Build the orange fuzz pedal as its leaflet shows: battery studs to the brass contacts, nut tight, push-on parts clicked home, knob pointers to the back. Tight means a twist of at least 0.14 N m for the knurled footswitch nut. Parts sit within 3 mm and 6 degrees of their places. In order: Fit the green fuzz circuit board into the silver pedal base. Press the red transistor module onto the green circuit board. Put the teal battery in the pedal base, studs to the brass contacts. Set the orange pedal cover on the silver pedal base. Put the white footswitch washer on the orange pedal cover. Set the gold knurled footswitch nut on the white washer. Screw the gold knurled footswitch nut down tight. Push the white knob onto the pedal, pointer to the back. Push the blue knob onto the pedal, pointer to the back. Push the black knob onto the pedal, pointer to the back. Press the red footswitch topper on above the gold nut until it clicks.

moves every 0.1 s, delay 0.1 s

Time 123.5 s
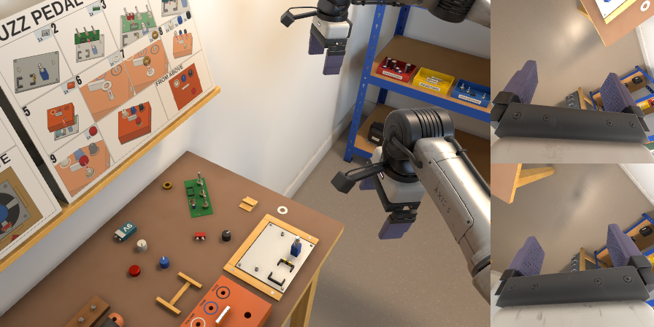C543 R547643486495600493478506597094e625613515 L558650377492600506487493599094e585611296

hold
R508500500
R520500501
R535501502
R546501502
R553501502
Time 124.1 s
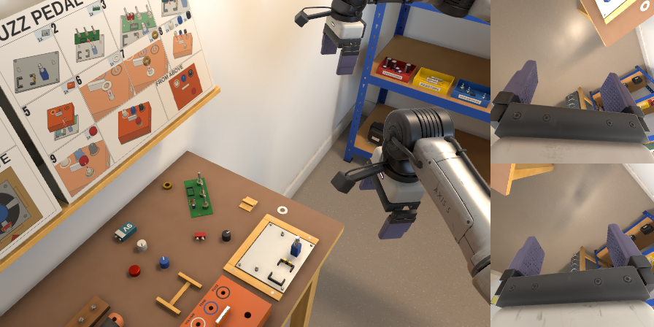C543 R560643487494600493478505597094e634614527 L558650377492600506487493599094e585611296

R556501503
R557501503
R557501502
R557501502
R557501502
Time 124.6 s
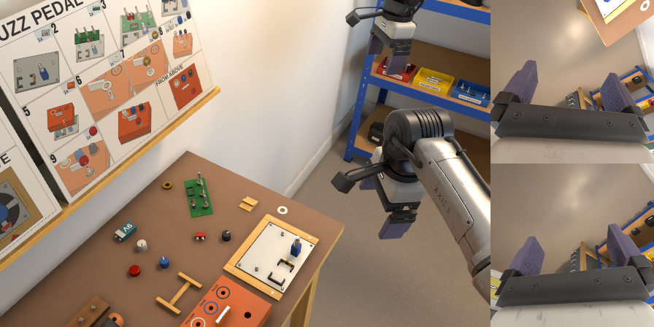C543 R589644488494600493478505597094e653615544 L558650377492600506487493599094e585611296

R557501502
R557501502
R555501502
R552501502e537497514
R545501502
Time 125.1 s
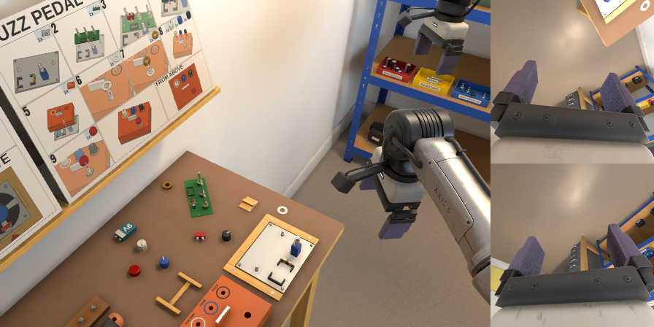C543 R618644489494600493478506597094e673616554 L558650377492600506487493599094e585611296

R538500502
R529500501
R521500501
R512500501
R505500500
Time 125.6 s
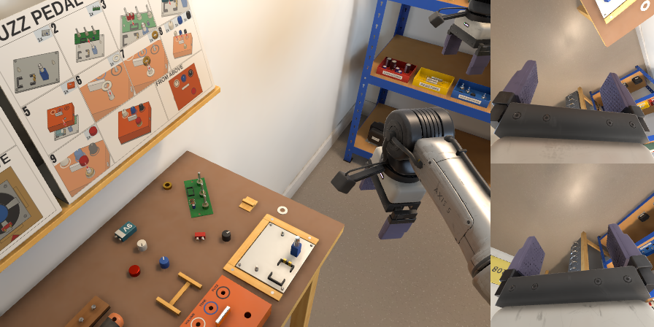C543 R633645490494600493478506597094e684616557 L558650377492600506487493599094e585611296

hold
hold
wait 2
L498500501501499501500
L494500502502498503500
L490499503503497505500
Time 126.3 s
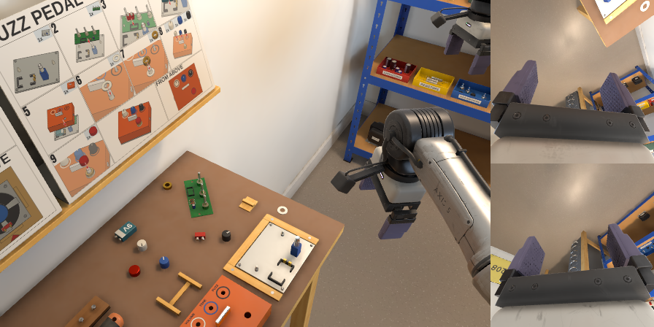C543 R633645490494600493478506597094e683616557 L558650377491599507486492599094e585611296

L487499504504496507500e501501499
L483498505506495509500e502501498
L480497506507494511500e502502498
L476495507509493513500e502504498
L473493507510493514500e502505497
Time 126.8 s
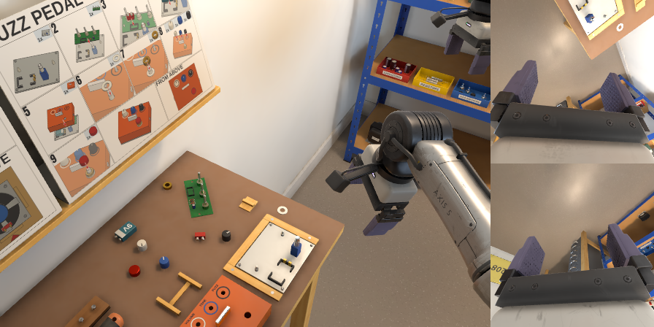C543 R633645490495600493478506597094e683616557 L549649379475596515479480596094e585612295

L471489508512493516500e502506497
L469487508513493517500e502506497
L468484509514493518500e502506497
L468480509515494520500e502506497
L469476510516496521500e501508498
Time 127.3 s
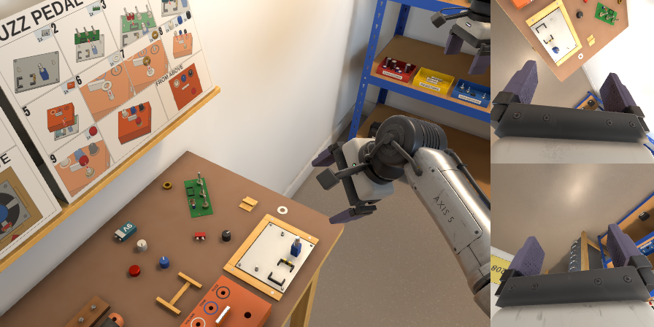C543 R633645490494600493478506597094e684616557 L533642384445578530478452585094e587615293

L471472510517498522500e502508497
L473470510517500522500e502508497
L478466511517502523500e501509498
L483465512516504522500e500509498
L489465513515507522500e500510498
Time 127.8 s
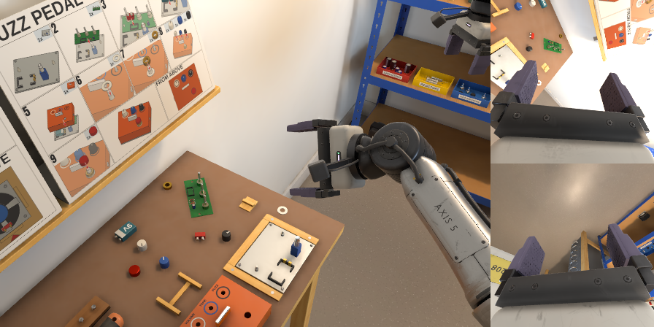C543 R633645490494600493478506597094e683616557 L519626389421539548503424565094e587619292

L494467514514510522500e500509498
L501469515512513522500e500511498
L507472516509515521500e500509498
L512478517506517519500
L517485518503519518500
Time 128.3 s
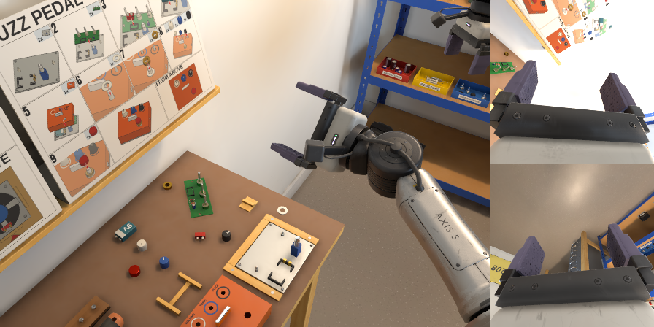C543 R633645490495600493478506597094e683616557 L519610397428496569545421543094e587623292

L521491518500520517500
L523499518496520515500
L523507517493519513500
L523514516490519511500
L522521514486518510500
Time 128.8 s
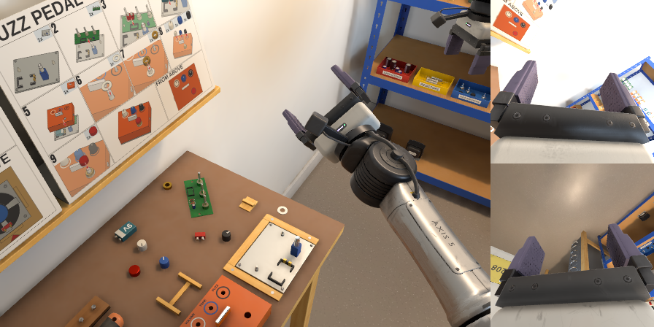C543 R633645490494600493478506597094e683616557 L529608405456485589574438526094e586627292

L519528511483516509500
L515533508481513507500
L511536504480511506500
L507538501478508506500e496508503
Re500499499 L503538498478506505500e495505503
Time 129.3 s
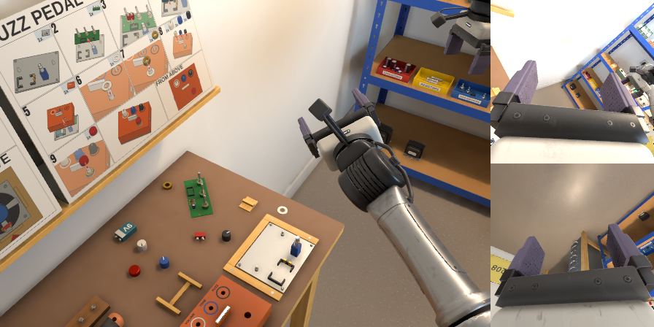C543 R633645490494600493478506597094e683615557 L539625410485513598589458520094e583631294

L499537495478503504500e495505503
Re500501499 L495536492478501504500e496502503
Re500501499 L492534489478499504500e496501503
L489529487479498504500e495502503
L488528486481496503500e495503503
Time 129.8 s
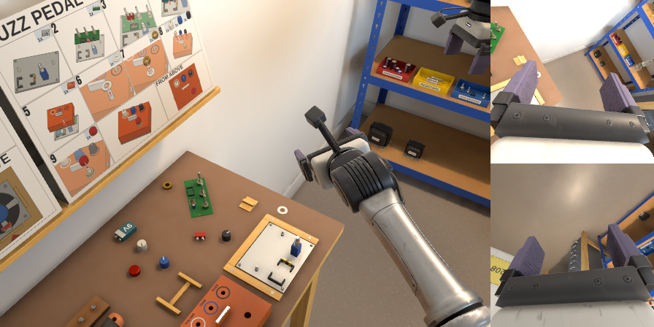C543 R633645490494600493478506597094e683616557 L537644407485549586592475530094e581632296

L488524486483495503500e495502503
L488520486484495504500e496501503
L488516487486495504500e496501502
L489513488488495503500e496501502
L490511489490495502500e497501502
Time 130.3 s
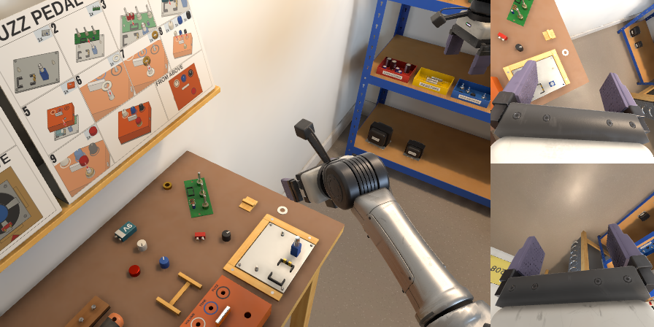C543 R633645490494600493478506597094e683615557 L530655400475570567590491543094e579633297

L491508490492495502500e498500501
L493505492494496502500e498500501
L496503495496498502500e498500500
L498502497498499501500e499500500
Le500499500
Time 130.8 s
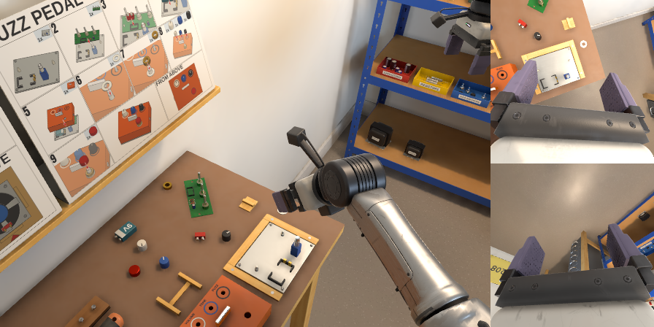C543 R633645490495600493478506597094e683616557 L527659395468576556587500550094e579633298

hold
L500500500
hold
B501500500
B509500500
B524500500
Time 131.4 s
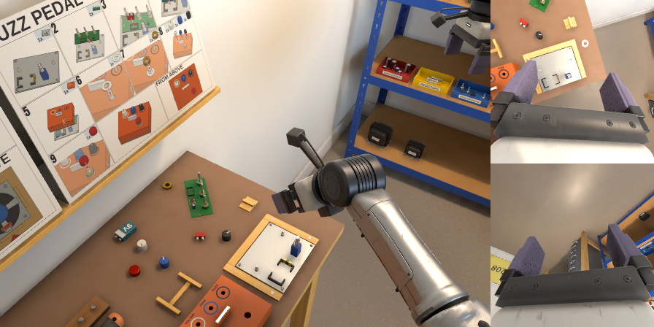C543 R632645490495600493478506597094e682616558 L526659395468577556587500550094e578633298

B540500500
B550499500
B552499500
B547500500
B536500500
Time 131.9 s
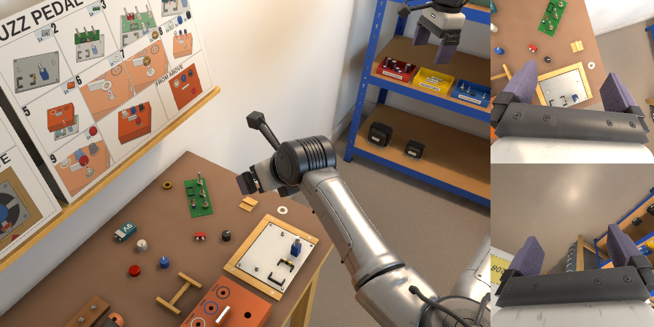C543 R612645504494600493478506597094e663616571 L505658409468576556587500550094e558633311

B520500500
hold
hold
hold
hold
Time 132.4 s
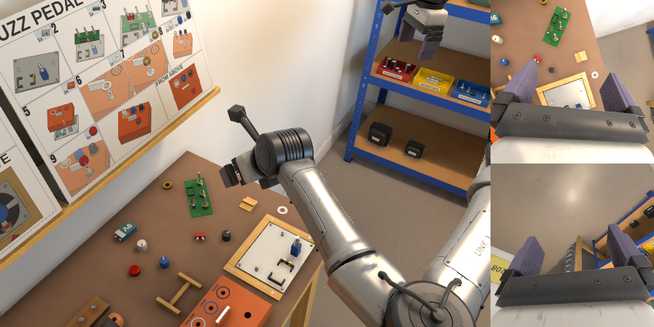C543 R608645506495600493478506597094e658616573 L502659411468577556587500550094e554633314

hold
hold
L500502501500501500460
L496509505500504500460
L491519510501508500460
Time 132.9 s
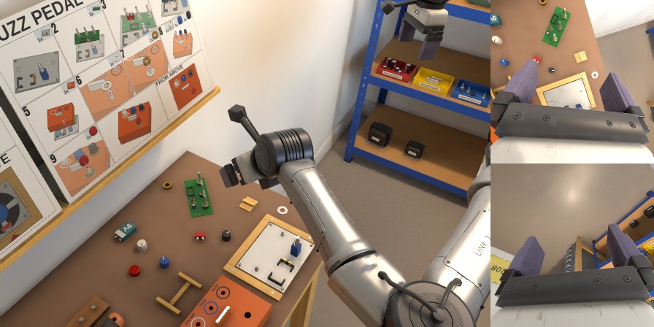C543 R608645506494600493478506597094e658616573 L501660412469576557588500548090e553633314

L486529516501513500460
L483535520501516501460
L483537520501517501460
L484535518501516501462
L486530515501513501500
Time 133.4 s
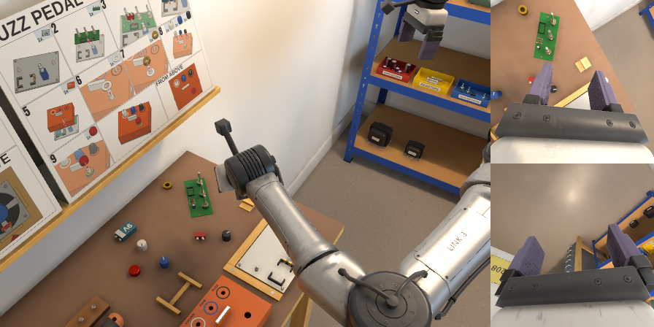C543 R608645506494600493478506597094e658616573 L493676421484575564597500525050e546640322

L489524513501511500500
L492518510501508500500
L494513507500505500500
L497506503500503501500
hold
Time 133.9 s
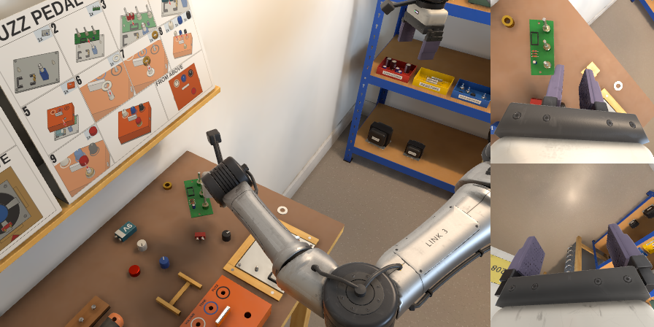C543 R608645506494600493478506597094e658616573 L489686427494574567600500509025e541648331

L500500499500500500500
hold
L501500500
L506500496
L510501493
L509504493
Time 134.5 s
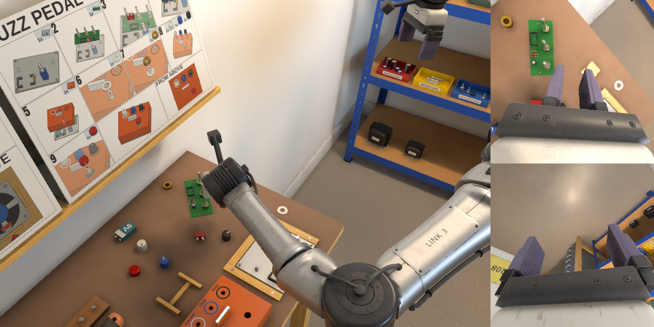C543 R608645506494600493478506597094e658616573 L490686425494574567600500509025e542647328

L503507498
L492509507
L481509515
L476509520
L476509521
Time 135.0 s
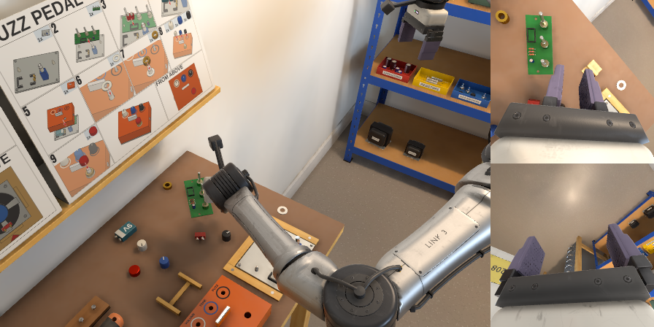C543 R608645506494600493478506597094e658616573 L487690428494574567600500509025e539651334

L477510520e486507527
L479511520e487506527
L481511520e489509527
L486513518
L490513514
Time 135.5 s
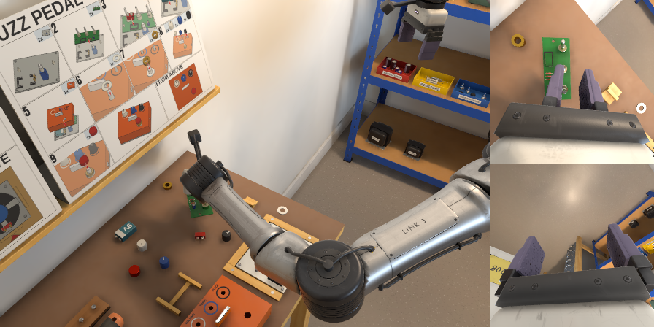C543 R608645506494600493478506597094e658616573 L476696439495574567600500508025e533656349

L494512511
L497510507
L499507504
L500504501
hold
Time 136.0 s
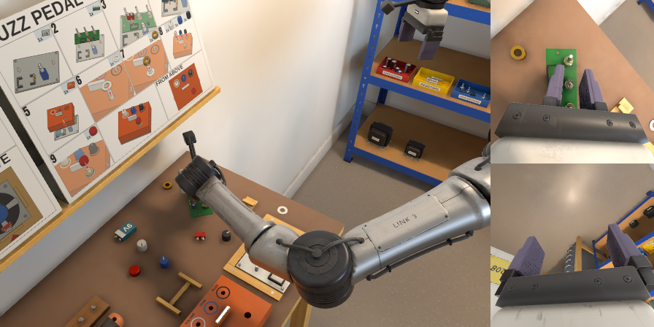C543 R608645506495600493478506597094e658616573 L473701443494574567600500509025e532658353

hold
hold
L500500500500500499474
hold
hold
hold
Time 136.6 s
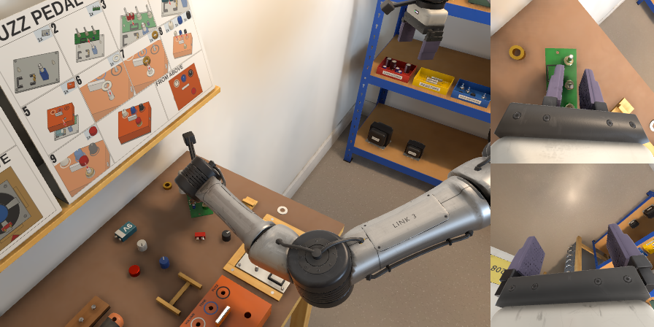C543 R608645506494600493478506597094e658616573 L473701443495574567600499509020e531658353

hold
hold
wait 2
L500499500
L500497500
L501493499500498500500
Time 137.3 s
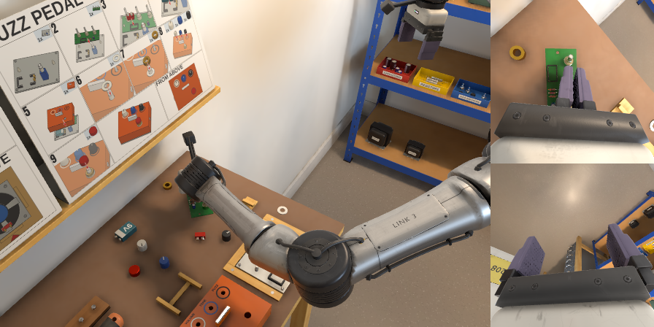C543 R608645506494600493478506597094e658616573 L474701443495574567600499509004e531658353

L502489497500495501500
L503487494499490500500
L505488490499485500500
L508491489500482500500
L509494488501481500500
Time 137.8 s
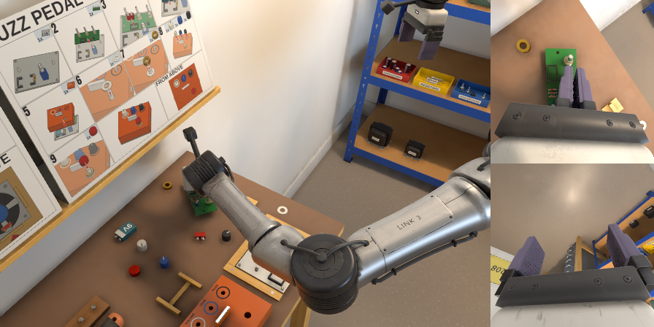C543 R608645506494600493478506597094e658616573 L475696440483575564597500526004e533654345

L509495488501481500500
L509496487500481500500
L509496487500481500500
L508497487500480500500
L508497487500480500500
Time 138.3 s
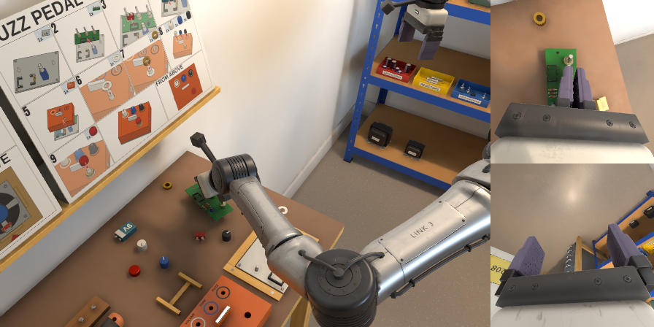C543 R608645506494600493478506597094e658616573 L480693434462574555582500557004e537651336

L508497486500480499500
L509497486500480499500
L509498487500480500500
L509498487500480500500
L510498487500480500500
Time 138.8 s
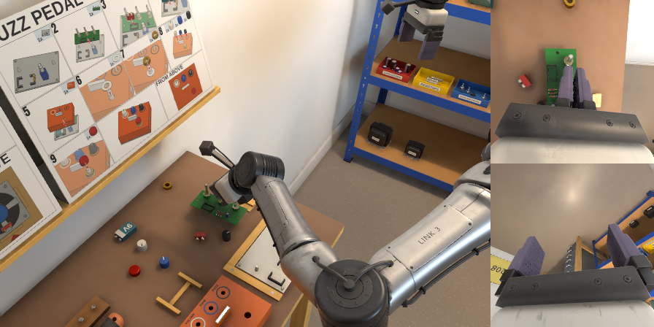C543 R608645506494600493478506597094e658616573 L485692426445575537556500583004e540651333

L510498486499481500500
L510499486499481500500
L510499486500480500500e499499501
L510499486500480500500
L510499486500480500500
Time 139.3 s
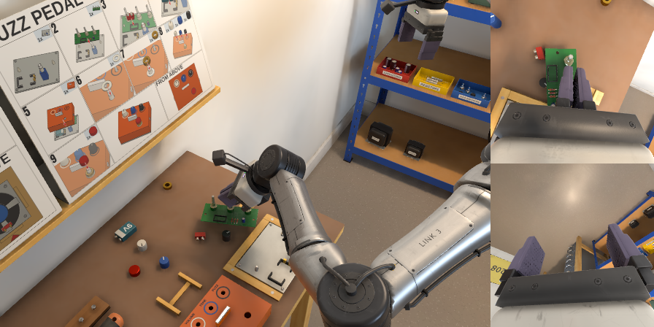C543 R608645506494600493478506597094e658616573 L490691419435574515523500597004e540651333

L511500486500481499500
L511499486500481500500
L510499486499481500500
L510499486499480500500
L511500486500480500500
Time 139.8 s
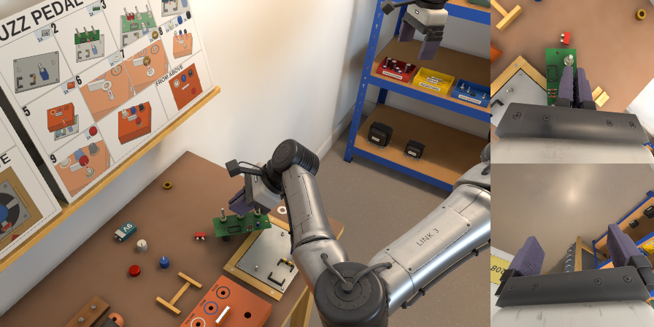C543 R608645506494600493478506597094e658616573 L496691411434575491488500599004e539654335

L512500486500480500500
L512500486500481500500
L512500486500481500500
L512501486499480500500e496498504
L512501487499481500500e494492505
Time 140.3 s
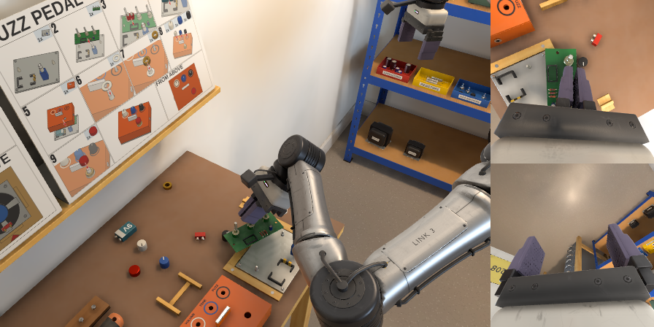C543 R608645506494600493478506597094e658616573 L502691404441574469453500589004e538656337

L510501488500482500500e495491504
L510502489500484499500e495488503
L509503491500487499500e495486503
L506504493500490500500e496488502
L504505495500493500500e497492503
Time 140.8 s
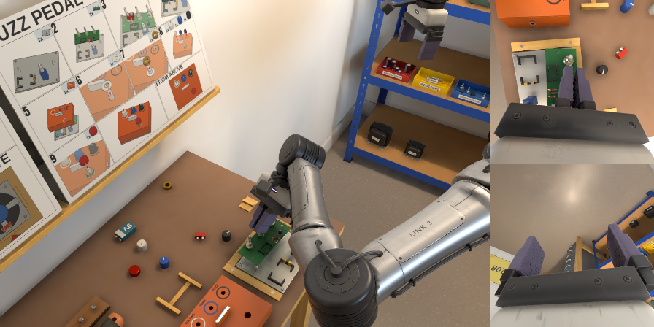C543 R608645506494600493478506597094e658616573 L507692398452574454432500573004e536651338

L503505497500496500500e498495502
hold
hold
hold
L500502500500499500500
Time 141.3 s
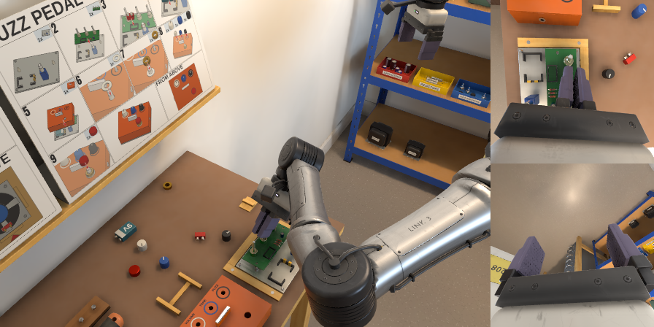C543 R608645506494600493478506597094e658616573 L508693397455574451427500568004e535648339

L500505500
L500506500e498496503
L501506500e498495502
L500505500e499498502
L500505500
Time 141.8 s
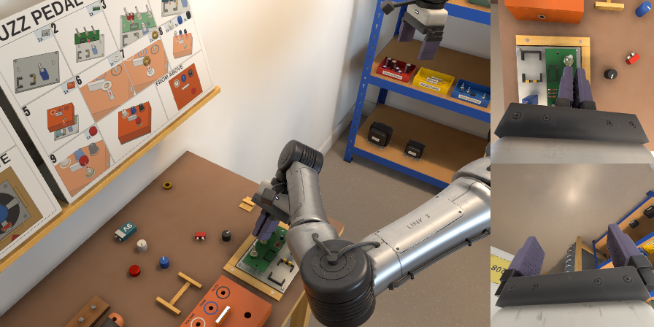C543 R608645506494600493478506597094e658616573 L508696397455574450426500567004e535647340

L500504500
L500505500
L500503500
hold
hold
L500505500
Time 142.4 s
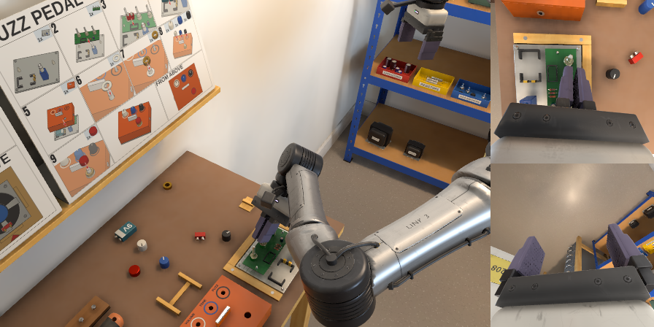C543 R608645506494600493478506597094e658616573 L508698397455574450426500567004e535648340

L500509499
L499514499
L499517498
L500515498
L500512498
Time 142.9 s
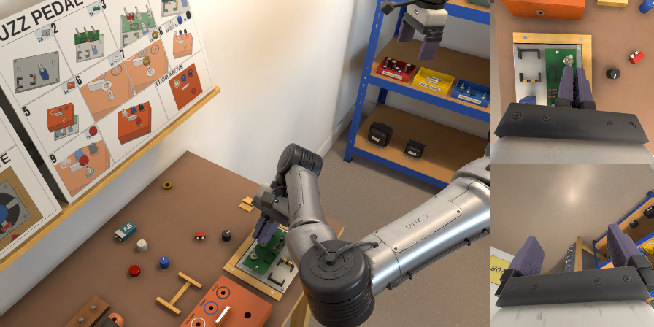C543 R607645506494600493478506597094e658616573 L508698397455574450426501567004e535648340

hold
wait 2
L500507499
L500502499
L500499499
L500497500
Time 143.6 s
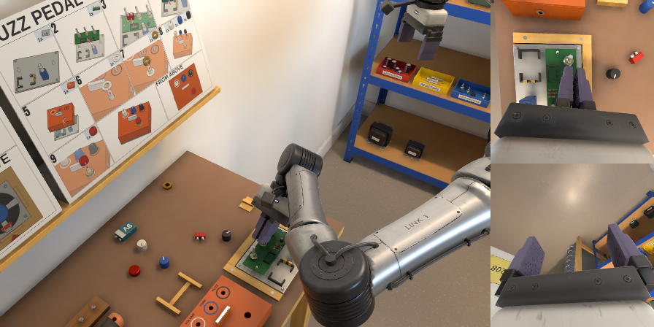C543 R608645506495600493478506597094e658616573 L508698397455574450426500567004e535648340

hold
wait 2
L500499500
L500499500500500500531
L500500500
L500502500
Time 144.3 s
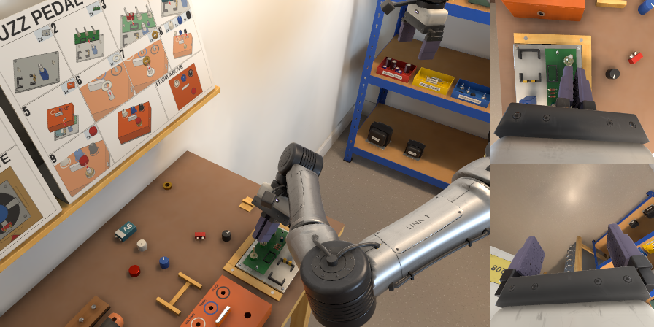C543 R608645506494600493478506597094e658616573 L508697397455574451426500567004e535648340

hold
hold
L500498500
L499495500
L498487500500503500500
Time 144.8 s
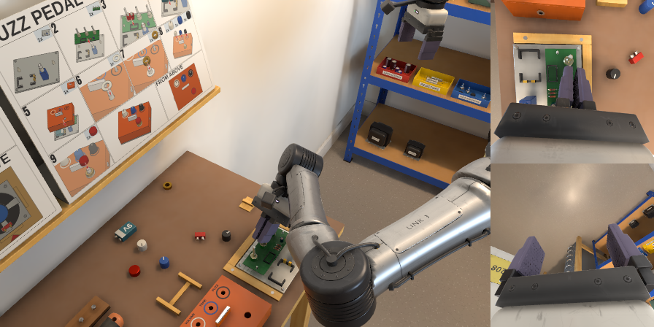C543 R608645506495600493478506597094e658616573 L508697397455574450426500567004e535648340

L496480500499506500500
L493482500499511500500
L490487500499516501500
L489491500498519502500
L489494500498519502500
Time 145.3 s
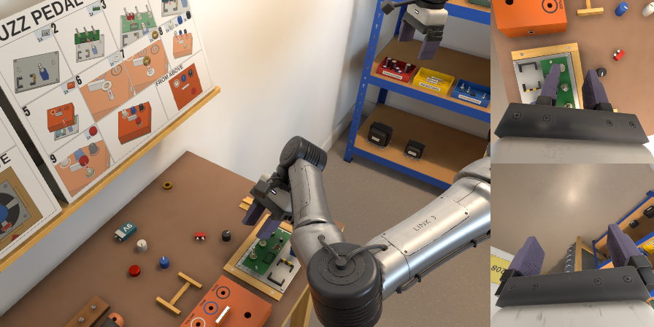C543 R608645506494600493478506597094e658616573 L505690397446573459440500580035e536644336

L488496501499519502500
L488498501500519502500
L489498501500519503500
L489499501499519503500
L489499501499519502500
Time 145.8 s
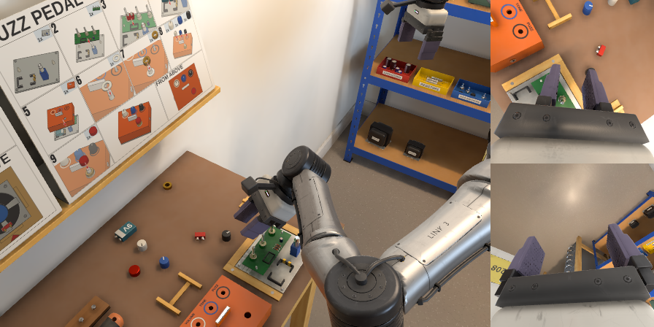C543 R608645506494600493478506597094e658616573 L498688398430569481474500597035e542641327

L489500501500519502500
L490500501500520503500
L490500501500520503500
L490501501501519502500
L490501501501519502500
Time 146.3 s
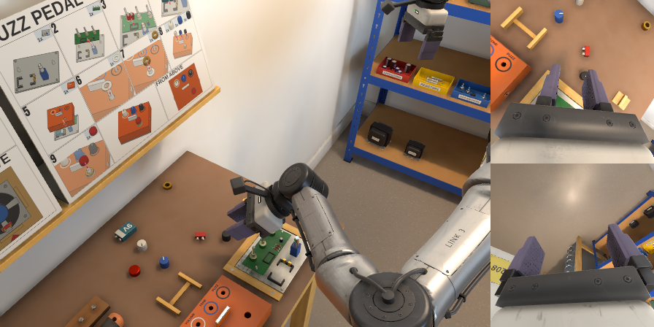C543 R608645506494600493478506597094e658616573 L492688398426566507510500600035e549638319

L491501501501519502500
L491501501501519502500
L490501501501519502500
L491501502501519503500
L491501501501519503500
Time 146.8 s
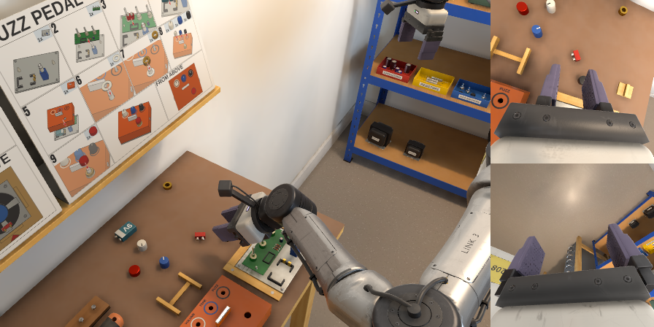C543 R608645506494600493478506597094e658616573 L487688399430563534543500590035e555636313

L492502501502519502500
L492503501502519501500
L492503501501519501500
L493502501501518502500
L494501501502516502500
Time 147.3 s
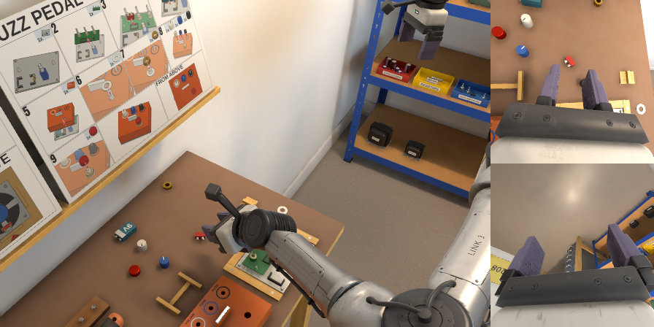C543 R608645506494600493478506597094e658616573 L483690399444560557571500570035e556635312

L494501501502514501500
L494501501501513501500
L495502501501512501500
L496502500501512501500
L495503500501514501500
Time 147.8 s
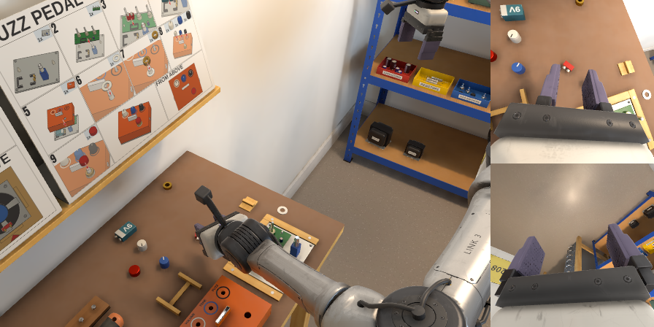C543 R608645506494600493478506597094e658616573 L480691400458558570585500552035e555636313

L495503501502516501500
L494503501502518501500
L494503501502519501500
L494503500503518501500
L494504500503517501500
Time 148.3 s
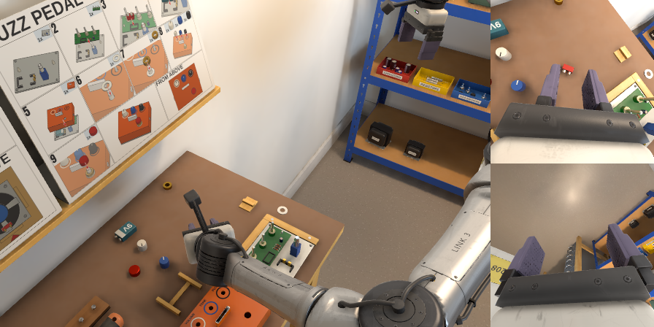C543 R608645506494600493478506597094e658616573 L477692400481554582597499523035e550640318

L495504500502515501500
L496505500501513500500
L497506500501509500500
L498507500501506500500
L499506500
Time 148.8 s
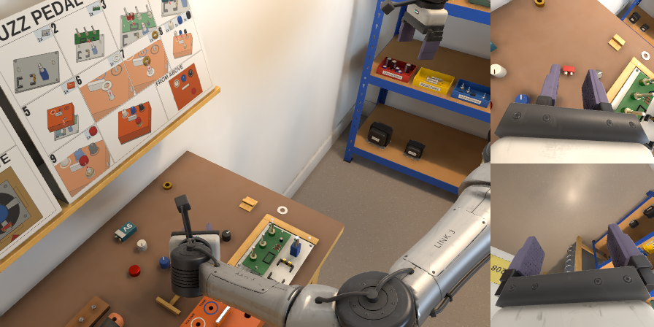C543 R608645506494600493478506597094e658616573 L475695400498551586600500502035e545645324

L499503500500501500500
hold
hold
L500505505e496498504
L500510511500499500500e494501507
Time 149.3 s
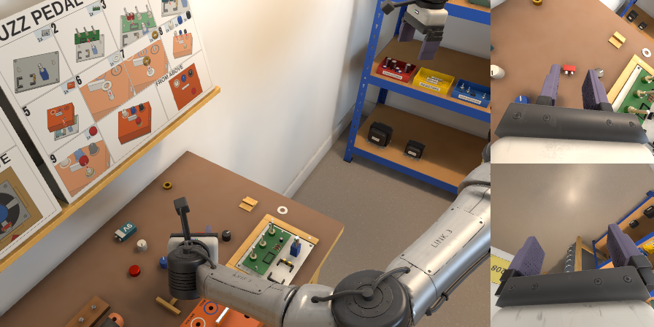C543 R608645506494600493478506597094e658616573 L475697400499552586600499501035e544645326

L499514517500498501500e495506508
L500517518
L500516517
L499514513499499500500
L499510508
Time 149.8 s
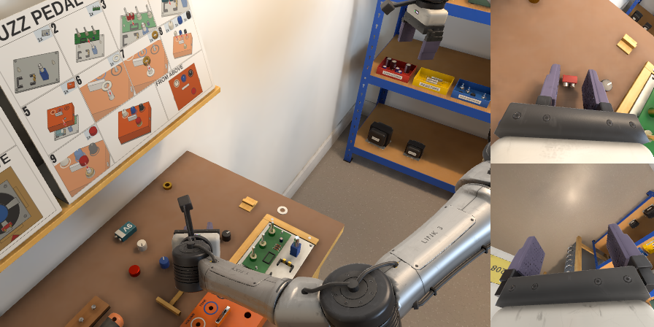C543 R608645506495600493478506597094e658616573 L475704409497552585600500503035e541649331

L500507504
L500504502
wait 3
L500500500500500500483
hold
hold
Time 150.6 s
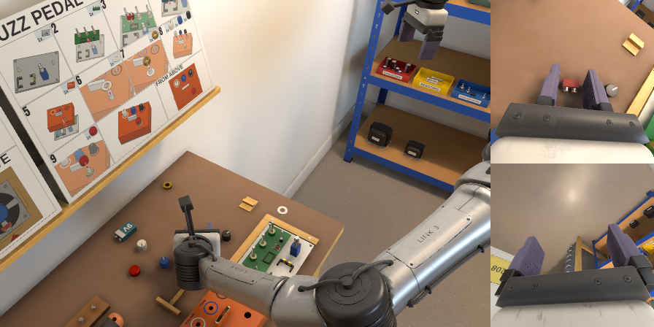C543 R608645506494600493478506597094e658616573 L475706410497552585600500504035e540650332

hold
hold
hold
L500499500
L500497500
L501494500499499500500
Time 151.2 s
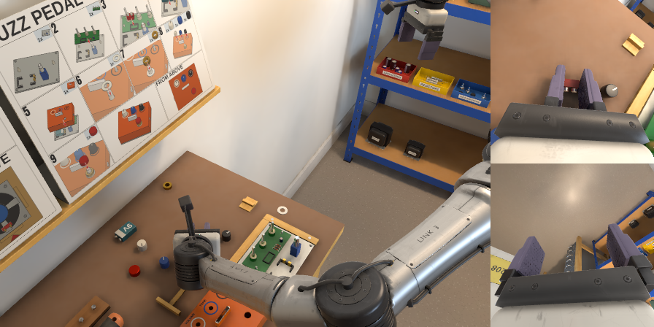C543 R608645506494600493478506597094e658616573 L475706410497552585600500504023e540650331

L502493501496496500500
L503493503492493499500
L504494504488490498500
L505494504487488498500
L506495504486487498500
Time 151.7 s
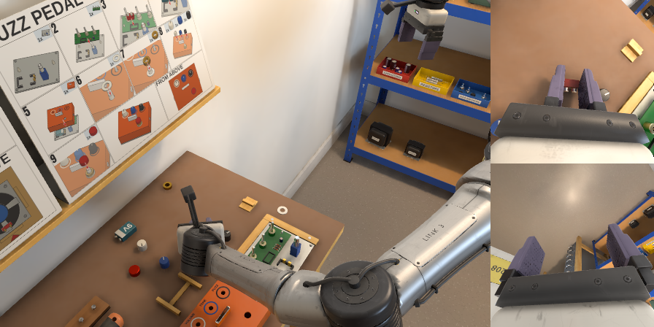C543 R608645506494600493478506597094e658616573 L476703411488563577599500515023e541643328

L507496504486487496500
L507496504486487495500
L506497504486487495500
L506497504486486495500
L507498503487486494500
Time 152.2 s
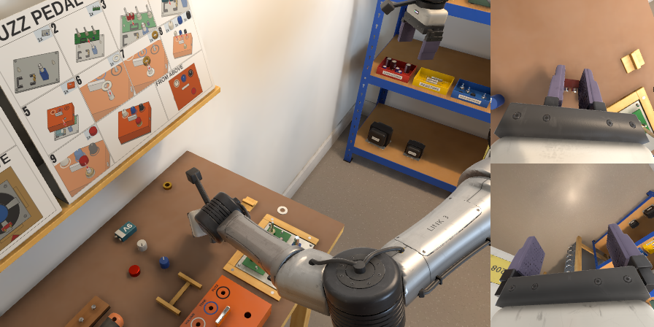C543 R608645506494600493478506597094e658616573 L480701413478581554592500538023e539636330

L507498503487486493500
L507498503487487493500
L508498504487487492500
L508499504488487491500e489492517
L508499503489487491500e489492518
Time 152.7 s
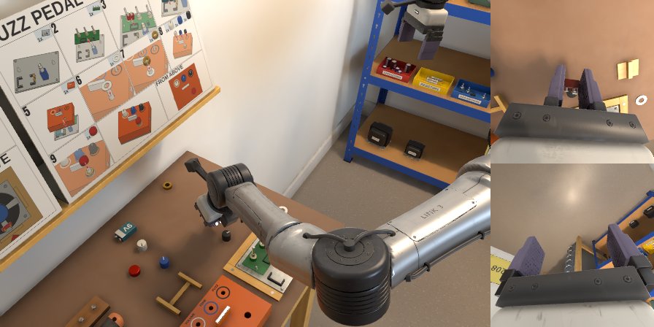C543 R608645506494600493478506597094e658616573 L484700415479594528580500559023e535632337

L508499504489487491500e490494519
L509500504489487490500e490495521
L510501505490487489500
L510502504491487489500
L510504504491487489500
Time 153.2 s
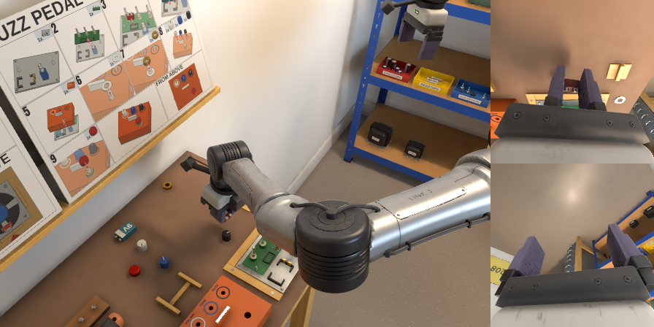C543 R608645506494600493478506597094e658615573 L488700417493600506564500577023e529630347

L509506504492488489500
L508510504494490490500
L507515503495492491500
L505518502497494494500
L502517501498497497500
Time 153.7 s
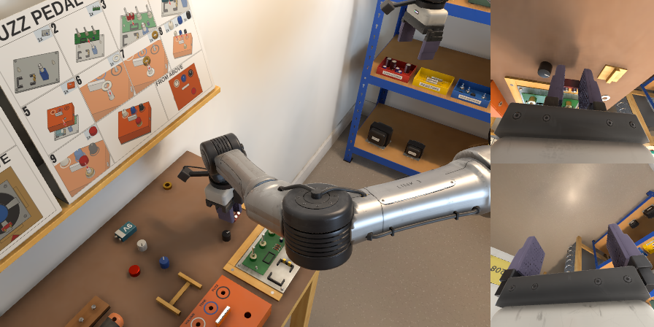C543 R608645506494600493478506597094e658615573 L492705419511599494548500588023e526632356

L500513500
hold
hold
hold
L500500500500500500512
hold
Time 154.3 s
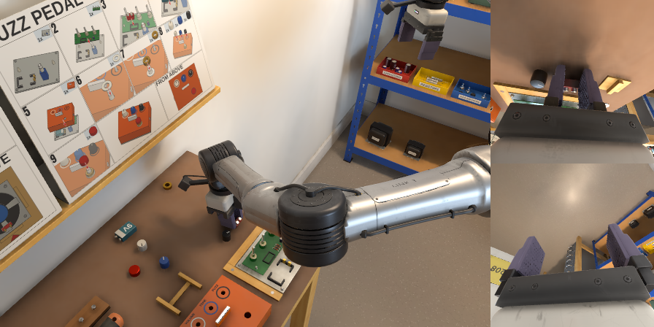C543 R608645506494600493478506597094e658615573 L493709419513599493547500588023e526634357

hold
hold
hold
hold
L501495500501500501500
L502485500501500502500
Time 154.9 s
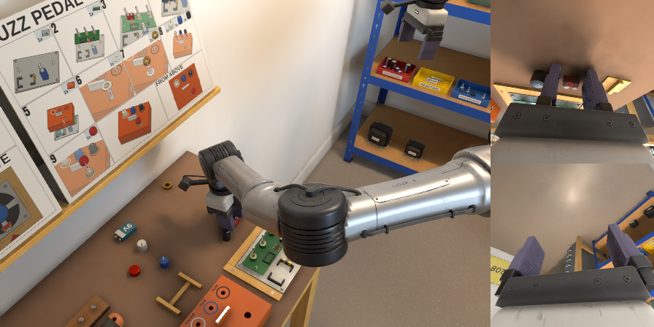C543 R608645506494600493478506597094e658615573 L493709419512599493547500588035e526634356

L503480498503500505500
L505481496505500510500
L508486495507500513500
L509490496508500514500e512493473
L509493496507500514500
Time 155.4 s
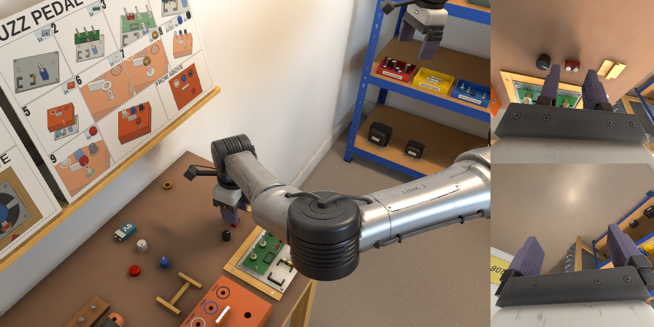C543 R608645506494600493478506597094e658616573 L496701418497600501547500588035e531629345

L508495496507500513500
L507497496506500511500
L506498497505500509500
L504498498504500507500
L503498499503500505500
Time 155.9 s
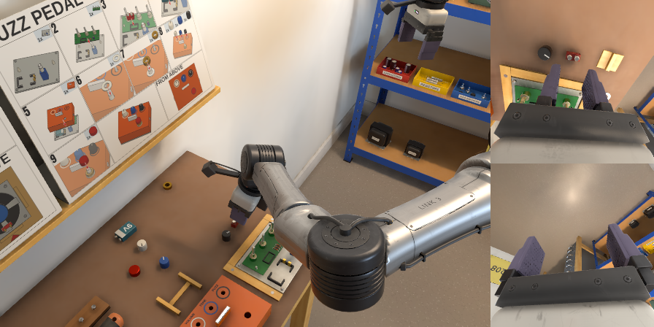C543 R608645506494600493478506597094e658616573 L499698416476596512547501588035e536630336

L502499499
hold
L500500500500500500500
L500500500
hold
L498503501
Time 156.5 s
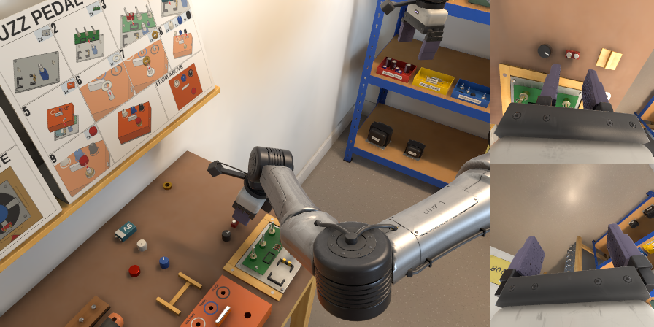C543 R608645506494600493478506597094e658616573 L500698415473595514547500588035e536630334

L493507503
L490512505
L488515506
L489516505
L492515504
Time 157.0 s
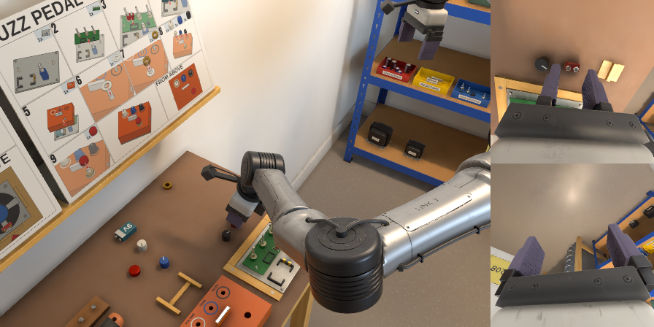C543 R608645506494600493478506597094e658616573 L495704418473595514547500588035e534632339

L496513502
L499510500
L500506500
hold
hold
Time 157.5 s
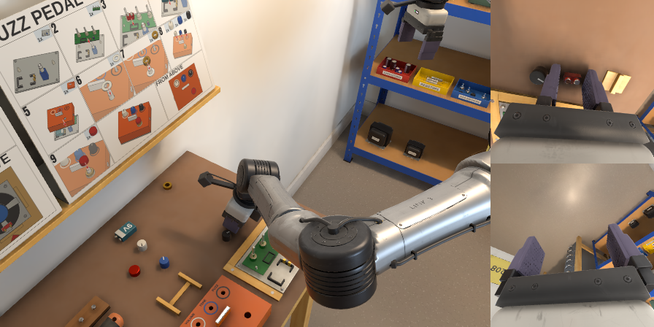C543 R608645506494600493478506597094e658616573 L494709418473595514547500588035e533634341

hold
L500500500501500500465
hold
L500500500500500500500
hold
hold
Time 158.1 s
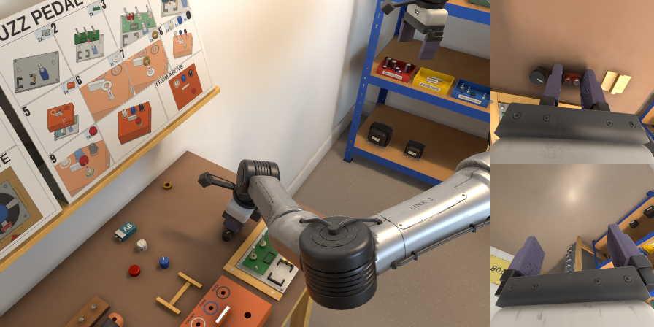C543 R608645506494600493478506597094e658616573 L494709418473595515547500588023e533634340

hold
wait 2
L500498500
L500496500
L500491500
L500484499e501491496
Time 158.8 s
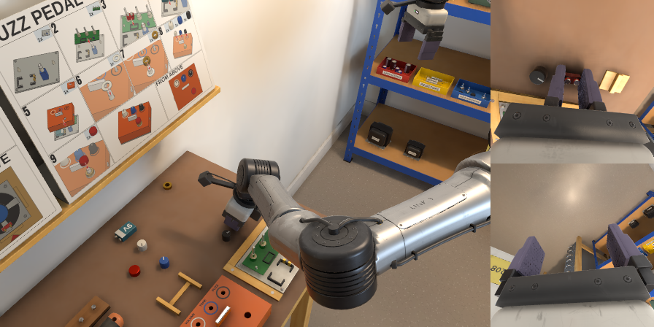C543 R608645506494600493478506597094e658616573 L494707418473595515547500588022e533633340

L503474494
L508464485500501500500
L516465474500502500500
L522473464500503500500
L526484458500503500500
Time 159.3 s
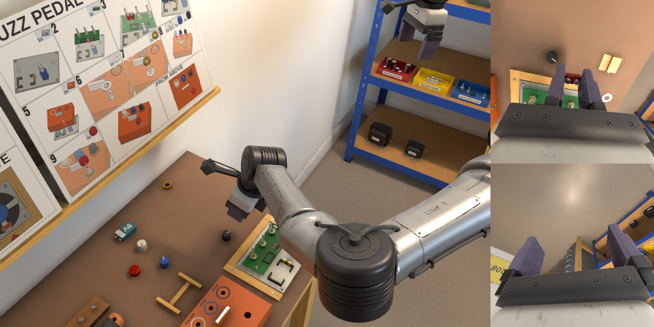C543 R608645506494600493478506597094e658616573 L499692411472595515548500587022e542629327

L528493455500503499500
L527502457500503499500
L524511460499503500500
L519518469499502500500
L513523480
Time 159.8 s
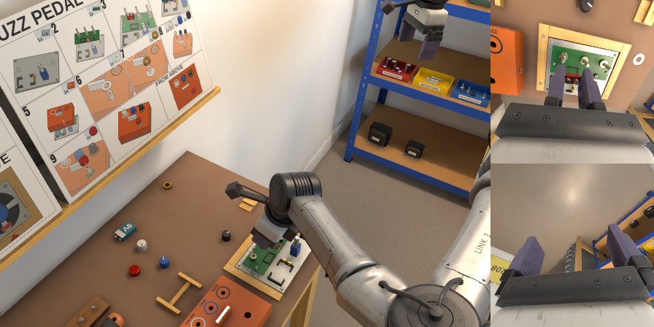C543 R608645506494600493478506597094e658616573 L512692388473595516553500585022e561633308

L506523490500501500500
L502519496
L500512498
L500506500
L500501500
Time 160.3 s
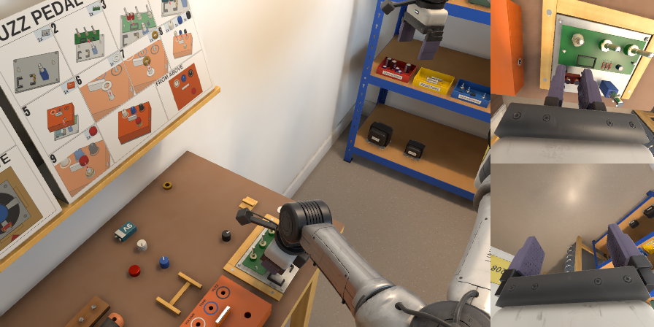C543 R608645506494600493478506597094e658616573 L515701384474595517554500584022e563634307

hold
hold
hold
L498497506500500502500
L496494512501500505500
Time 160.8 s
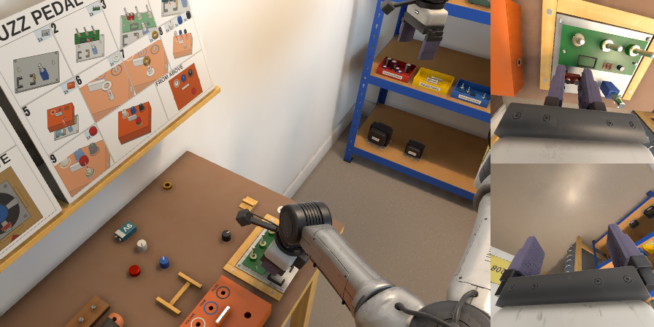C543 R608645506494600493478506597094e658616573 L515701385473595517554501584022e562634307

L495495517501500507500
L495498517501500508500
L496503512500500506500
L498508505
L500509501
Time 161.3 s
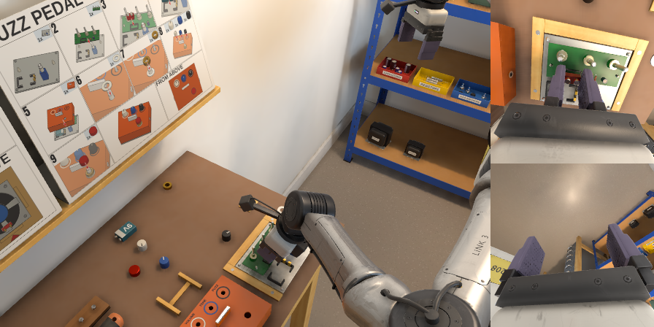C543 R608645506494600493478506597094e658616573 L512701392463591517554506584022e557634311

L500507500
L500505500
L501504500
L503502501
L505501501
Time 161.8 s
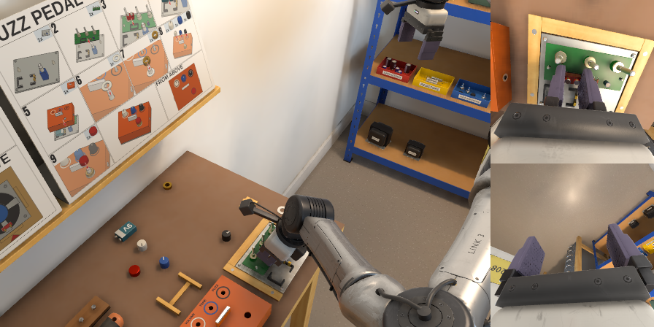C543 R608645506494600493478506597094e658616573 L513704392463591517554506584022e557634311

L503502501500500496500
L501502501500500492500
L499502500500500491500
L498502500500500493500
L498501500500500496500
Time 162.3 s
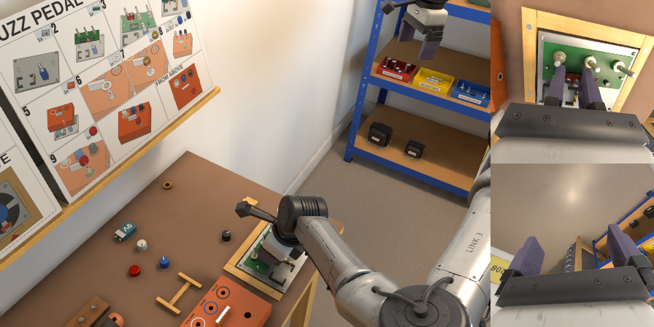C543 R608645506494600493478506597094e658616573 L513705392473595517554500584022e555634313

hold
hold
L498504500
L498507501
L498510501
L498513501
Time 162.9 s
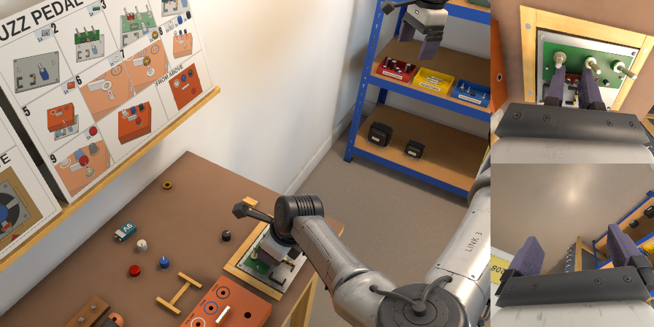C543 R608645506494600493478506597094e658616573 L513705392475595517554499584022e555634313

hold
hold
L498507500
L499502500
L499499501
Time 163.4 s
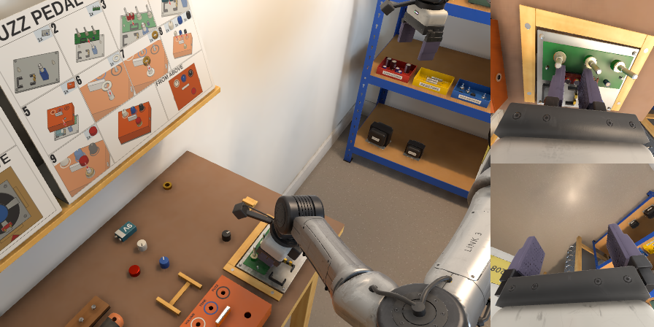C543 R608645506495600493478506597094e658616573 L513705392475595517554499584022e555634313

L499497501
hold
L500497500
hold
hold
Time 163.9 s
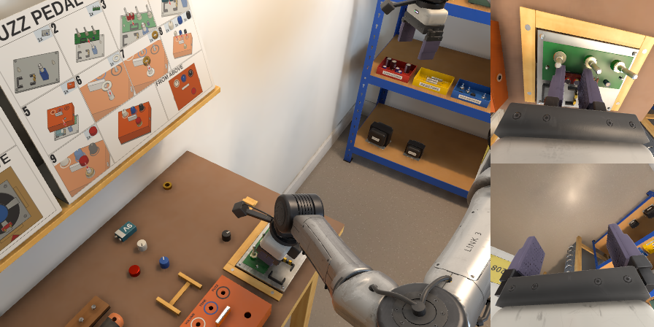C543 R608645506494600493478506597094e658616573 L513704392474595517554500584022e555634313

hold
L500500500500500500521
L500502500
hold
hold
L500499500
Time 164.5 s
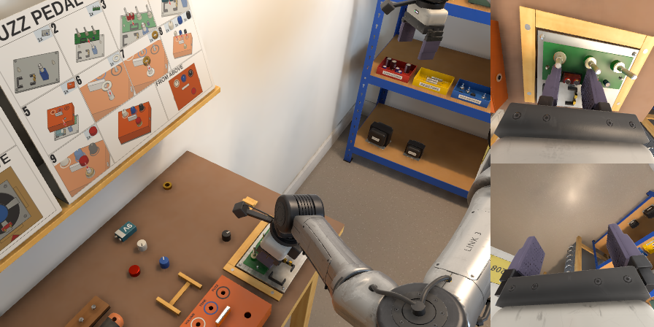C543 R608645506494600493478506597094e658616573 L513705392474595517554500584041e555634313

L500496500
L500486500
L498476500
L490467500501500502500
L479464501503501504500
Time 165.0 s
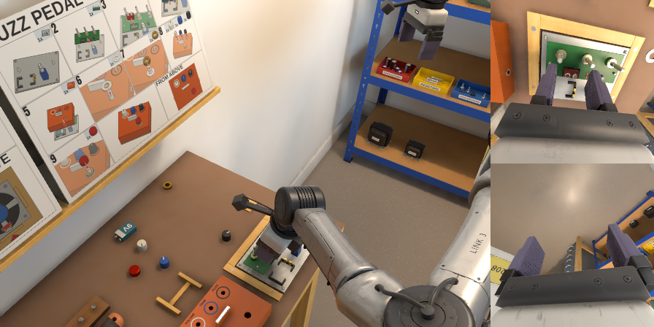C543 R608645506494600493478506597094e658616573 L512695392473595517554500584043e557633311

L465472502505501506500
L453483503506501508500
L448494504506502510500
Re500501500 L447502504506502510500e485495513
L447507505506502509500
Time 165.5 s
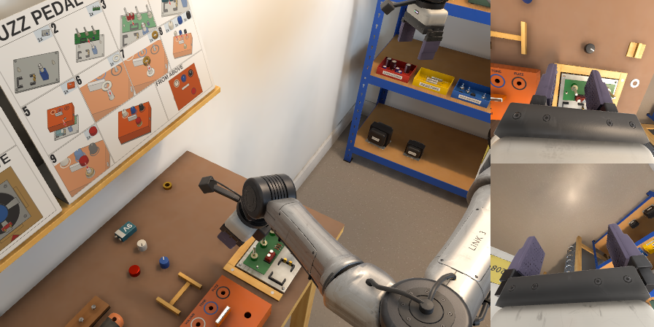C543 R608645506494600493478506597094e658616573 L489688394461588528557499582043e552632315

L446507506506501509500
L448510507506501508500
L449511509505501508500
L449511510505501508500
L450511511505501508500e477503530
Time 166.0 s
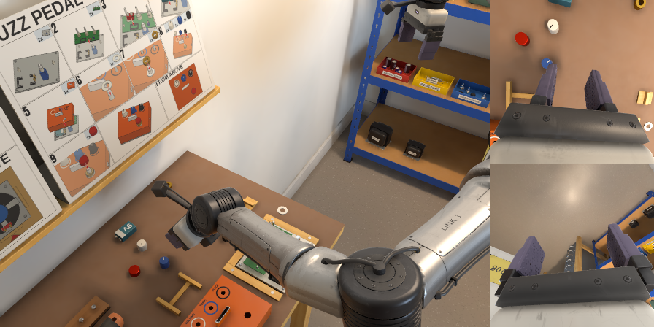C543 R608645506494600493478506597094e658616573 L464692397451579536559499581043e543631324

L454510511504501506500e479504532
L459508512503501505500e479507533
L466507512502501504500e483508530
L472505511502500503500
L479503509
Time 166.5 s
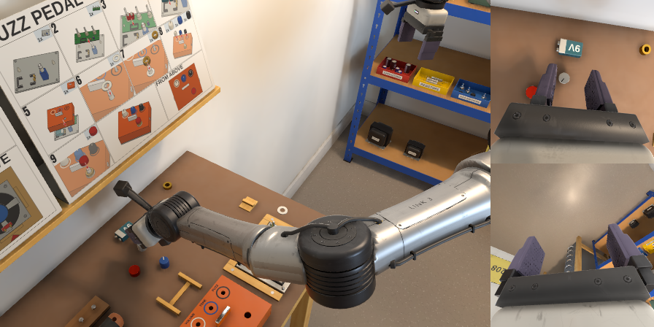C543 R608645506494600493478506597094e658616573 L441696404445572542560499580043e531635343

L486502507
L493501504
hold
hold
hold
hold
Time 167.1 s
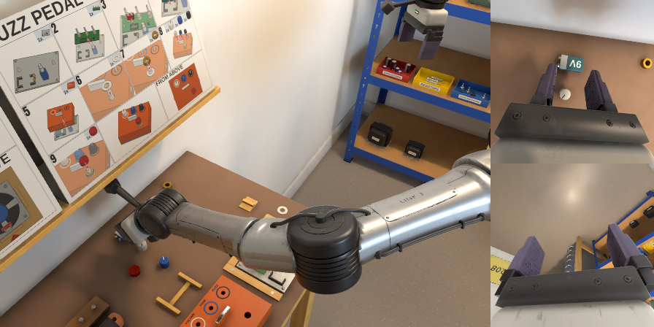C543 R608645506494600493478506597094e658616573 L437696406444571542560499580043e529637348

L498503502500500500515
L495506504
L492509506
L491510508
L490511508
L490511508
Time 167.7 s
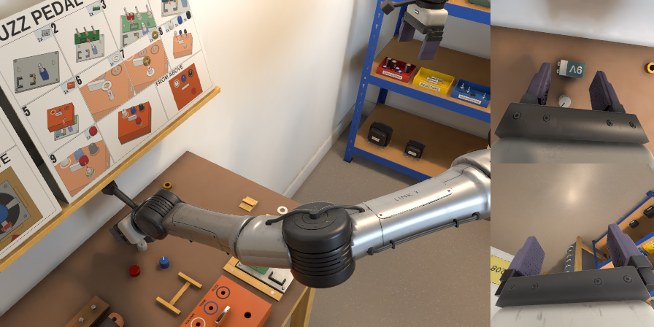C543 R608645506494600493478506597094e658616573 L433700409444571542560499580058e527641354

L491510506499500501500
L492509505
L494508504
L496507503
L497505502
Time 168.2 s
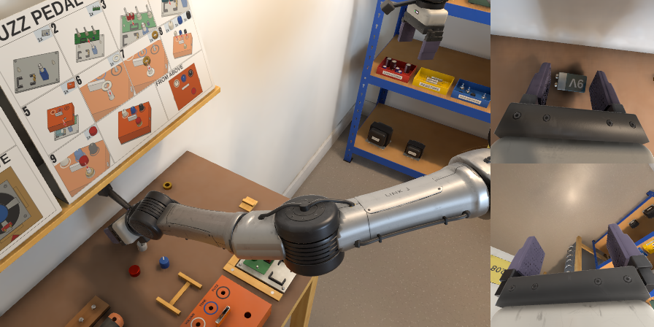C543 R608645506494600493478506597094e658616573 L429705412444571542560500580058e526646361

L498504502
hold
hold
hold
L500500499500500500483
hold
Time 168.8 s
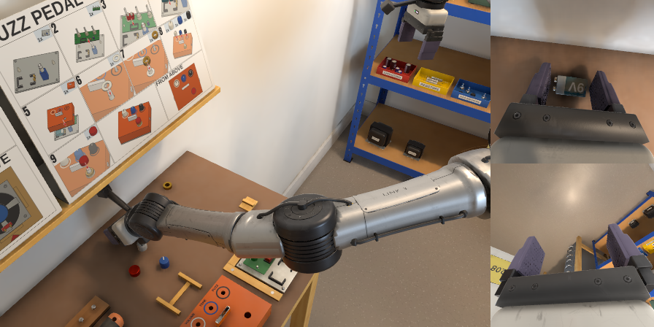C543 R608645506494600493478506597094e658616573 L429707412444571542560500580058e526647362

L500500500
hold
hold
hold
hold
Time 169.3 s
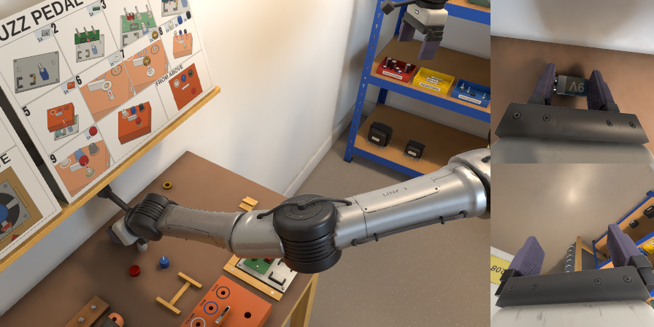C543 R608645506494600493478506597094e658616573 L429707412444571542560500580047e526647362

L500498500
L500494500
L503489501500498500500
L507486502500495500500
L512486502500491500500
L517490502500488499500
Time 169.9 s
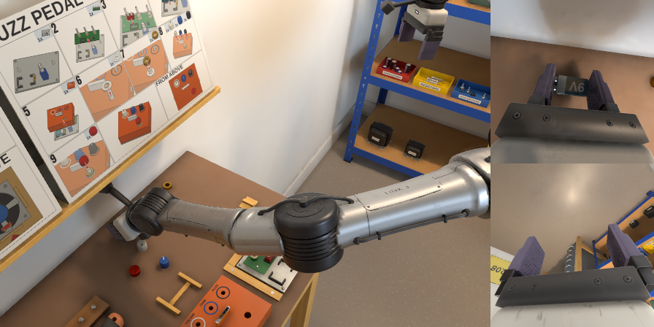C543 R608645506494600493478506597094e658616573 L431702413442571539556501583047e526639359

L521494503500487499500
Re500500500 L523496503500486499500e503486488
L524496504500484500500
L525497504501482500500
L526497505501481500500
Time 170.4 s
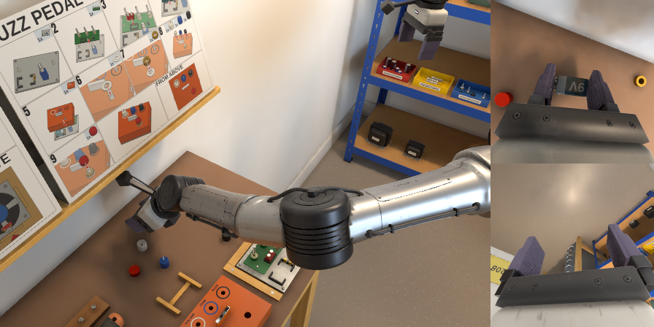C543 R608645506495600493478506597094e658616573 L442699414434572522533501594047e527632353

L527498504500481500500
L527499504500481500500
L528501504500482500500
L528502505500482500500e497498507
L528503504500481500500
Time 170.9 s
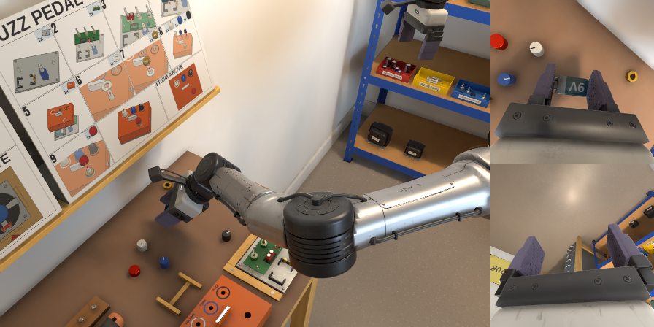C543 R608645506495600493478506597094e658616573 L457699416430571500500500600047e527632353

L528503504500481500500
L527505504500483500500
L524507504500485500500
L520510503500487499500
L516512502500489499500
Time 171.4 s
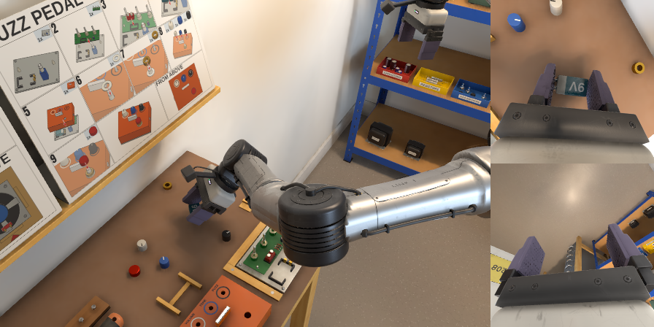C543 R608645506495600493478506597094e658616573 L471701418433571479469500595047e525635359

L510513501499493500500
L505513501
L502508500500499500500
hold
L500500500
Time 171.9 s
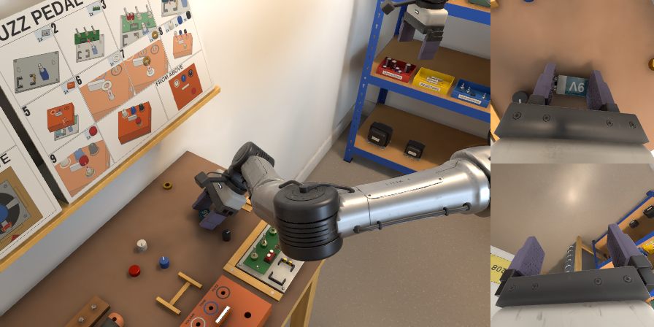C543 R608645506495600493478506597094e658616573 L475707419435571472461500592047e525637361

hold
L499500500500500500511
L499500500
hold
hold
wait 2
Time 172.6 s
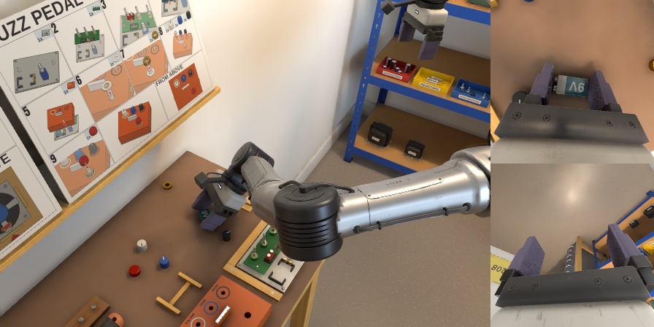C543 R608645506494600493478506597094e658616573 L475707419436571472461500592058e525637361

L500499500500501500500
L500491500500504500500
L500484500500507499500
L500483500501512499500e504487484
L500488500501516498500
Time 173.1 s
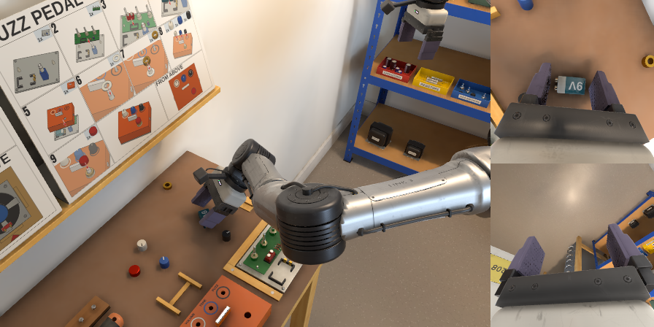C543 R608645506494600493478506597094e658616573 L475701419434572479470500596058e526634357

L501492500500518498500
L501494500500519498500
L501495500500519498500
L501496499500519498500
L501497500500520498500
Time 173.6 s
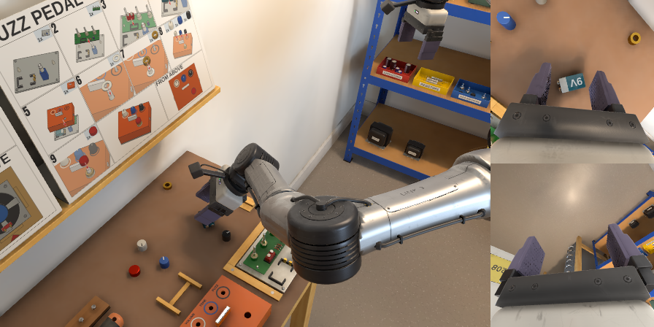C543 R608645506494600493478506597094e658616573 L475698419433574502504501600058e530632347

L502497500500520498500e509495482
L502497500500519498500
L501497499500519498500
L501498499499519498500
L502498499499519498500
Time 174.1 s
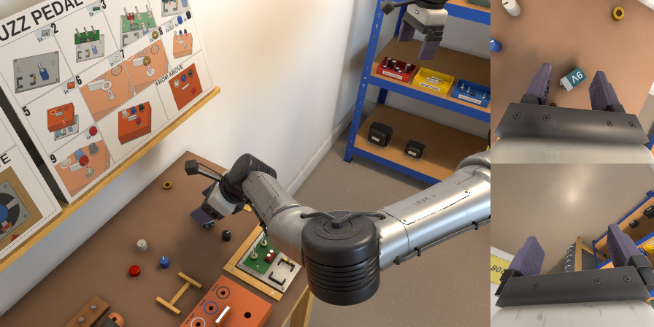C543 R608645506494600493478506597094e658616573 L476697419441577525539501592058e534630338

L502498500499519498500
L502498499499519498500e505492493
L502498499499519498500
L502498499499519498500e504501493
L503499499499520498500
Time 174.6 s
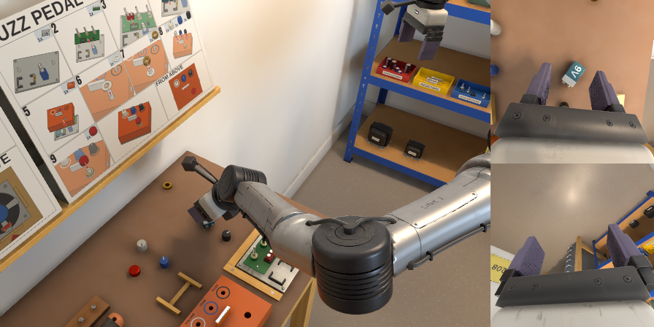C543 R608645506494600493478506597094e658616573 L477696418455579541568500573058e536628334

L504500499499520499500
L503499498498519499500
L502499498498517499500
L502499499499514499500
L502499499499512500500
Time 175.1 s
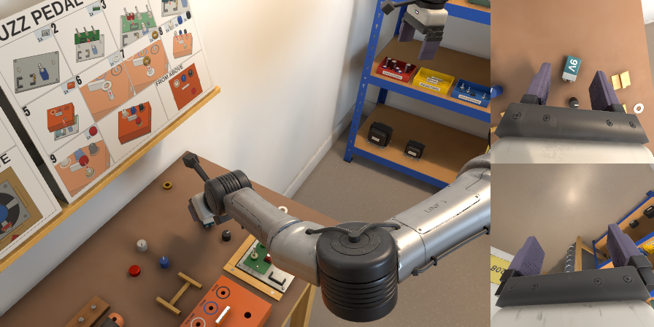C543 R608645506494600493478506597094e658616573 L478695418472581551588500548058e537628333

L502499500499509500500
L501500500499506500500
hold
L500500500500502500500
hold
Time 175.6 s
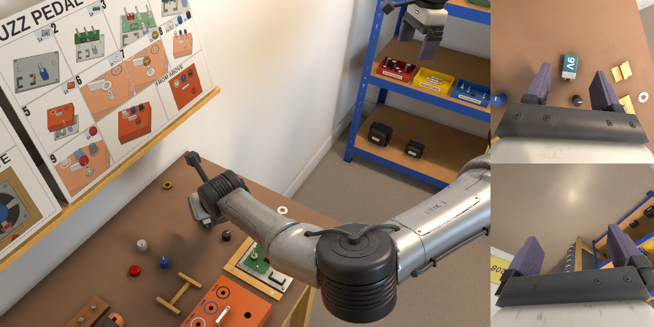C543 R608645506494600493478506597094e658616573 L479695418477582553592500539058e537629333

L500500500
L500501501500499500479
L498505505
L495510510
L493515514500500499500
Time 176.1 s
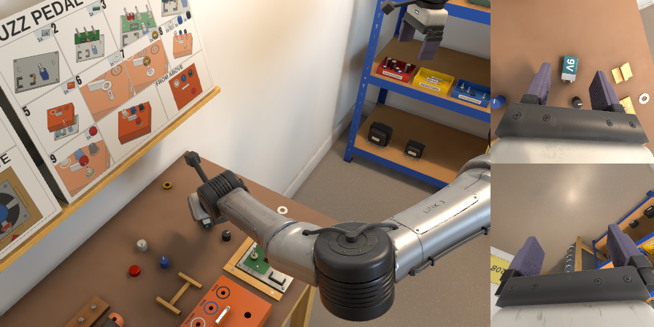C543 R608645506494600493478506597094e658616573 L478697420477582553592500539050e536630335

L492517516
L493516515
L495513512
L497510507
L498507504
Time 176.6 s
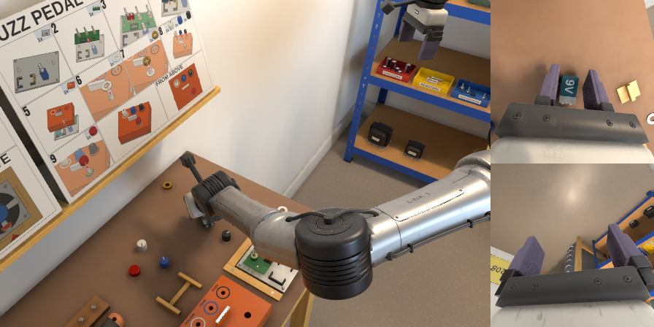C543 R608645506494600493478506597094e658616573 L475705426478582553592499539037e531633344

L499504502
hold
hold
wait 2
L500500500500499500463
hold
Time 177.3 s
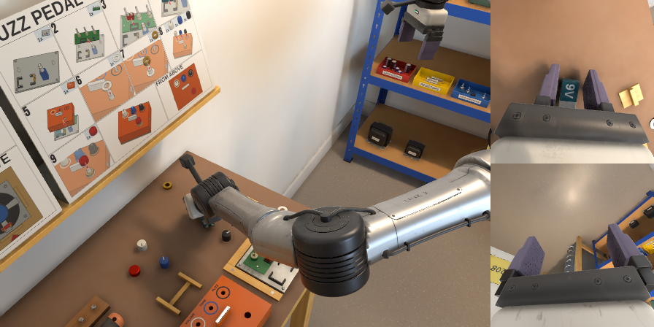C543 R608645506494600493478506597094e658616573 L475706427478582553592499540037e531633344

hold
hold
hold
hold
hold
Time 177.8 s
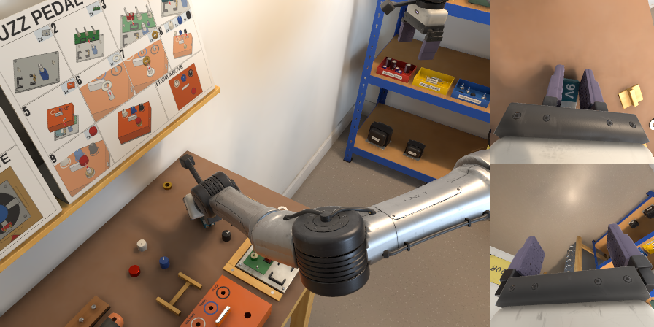C543 R608645506494600493478506597094e658616573 L475706427478582553592499540025e531633344

L500498500
L500495500
L501487498500498500500
L502481497500496500500e504487494
L505479493499490500500
L508481491499485500500e509488484
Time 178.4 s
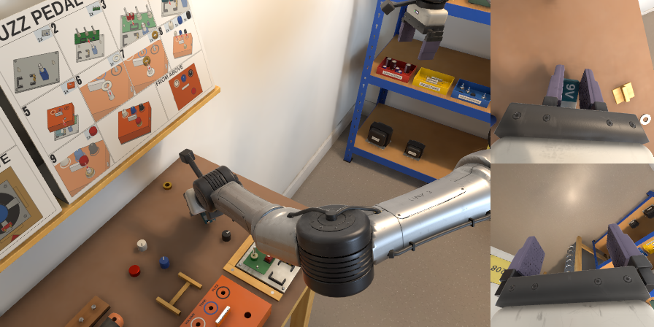C543 R608645506494600493478506597094e658616573 L476699425474582550588500547025e532628342

L511484489500482500500e510496482
L511488488500481500500e509500484
L510490488500481500500e509499485
L510492488500481500500e507499489
L511493487500481500500
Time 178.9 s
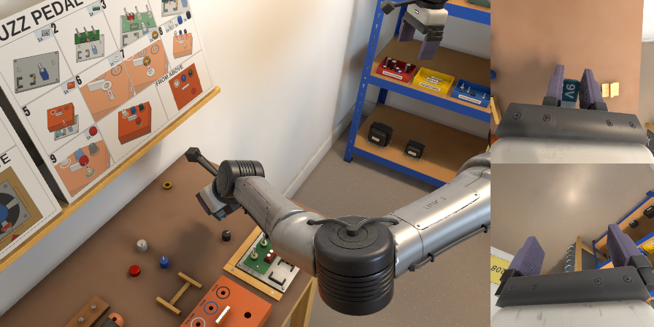C543 R608645506495600493478506597094e658616573 L481692419458582539568500573025e537627333

L511493487500481500500
L510494487500481500500
L510495487500481500500
L511495488500481500500
L511496488500481500500
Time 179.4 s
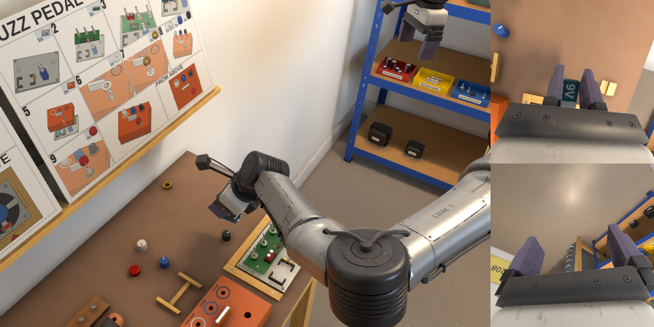C543 R608645506494600493478506597094e658616573 L487689412447582522539500592025e540628329

L511496487500481500500
L512496487500481500500
L512497487500481499500
L512497487500481499500e500497501
L512497487500482500500e500496500
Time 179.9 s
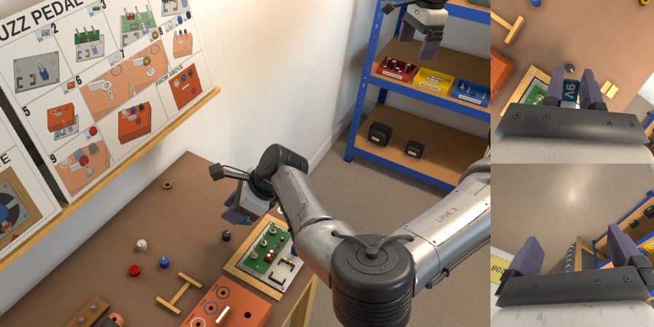C543 R608645506494600493478506597094e658616573 L493687405443582503505500600025e541628328

L512497487499482500500
L512498487499481500500
L513499488500481500500
L513499487500481500500
L513499487500481500500
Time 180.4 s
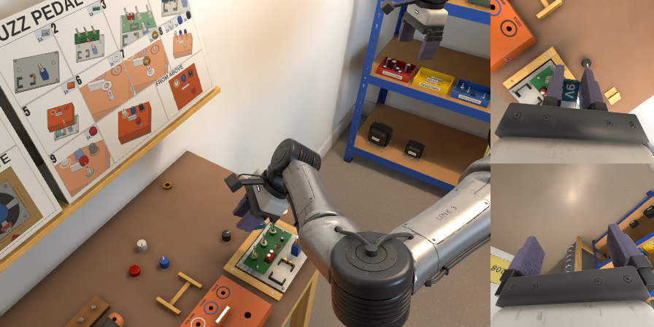C543 R608645506494600493478506597094e658616573 L500686398445582483471500596025e540628328

L512499487500481500500
L513499488500482499500
L513500487499482499500
L513502487499481500500
L513503488500481500500e498497504
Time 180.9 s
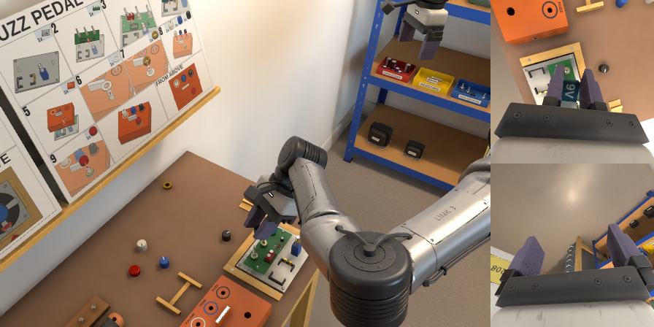C543 R608645506494600493478506597094e658616573 L507686391454582465440501580025e540628329

L514503488500481500500e499499501
L513505488500482500500e499500502
L512508489500484500500e500504500
L509511491500487500500e499504502
L508516493500490499500
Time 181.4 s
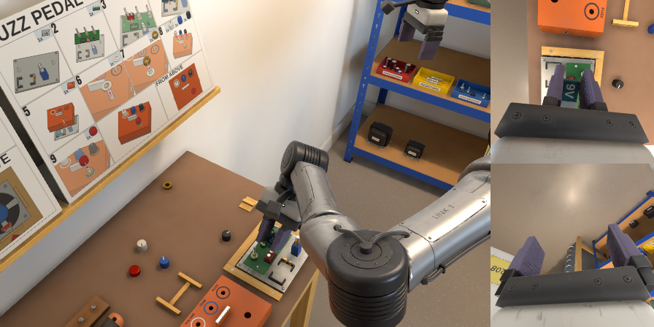C543 R608645506495600493478506597094e658616573 L513690386467582453419500559025e540629329

L505516496500494500500
L502515499500497500500
L500508500
L500503500
L500500500
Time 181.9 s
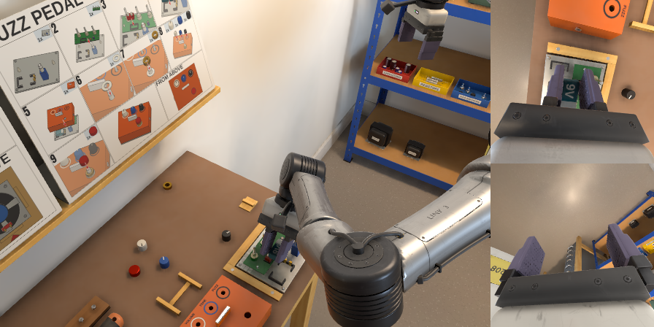C543 R608645506494600493478506597094e658616573 L515696385470582452416500554025e539631331

hold
L500500499
L501500494498501498500
L503501488497501496500
L504504485496500495500
L504508485496500495500
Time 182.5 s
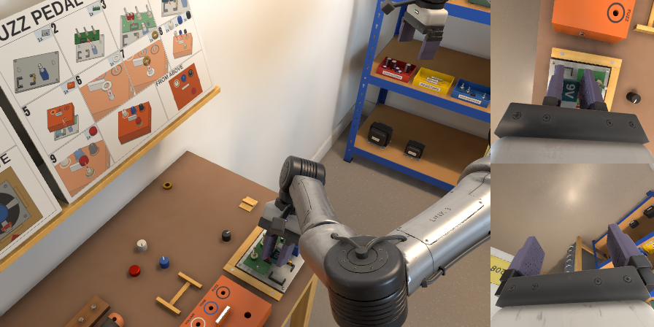C543 R608645506494600493478506597094e658616573 L516696380473582449416506554025e540631328

L503510490498501496500
L501510496
L500509499500500500500
L500508500
L500506500
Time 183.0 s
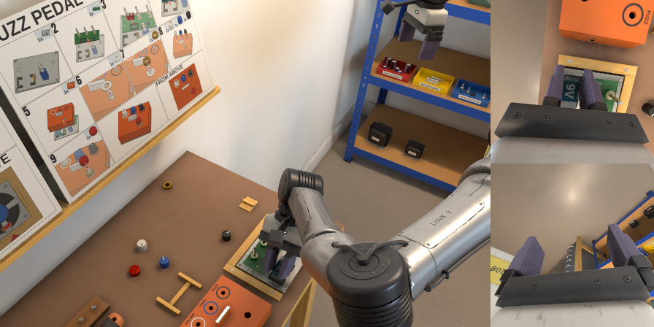C543 R608645506494600493478506597094e658616573 L516701378476581447417510554025e541633328

L499504500
L497502500
L496501500
L497502499502500503500
L500502499504500506500
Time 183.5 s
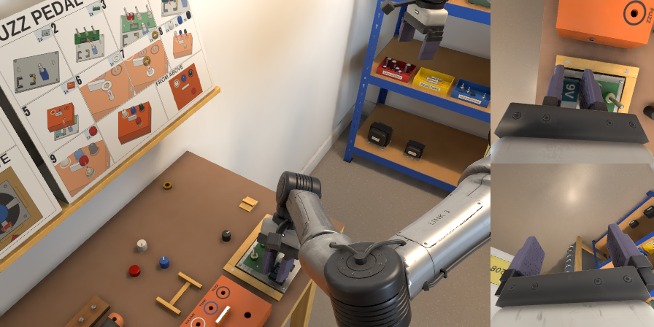C543 R608645506494600493478506597094e658616573 L515703378475582448417509555025e541633328

L502503499504500506500
L502503499503500505500
L501502500
L501501500
hold
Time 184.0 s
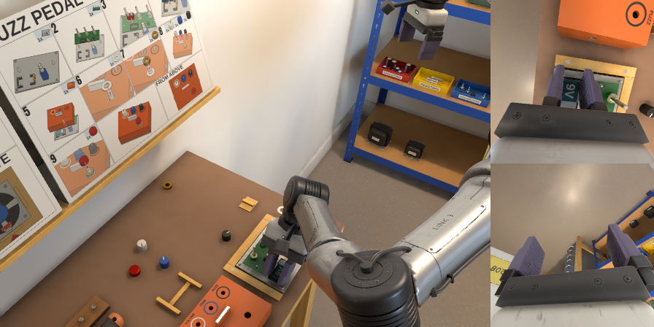C543 R608645506494600493478506597094e658616573 L516704377469582452416500555025e543634326

hold
L500500500500500500510
L500500500500500500507
hold
hold
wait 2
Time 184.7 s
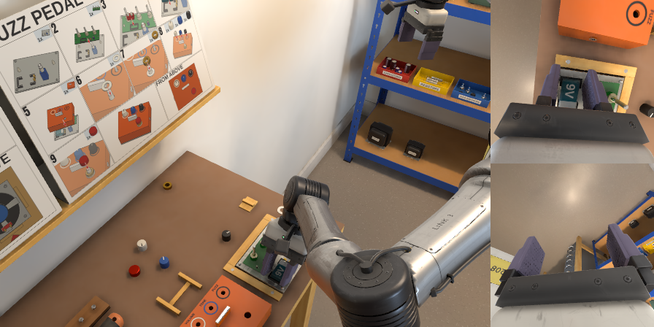C543 R608645506494600493478506597094e658616573 L516704377469582452416500555032e543634326

L498493498
L495482496
L487474490499500501500
L476470481498500502500
L468471474497501502500
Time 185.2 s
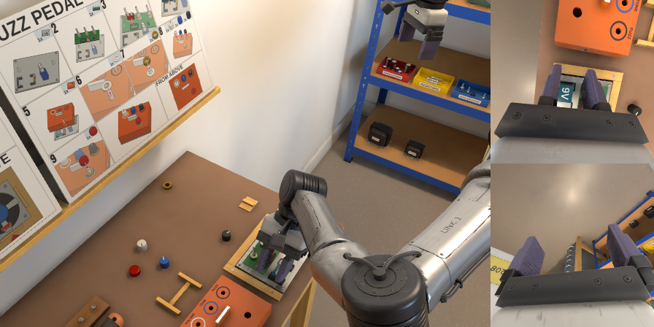C543 R608645506494600493478506597094e658616573 L510694373468581451416500555032e547632321

L466475471497501502500
L468480473497501502500
L472485478497501502500
L478488483
L485492487498500501500
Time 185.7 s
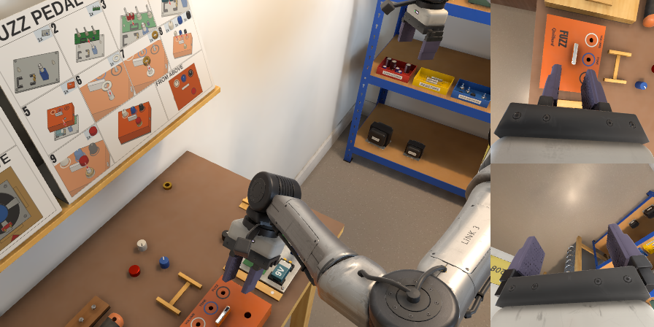C543 R608645506494600493478506597094e658616573 L495684360465578448417500556032e552631316

L491495492
L496498497
hold
hold
hold
L497504496500500501492
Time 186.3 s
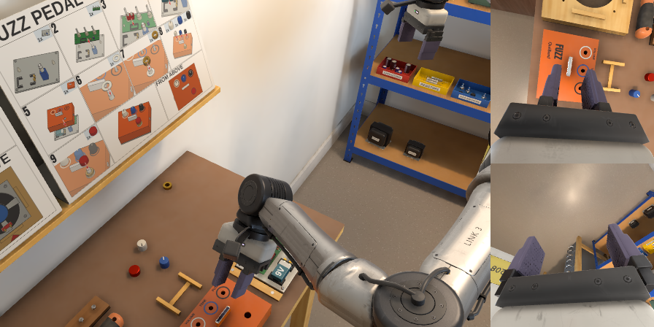C543 R608645506494600493478506597094e658616573 L493683358464577447417500556032e552631315

L494509492
L492514487
L492517486
L493520488
L495520492
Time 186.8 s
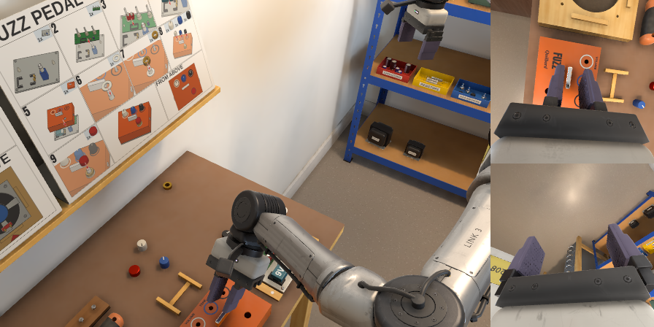C543 R608645506494600493478506597094e658616573 L489690352464576447417500556024e553632315

L497518495
L498515498
L499512500
L500508500
L500504500
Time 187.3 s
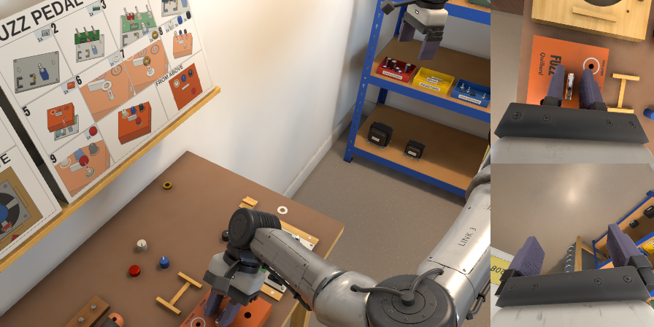C543 R608645506494600493478506597094e658616573 L488698351464576447417500556024e552633316

hold
hold
hold
L500500500501500500476
hold
hold
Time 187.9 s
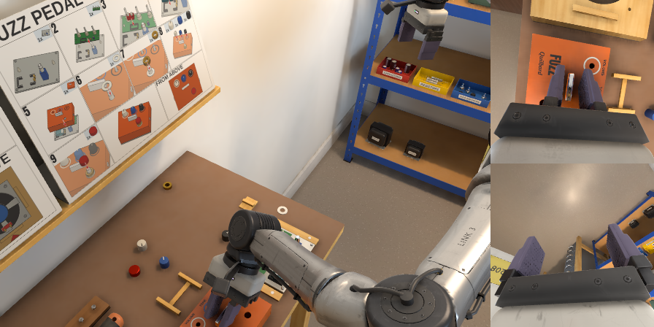C543 R608645506494600493478506597094e658616573 L488698351464577447417499556024e552633316

hold
hold
hold
hold
hold
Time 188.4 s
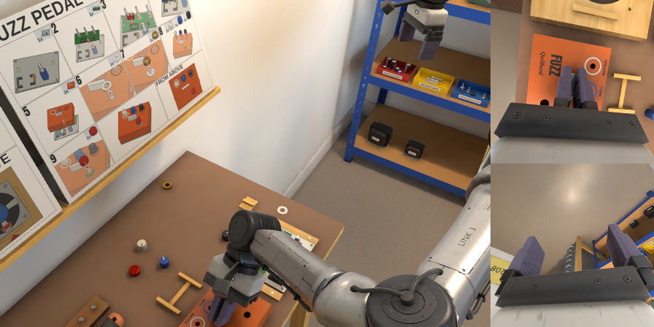C543 R608645506494600493478506597094e658616573 L488698351464577447417499556007e552633316

L500499500
L500497500
L500491500
L500485501
L502477507
L504469517
L505467527499499500500
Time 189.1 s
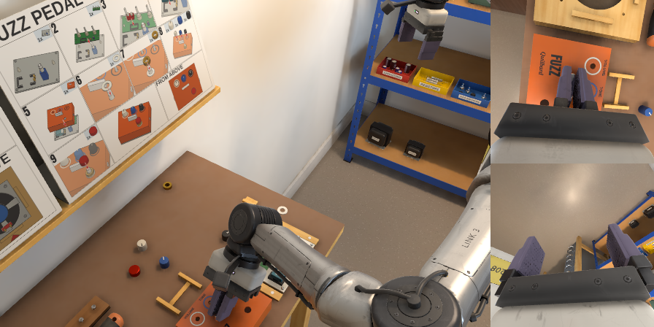C543 R608645506494600493478506597094e658616573 L489691353464577447417499556007e553632315

L507470536
L508475541500499500500
L509480543
L509485542e478492527
L508490540e479491527
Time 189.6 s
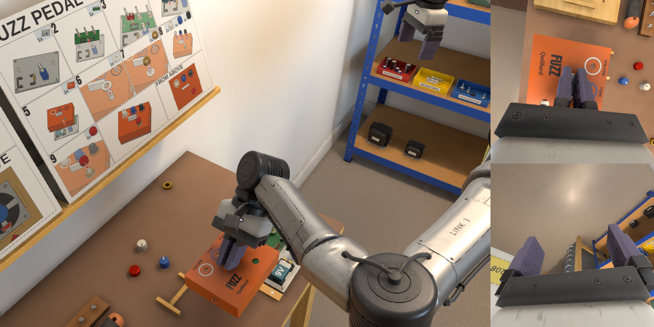C543 R608645506495600493478506597094e658616573 L493677373464577447417500555007e542629326

L506497534500499500500
L505504527
L504509517
L502512508
L500510502
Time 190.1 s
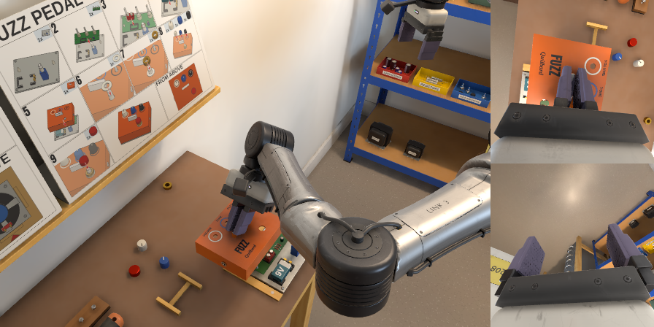C543 R608645506495600493478506597094e658616573 L496678387465576446416500554007e536628335

hold
hold
hold
L506500501
L513500502
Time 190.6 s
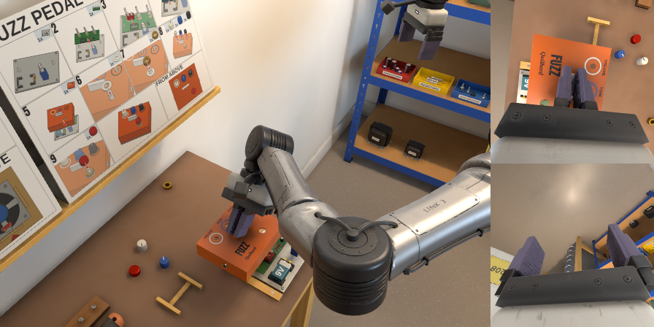C543 R608645506494600493478506597094e658616573 L496680387465577446416500554007e536629335

L519501504
L522502505
L524502505
L525501505
L522501505
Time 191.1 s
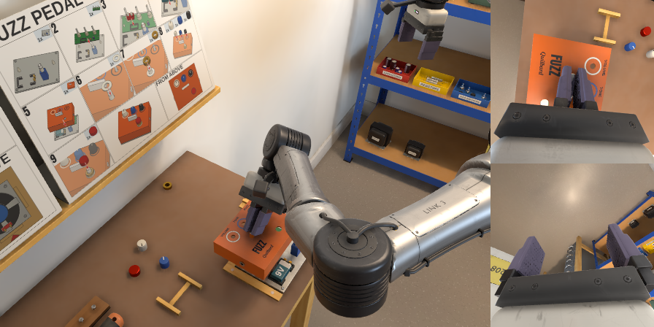C543 R608645506495600493478506597094e658616573 L507681390464577446416499555007e536630335

L518501504
L514501503
L511503502
L506513501
L502523501e497505504
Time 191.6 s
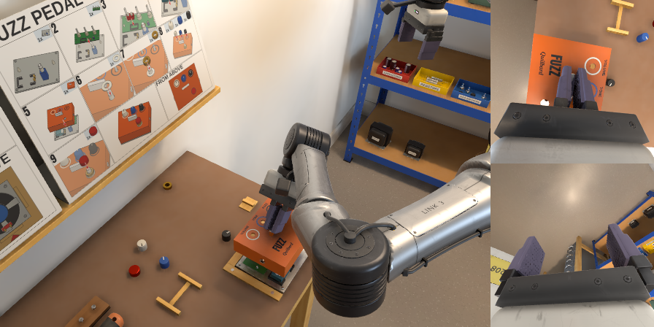C543 R608645506494600493478506597094e658616573 L515683391465577446416499555007e535631336

L500521500e498505504
L500513500e499503501
L500507500e499500501
L500506500e499500502
L500505501e499501501
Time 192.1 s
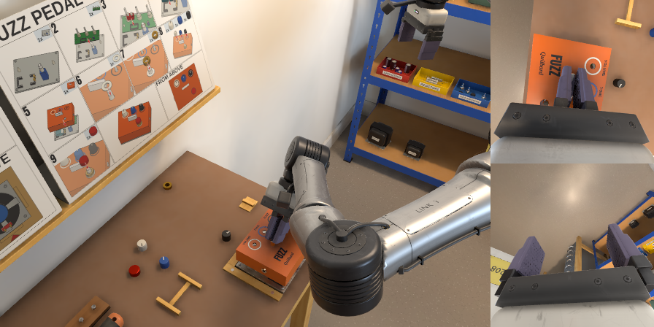C543 R608645506495600493478506597094e658616573 L515691391465577446416500554007e534633338

L500505500e500503500
L500505500
L500506500
L500508500
L500510500
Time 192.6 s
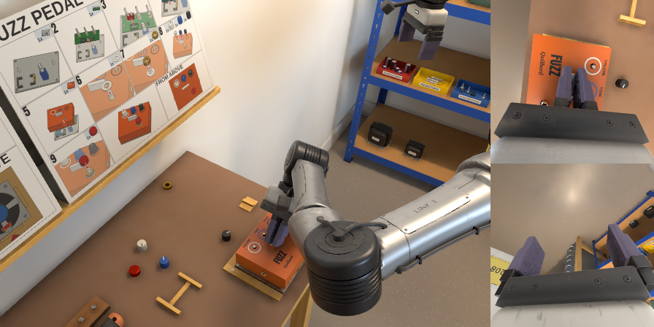C543 R608645506494600493478506597094e658615573 L515694391465577446416500554007e534634338

hold
hold
L500500500
hold
L500500500500500500516
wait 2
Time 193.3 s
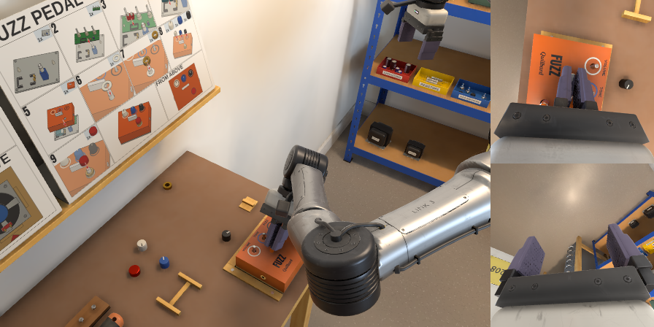C543 R608645506494600493478506597094e658615573 L515696391465577446416500555007e534635339

hold
hold
hold
L501499501
L504492507
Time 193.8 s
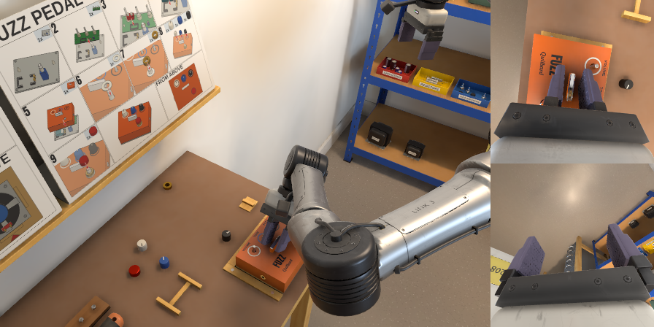C543 R608645506494600493478506597094e658615573 L515696391465577446416499555023e534635339

L507485516500501500500
L511484530501503499500
L515489541501505499500e483496538
L517496549501507499500e480492548
L516501552501508499500e481486555
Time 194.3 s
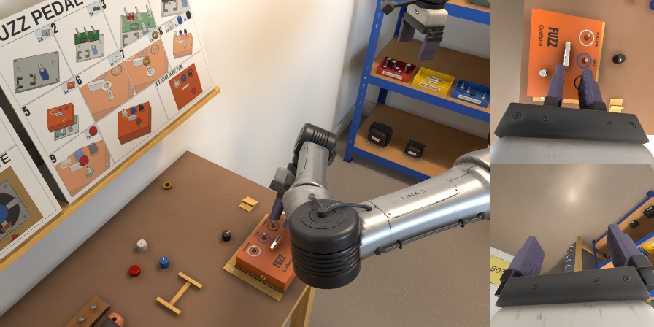C543 R608645506495600493478506597094e658616573 L521691408462578450420500560023e527633354

L513504549501508499500e486484556
L512507544501507499500e490492549
L510510536501506499500
L508510528501505499500
L504511519500504499500
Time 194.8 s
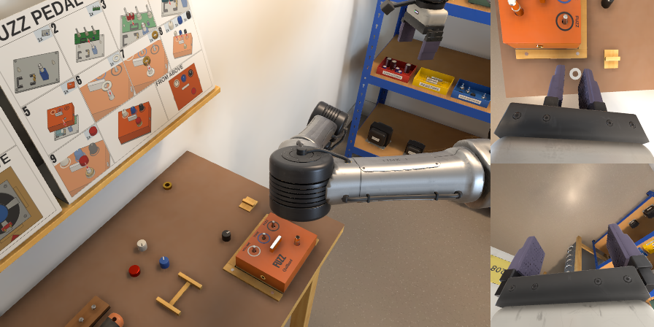C543 R608645506495600493478506597094e658616573 L527694430457579456428500569023e522630377

L502511510
L501507504
hold
L500500500
hold
hold
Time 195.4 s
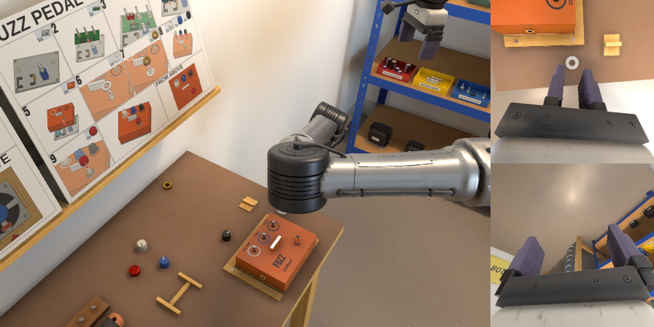C543 R608645506494600493478506597094e658616573 L528697432457579456429500571023e522632380

hold
L497503498501500500514
L495506496
L493509493
L491511492
L490512492
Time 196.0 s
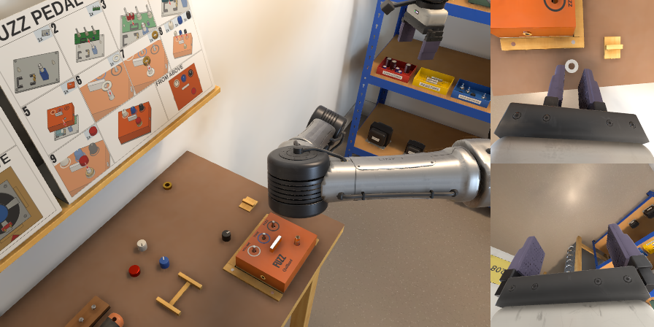C543 R608645506494600493478506597094e658616573 L526700430457579457429500571026e522634377

L491512492
L492510493
L493509493
L494508495
L496508496
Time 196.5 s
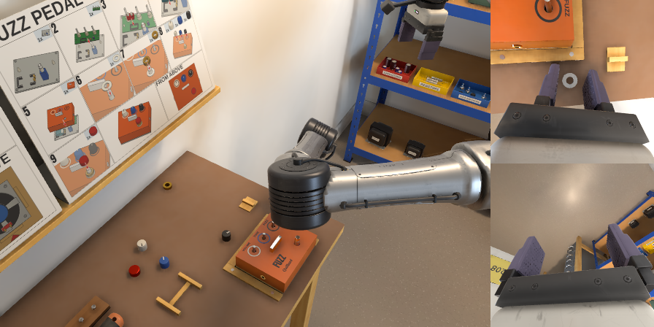C543 R608645506494600493478506597094e658616573 L521706427457579457429500571037e523636374

L498506498
L499504499
hold
hold
L500501500500500501482
hold
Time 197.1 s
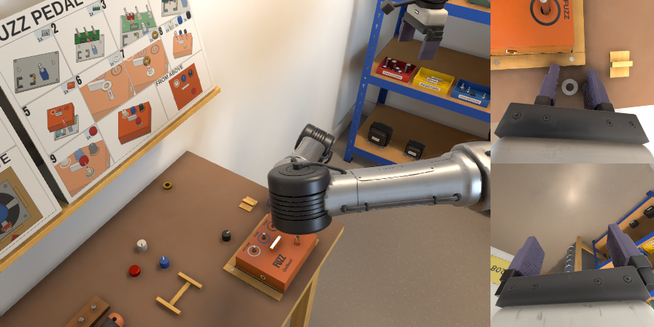C543 R608645506494600493478506597094e658616573 L520708426457579457429500571037e523637374

hold
hold
hold
hold
L499501500
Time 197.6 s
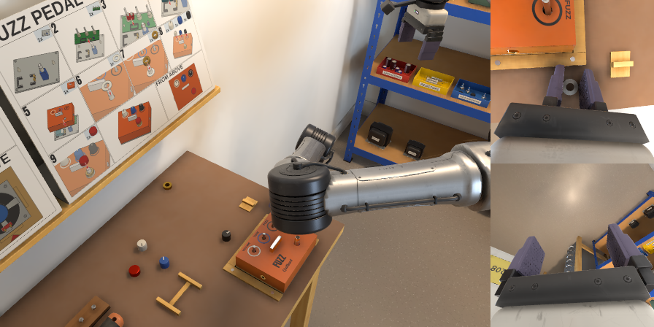C543 R608645506494600493478506597094e658616573 L520708426456579457429500571024e523637374

hold
hold
L500499500e500497502
L500495499e500495500
L501487497e500491494
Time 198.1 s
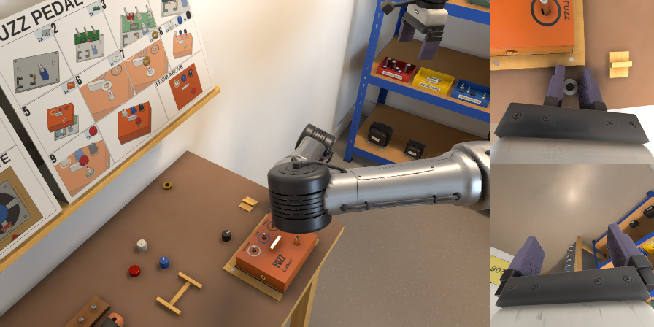C543 R608645506494600493478506597094e658615573 L520707426456579457429499571023e523636374

L504479491e501489486
L508471479e503483474
L513468467
L516471459
L516476459500500499500
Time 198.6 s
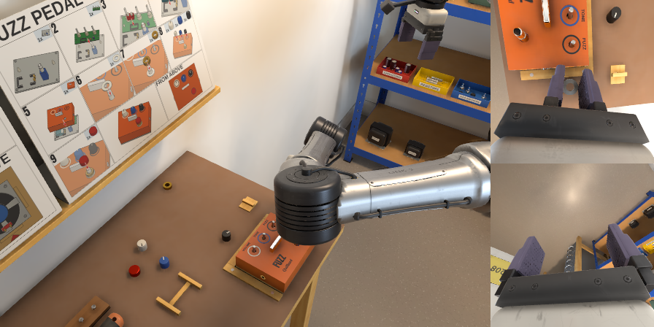C543 R608645506494600493478506597094e658616573 L525693413456579457430499571023e525629358

L514482464
L512488470
L508497479
L505504487
L502505495
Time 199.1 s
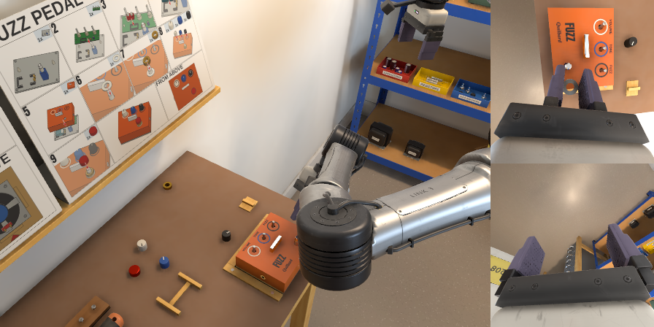C543 R608645506494600493478506597094e658616573 L531688399457580458430500571023e532628343

hold
hold
L500500500
L500500499
L497498496
L493496493
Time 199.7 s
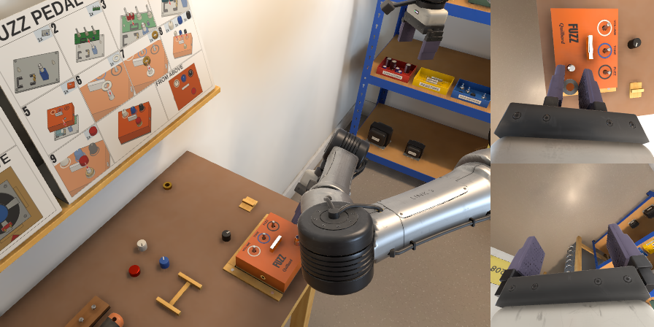C543 R608645506494600493478506597094e658616573 L531689398457579458430500571023e532628342

L489498490e507495488
L489503489e507498488
L492506491
L495508494
L497510498501500499500
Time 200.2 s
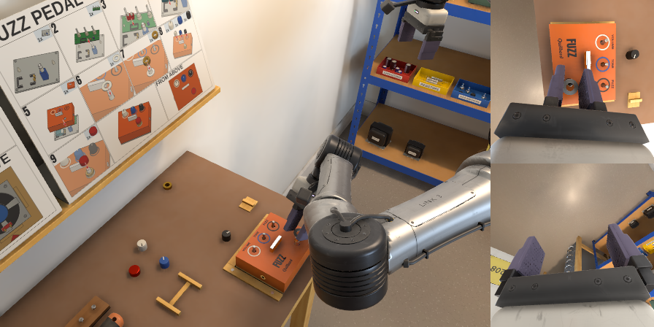C543 R608645506494600493478506597094e658615573 L526690394457579457430500571023e535628336

L499510499503500497500
L499509499507500493500
L498508498510500490500
L498506498508500492500
L500504500
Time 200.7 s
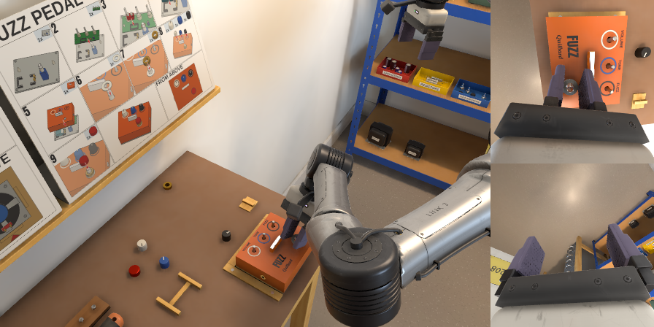C543 R608645506494600493478506597094e658616573 L525695393467588467429500571023e539630330

L501503501
L502502502499500501500
L502501502496500504500
L501501501493500507500
L501503501492500508500
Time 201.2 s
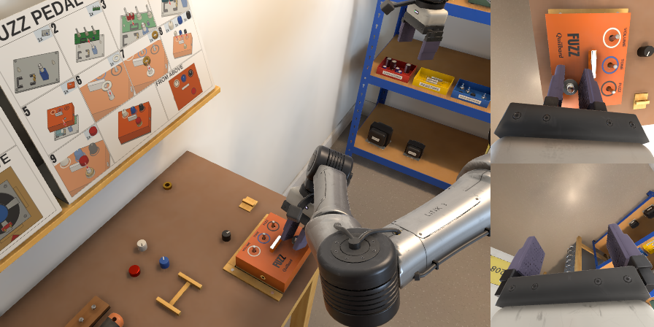C543 R608645506494600493478506597094e658616573 L526696394462585463429500571023e537630334

L500504500492500507500
L500503500495500505500
L500501500
hold
hold
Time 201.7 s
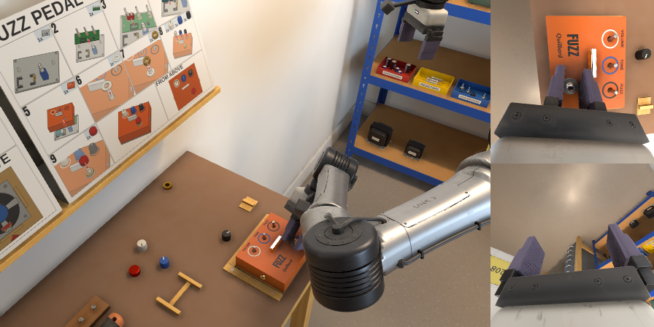C543 R608645506494600493478506597094e658615573 L526697394456579457429500571023e534631338

L500500500500500500510
hold
hold
hold
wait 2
L498494501
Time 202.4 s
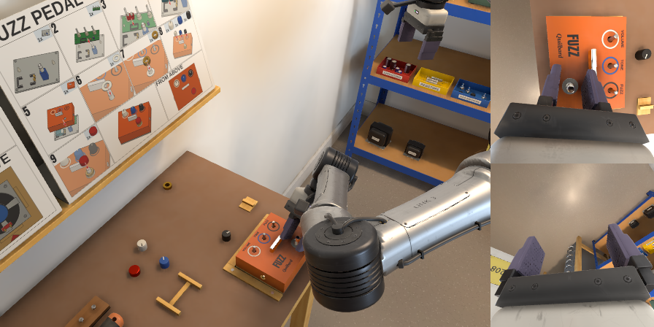C543 R608645506494600493478506597094e658616573 L526697394456579457429500571033e534631338

L496484503500501500500e501490498
Re501499500 L488478509500502500500e498487504
L474480519499504501500e493487513
L463487528499506501500e489490523
L458494533499507502500
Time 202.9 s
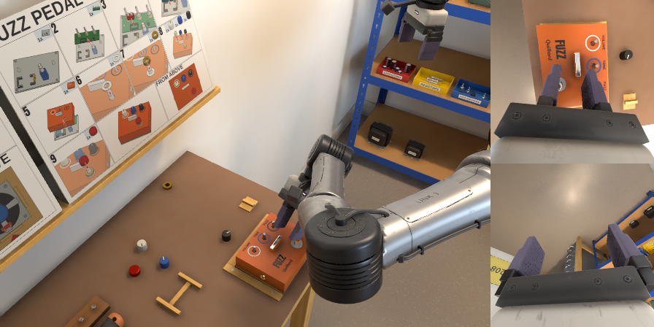C543 R608645506495600493478506597094e658615573 L518689399454578458433500574033e532626343

L457501534499508502500
L457504533498508502500
L457506533498508502500e488498534
Re499502500 L457508533499507502500
L457509534499507503500
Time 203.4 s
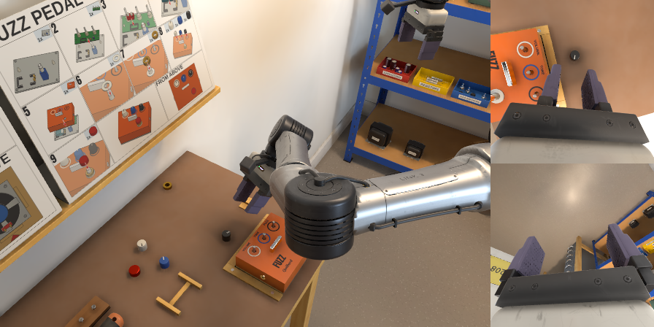C543 R608644506495600493478506597094e658615573 L496690417447576462443501582033e525625360

L458511533499508502500e492507535
L460510532500508502500e494503532
L462511529500507502500
L467511524499506502500
L473511521499505502500
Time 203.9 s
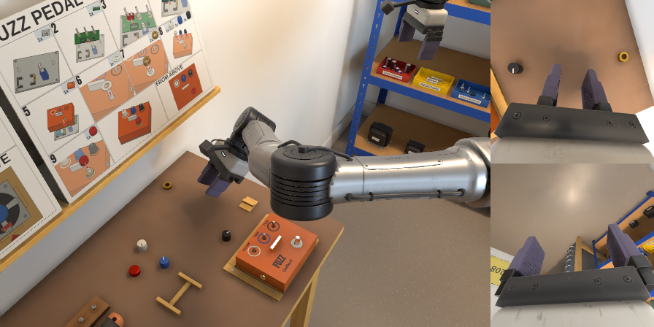C543 R608645506495600493478506597094e658616573 L476694432440574468453500588033e522628374

L481511516500504502500
L488512509
L494509504
L498505501500501500500
hold
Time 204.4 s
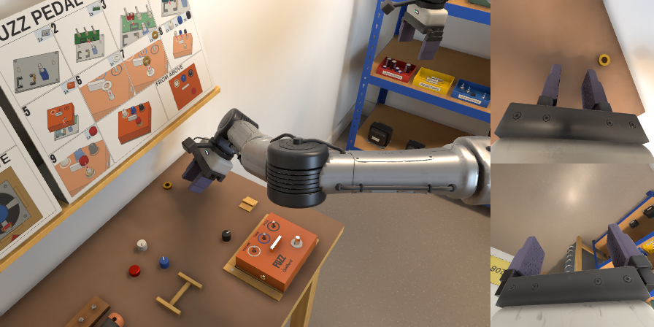C543 R608645506494600493478506597094e658616573 L467700439437572471457500590033e522632383

hold
L506501496
L511501493
L508502494
L499504499
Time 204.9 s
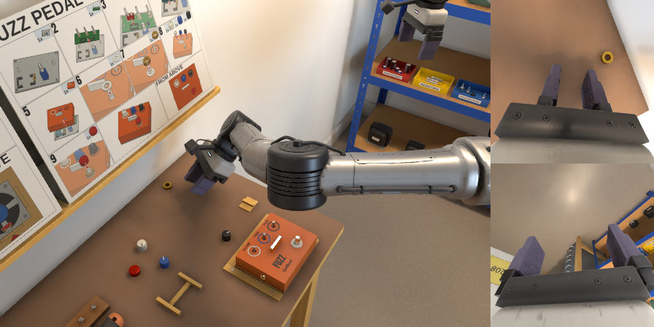C543 R608645506494600493478506597094e658616573 L469700438437572471458500591033e522632381

L486505508
L476505514e500505522
L471504515e500505528
L471504515
L473505513
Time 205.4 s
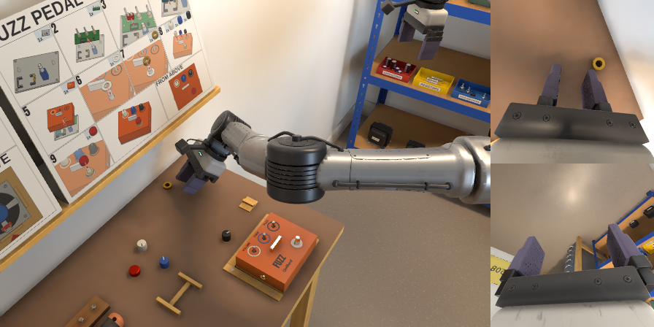C543 R608645506494600493478506597094e658616573 L460702442437572471458500591033e522635391

L476506511500500500500
L480507508
L484507506
L489507503
L494506500
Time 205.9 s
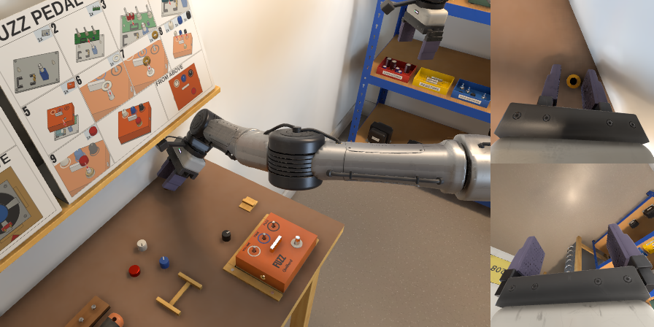C543 R608645506494600493478506597094e658616573 L449706447437572471458500591033e524641401

L498504499
hold
L500500500
hold
L500500500500500500467
hold
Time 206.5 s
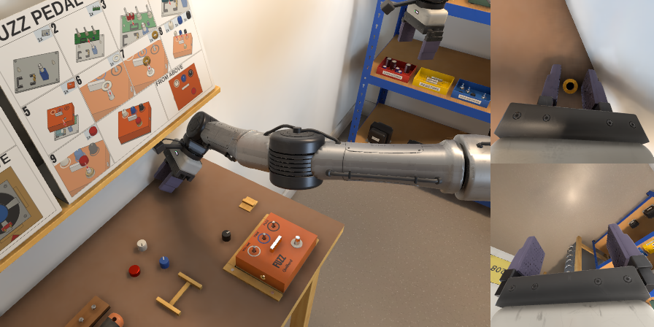C543 R608645506494600493478506597094e658616573 L448707447437572471458500591033e524642401

hold
hold
hold
hold
hold
hold
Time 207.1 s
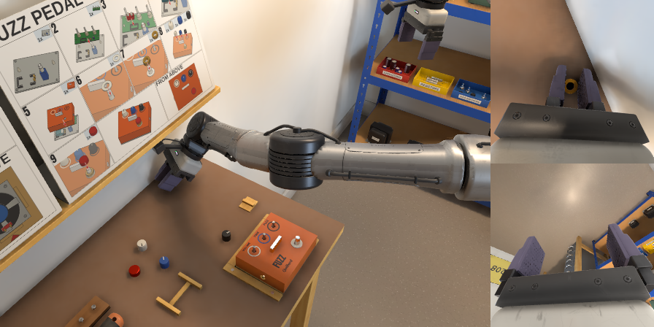C543 R608645506494600493478506597094e658616573 L448707447437572471458500591020e524642402

hold
L500498500
L501496499
L509494494
L520494488500499501500
L531491480499498501500
L539489475499496501500
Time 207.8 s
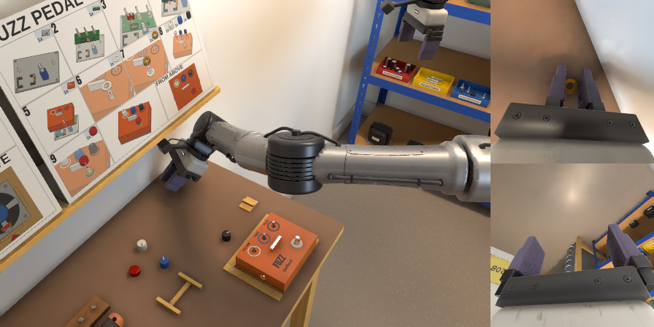C543 R608645506494600493478506597094e658616573 L455704442437571470457500590020e522637392

L543487472499494501500e498481463
L544487470499492501500
L545487469499490500500
L545487469499489500500
L545486469500488500500e504491471
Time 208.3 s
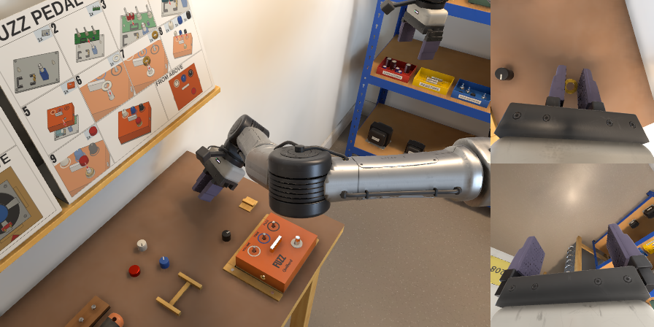C543 R608645506494600493478506597094e658616573 L479697427440570460445500583020e522630373

L545486469500488500500e505491471
L545486468500487499500e506494472
L545487468500487499500e506495475
L542488470500487499500
L538489474500487499500
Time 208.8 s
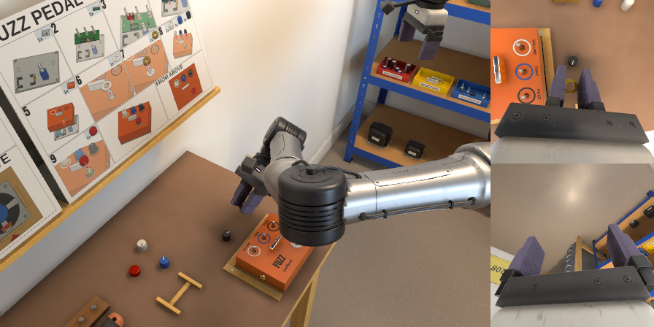C543 R608644506494600493478506597094e658615574 L502690410450571449428499569020e526626358

L533493477500489498500
L528494481501491499500
L520499487501493499500
L512502492500495499500
L506503497
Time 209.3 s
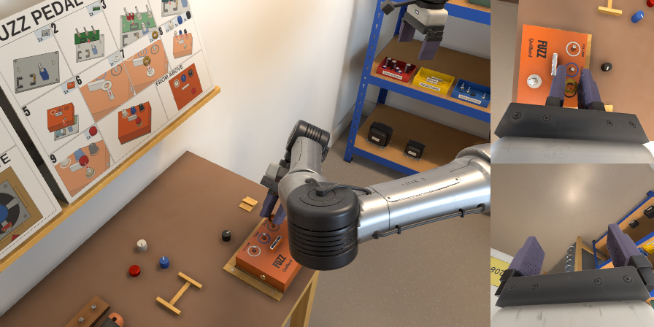C543 R608645506494600493478506597094e658615574 L515688402460572443418500558020e528628351

hold
hold
hold
L503499497
L508498494
L513497491
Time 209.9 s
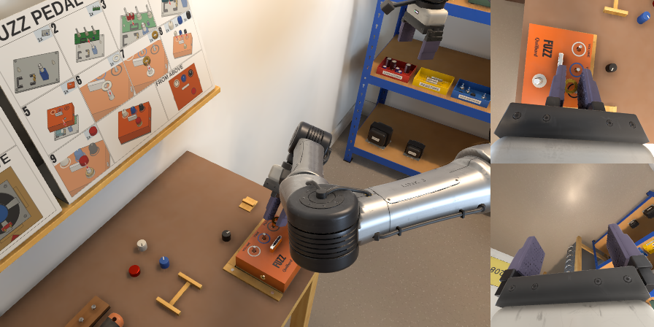C543 R608645506494600493478506597094e658615574 L517688400460572443418500557020e528628350

L515497489
L516498488
L516499489
L514502490
L511505493501500500500
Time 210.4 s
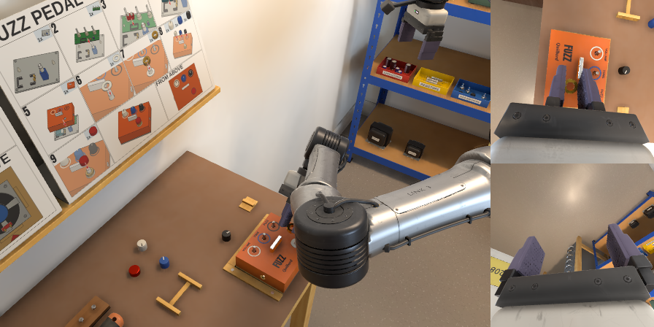C543 R608645506494600493478506597094e658615574 L525687395460572443418500558020e531629344

L506507495
L503508498
L501509500
L500510500501500499500
L499509499506500495500
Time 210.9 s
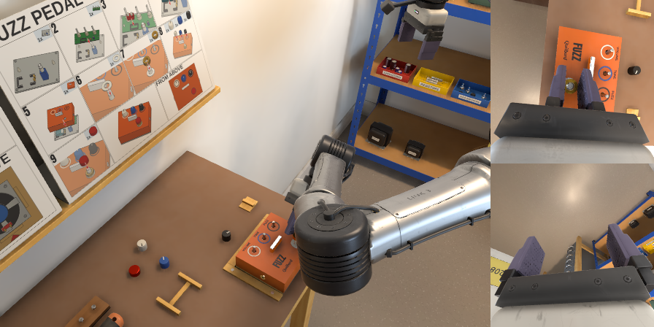C543 R608645506494600493478506597094e658615574 L527692394460573444418500557020e531631343

L498507498511500492500
L498505498509500494500
L500504499
L501503501e498497502
L501502502499500501500
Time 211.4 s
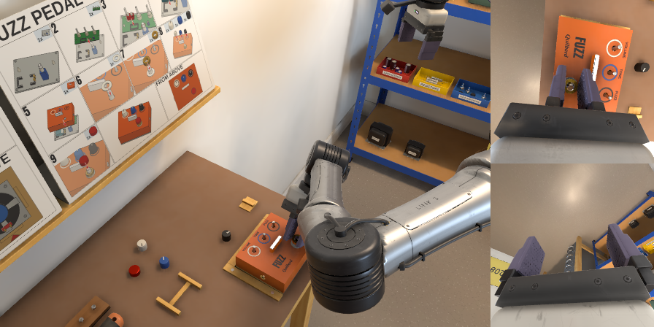C543 R608645506495600493478506597094e658615574 L526695393467581452418500557020e534631338

L501501502496500503500
L501501501493500505500
L500501501493500505500
L500501501494500504500
hold
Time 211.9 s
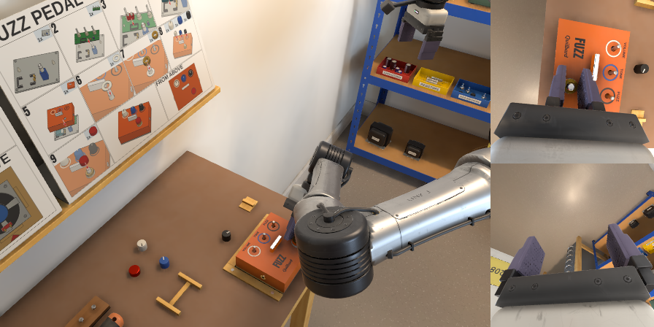C543 R608645506495600493478506597094e658615574 L527695394461574445418500557020e531632344

hold
hold
L500501500499500500510
L500501500499500500508
hold
L500501500500500500500
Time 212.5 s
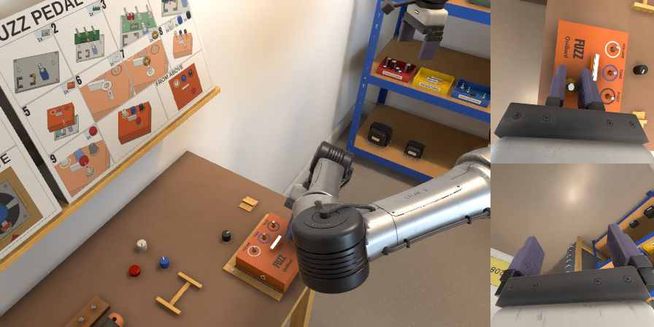C543 R608645506494600493478506597094e658615574 L527695394460572444418500557029e530632345

hold
hold
L500500500502500499500
L501501501505500496500
L501501502509500494500
L502501504512500492500
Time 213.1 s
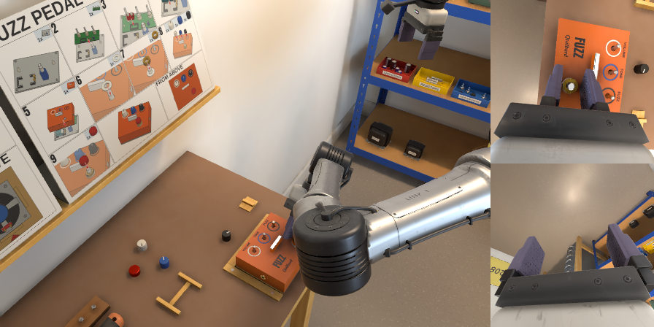C543 R608645506494600493478506597094e658615574 L527696394463576447418500557028e532632342

L503502504514500490500
L503502504515500490500
L503503504515500490500
L503503503515500489500
L501503502515500489500
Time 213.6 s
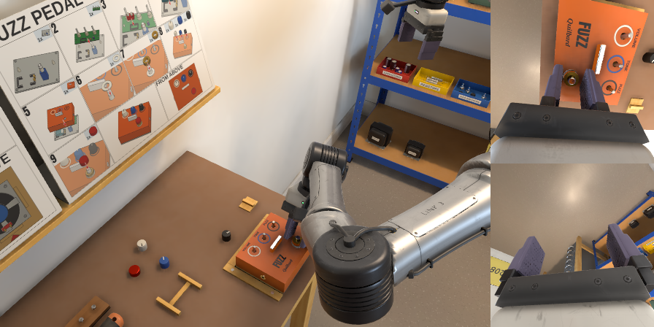C543 R608645506494600493478506597094e658615574 L528697396478593469418500557028e539631330

L500503500515500490500
L500502500514500491500
L500502500512500491500
L499502500510500493500
L500502500509500494500
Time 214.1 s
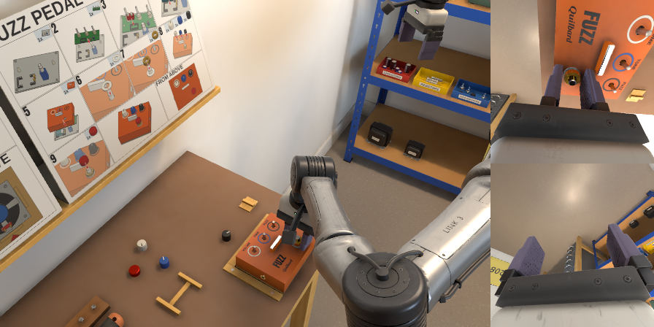C543 R608645506494600493478506597094e658615574 L528698396495600493418500557028e546632321

L500501500506500496500
hold
L500500500
hold
hold
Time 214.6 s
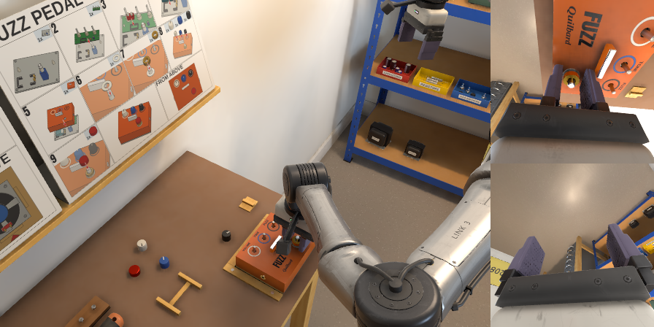C543 R608645506494600493478506597094e658615574 L528698396500600500418500557028e548632319

hold
hold
L501500500
hold
hold
hold
L500500500500500500486
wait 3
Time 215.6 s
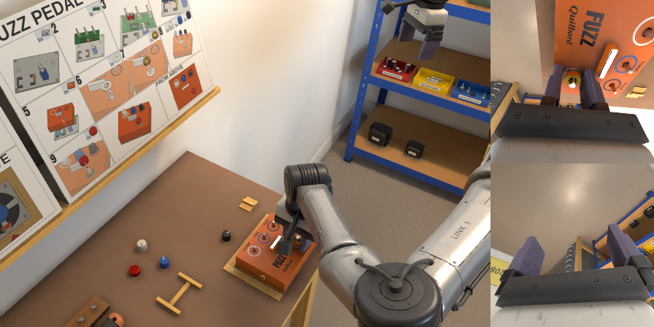C543 R608645506494600493478506597094e658615574 L529698396500600500418500557023e548632319

hold
hold
L500500500500513500493
L500500500500534500504
L500500500500550500500e499497499
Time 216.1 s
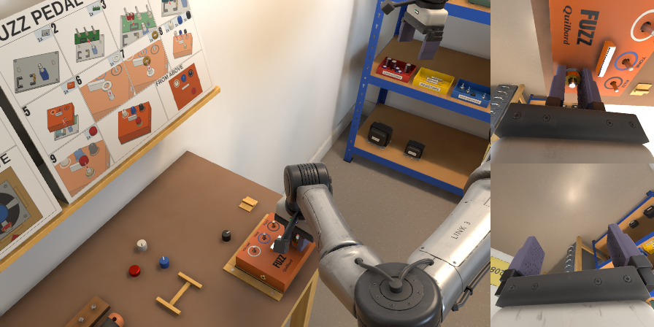C543 R608645506494600493478506597094e658615574 L529698396500600500433500574021e548632319

L500500500500555500500
L500500500500555500500
L500500500500556500500
L500500500500556500500
L500500500500556500500
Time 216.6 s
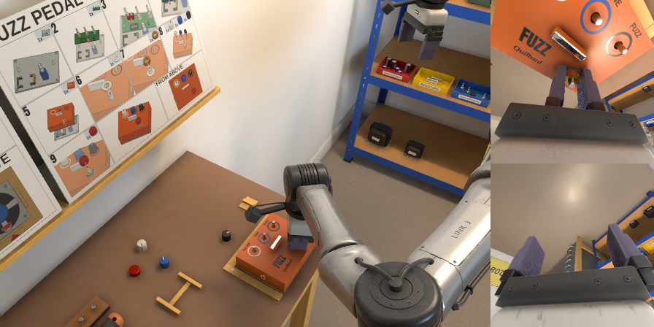C543 R608645506495600493478506597094e658615574 L529698396500600500527500596021e548632319

L500500500500556500500e499497500
L500500500500556500500
L500500500500556500500
L500500500500556501500
L500500500500556501500
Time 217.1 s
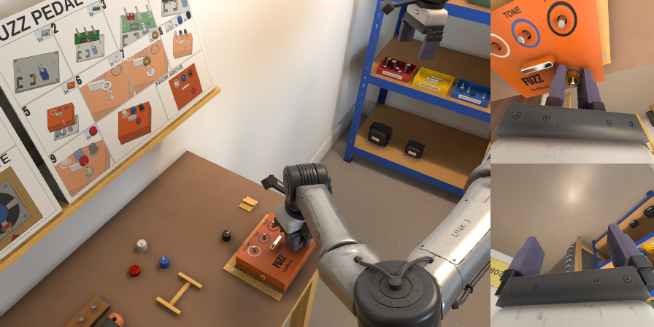C543 R608645506495600493478506597094e658615574 L529699396500600500596500528021e548631319

L500500500500555500500
Re501500500 L500500500500556500500e500497500
L500500500500556500500
L500500500500556500500
L500500500500556501500
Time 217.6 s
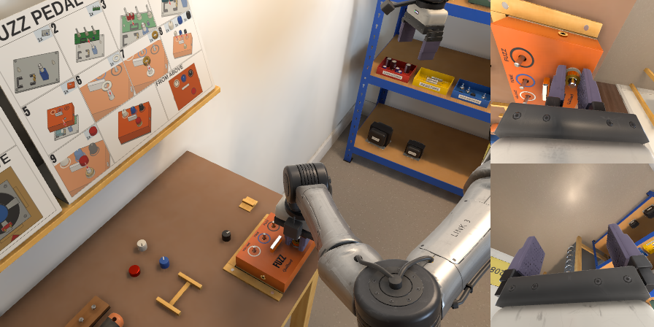C543 R608645506494600493478506597094e658615573 L529699396500600500574500433021e548631320

L500500500500556501500
L500500500500555500500
L500500500500555500500e499498500
L500500500500556500500
L500500500500556500500
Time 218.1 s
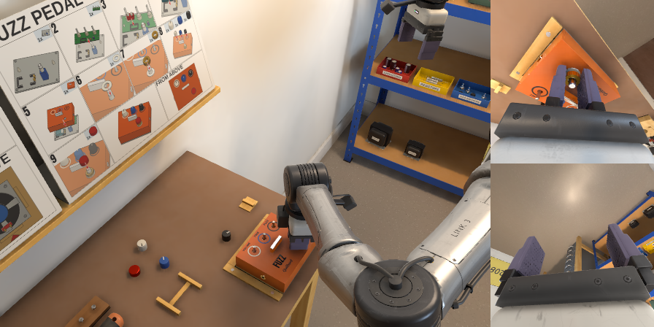C543 R608645506494600493478506597094e658615574 L529699396500600500482500402021e548631320

L500500500500556500500
L500500500500556500500
L500500500500556500500e499497499
L500500500500544500500
L500500500500522500500
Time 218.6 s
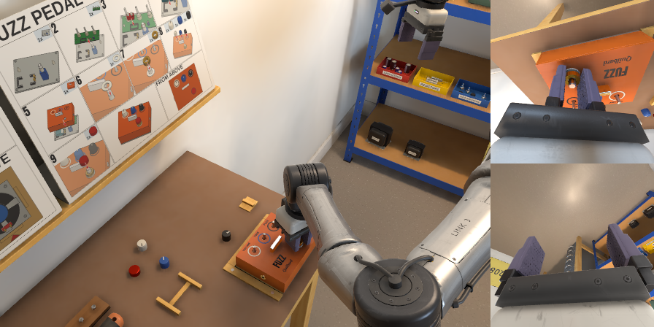C543 R608645506494600493478506597094e658615574 L529699396500600500409500458021e548630320

L500500500500506500500
hold
hold
L500500500500500500510
L500500500500500500507
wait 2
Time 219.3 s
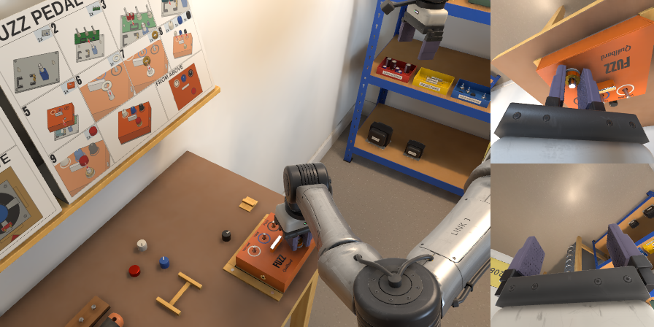C543 R608645506494600493478506597094e658615574 L529699396500600500407500463028e548630320

hold
hold
L500500500500487500500
L500500500500465500500
L500500499500450500500
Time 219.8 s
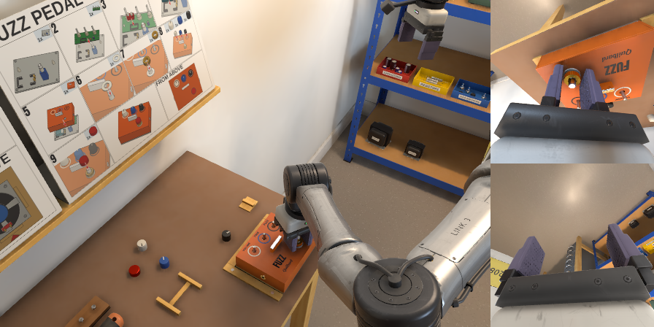C543 R608645506494600493478506597094e658615574 L529699396500600500418500443028e548631320

L500500499500444500500
L500499500500443500500
Re501500500 L500500500500443500500e499498500
L500500500500443500500
L500499500500443500500
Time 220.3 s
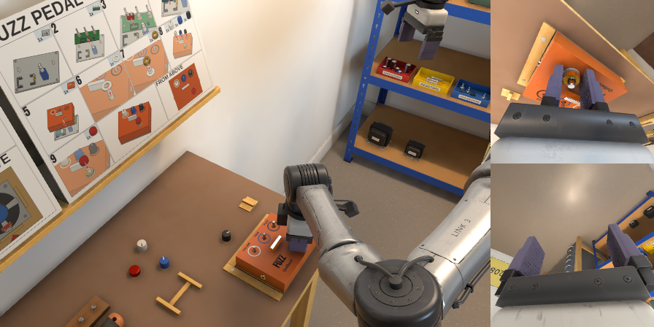C543 R608645506495600493478506597094e659615573 L529699396500600500507500400028e548631320

L500500500501443500500
L500501500501443500500
L500500500500444500500
L500500500500444499500e498498500
L500500501500443500500
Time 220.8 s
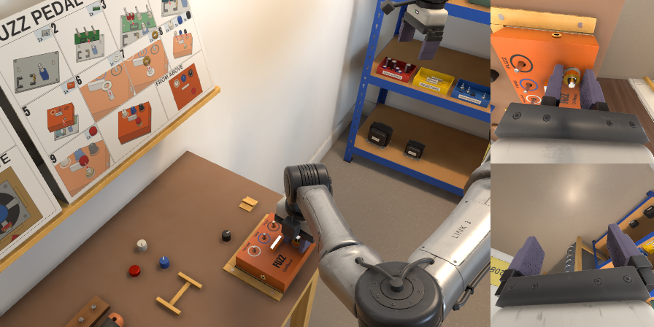C543 R608645506494600493478506597094e659615573 L529699396500600500589500455028e548631319

L500500500500443500500
L500500500500443500500
L500500500500443500500
L500500500500443500500
L500500500500443500500e499499500
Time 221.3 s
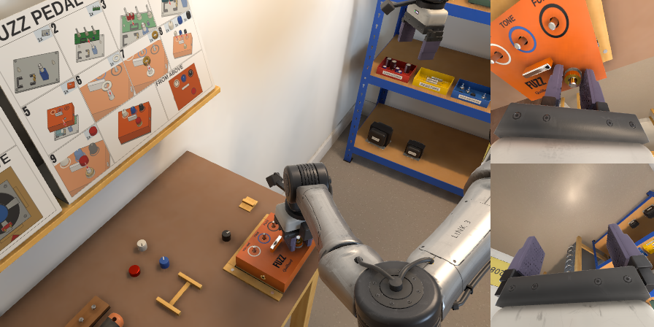C543 R608645506494600493478506597094e659615573 L529699396500600500589500545028e548632319

L500500500500443500500
L500499500501444500500
L500500500500443500500
L500500500500443500500
L500500500500443500500e499498500
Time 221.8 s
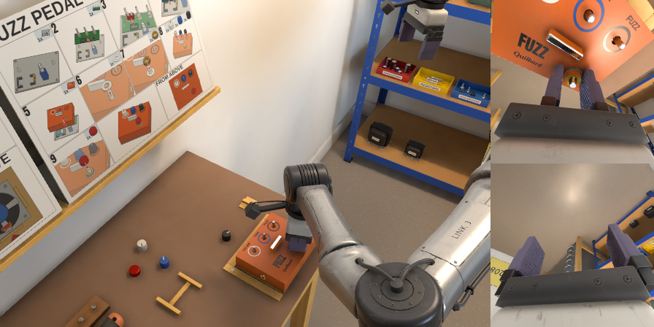C543 R608645506494600493478506597094e659614573 L529699396500600500497500600028e548632319

Re499502500 L500500500500443500500
L500500500500444500500
L500500500500444500500
L500500500500443500500
L500500500500443500500
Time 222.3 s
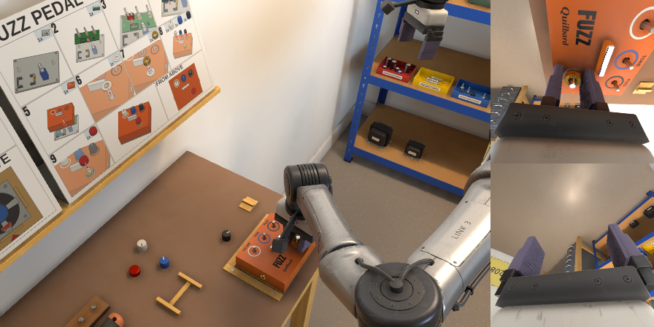C543 R608645506494600493478506597094e658615574 L529699396500600500412500548028e548632319

L500500500500455500500e499498500
L500500500500478500500
L500500500501494500500
hold
L500500500
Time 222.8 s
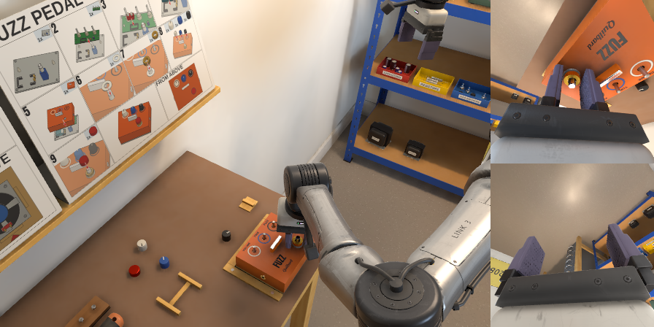C543 R608645506495600493478506597094e658615574 L529699396500600501400500509028e548632319

L500500500500500500487
hold
L500500500
hold
hold
hold
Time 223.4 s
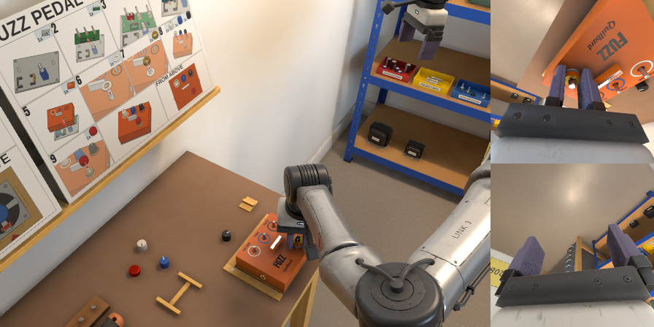C543 R608645506494600493478506597094e658615574 L529699396500600501400500509021e548632319

L500500500500513500500
L500500500500535500493
L500500500499551500504
L500500500499556500500
L500500500500556500500
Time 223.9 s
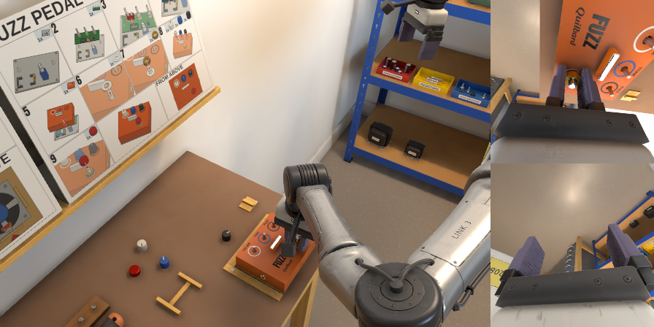C543 R608645506494600493478506597094e658615574 L529699396500600500419500558020e548632319

Re500501500 L501500500500557500500e499497501
L501500500500557500500
L501500500500557500500
L501500500500557500500
L501500500500557500500
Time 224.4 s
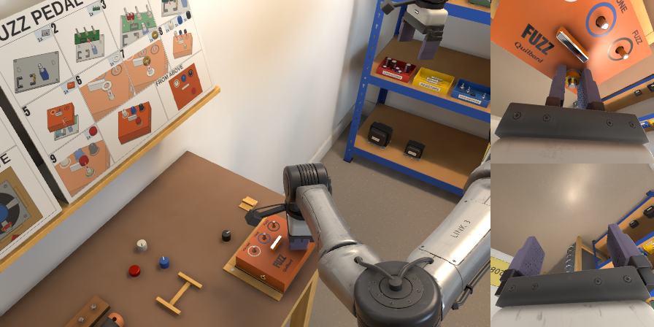C543 R608645506494600493478506597094e658615574 L528699396500600500519500598020e548632319

L501500499500557500500
L501500499500557500500
L500500499500556500500e499497500
L500500499500556500500
L500500499500557500500
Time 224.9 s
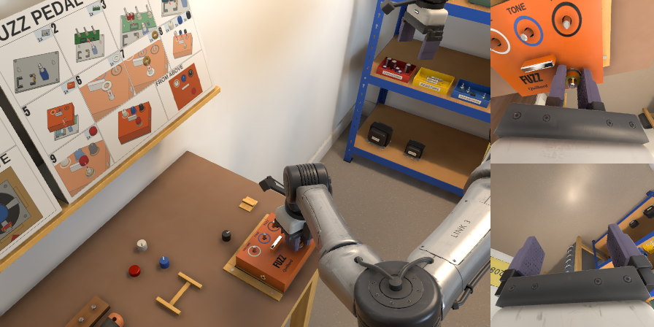C543 R608645506494600493478506597094e658615574 L529699396500600500594500534020e548631319

L500500499500557500500
L500500499500557501500
L500499499500557501500
Re500501500 L499499499500557500500e499497501
L499499500500557500500
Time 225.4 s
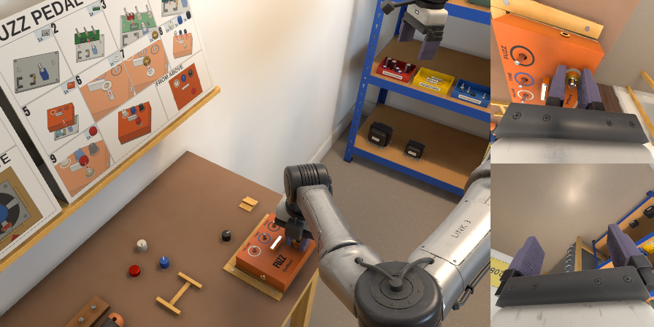C543 R608645506495600493478506597094e658615574 L529699396500600500577500436020e548631319

L499499500500556501500
L499499500500557501500
L499499500500557500500
L499499500500557500500
L499499500500557500500e499498500
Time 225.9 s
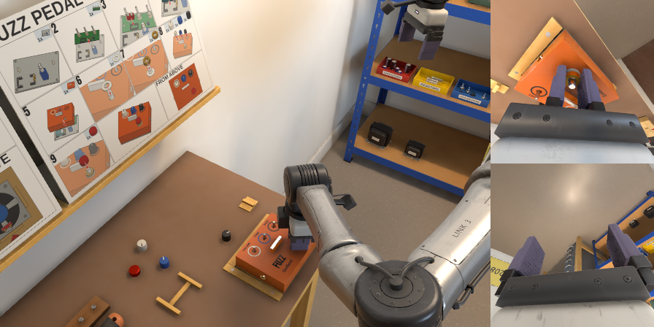C543 R608645506494600493478506597094e658615574 L529699396500600500485500401020e548631319

L499499501500557501500
L499499501500557501500
L500499500500557500500
L500499500500544500500
L500499500500522500500
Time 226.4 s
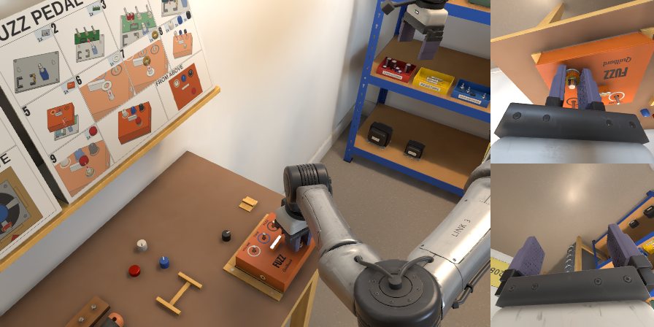C543 R608645506495600493478506597094e658615574 L529699396500600500410500457020e548631320

L500499500500506500500
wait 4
L500498500
hold
hold
hold
L499498500500500500510
L500498500500500500507
hold
hold
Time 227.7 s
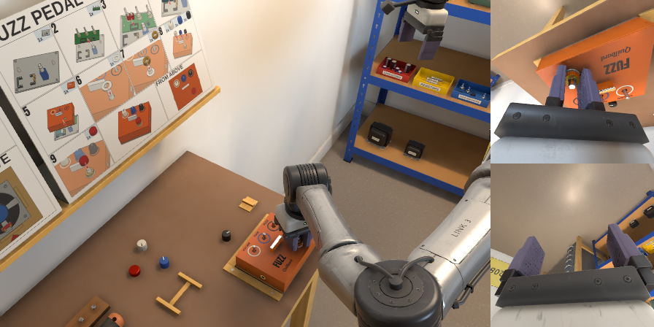C543 R608645506494600493478506597094e658615574 L529699396500600500408500462020e548631320

hold
hold
L500501500500496500500
L500502500500489500500
Re500501500 L500502500500475500500e499497501
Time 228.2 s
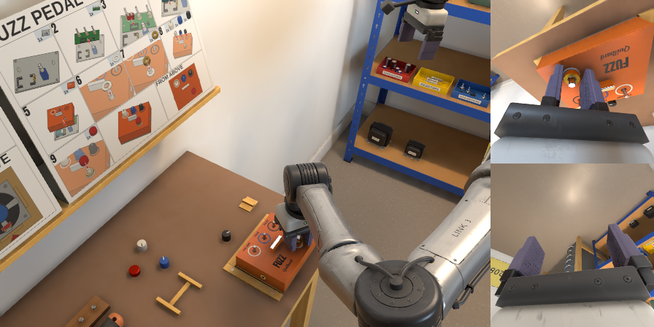C543 R608645506494600493478506597094e658615574 L529698396500600500409500458027e548631319

L500501500500459500500
L499499500500449500500
L500500500500445500500
L500500500500444500500
L500500500500445500500
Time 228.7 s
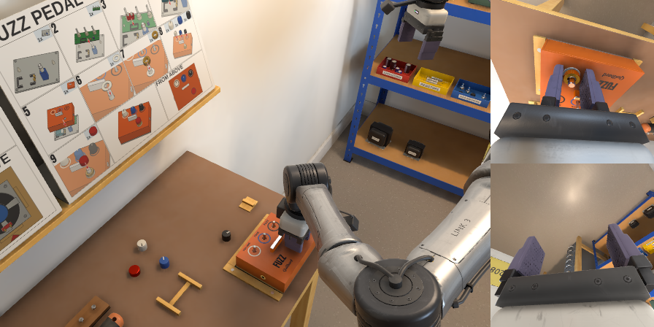C543 R608645506494600493478506597094e658615574 L529699396500600500468500405027e548631320

L500500500500445500500
Re500500500 L500500500500445500500e500498500
L500500500501445500500
L500500500501444500500
L500500500500444499500
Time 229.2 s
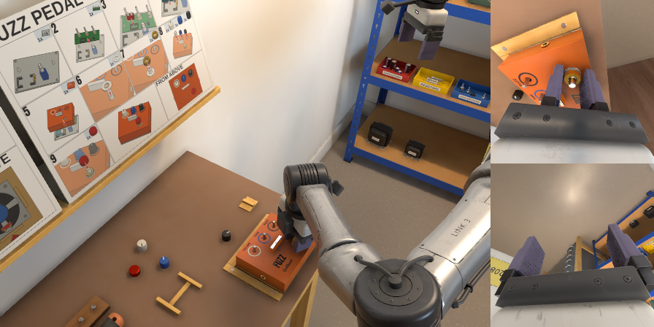C543 R608645506494600493478506597094e658615574 L528699396500600501563501422027e548631319

L500500500500445499500
L500500500500445500500
L501500499500445500500e499498500
L500500500500444500500
L499499501500444500500
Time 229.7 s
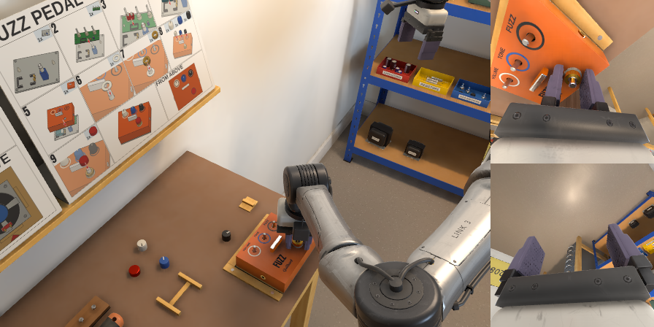C543 R608645506494600493478506597094e658615574 L529699396500600500599500512027e548631319

L500500500500445500500
L501500500500445500500
L500500500500445500500
L500500500500445500500
L500500500500444500500e499498500
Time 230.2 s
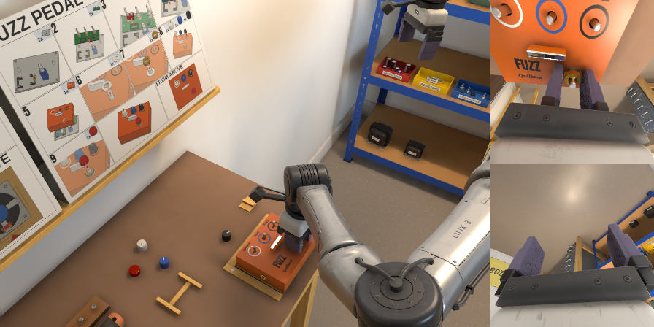C543 R608645506494600493478506597094e658615574 L529699396500600500542500591027e548632319

L500500500500444500500
L499500500500445500500
L500501500500445499500
L500500500500445500500
L500500500500444500500
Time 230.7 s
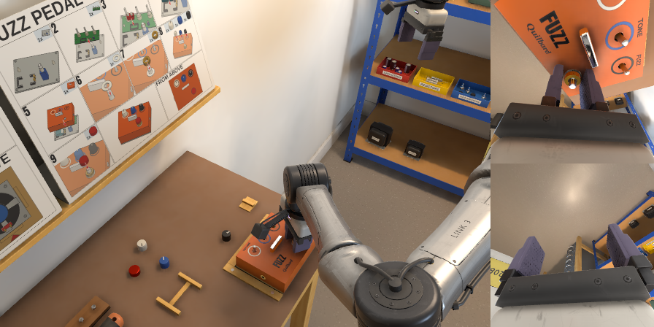C543 R608645506495600493478506597094e658615574 L529699396500600500446500584027e548632319

L500500500500444500500
Re501500500 L500500500500445500500e500497500
L500500500500457500500
L500499500500478500500
hold
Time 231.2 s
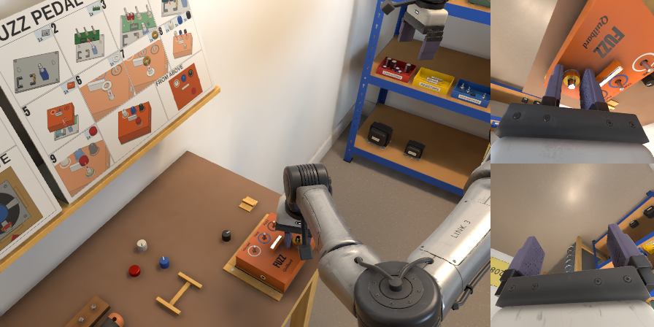C543 R608645506494600493478506597094e658615574 L528699396500600500401500511027e548632319

hold
hold
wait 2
L500501500
hold
hold
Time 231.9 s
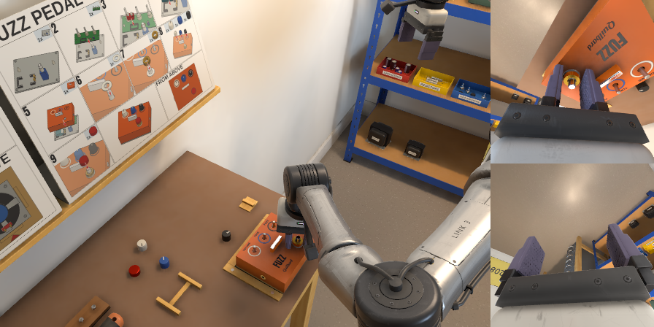C543 R608645506494600493478506597094e658615573 L529699396500600500400500509027e548632319

hold
L500500501500500500487
hold
L500500500
hold
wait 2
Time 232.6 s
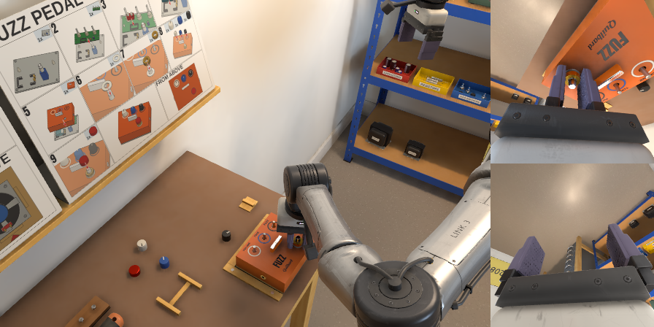C543 R608645506494600493478506597094e658615574 L529699396500600500400500509020e548632320

L499500499500512500493
L499500499500534500504
L499500499500551500500
L499500499500557500500
L499500499500557500500
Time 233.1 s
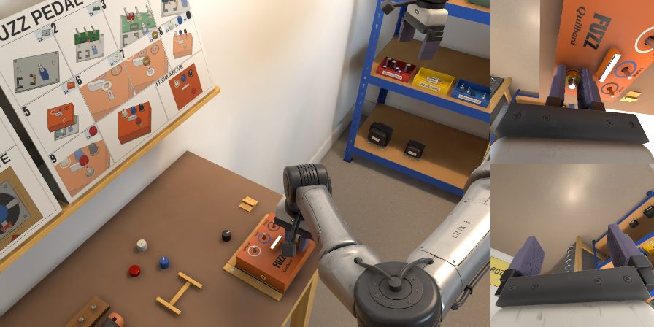C543 R608645506495600493478506597094e658615574 L529699396500600500425500566020e548632319

L499500499500557500500
L499500499500557501500e499497500
L499500499500557501500
L499500500500558500500
L499500500500558500500
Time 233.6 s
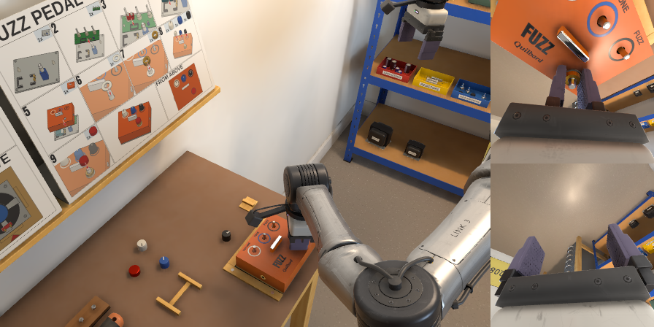C543 R608645506495600493478506597094e658615574 L529699396500600500519500598020e548632320

L499500500500557500500
L499500499500556500500
L500499499501557500500e500498499
L500499500501557500500
L499499500500557500500
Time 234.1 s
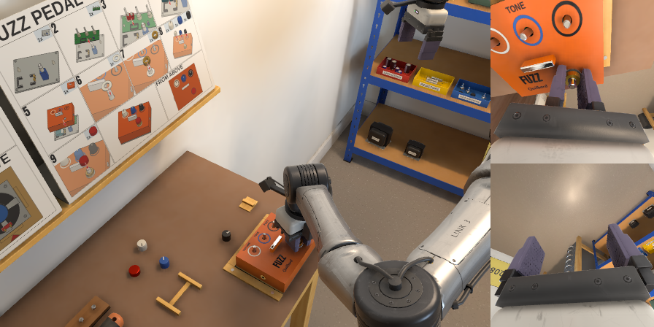C543 R608645506494600493478506597094e658615574 L529699396500600500594500534020e548631319

L499499500500557500500
L499499500500557500500
L500499500500557501500e499498500
L499499500500557501500
L499499500500557500500
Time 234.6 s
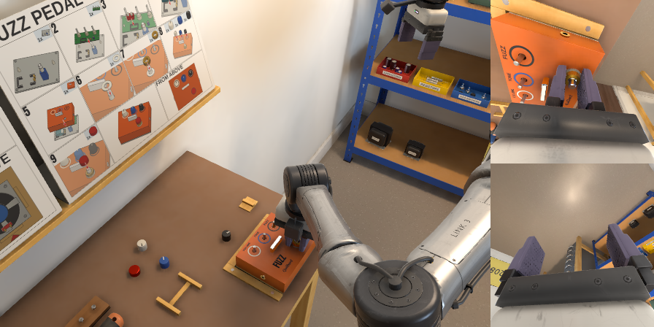C543 R608645506494600493478506597094e658615574 L529699396500600500577500436020e548631320

L500499500500557500500
L500499500500556500500
L500499500500557500500e499498500
L500499500500557500500
L500499500500557500500
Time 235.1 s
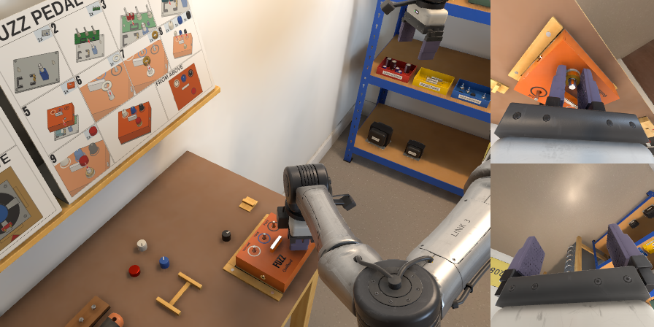C543 R608645506494600493478506597094e658615574 L529699396500600500485500401020e548631320

L500499500500557500500
L500499500500557500500
Re500501500 L500499500500556500500e500497500
L500499500500544500500
L500499500500523500500
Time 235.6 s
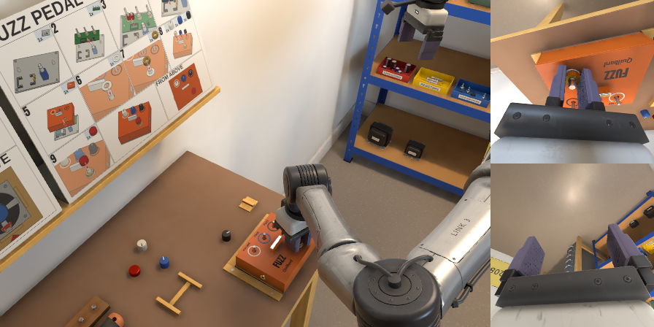C543 R608645506495600493478506597094e658615574 L529699396500600500410500457020e548630320

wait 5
L500498500
hold
hold
hold
L499498500500500500510
L499498500500500501508
hold
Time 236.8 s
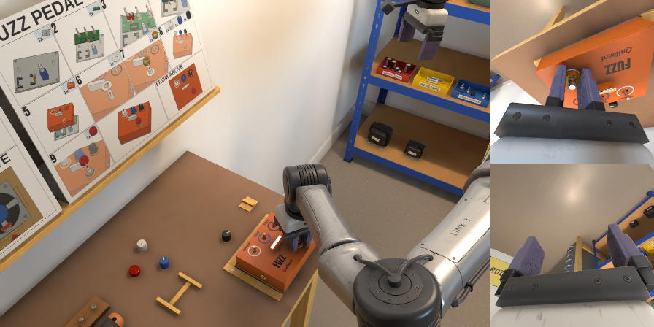C543 R608645506495600493478506597094e658615574 L529699396500600500408500462020e548630320

hold
L500499500500500500500
hold
L501501499500488500500
L500500499500466500500
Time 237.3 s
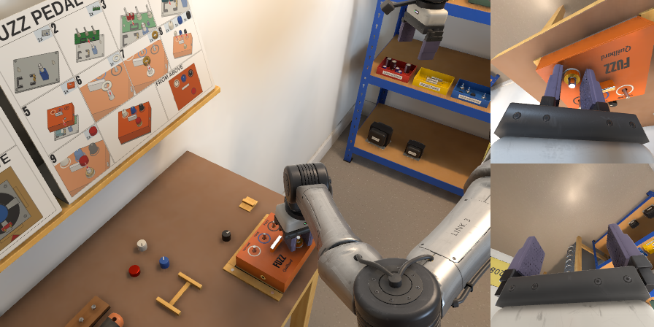C543 R608645506494600493478506597094e658615574 L529699396500600500410500456028e548630320

L500500500500449500500
L500500500500444500500
L500500500500443500500
L500500500500443500500e499498500
L499500500500443500500
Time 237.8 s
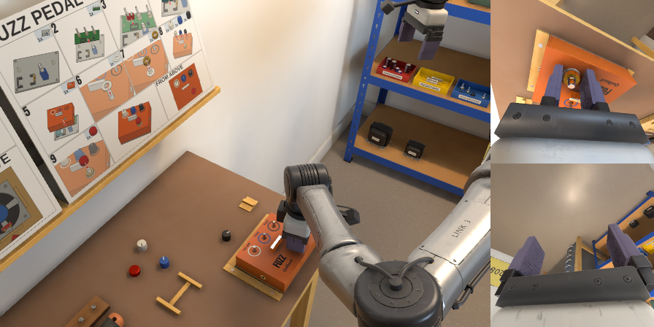C543 R608645506495600493478506597094e658615574 L529699396500600500487500401028e548631320

L499500500501443500500
L500500500501443500500
L501500500500443500500
L500500500500444499500
Re501500500 L500500500500444499500e499498501
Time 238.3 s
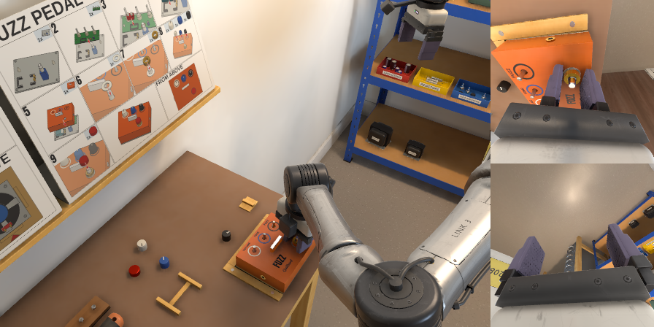C543 R608645506494600493478506597094e658615574 L529699396500600500578500438028e548632319

L500500500500443500500
L500499501500443500500
L500500500500443500500
L500500500500443500500
L500500500500443500500
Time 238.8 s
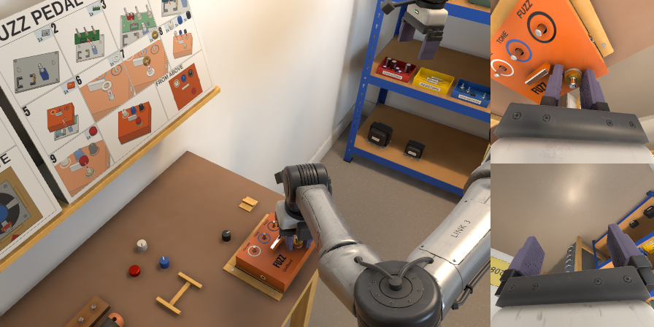C543 R608645506494600493478506597094e659615573 L528699396500600500593500536028e548632319

L500500500500443500500e499499500
L500500500500443500500
L500499500500443500500
L501500500500443500500
L500500500500444500500
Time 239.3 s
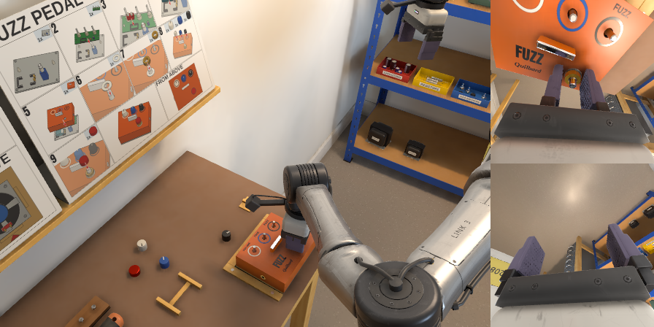C543 R608645506494600493478506597094e659615573 L529699396500600500517500599028e548632319

L500500500500444500500e499498500
L500500500500443500500
L500500500500443500500
L500501500500443500500
L500500500500443500500
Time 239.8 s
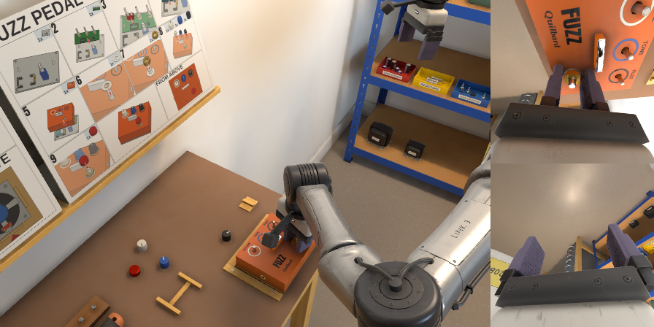C543 R608645506495600493478506597094e659614574 L529699396500600500424500565028e548632319

L500499500500443500500
L500500500500456500500
L500500500500478500500
hold
hold
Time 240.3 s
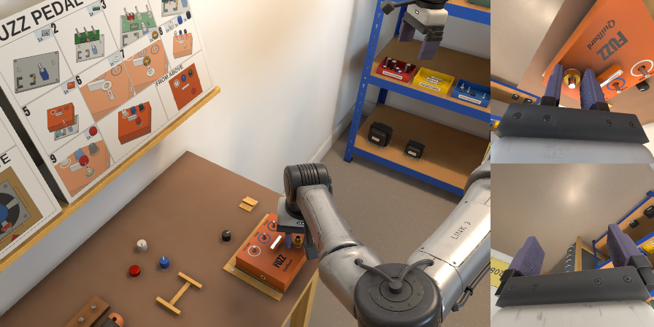C543 R608645506494600493478506597094e659614574 L529699396500600500400500509028e548632319

hold
hold
L500501500
Le499497500
hold
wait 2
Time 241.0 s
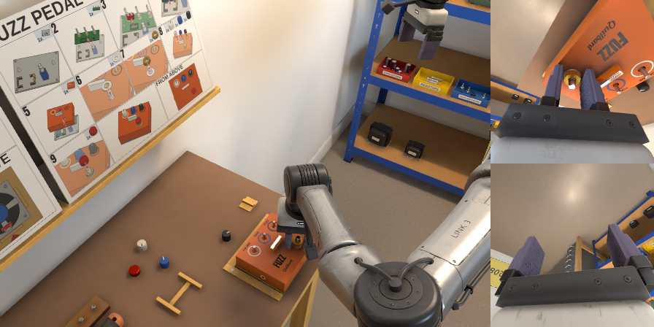C543 R608645506494600493478506597094e659614574 L529699396500600500400500510028e548632319

hold
L500500500500500500486
hold
hold
hold
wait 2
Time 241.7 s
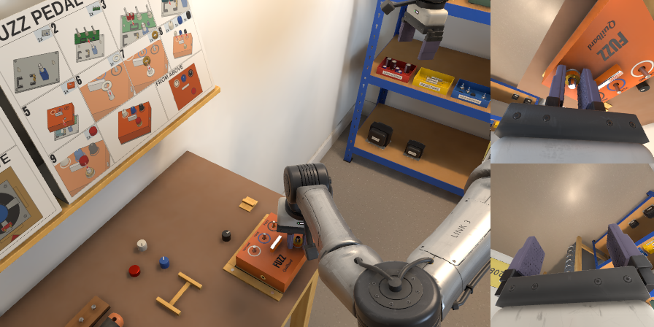C543 R608645506494600493478506597094e659614574 L529699396500600500400500510020e548632319

L500500500500512500493
L500500500500533500504
L500500500500549500500
L500500500500555500500
L500500500500556500500
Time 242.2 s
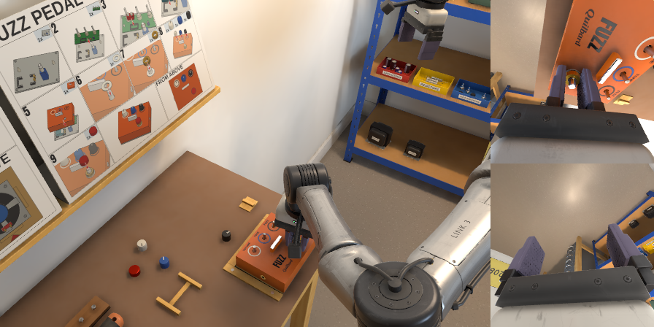C543 R608645506494600493478506597094e659614574 L529699396500600500418500557020e548632319

L500500500500556500500e499498500
L500500500500556500500
L500500500500556500500
L500500500500556500500
L500500499500556500500
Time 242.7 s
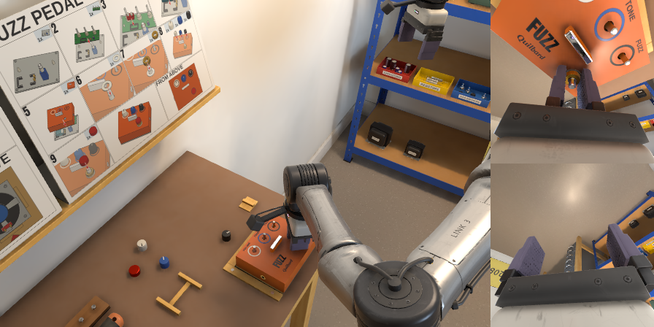C543 R608645506494600493478506597094e659614574 L529699396500600500506500600020e548632320

L500500499500556500500e499498499
L500500499500557500500
L500500500500557500500
L500500500500557500500
L500500500500557500500
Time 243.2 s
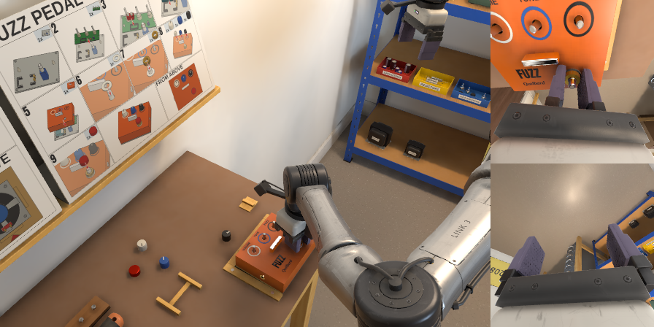C543 R608645506494600493478506597094e659615574 L529699396500600500588500548021e548632319

Re500501500 L500500500500557500500e500497500
L500500500500545500500
L500500500500523500500
hold
L500500500500502500500
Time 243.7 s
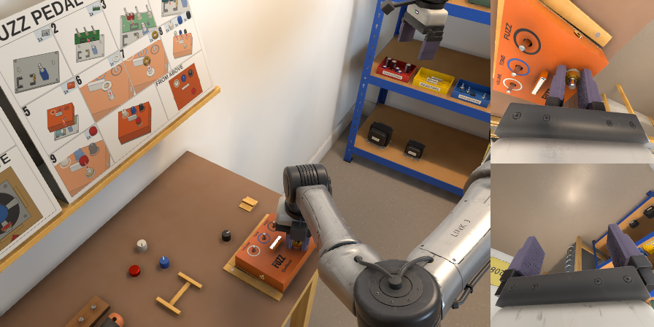C543 R608645506494600493478506597094e658615573 L529699396500600500598500480020e548631320

hold
hold
L500500500500501500511
hold
hold
hold
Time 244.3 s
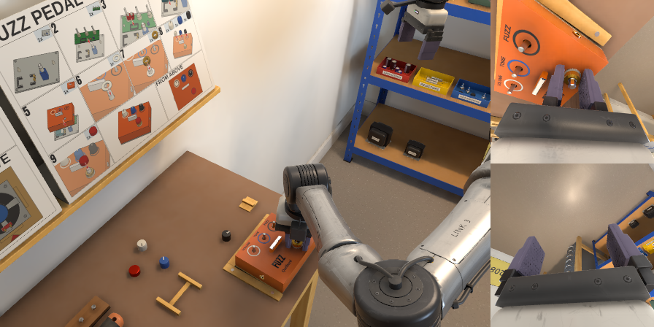C543 R608645506494600493478506597094e658615574 L529699396500600500598500479031e548631320

hold
hold
L500500500500488500500
L500500500500466500500
L500500500500449500500
L500500500500443500500
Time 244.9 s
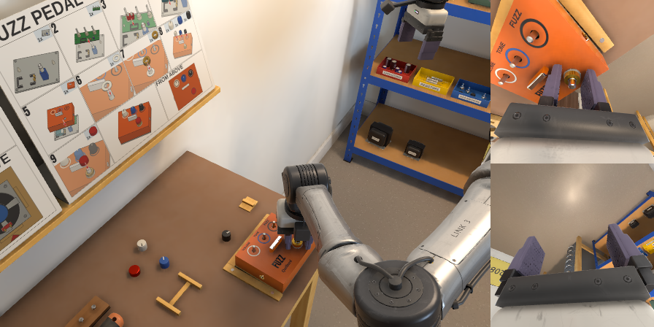C543 R608645506494600493478506597094e658615574 L529699396500600500598500521031e548631319

L500500500500443500500
L500500500500443500500e499499500
L500500500500443500500
L500500501500443500500
L497493500501454501500
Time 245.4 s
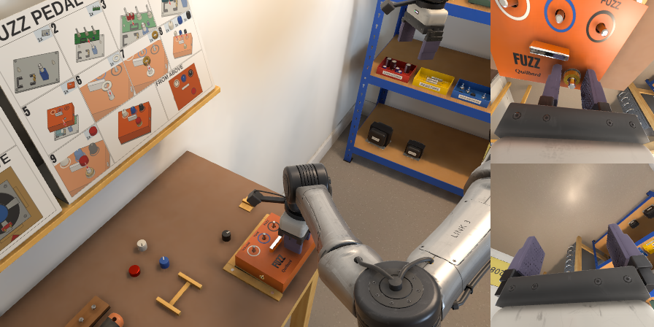C543 R608645506494600493478506597094e658615574 L529699396500600500532500595031e548632319

L489478500501473503500
L480474500501485506500
L471482500500487509500
L466491499499486510500
L465496499499485510500e492496507
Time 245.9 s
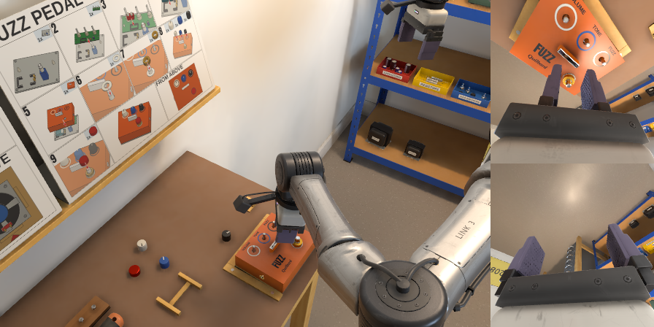C543 R608645506494600493478506597094e658615574 L517690396488599499495500600031e548630320

L465499499499485511500e491496508
L466501499498486511500e490498511
L466502499498486510500e490500513
L466502499497485510500e489499514
L466503498497485510500e487499517
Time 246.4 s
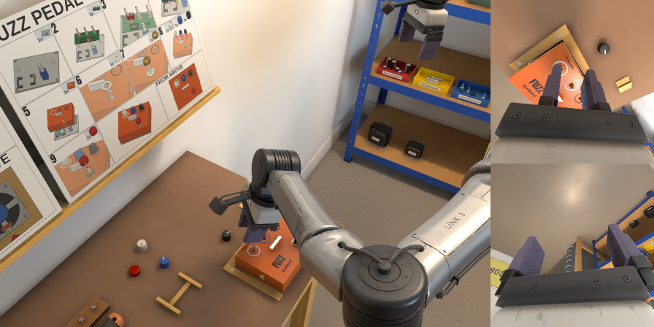C543 R608645506494600493478506597094e659615574 L499690395471595491468500595031e542629326

L467503498496486510500
L467504498495486510500
L467504498495485509500
L468504498495485509500
L468505498494486509500
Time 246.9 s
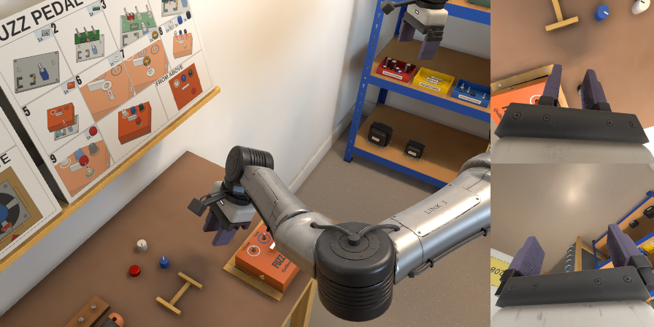C543 R608645506494600493478506597094e658615573 L481692394460588473444500583031e535630336

L469506498494486508500
L469506498494486508500
L471506498493487507500e486502530
L473506498493488506500
L476505499494489505500
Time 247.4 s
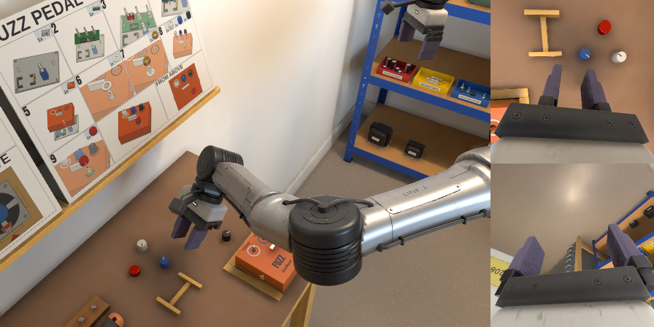C543 R608645506495600493478506597094e658615573 L465696393458578453425500567031e528632351

L480507498495491504500
L486508498496493503500
L491509499497496503500
L495506500499498502500
L498504500
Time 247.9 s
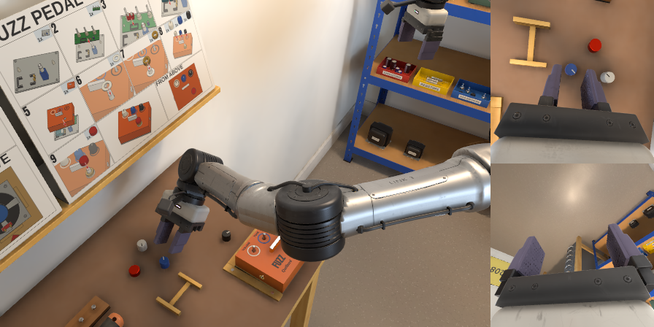C543 R608645506494600493478506597094e658615573 L458699392460573444418500558031e525635360

L500501500500500500500
L500500500
hold
L503500498
L510500494
L512501495
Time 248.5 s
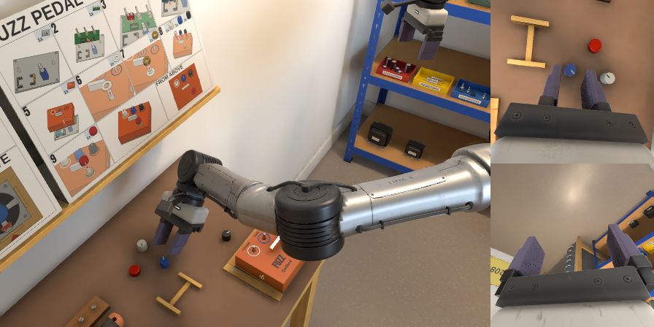C543 R608645506494600493478506597094e659615573 L459700392460573444418499558031e526635358

L509503502
L498504511
L485504517
L475504518
L471504517499500500500
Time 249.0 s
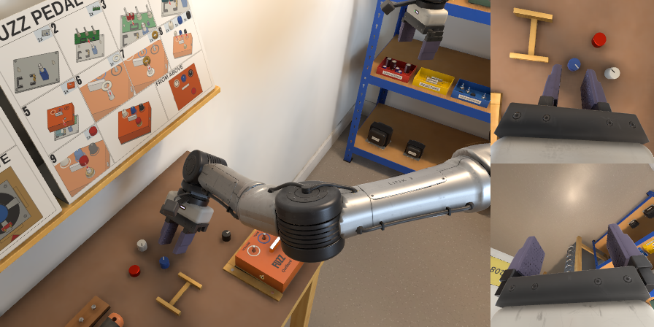C543 R608645506495600493478506597094e659615573 L459701395460573444418500558031e525636362

L471505513
L472506509500500500500
L475507502
L480507497
L486506494
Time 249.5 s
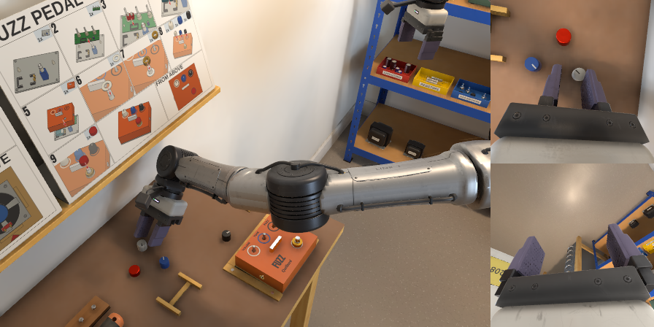C543 R608645506494600493478506597094e658615573 L444704400461573443418501557031e523643381

L492505494
L496504496
L498502498
hold
L500500500
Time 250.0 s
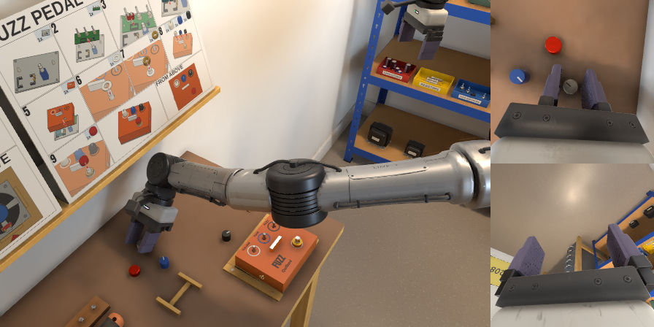C543 R608645506494600493478506597094e658615573 L440706398461572444418500558031e523644383

hold
L500500500500500500468
hold
hold
hold
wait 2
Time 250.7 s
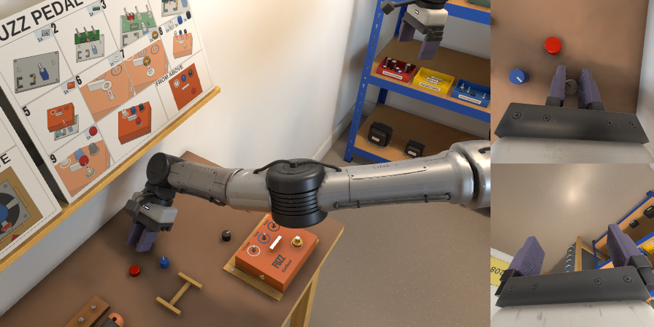C543 R608645506494600493478506597094e659615573 L440706398461572444418500558019e523644383

L500499500
L500497500
L504494500499502501500
L512492501498504502500
L518490499497509502500e499482471
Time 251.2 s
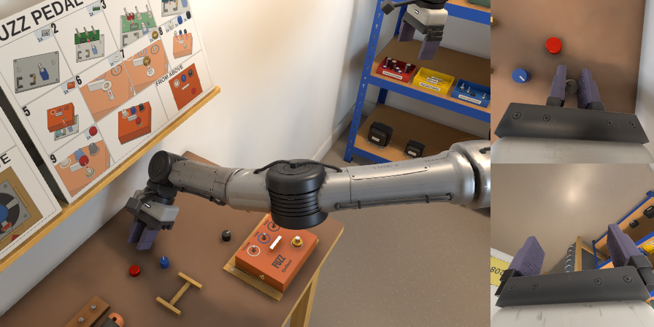C543 R608645506494600493478506597094e659615573 L443704398458571444420500560019e523642378

L520489499497514502500
L521489498497517502500
L521491497498518502500
L520491497499519501500
L518491497499519500500
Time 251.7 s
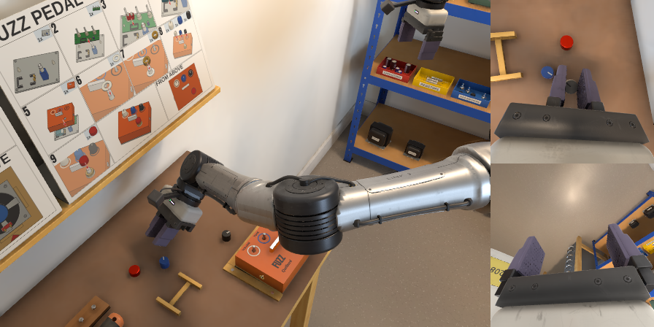C543 R608645506495600493478506597094e659615574 L454699398440567456441500581019e526633358

L517492497500519500500
L517493497500519501500
L517492497500519501500
L517493497500519500500
L516493497500519500500
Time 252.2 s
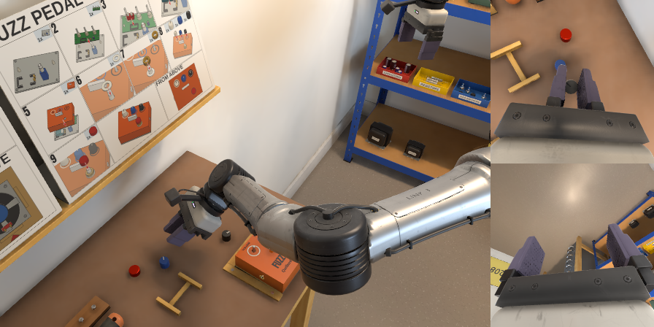C543 R608645506494600493478506597094e659615574 L463695396428566479473500596019e533631341

L516493497500519500500
L516494497500519500500
L516494497500519499500e518497473
L516494497500519499500e519498474
L516494498500519499500e520500474
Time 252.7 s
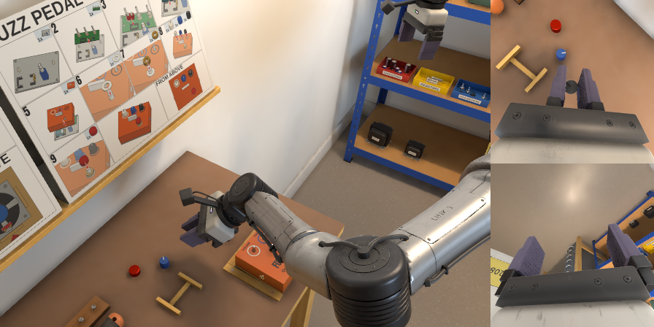C543 R608645506494600493478506597094e659614574 L471691395426567505508501600019e542630326

L517495497500519499500e521502475
L517494497500519499500
L516494497500519500500
L516494497500519500500
L516495497500519499500
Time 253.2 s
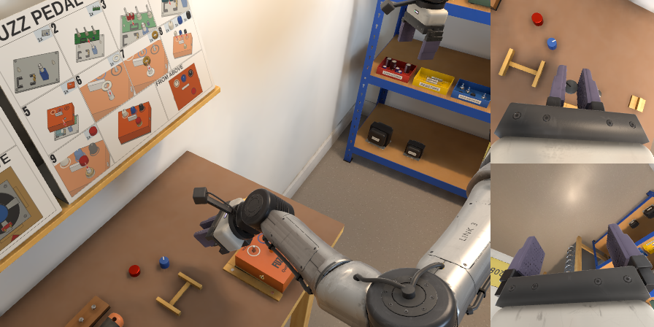C543 R608645506494600493478506597094e659615574 L480688393433567530541501591019e554631314

L516495497500519499500
L516495497500519499500
L516495497499519499500
L516496497499519499500
L516497497499520499500e515505491
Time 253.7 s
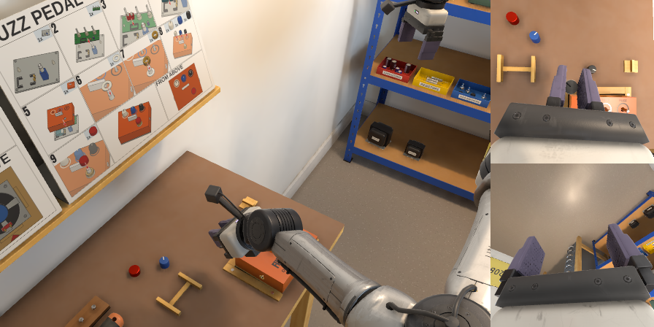C543 R608645506494600493478506597094e659615574 L489686391448569550570500572019e563632307

L516496496499520499500e513506492
L516496497499520499500e511505493
L515497496499519499500
L515498496499519499500
L515499496499519500500
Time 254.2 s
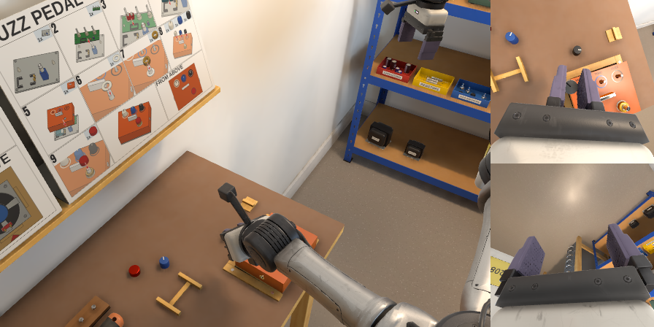C543 R608645506494600493478506597094e659615573 L497684389469571564590500544019e568635304

L515499497499520500500
L514501497499519499500
L512502497499518499500
L510504497499516500500
L508506498498513500500
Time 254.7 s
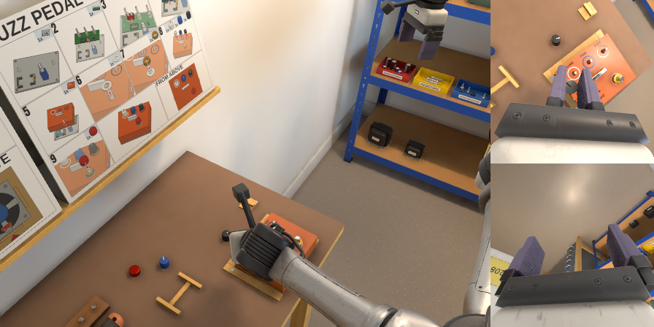C543 R608645506494600493478506597094e658615574 L504684388492572569599500512019e568635303

L505509499499509500500
L502512500499506500500
L501511500
L500506500500501500500
hold
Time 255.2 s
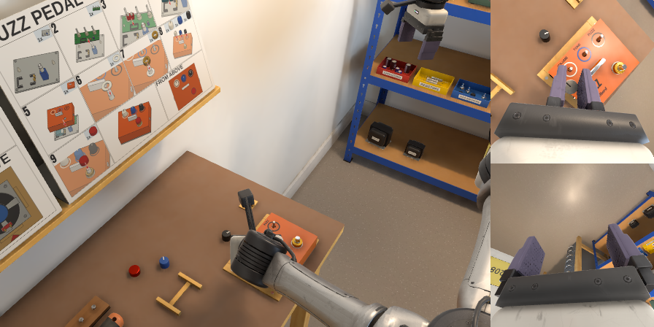C543 R608645506494600493478506597094e658615573 L505689387499573569600500502019e566634305

hold
hold
hold
L500499504497500500500
L500497509495501500500
L500497514492501500500
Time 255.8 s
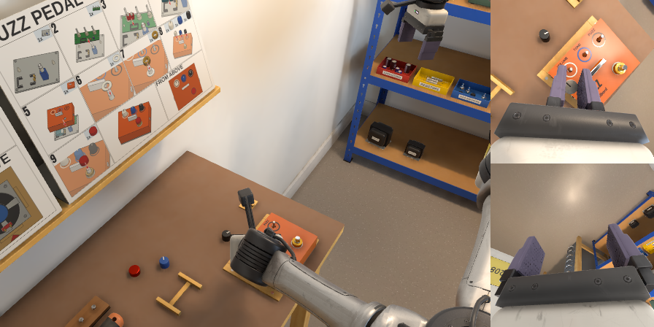C543 R608645506495600493478506597094e659615573 L505689389499575566600500501019e565634306

L500498515491501500500
L500501514491501500500
L500505511493501500500
L500508507496500500500
L500508503498500500500
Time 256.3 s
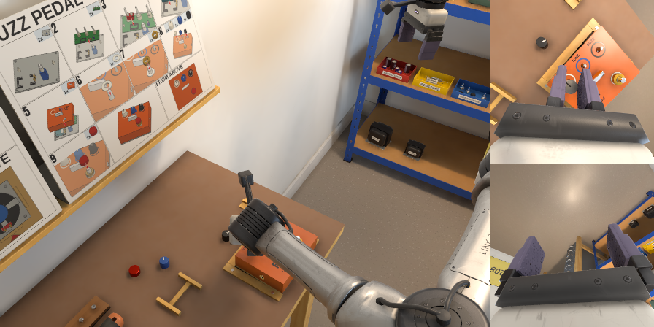C543 R608645506494600493478506597094e658615573 L505690395500583556600500500019e558632310

L500507501
L500506501
L500505500
L500504500
L500503498
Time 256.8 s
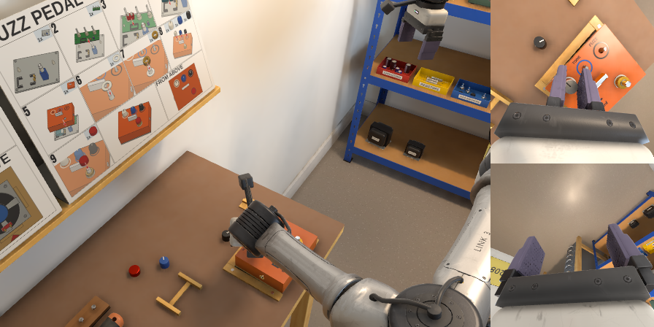C543 R608645506494600493478506597094e658615573 L505693396500584555600500500019e557632311

L500502497501500500500
L500501497506500500500
L500501498511500499500
L500503499512500500500
L500505499509500500500
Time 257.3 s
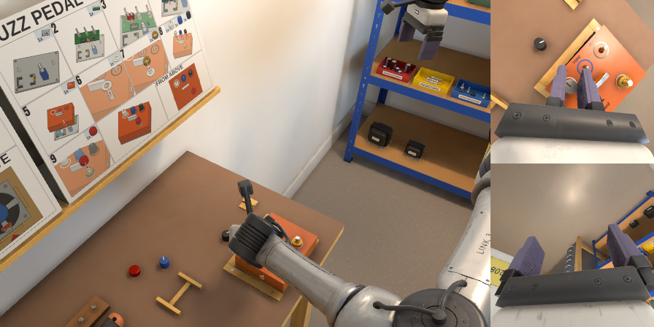C543 R608645506494600493478506597094e658615574 L505694395500576565600500500019e559633310

L500504499505500500500
hold
hold
L500504501
L501508501
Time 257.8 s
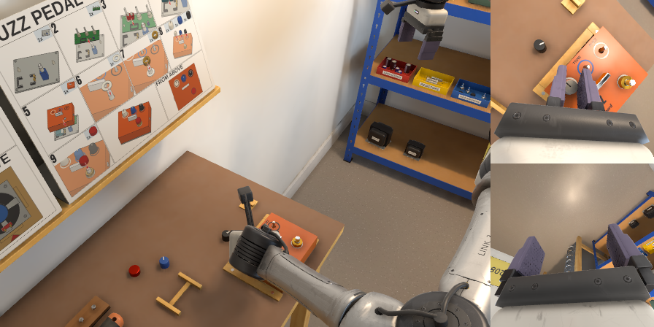C543 R608645506494600493478506597094e658615573 L505695395500573569600500500019e560633309

L501512501
L501515501
hold
L501515501
hold
hold
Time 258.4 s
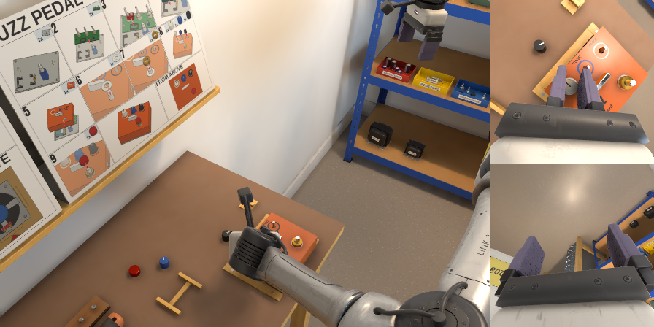C543 R607645506494600493478506597094e658615574 L505695395501572569600500499019e559633309

L501508500
L501503500
L501500501
L502497501
hold
hold
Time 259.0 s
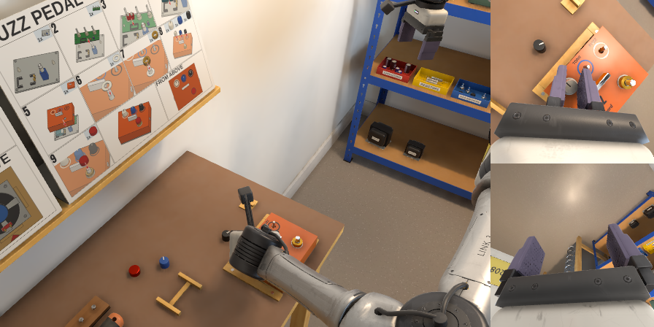C543 R608645506494600493478506597094e658615573 L505695395500573568600500500019e560633309

L500498501
hold
L500499501501500500512
L500500501
L500501500
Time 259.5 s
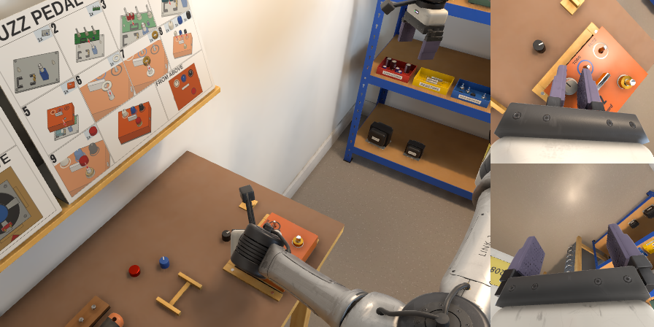C543 R608645506494600493478506597094e658615573 L506694395500573568600501500019e560633309

L500501501
hold
L500499500
L500497498
L496491493500498500500
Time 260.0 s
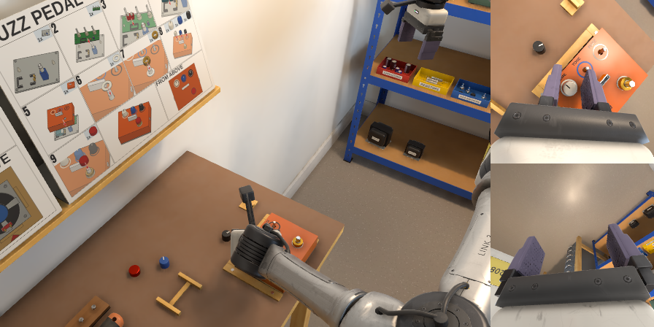C543 R608645506494600493478506597094e659615573 L505694395500573569600500500031e560633309

L489487488500496500500
L476490484499491500500
L465495485499486500500
L458500488500483500500
L456504490500483500500
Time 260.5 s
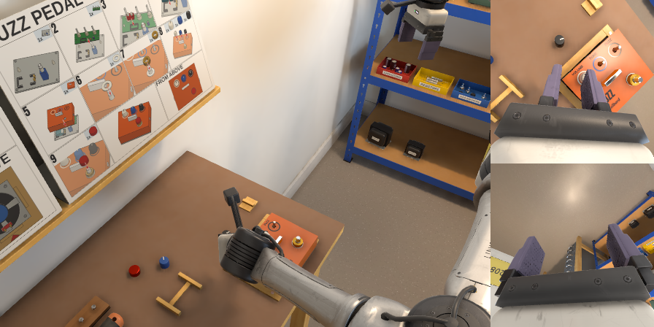C543 R608645506494600493478506597094e659615573 L494690389489573567599500515031e559632309

L455507492499483500500
L456508493499483500500
Re500500500 L459508495499484500500e480495518
L463508496499485500500e481494518
L469506498500487500500
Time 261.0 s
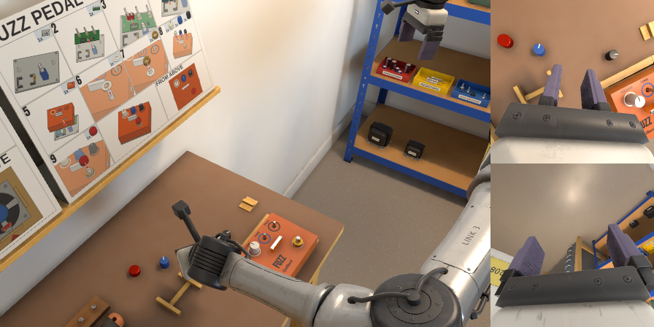C543 R608645506495600493478506597094e658615573 L472694385471574561590500544031e550630318

L476507498500490500500
L482505498499493500500
L487503499499495501500
L493502500500497500500
hold
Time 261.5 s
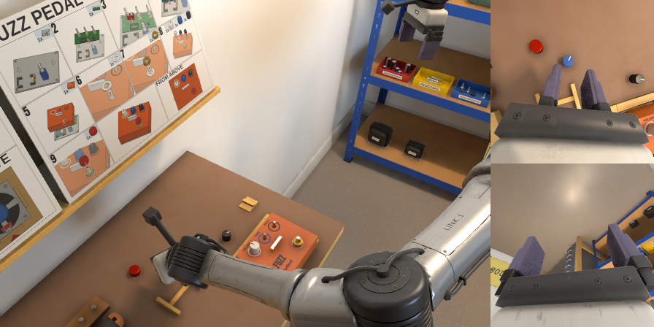C543 R608645506494600493478506597094e658615574 L461696384462574555583500556031e545630323

hold
hold
L496505504
L493511508
L490515513499500501500
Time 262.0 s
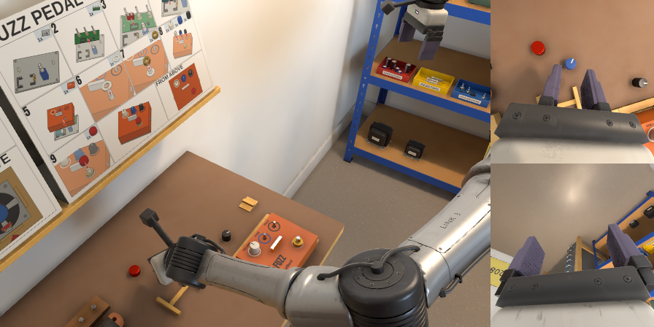C543 R608645506494600493478506597094e658615574 L459698386462574555582500557031e543631325

L490516514
L490515514
L492513511
L495511507
L497508503
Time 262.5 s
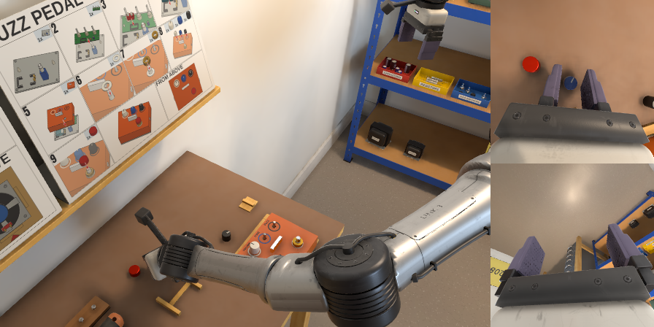C543 R608645506494600493478506597094e658615574 L455706392461574555582501557031e537634333

L499504501
hold
L500500500
hold
L500500500500499500469
hold
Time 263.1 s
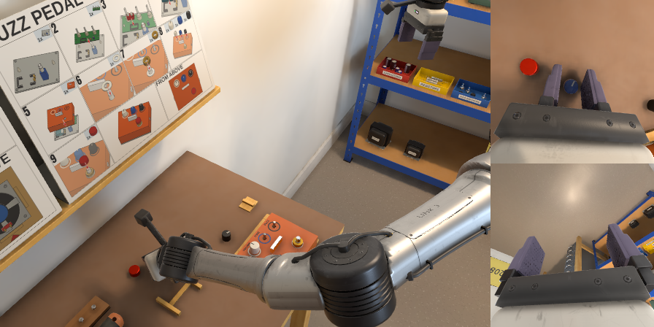C543 R608645506494600493478506597094e658615574 L455707392461574555582501557031e537635334

L500500500500500500500
hold
hold
hold
hold
L500498500
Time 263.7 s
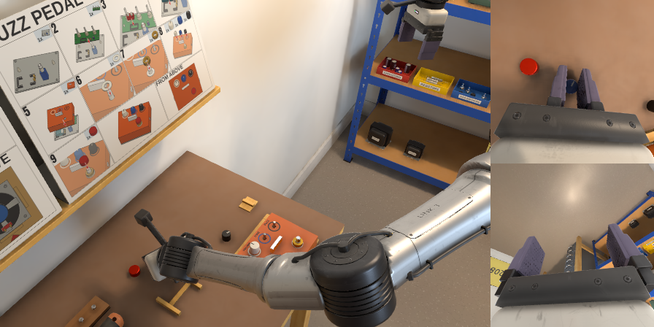C543 R608645506494600493478506597094e658615574 L455707392461574555582501557019e537635334

L501494500
L505488500500498500500
L511483501500496500500
L520481502500494500500
L528482503500491500500
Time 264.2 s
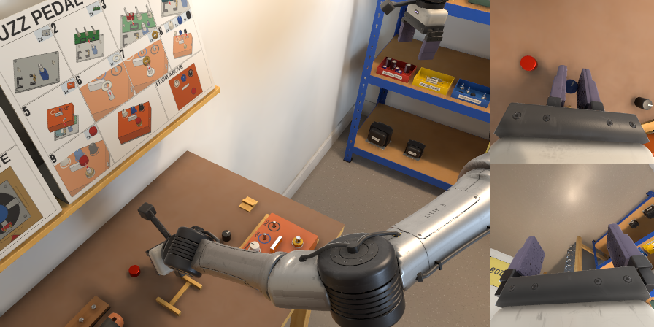C543 R608645506494600493478506597094e658615574 L459700393458574552579501562019e540629329

L532483504500490500500e518487478
L534486505501489499500e519499477
L534488504501489499500e520507477
L536488505500488500500e520510478
L541487505500486500500e520512479
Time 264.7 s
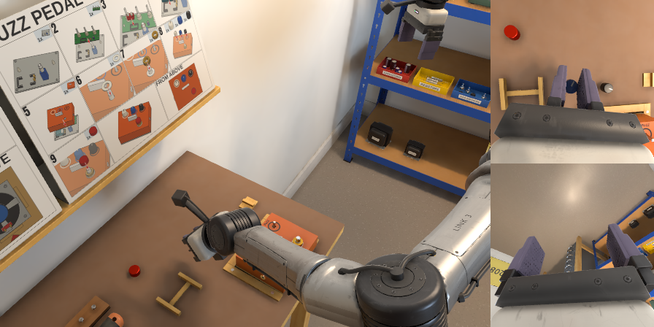C543 R608645506494600493478506597094e658615574 L477693395449574543565501576019e550628317

L547485505500484500500
L550486505500483500500
L550488505500483500500
L547492505500484500500
L542496504500486500500
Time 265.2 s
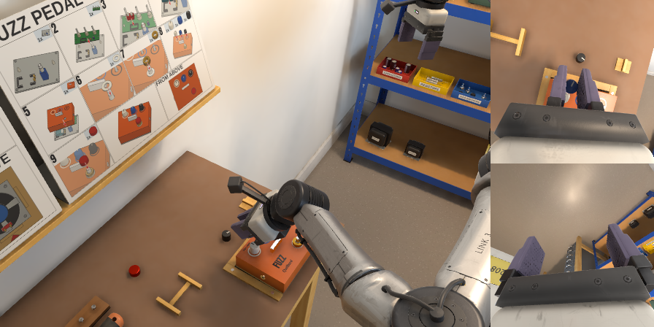C543 R608645506494600493478506597094e658615573 L503686397438574527540501592019e558632310

L535502503500488500500
L527507503500491499500
L515511502500495499500
L506512501
L502508500
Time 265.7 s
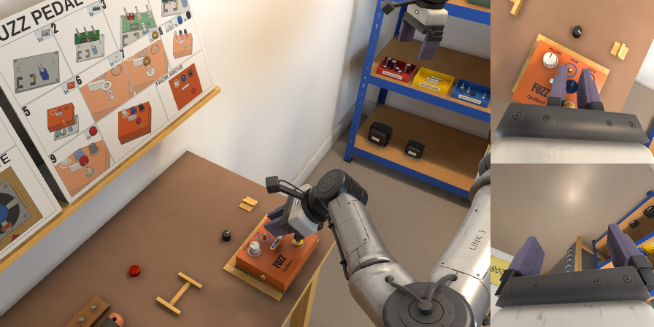C543 R608645506494600493478506597094e658615573 L515689399435574518527500596019e555632312

hold
hold
hold
L495498501499499498500
L491497502498499495500
L487497503498499492500
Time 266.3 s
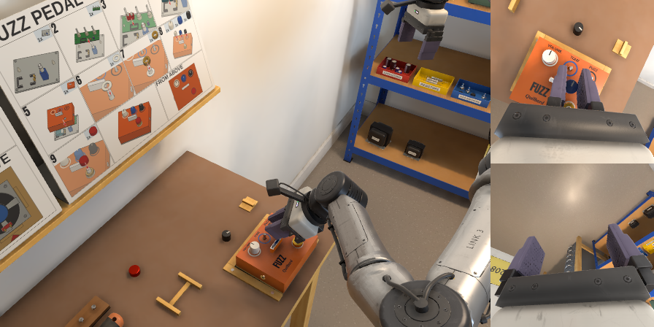C543 R608645506495600493478506597094e658615573 L514689399436575517527501596019e554631314

L485498503498499491500
L486500503498499492500
L489503503498500493500
L494507502
L498508501499500498500
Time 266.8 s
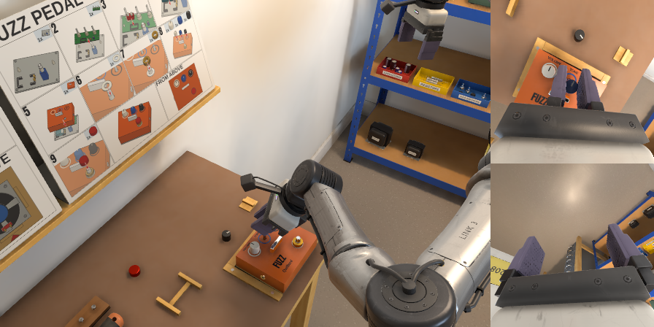C543 R608645506494600493478506597094e658615573 L507690400448584514526500597019e550629318

L500508500
L499506500
L499504500
L500504500
L502503499
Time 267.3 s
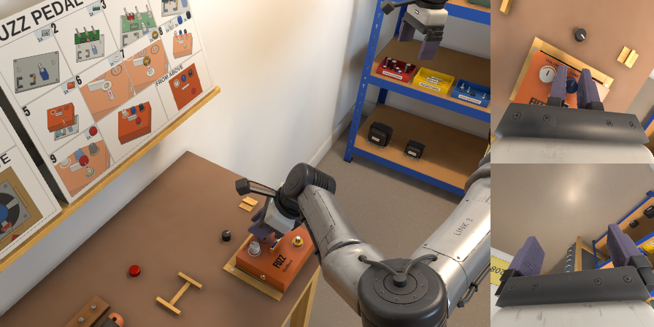C543 R608645506494600493478506597094e658615573 L507693401448585513526501597019e549629319

L504503499501500501500
L503503499502500506500
L501502499503500510500
L501503499503500511500
L500505500502500510500
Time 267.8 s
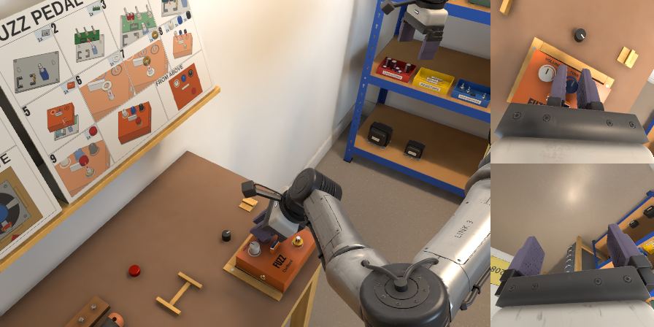C543 R608645506495600493478506597094e658615573 L508694400440579516526500597019e550631317

L500504500501500506500
hold
hold
L499504500
L499508500
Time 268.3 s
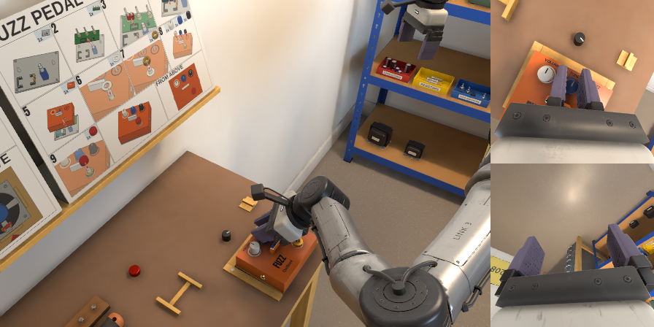C543 R608645506494600493478506597094e658615573 L508695400435574517526500597019e550631317

L498512500
L498515500
hold
hold
hold
L499508499
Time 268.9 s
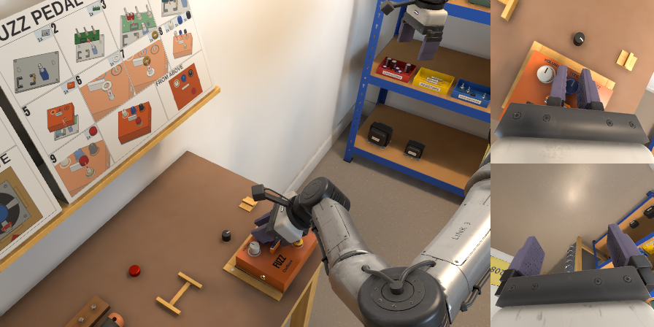C543 R607645506494600493478506597094e658615573 L508695400434573517526500597019e550632317

L499503499
L499499499
L499497500
hold
L499497500
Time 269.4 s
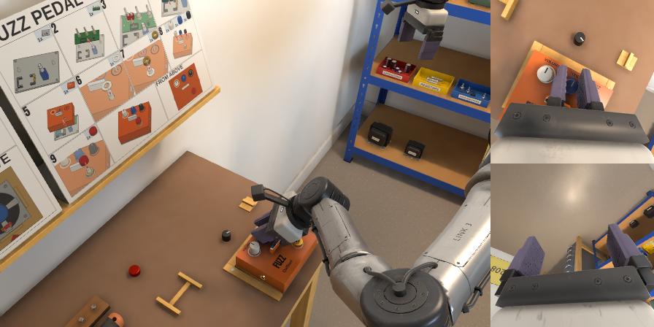C543 R608645506495600493478506597094e658615573 L508695400435574517526500597019e550632317

hold
hold
L500499500500500500511
L500501500
hold
hold
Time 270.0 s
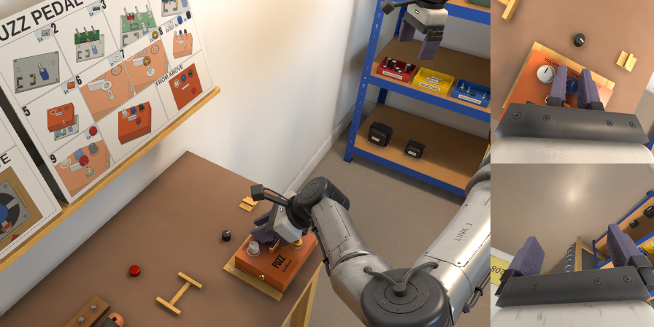C543 R608645506494600493478506597094e658615573 L507695400434574517526500597019e550632317

L501499500
L500497500
L498491500500502498500
L496487501499505497500
L492490502498510495500
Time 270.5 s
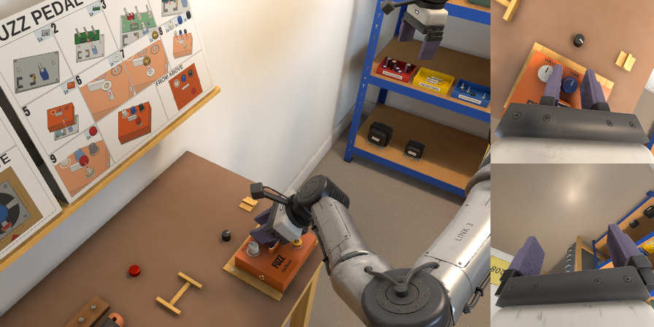C543 R608645506494600493478506597094e658615573 L507692400436575518528500596030e552631316

L489496503497514494500
L487501503497515493500
L487503503497516493500
L488505503496516493500
L488507503495516493500
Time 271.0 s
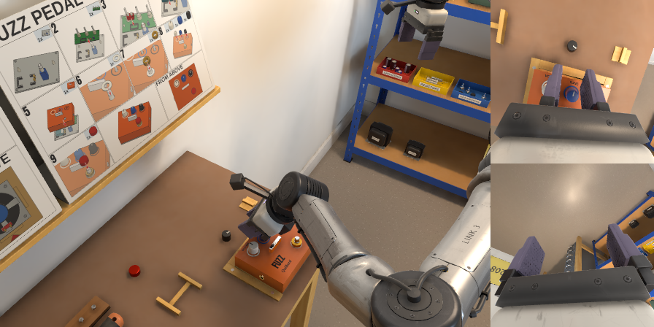C543 R608645506494600493478506597094e658615573 L501691402451583529551500586030e552630316

L488507503495516493500
L487507503495516494500
L488507502495515495500
L490507502495513495500
L492507501496511496500
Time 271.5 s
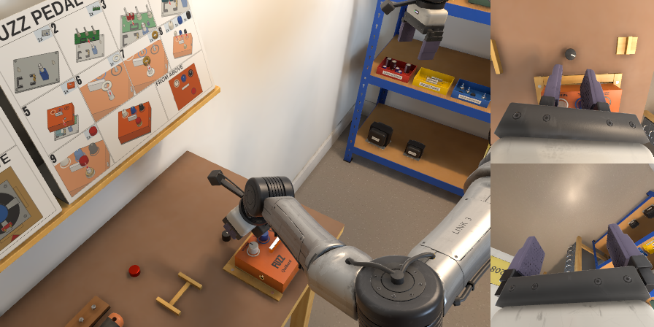C543 R608645506494600493478506597094e658615573 L495695403470590532573500568030e546628321

L493506501497510497500
L495504500497507498500
L496502500498505499500
hold
hold
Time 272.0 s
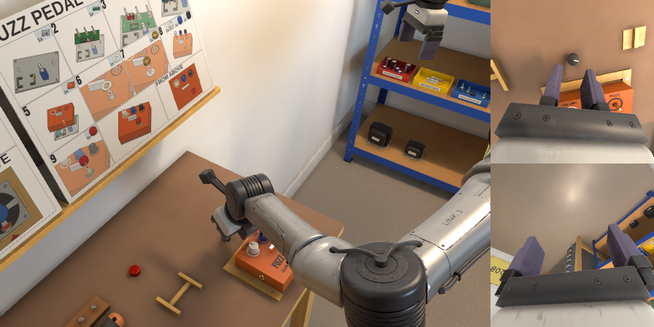C543 R608645506494600493478506597094e658615573 L492697404478593531582500557030e543628324

hold
L497505505
L494510510499500500500
L493514513
L493516513
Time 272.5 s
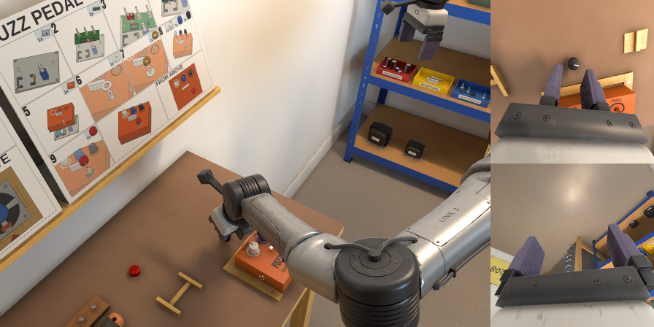C543 R608645506494600493478506597094e658615573 L490700406478593530582500557030e540628329

L495516510
L496515507
L498512503
L499508501
L500504500
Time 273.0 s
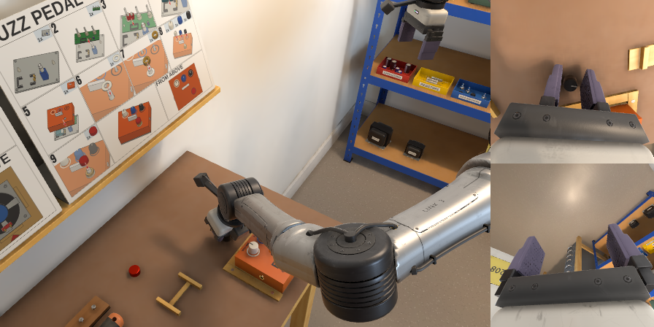C543 R608645506494600493478506597094e658615573 L488708410478593530582500557030e537629334

hold
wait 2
L500500499500500500470
hold
L500500500
hold
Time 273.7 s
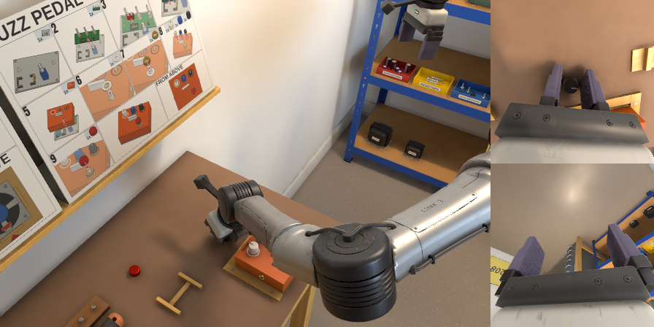C543 R608645506494600493478506597094e658615573 L488708410478593530582500557025e537630334

hold
hold
L500499500
L500496500
L500492500500498500500
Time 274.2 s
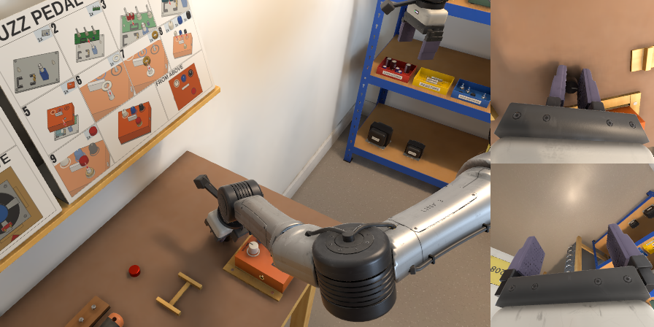C543 R608645506494600493478506597094e658615573 L488708410478593530582500557020e537629334

L501488500500495500500
L502486501500491500500
L503486501500487500500
L504488502500483500500
L504490501500482500500
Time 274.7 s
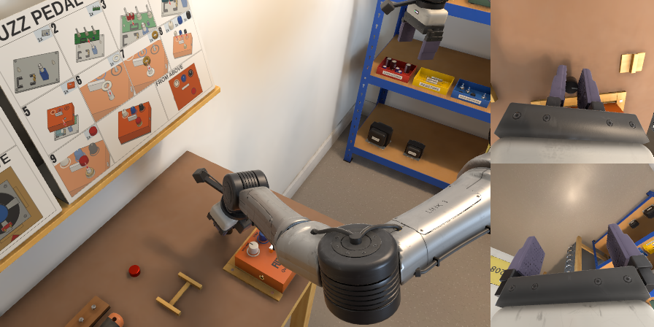C543 R608645506494600493478506597094e658615573 L489701411473593525569500572020e538628332

L504491501500481500500
L504492501500481500500
L504493502500481500500
L505494502500482500500e497496504
L505494501500482500500e496495507
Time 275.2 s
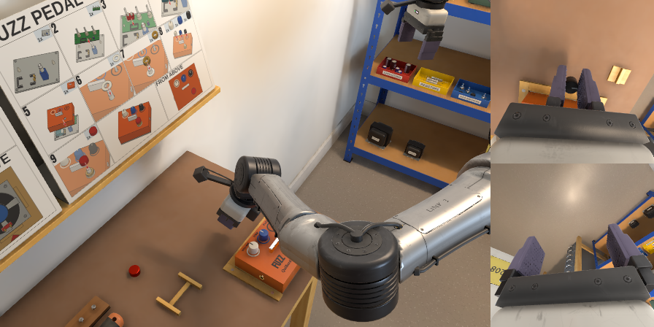C543 R608645506495600493478506597094e658615573 L491697411466593515541500591020e537627333

L505495501500481500500
L505495500500481500500
L505495501500481500500
L505495501500481500500
L505495501500481500500
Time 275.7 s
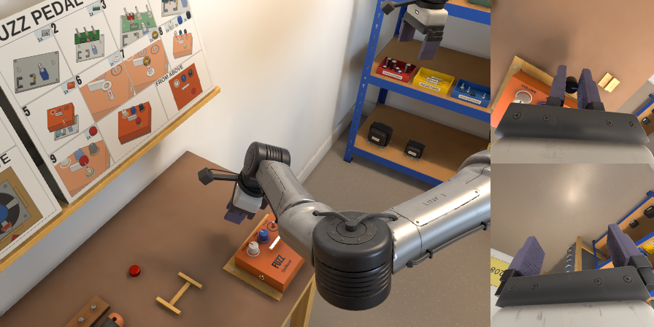C543 R608645506494600493478506597094e658615574 L494694412462593503508500600020e535626337

L505495500500481500500
L505496501499482500500
L506496501499482500500e494495512
L506496501500481500500
L505496501500481500500
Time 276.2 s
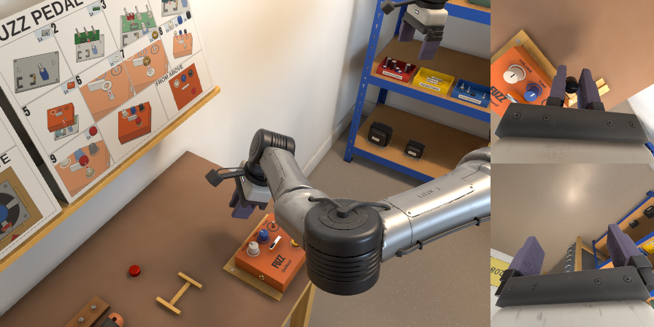C543 R608645506494600493478506597094e658615574 L497692412464593489473501596020e532624341

L506497501500481499500
L506496501500482500500
L506496501500482500500
L506497501500481500500
L506498501500481500500e496498509
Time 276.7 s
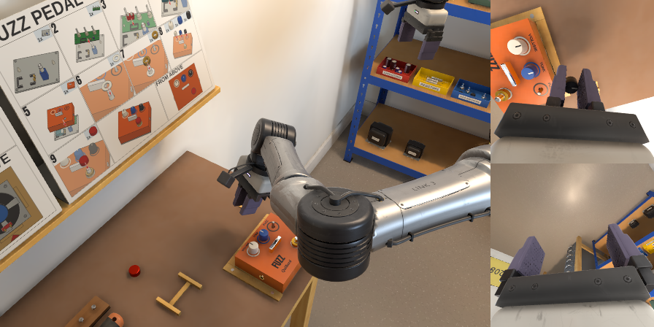C543 R608645506494600493478506597094e658615574 L500690412470593478442501582020e530624346

L506498501500482500500e496495511
L505498501500483500500e497498507
L504499501500486500500e497500508
L504501501500488500500
L503503501500491500500
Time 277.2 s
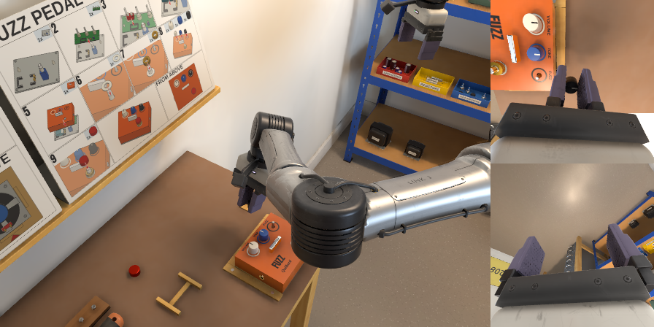C543 R608645506494600493478506597094e658615573 L503689413476593471423500564020e529623349

L502505500500493500500
L501505500500496500500
hold
hold
hold
L504499497501500499500
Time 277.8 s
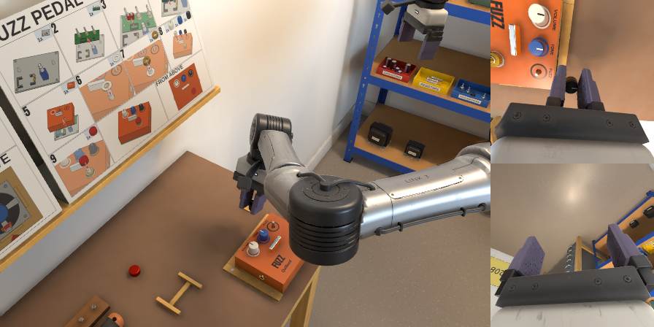C543 R608645506494600493478506597094e658615573 L503691413479593469417500556020e528624351

L508498494503500498500
L512498490505500497500
L515498488506500496500
L516498488506500496500
L515499488506500496500
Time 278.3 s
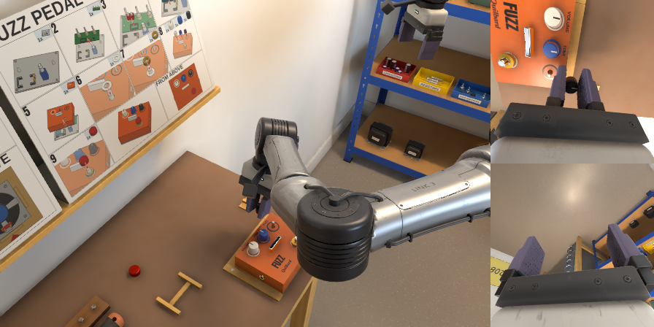C543 R608645506494600493478506597094e658615574 L509690409483596476418500557020e532625342

L512502490505500496500
L510505492504500497500
L506507496
L503508498501500499500
L500507499
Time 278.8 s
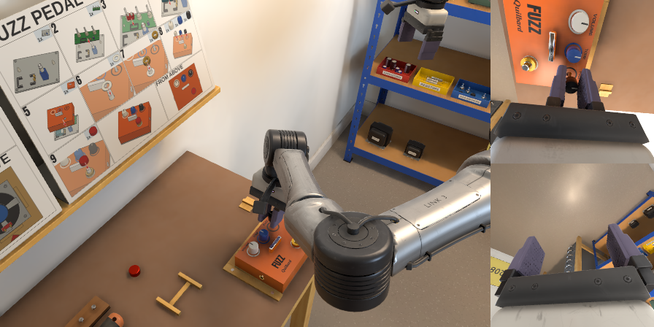C543 R608645506494600493478506597094e658615574 L514692405488598482418500557020e536627335

L499506499
L500505499
L501504500
L501503502
L502503503499500501500
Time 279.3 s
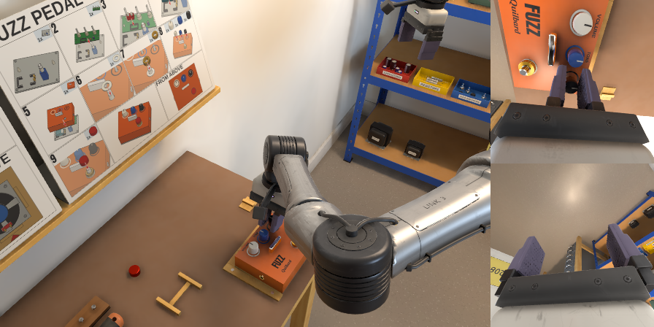C543 R608645506494600493478506597094e658615573 L514694405488598483418500557020e536627335

L502503502495500504500
L501502501491500506500
L501504500490500506500e491495517
L500505500492500505500e493498513
L500503500496500503500e496499508
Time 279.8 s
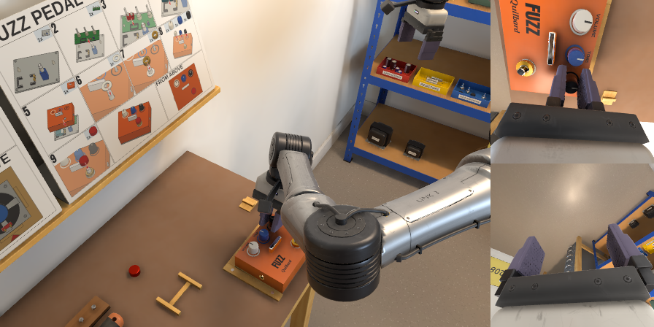C543 R608645506494600493478506597094e658615573 L514696405480594472418500557020e532627342

hold
hold
hold
L500505499
L500509499499500500500
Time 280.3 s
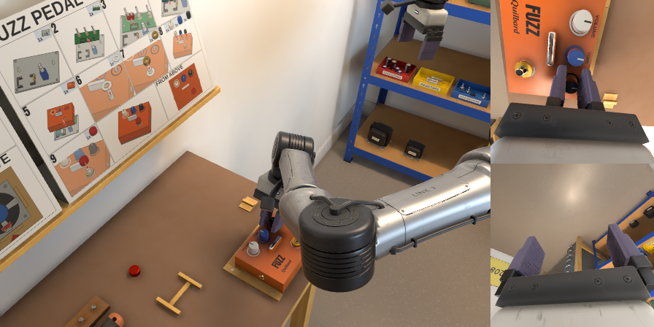C543 R608645506494600493478506597094e658615574 L514697405479593470418500557020e532627343

L500512498
L500515498
L500515498
hold
hold
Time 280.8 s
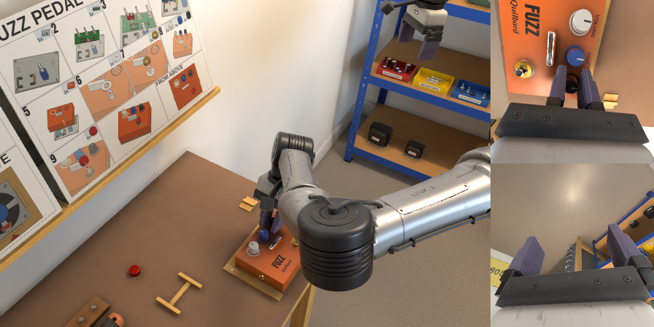C543 R607645506494600493478506597094e658615574 L514697405479593469418500557020e531627343

L500509498
L501503499
L501500499
L501498499
L501497499
L501497499
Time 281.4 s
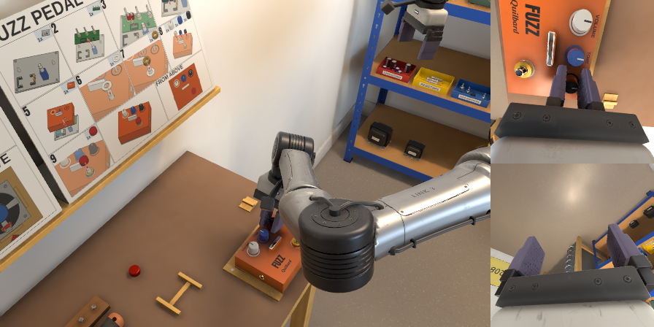C543 R608645506494600493478506597094e658615574 L515697405479593469418500557020e532627342

hold
hold
L500500500500500500510
L500501500500500500509
L500501500
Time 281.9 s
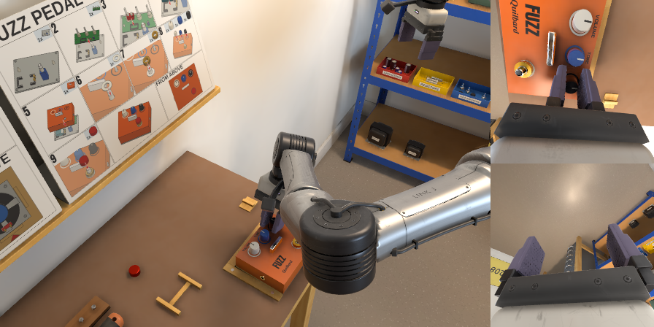C543 R608645506494600493478506597094e658615573 L515697405478593470418499557020e532627342

hold
L500499500
L499496499
L496487498499500500500
L490480496498501501500
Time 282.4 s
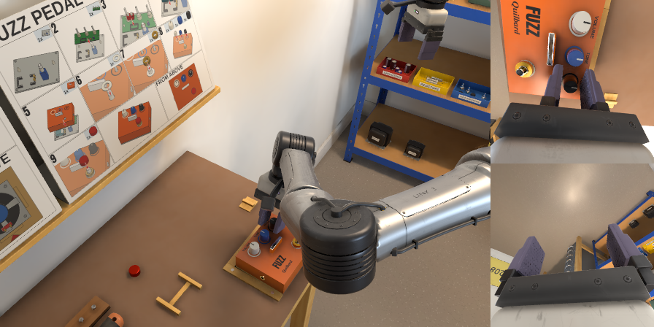C543 R608645506495600493478506597094e658615573 L514694405479593469418500557029e532626342

L475481491496502503500
L460488485494503504500
L451497482493504505500e500497500
L449503481493505505500e498498504
L448507481493505506500e497499506
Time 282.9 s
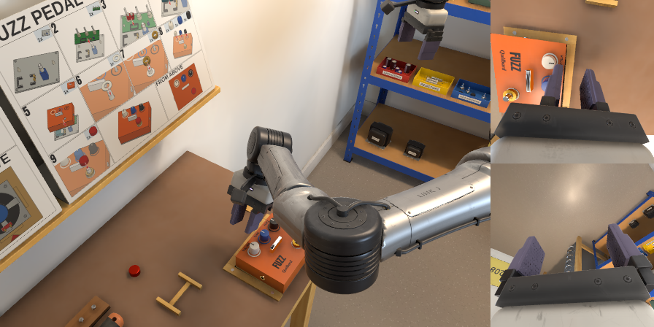C543 R608645506494600493478506597094e658615574 L494689397470587461421501561029e532624341

L448510481493504506500
L449511482493505506500
L450512482493505506500
L452512483494505507500
L456511485495504506500
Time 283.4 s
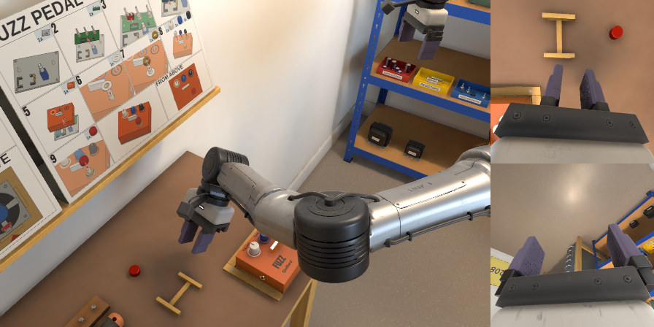C543 R608645506494600493478506597094e658615573 L467695387459579454426501567029e530627347

L464509487496504505500
L470508490496503504500e495504513
L478507492497502503500e496502511
L484505495498502503500
L492503498
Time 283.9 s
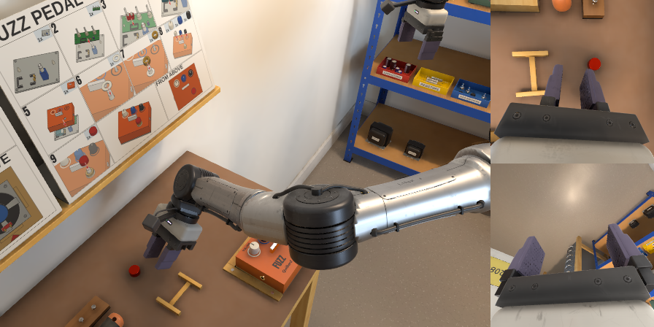C543 R608645506494600493478506597094e658615573 L453699382452573451429500571029e527629353

hold
hold
L500500500
L499500500500500500506
L496502501
L492503503
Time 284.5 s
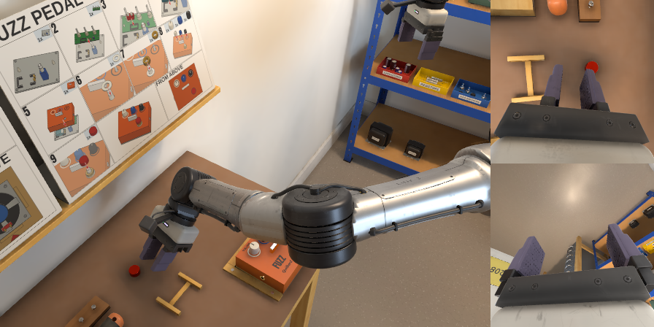C543 R608645506494600493478506597094e658615573 L452699382451572451430500571029e527630354

L487505504
L483506504
L482507503
L483507502
L485508500
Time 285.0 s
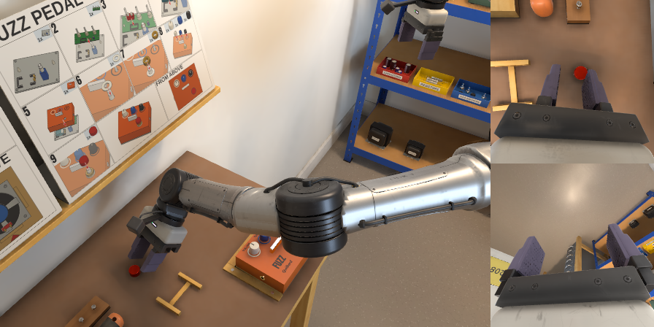C543 R608645506494600493478506597094e658615573 L444702384451572451430500571035e525633362

L488508498
L491508497
L493507497
L496506498
L498504499
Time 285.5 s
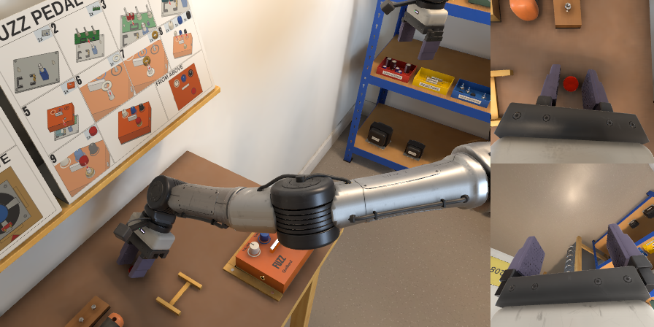C543 R608645506494600493478506597094e658615573 L439706383451572451430500571035e524637366

L499503499
hold
L500500500
hold
L500500500500499500465
L500500500
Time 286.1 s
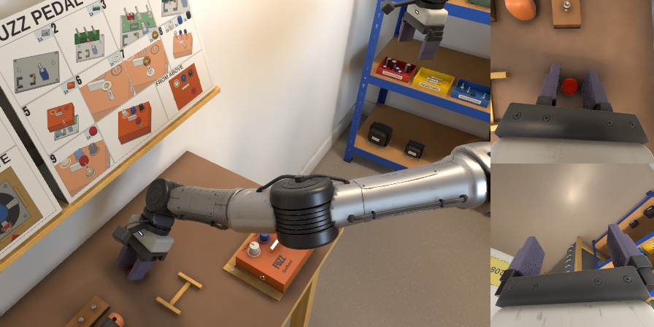C543 R608645506494600493478506597094e658615573 L438707382451572451430500571035e524638367

L500500500500500500500
hold
hold
hold
hold
L500498500
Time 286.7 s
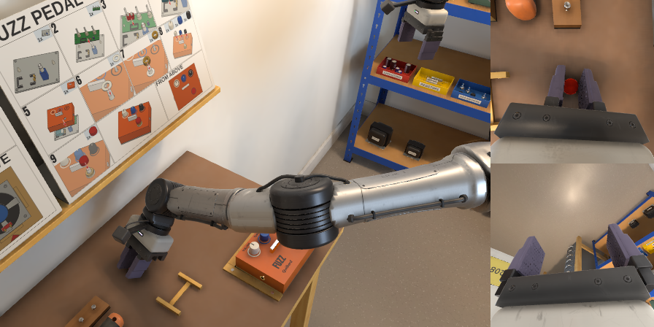C543 R608645506494600493478506597094e658615573 L438707382451572451429500571022e524638367

L501495501
L505489503
L511483507
L522478511
L534477514
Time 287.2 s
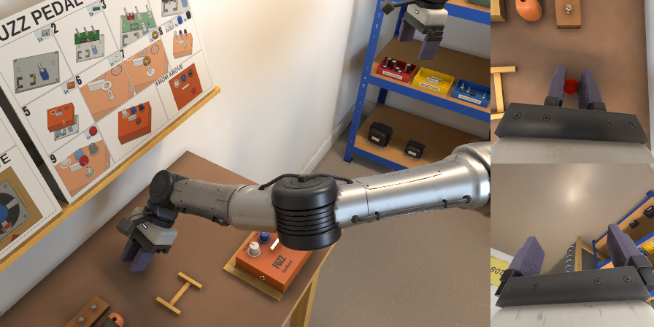C543 R608645506494600493478506597094e658615573 L443700385451572451429500571022e525633362

L543480513e507480476
L548484512e507483478
L550488511
L551490511
L552491510
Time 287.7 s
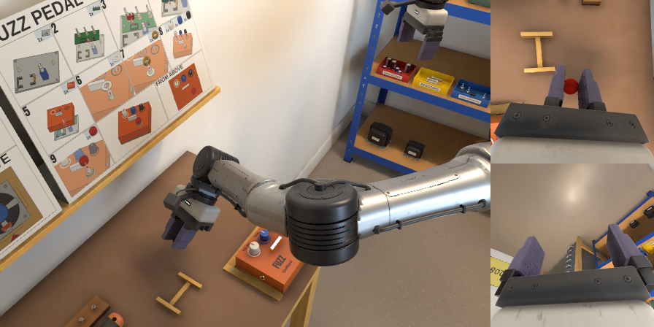C543 R608645506495600493478506597094e658615574 L468692392451572451430500571022e529625350

L552492509
L552493508e505496489
L552494508e504496492
L552495508e502496496
L553496506
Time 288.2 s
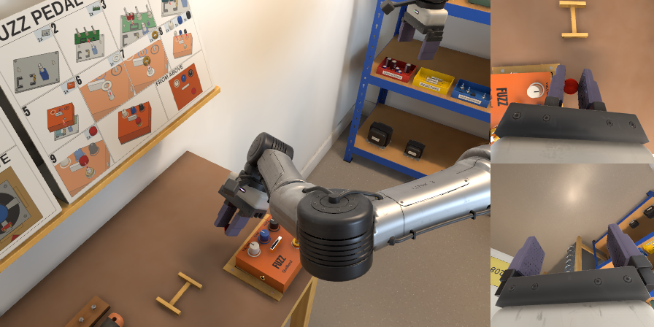C543 R608645506495600493478506597094e658615573 L496688396451572452430499571022e531623344

L553496506
L552498505
L549498505
L545499504
L538501502e495500510
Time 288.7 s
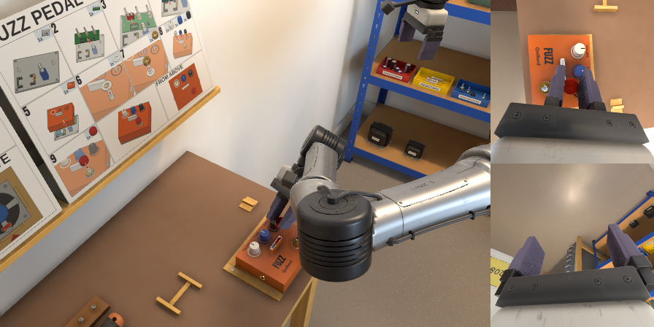C543 R608645506495600493478506597094e658615574 L522686399451572452430499571022e530625346

L530503501
L520506499
L511508498
L505506499
hold
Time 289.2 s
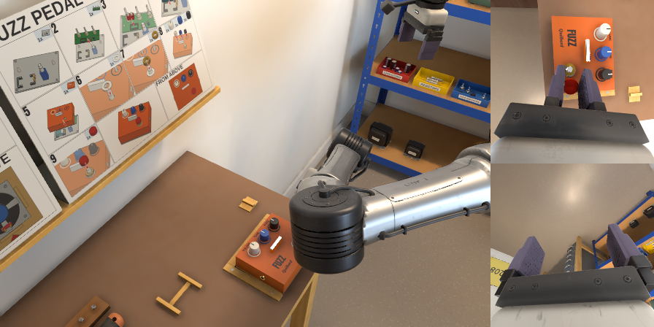C543 R608645506495600493478506597094e658615574 L531688399451572451429500571022e529626349

L500500500
hold
hold
L497499497502500498500
L494497494504500496500
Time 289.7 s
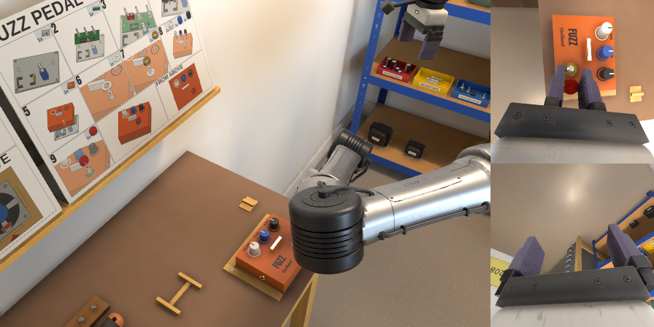C543 R608645506494600493478506597094e658615574 L531688398452573452429500571022e529626348

L491497490506500494500
L490498489506500494500
L490501489506500494500
L492504491505500495500
L495507495503500497500
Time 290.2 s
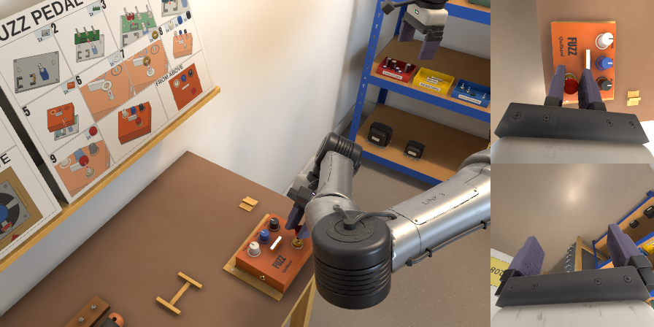C543 R608645506494600493478506597094e658615574 L526688393460582460429500571022e537626334

L498508499
L500507500
L500506500
L500505499
L500504500
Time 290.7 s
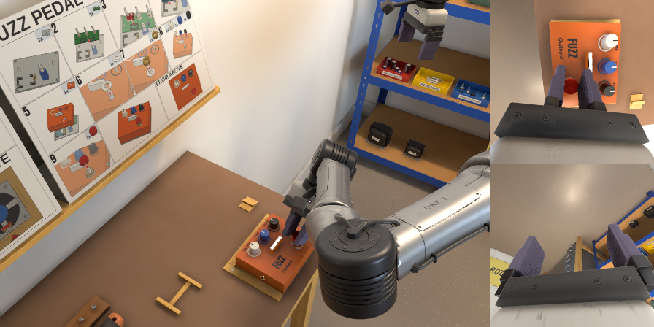C543 R608645506494600493478506597094e658615574 L526692393461583461429500571022e537627334

L501503501
L502503502
L502503502496500504500
L501501501492500508500
L500500501492500508500e489498521
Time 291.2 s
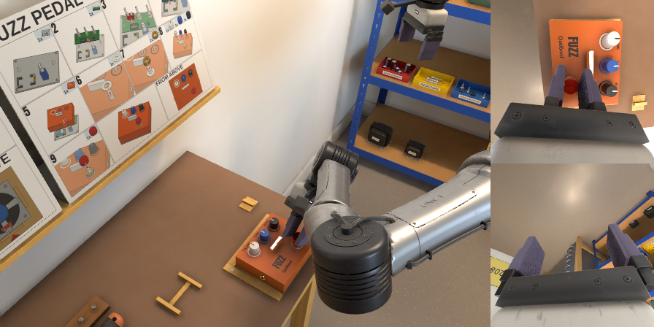C543 R608645506495600493478506597094e658615574 L526693393456578456429500571022e534628338

L500501501494500507500
L500501500496500504500
hold
L500501500500500500500
hold
L500502500
L500505499
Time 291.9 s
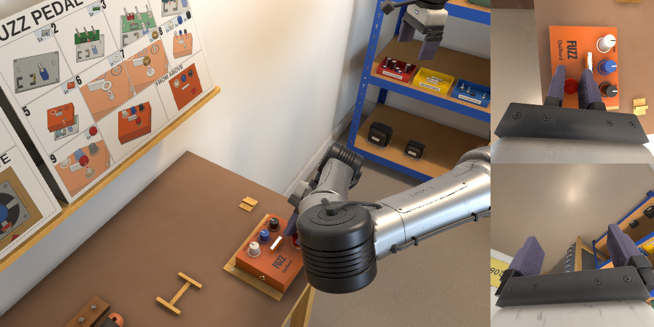C543 R608645506494600493478506597094e658615574 L526692393451572451429500571022e532627342

L499508499
L499511499
L499513498
L499513498
hold
hold
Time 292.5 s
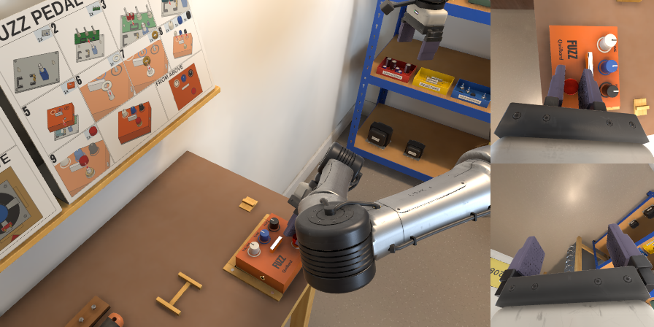C543 R607645506494600493478506597094e658615574 L526693393451572451430500571023e532628343

hold
L499507499
L500503500
L499500500
L498497500
hold
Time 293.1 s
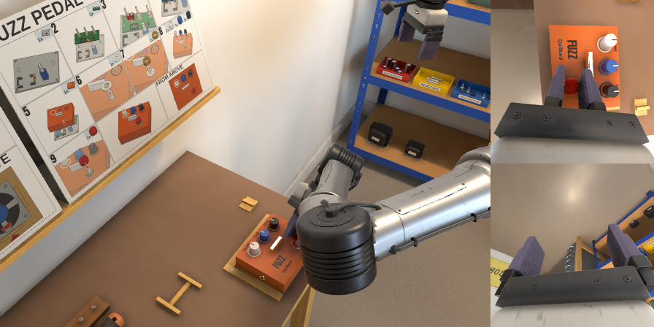C543 R608645506495600493478506597094e659615574 L526693393451572451430500571022e532628342

hold
hold
L499498501
L499499501500500500540
L499500500500500501540
L500501500500500501540
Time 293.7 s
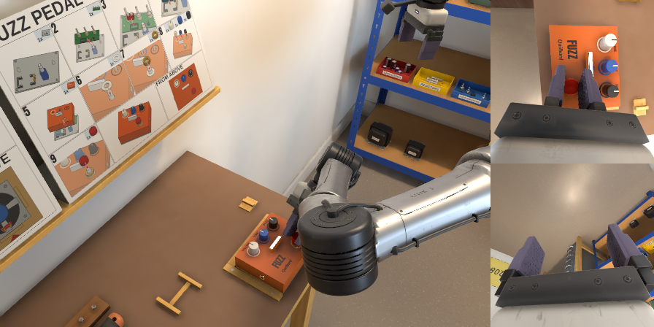C543 R608645506495600493478506597094e658615574 L526693393452573451429500571022e532628342

L500501500500500500540
L499500500500500500540
L500499500500500500540
L501497500500500500540
L501489501
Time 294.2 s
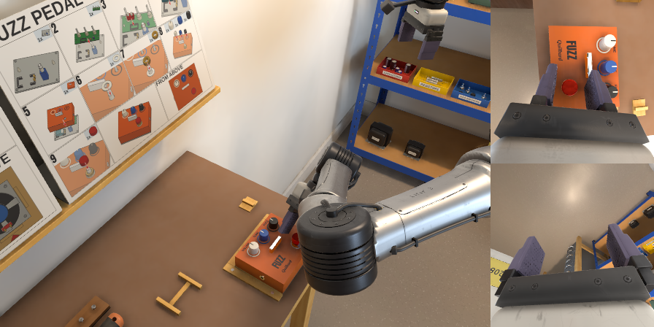C543 R608645506494600493478506597094e658615574 L526693393451573451429500571052e532628342

L501480502
L503473506
L505471509500500499500e499486506
L506475512501500499500e497486509
L506479511501500499500e497489509
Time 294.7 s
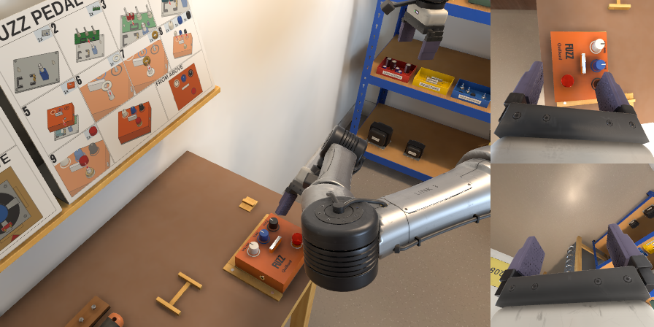C543 R608645506494600493478506597094e658615573 L527681396452573452429500571078e532622343

L506485510501500499500
L504491507
L502495503
hold
hold
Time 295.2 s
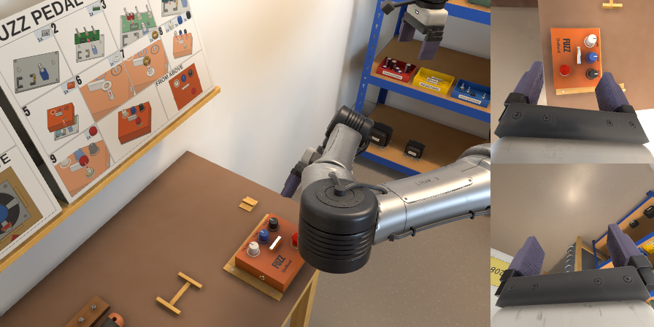C543 R608645506495600493478506597094e658615573 L529675400453574453429500571078e531620345

hold
hold
hold
hold
hold
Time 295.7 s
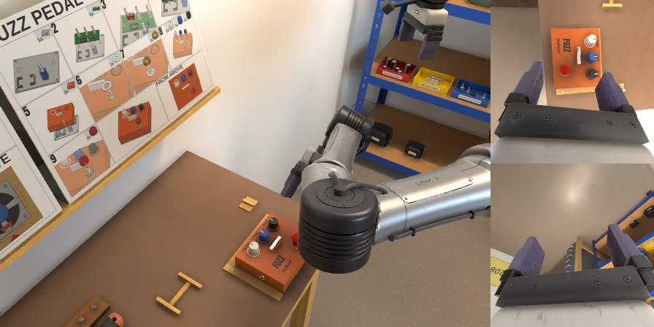C543 R608645506494600493478506597094e658615573 L529675400453574453429500571078e531620345

hold
hold
hold
hold
hold
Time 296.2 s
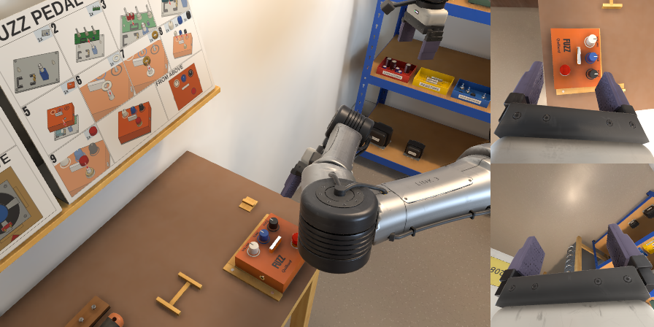C543 R608645506494600493478506597094e658615573 L529675400453574453429500571078e531620345

done
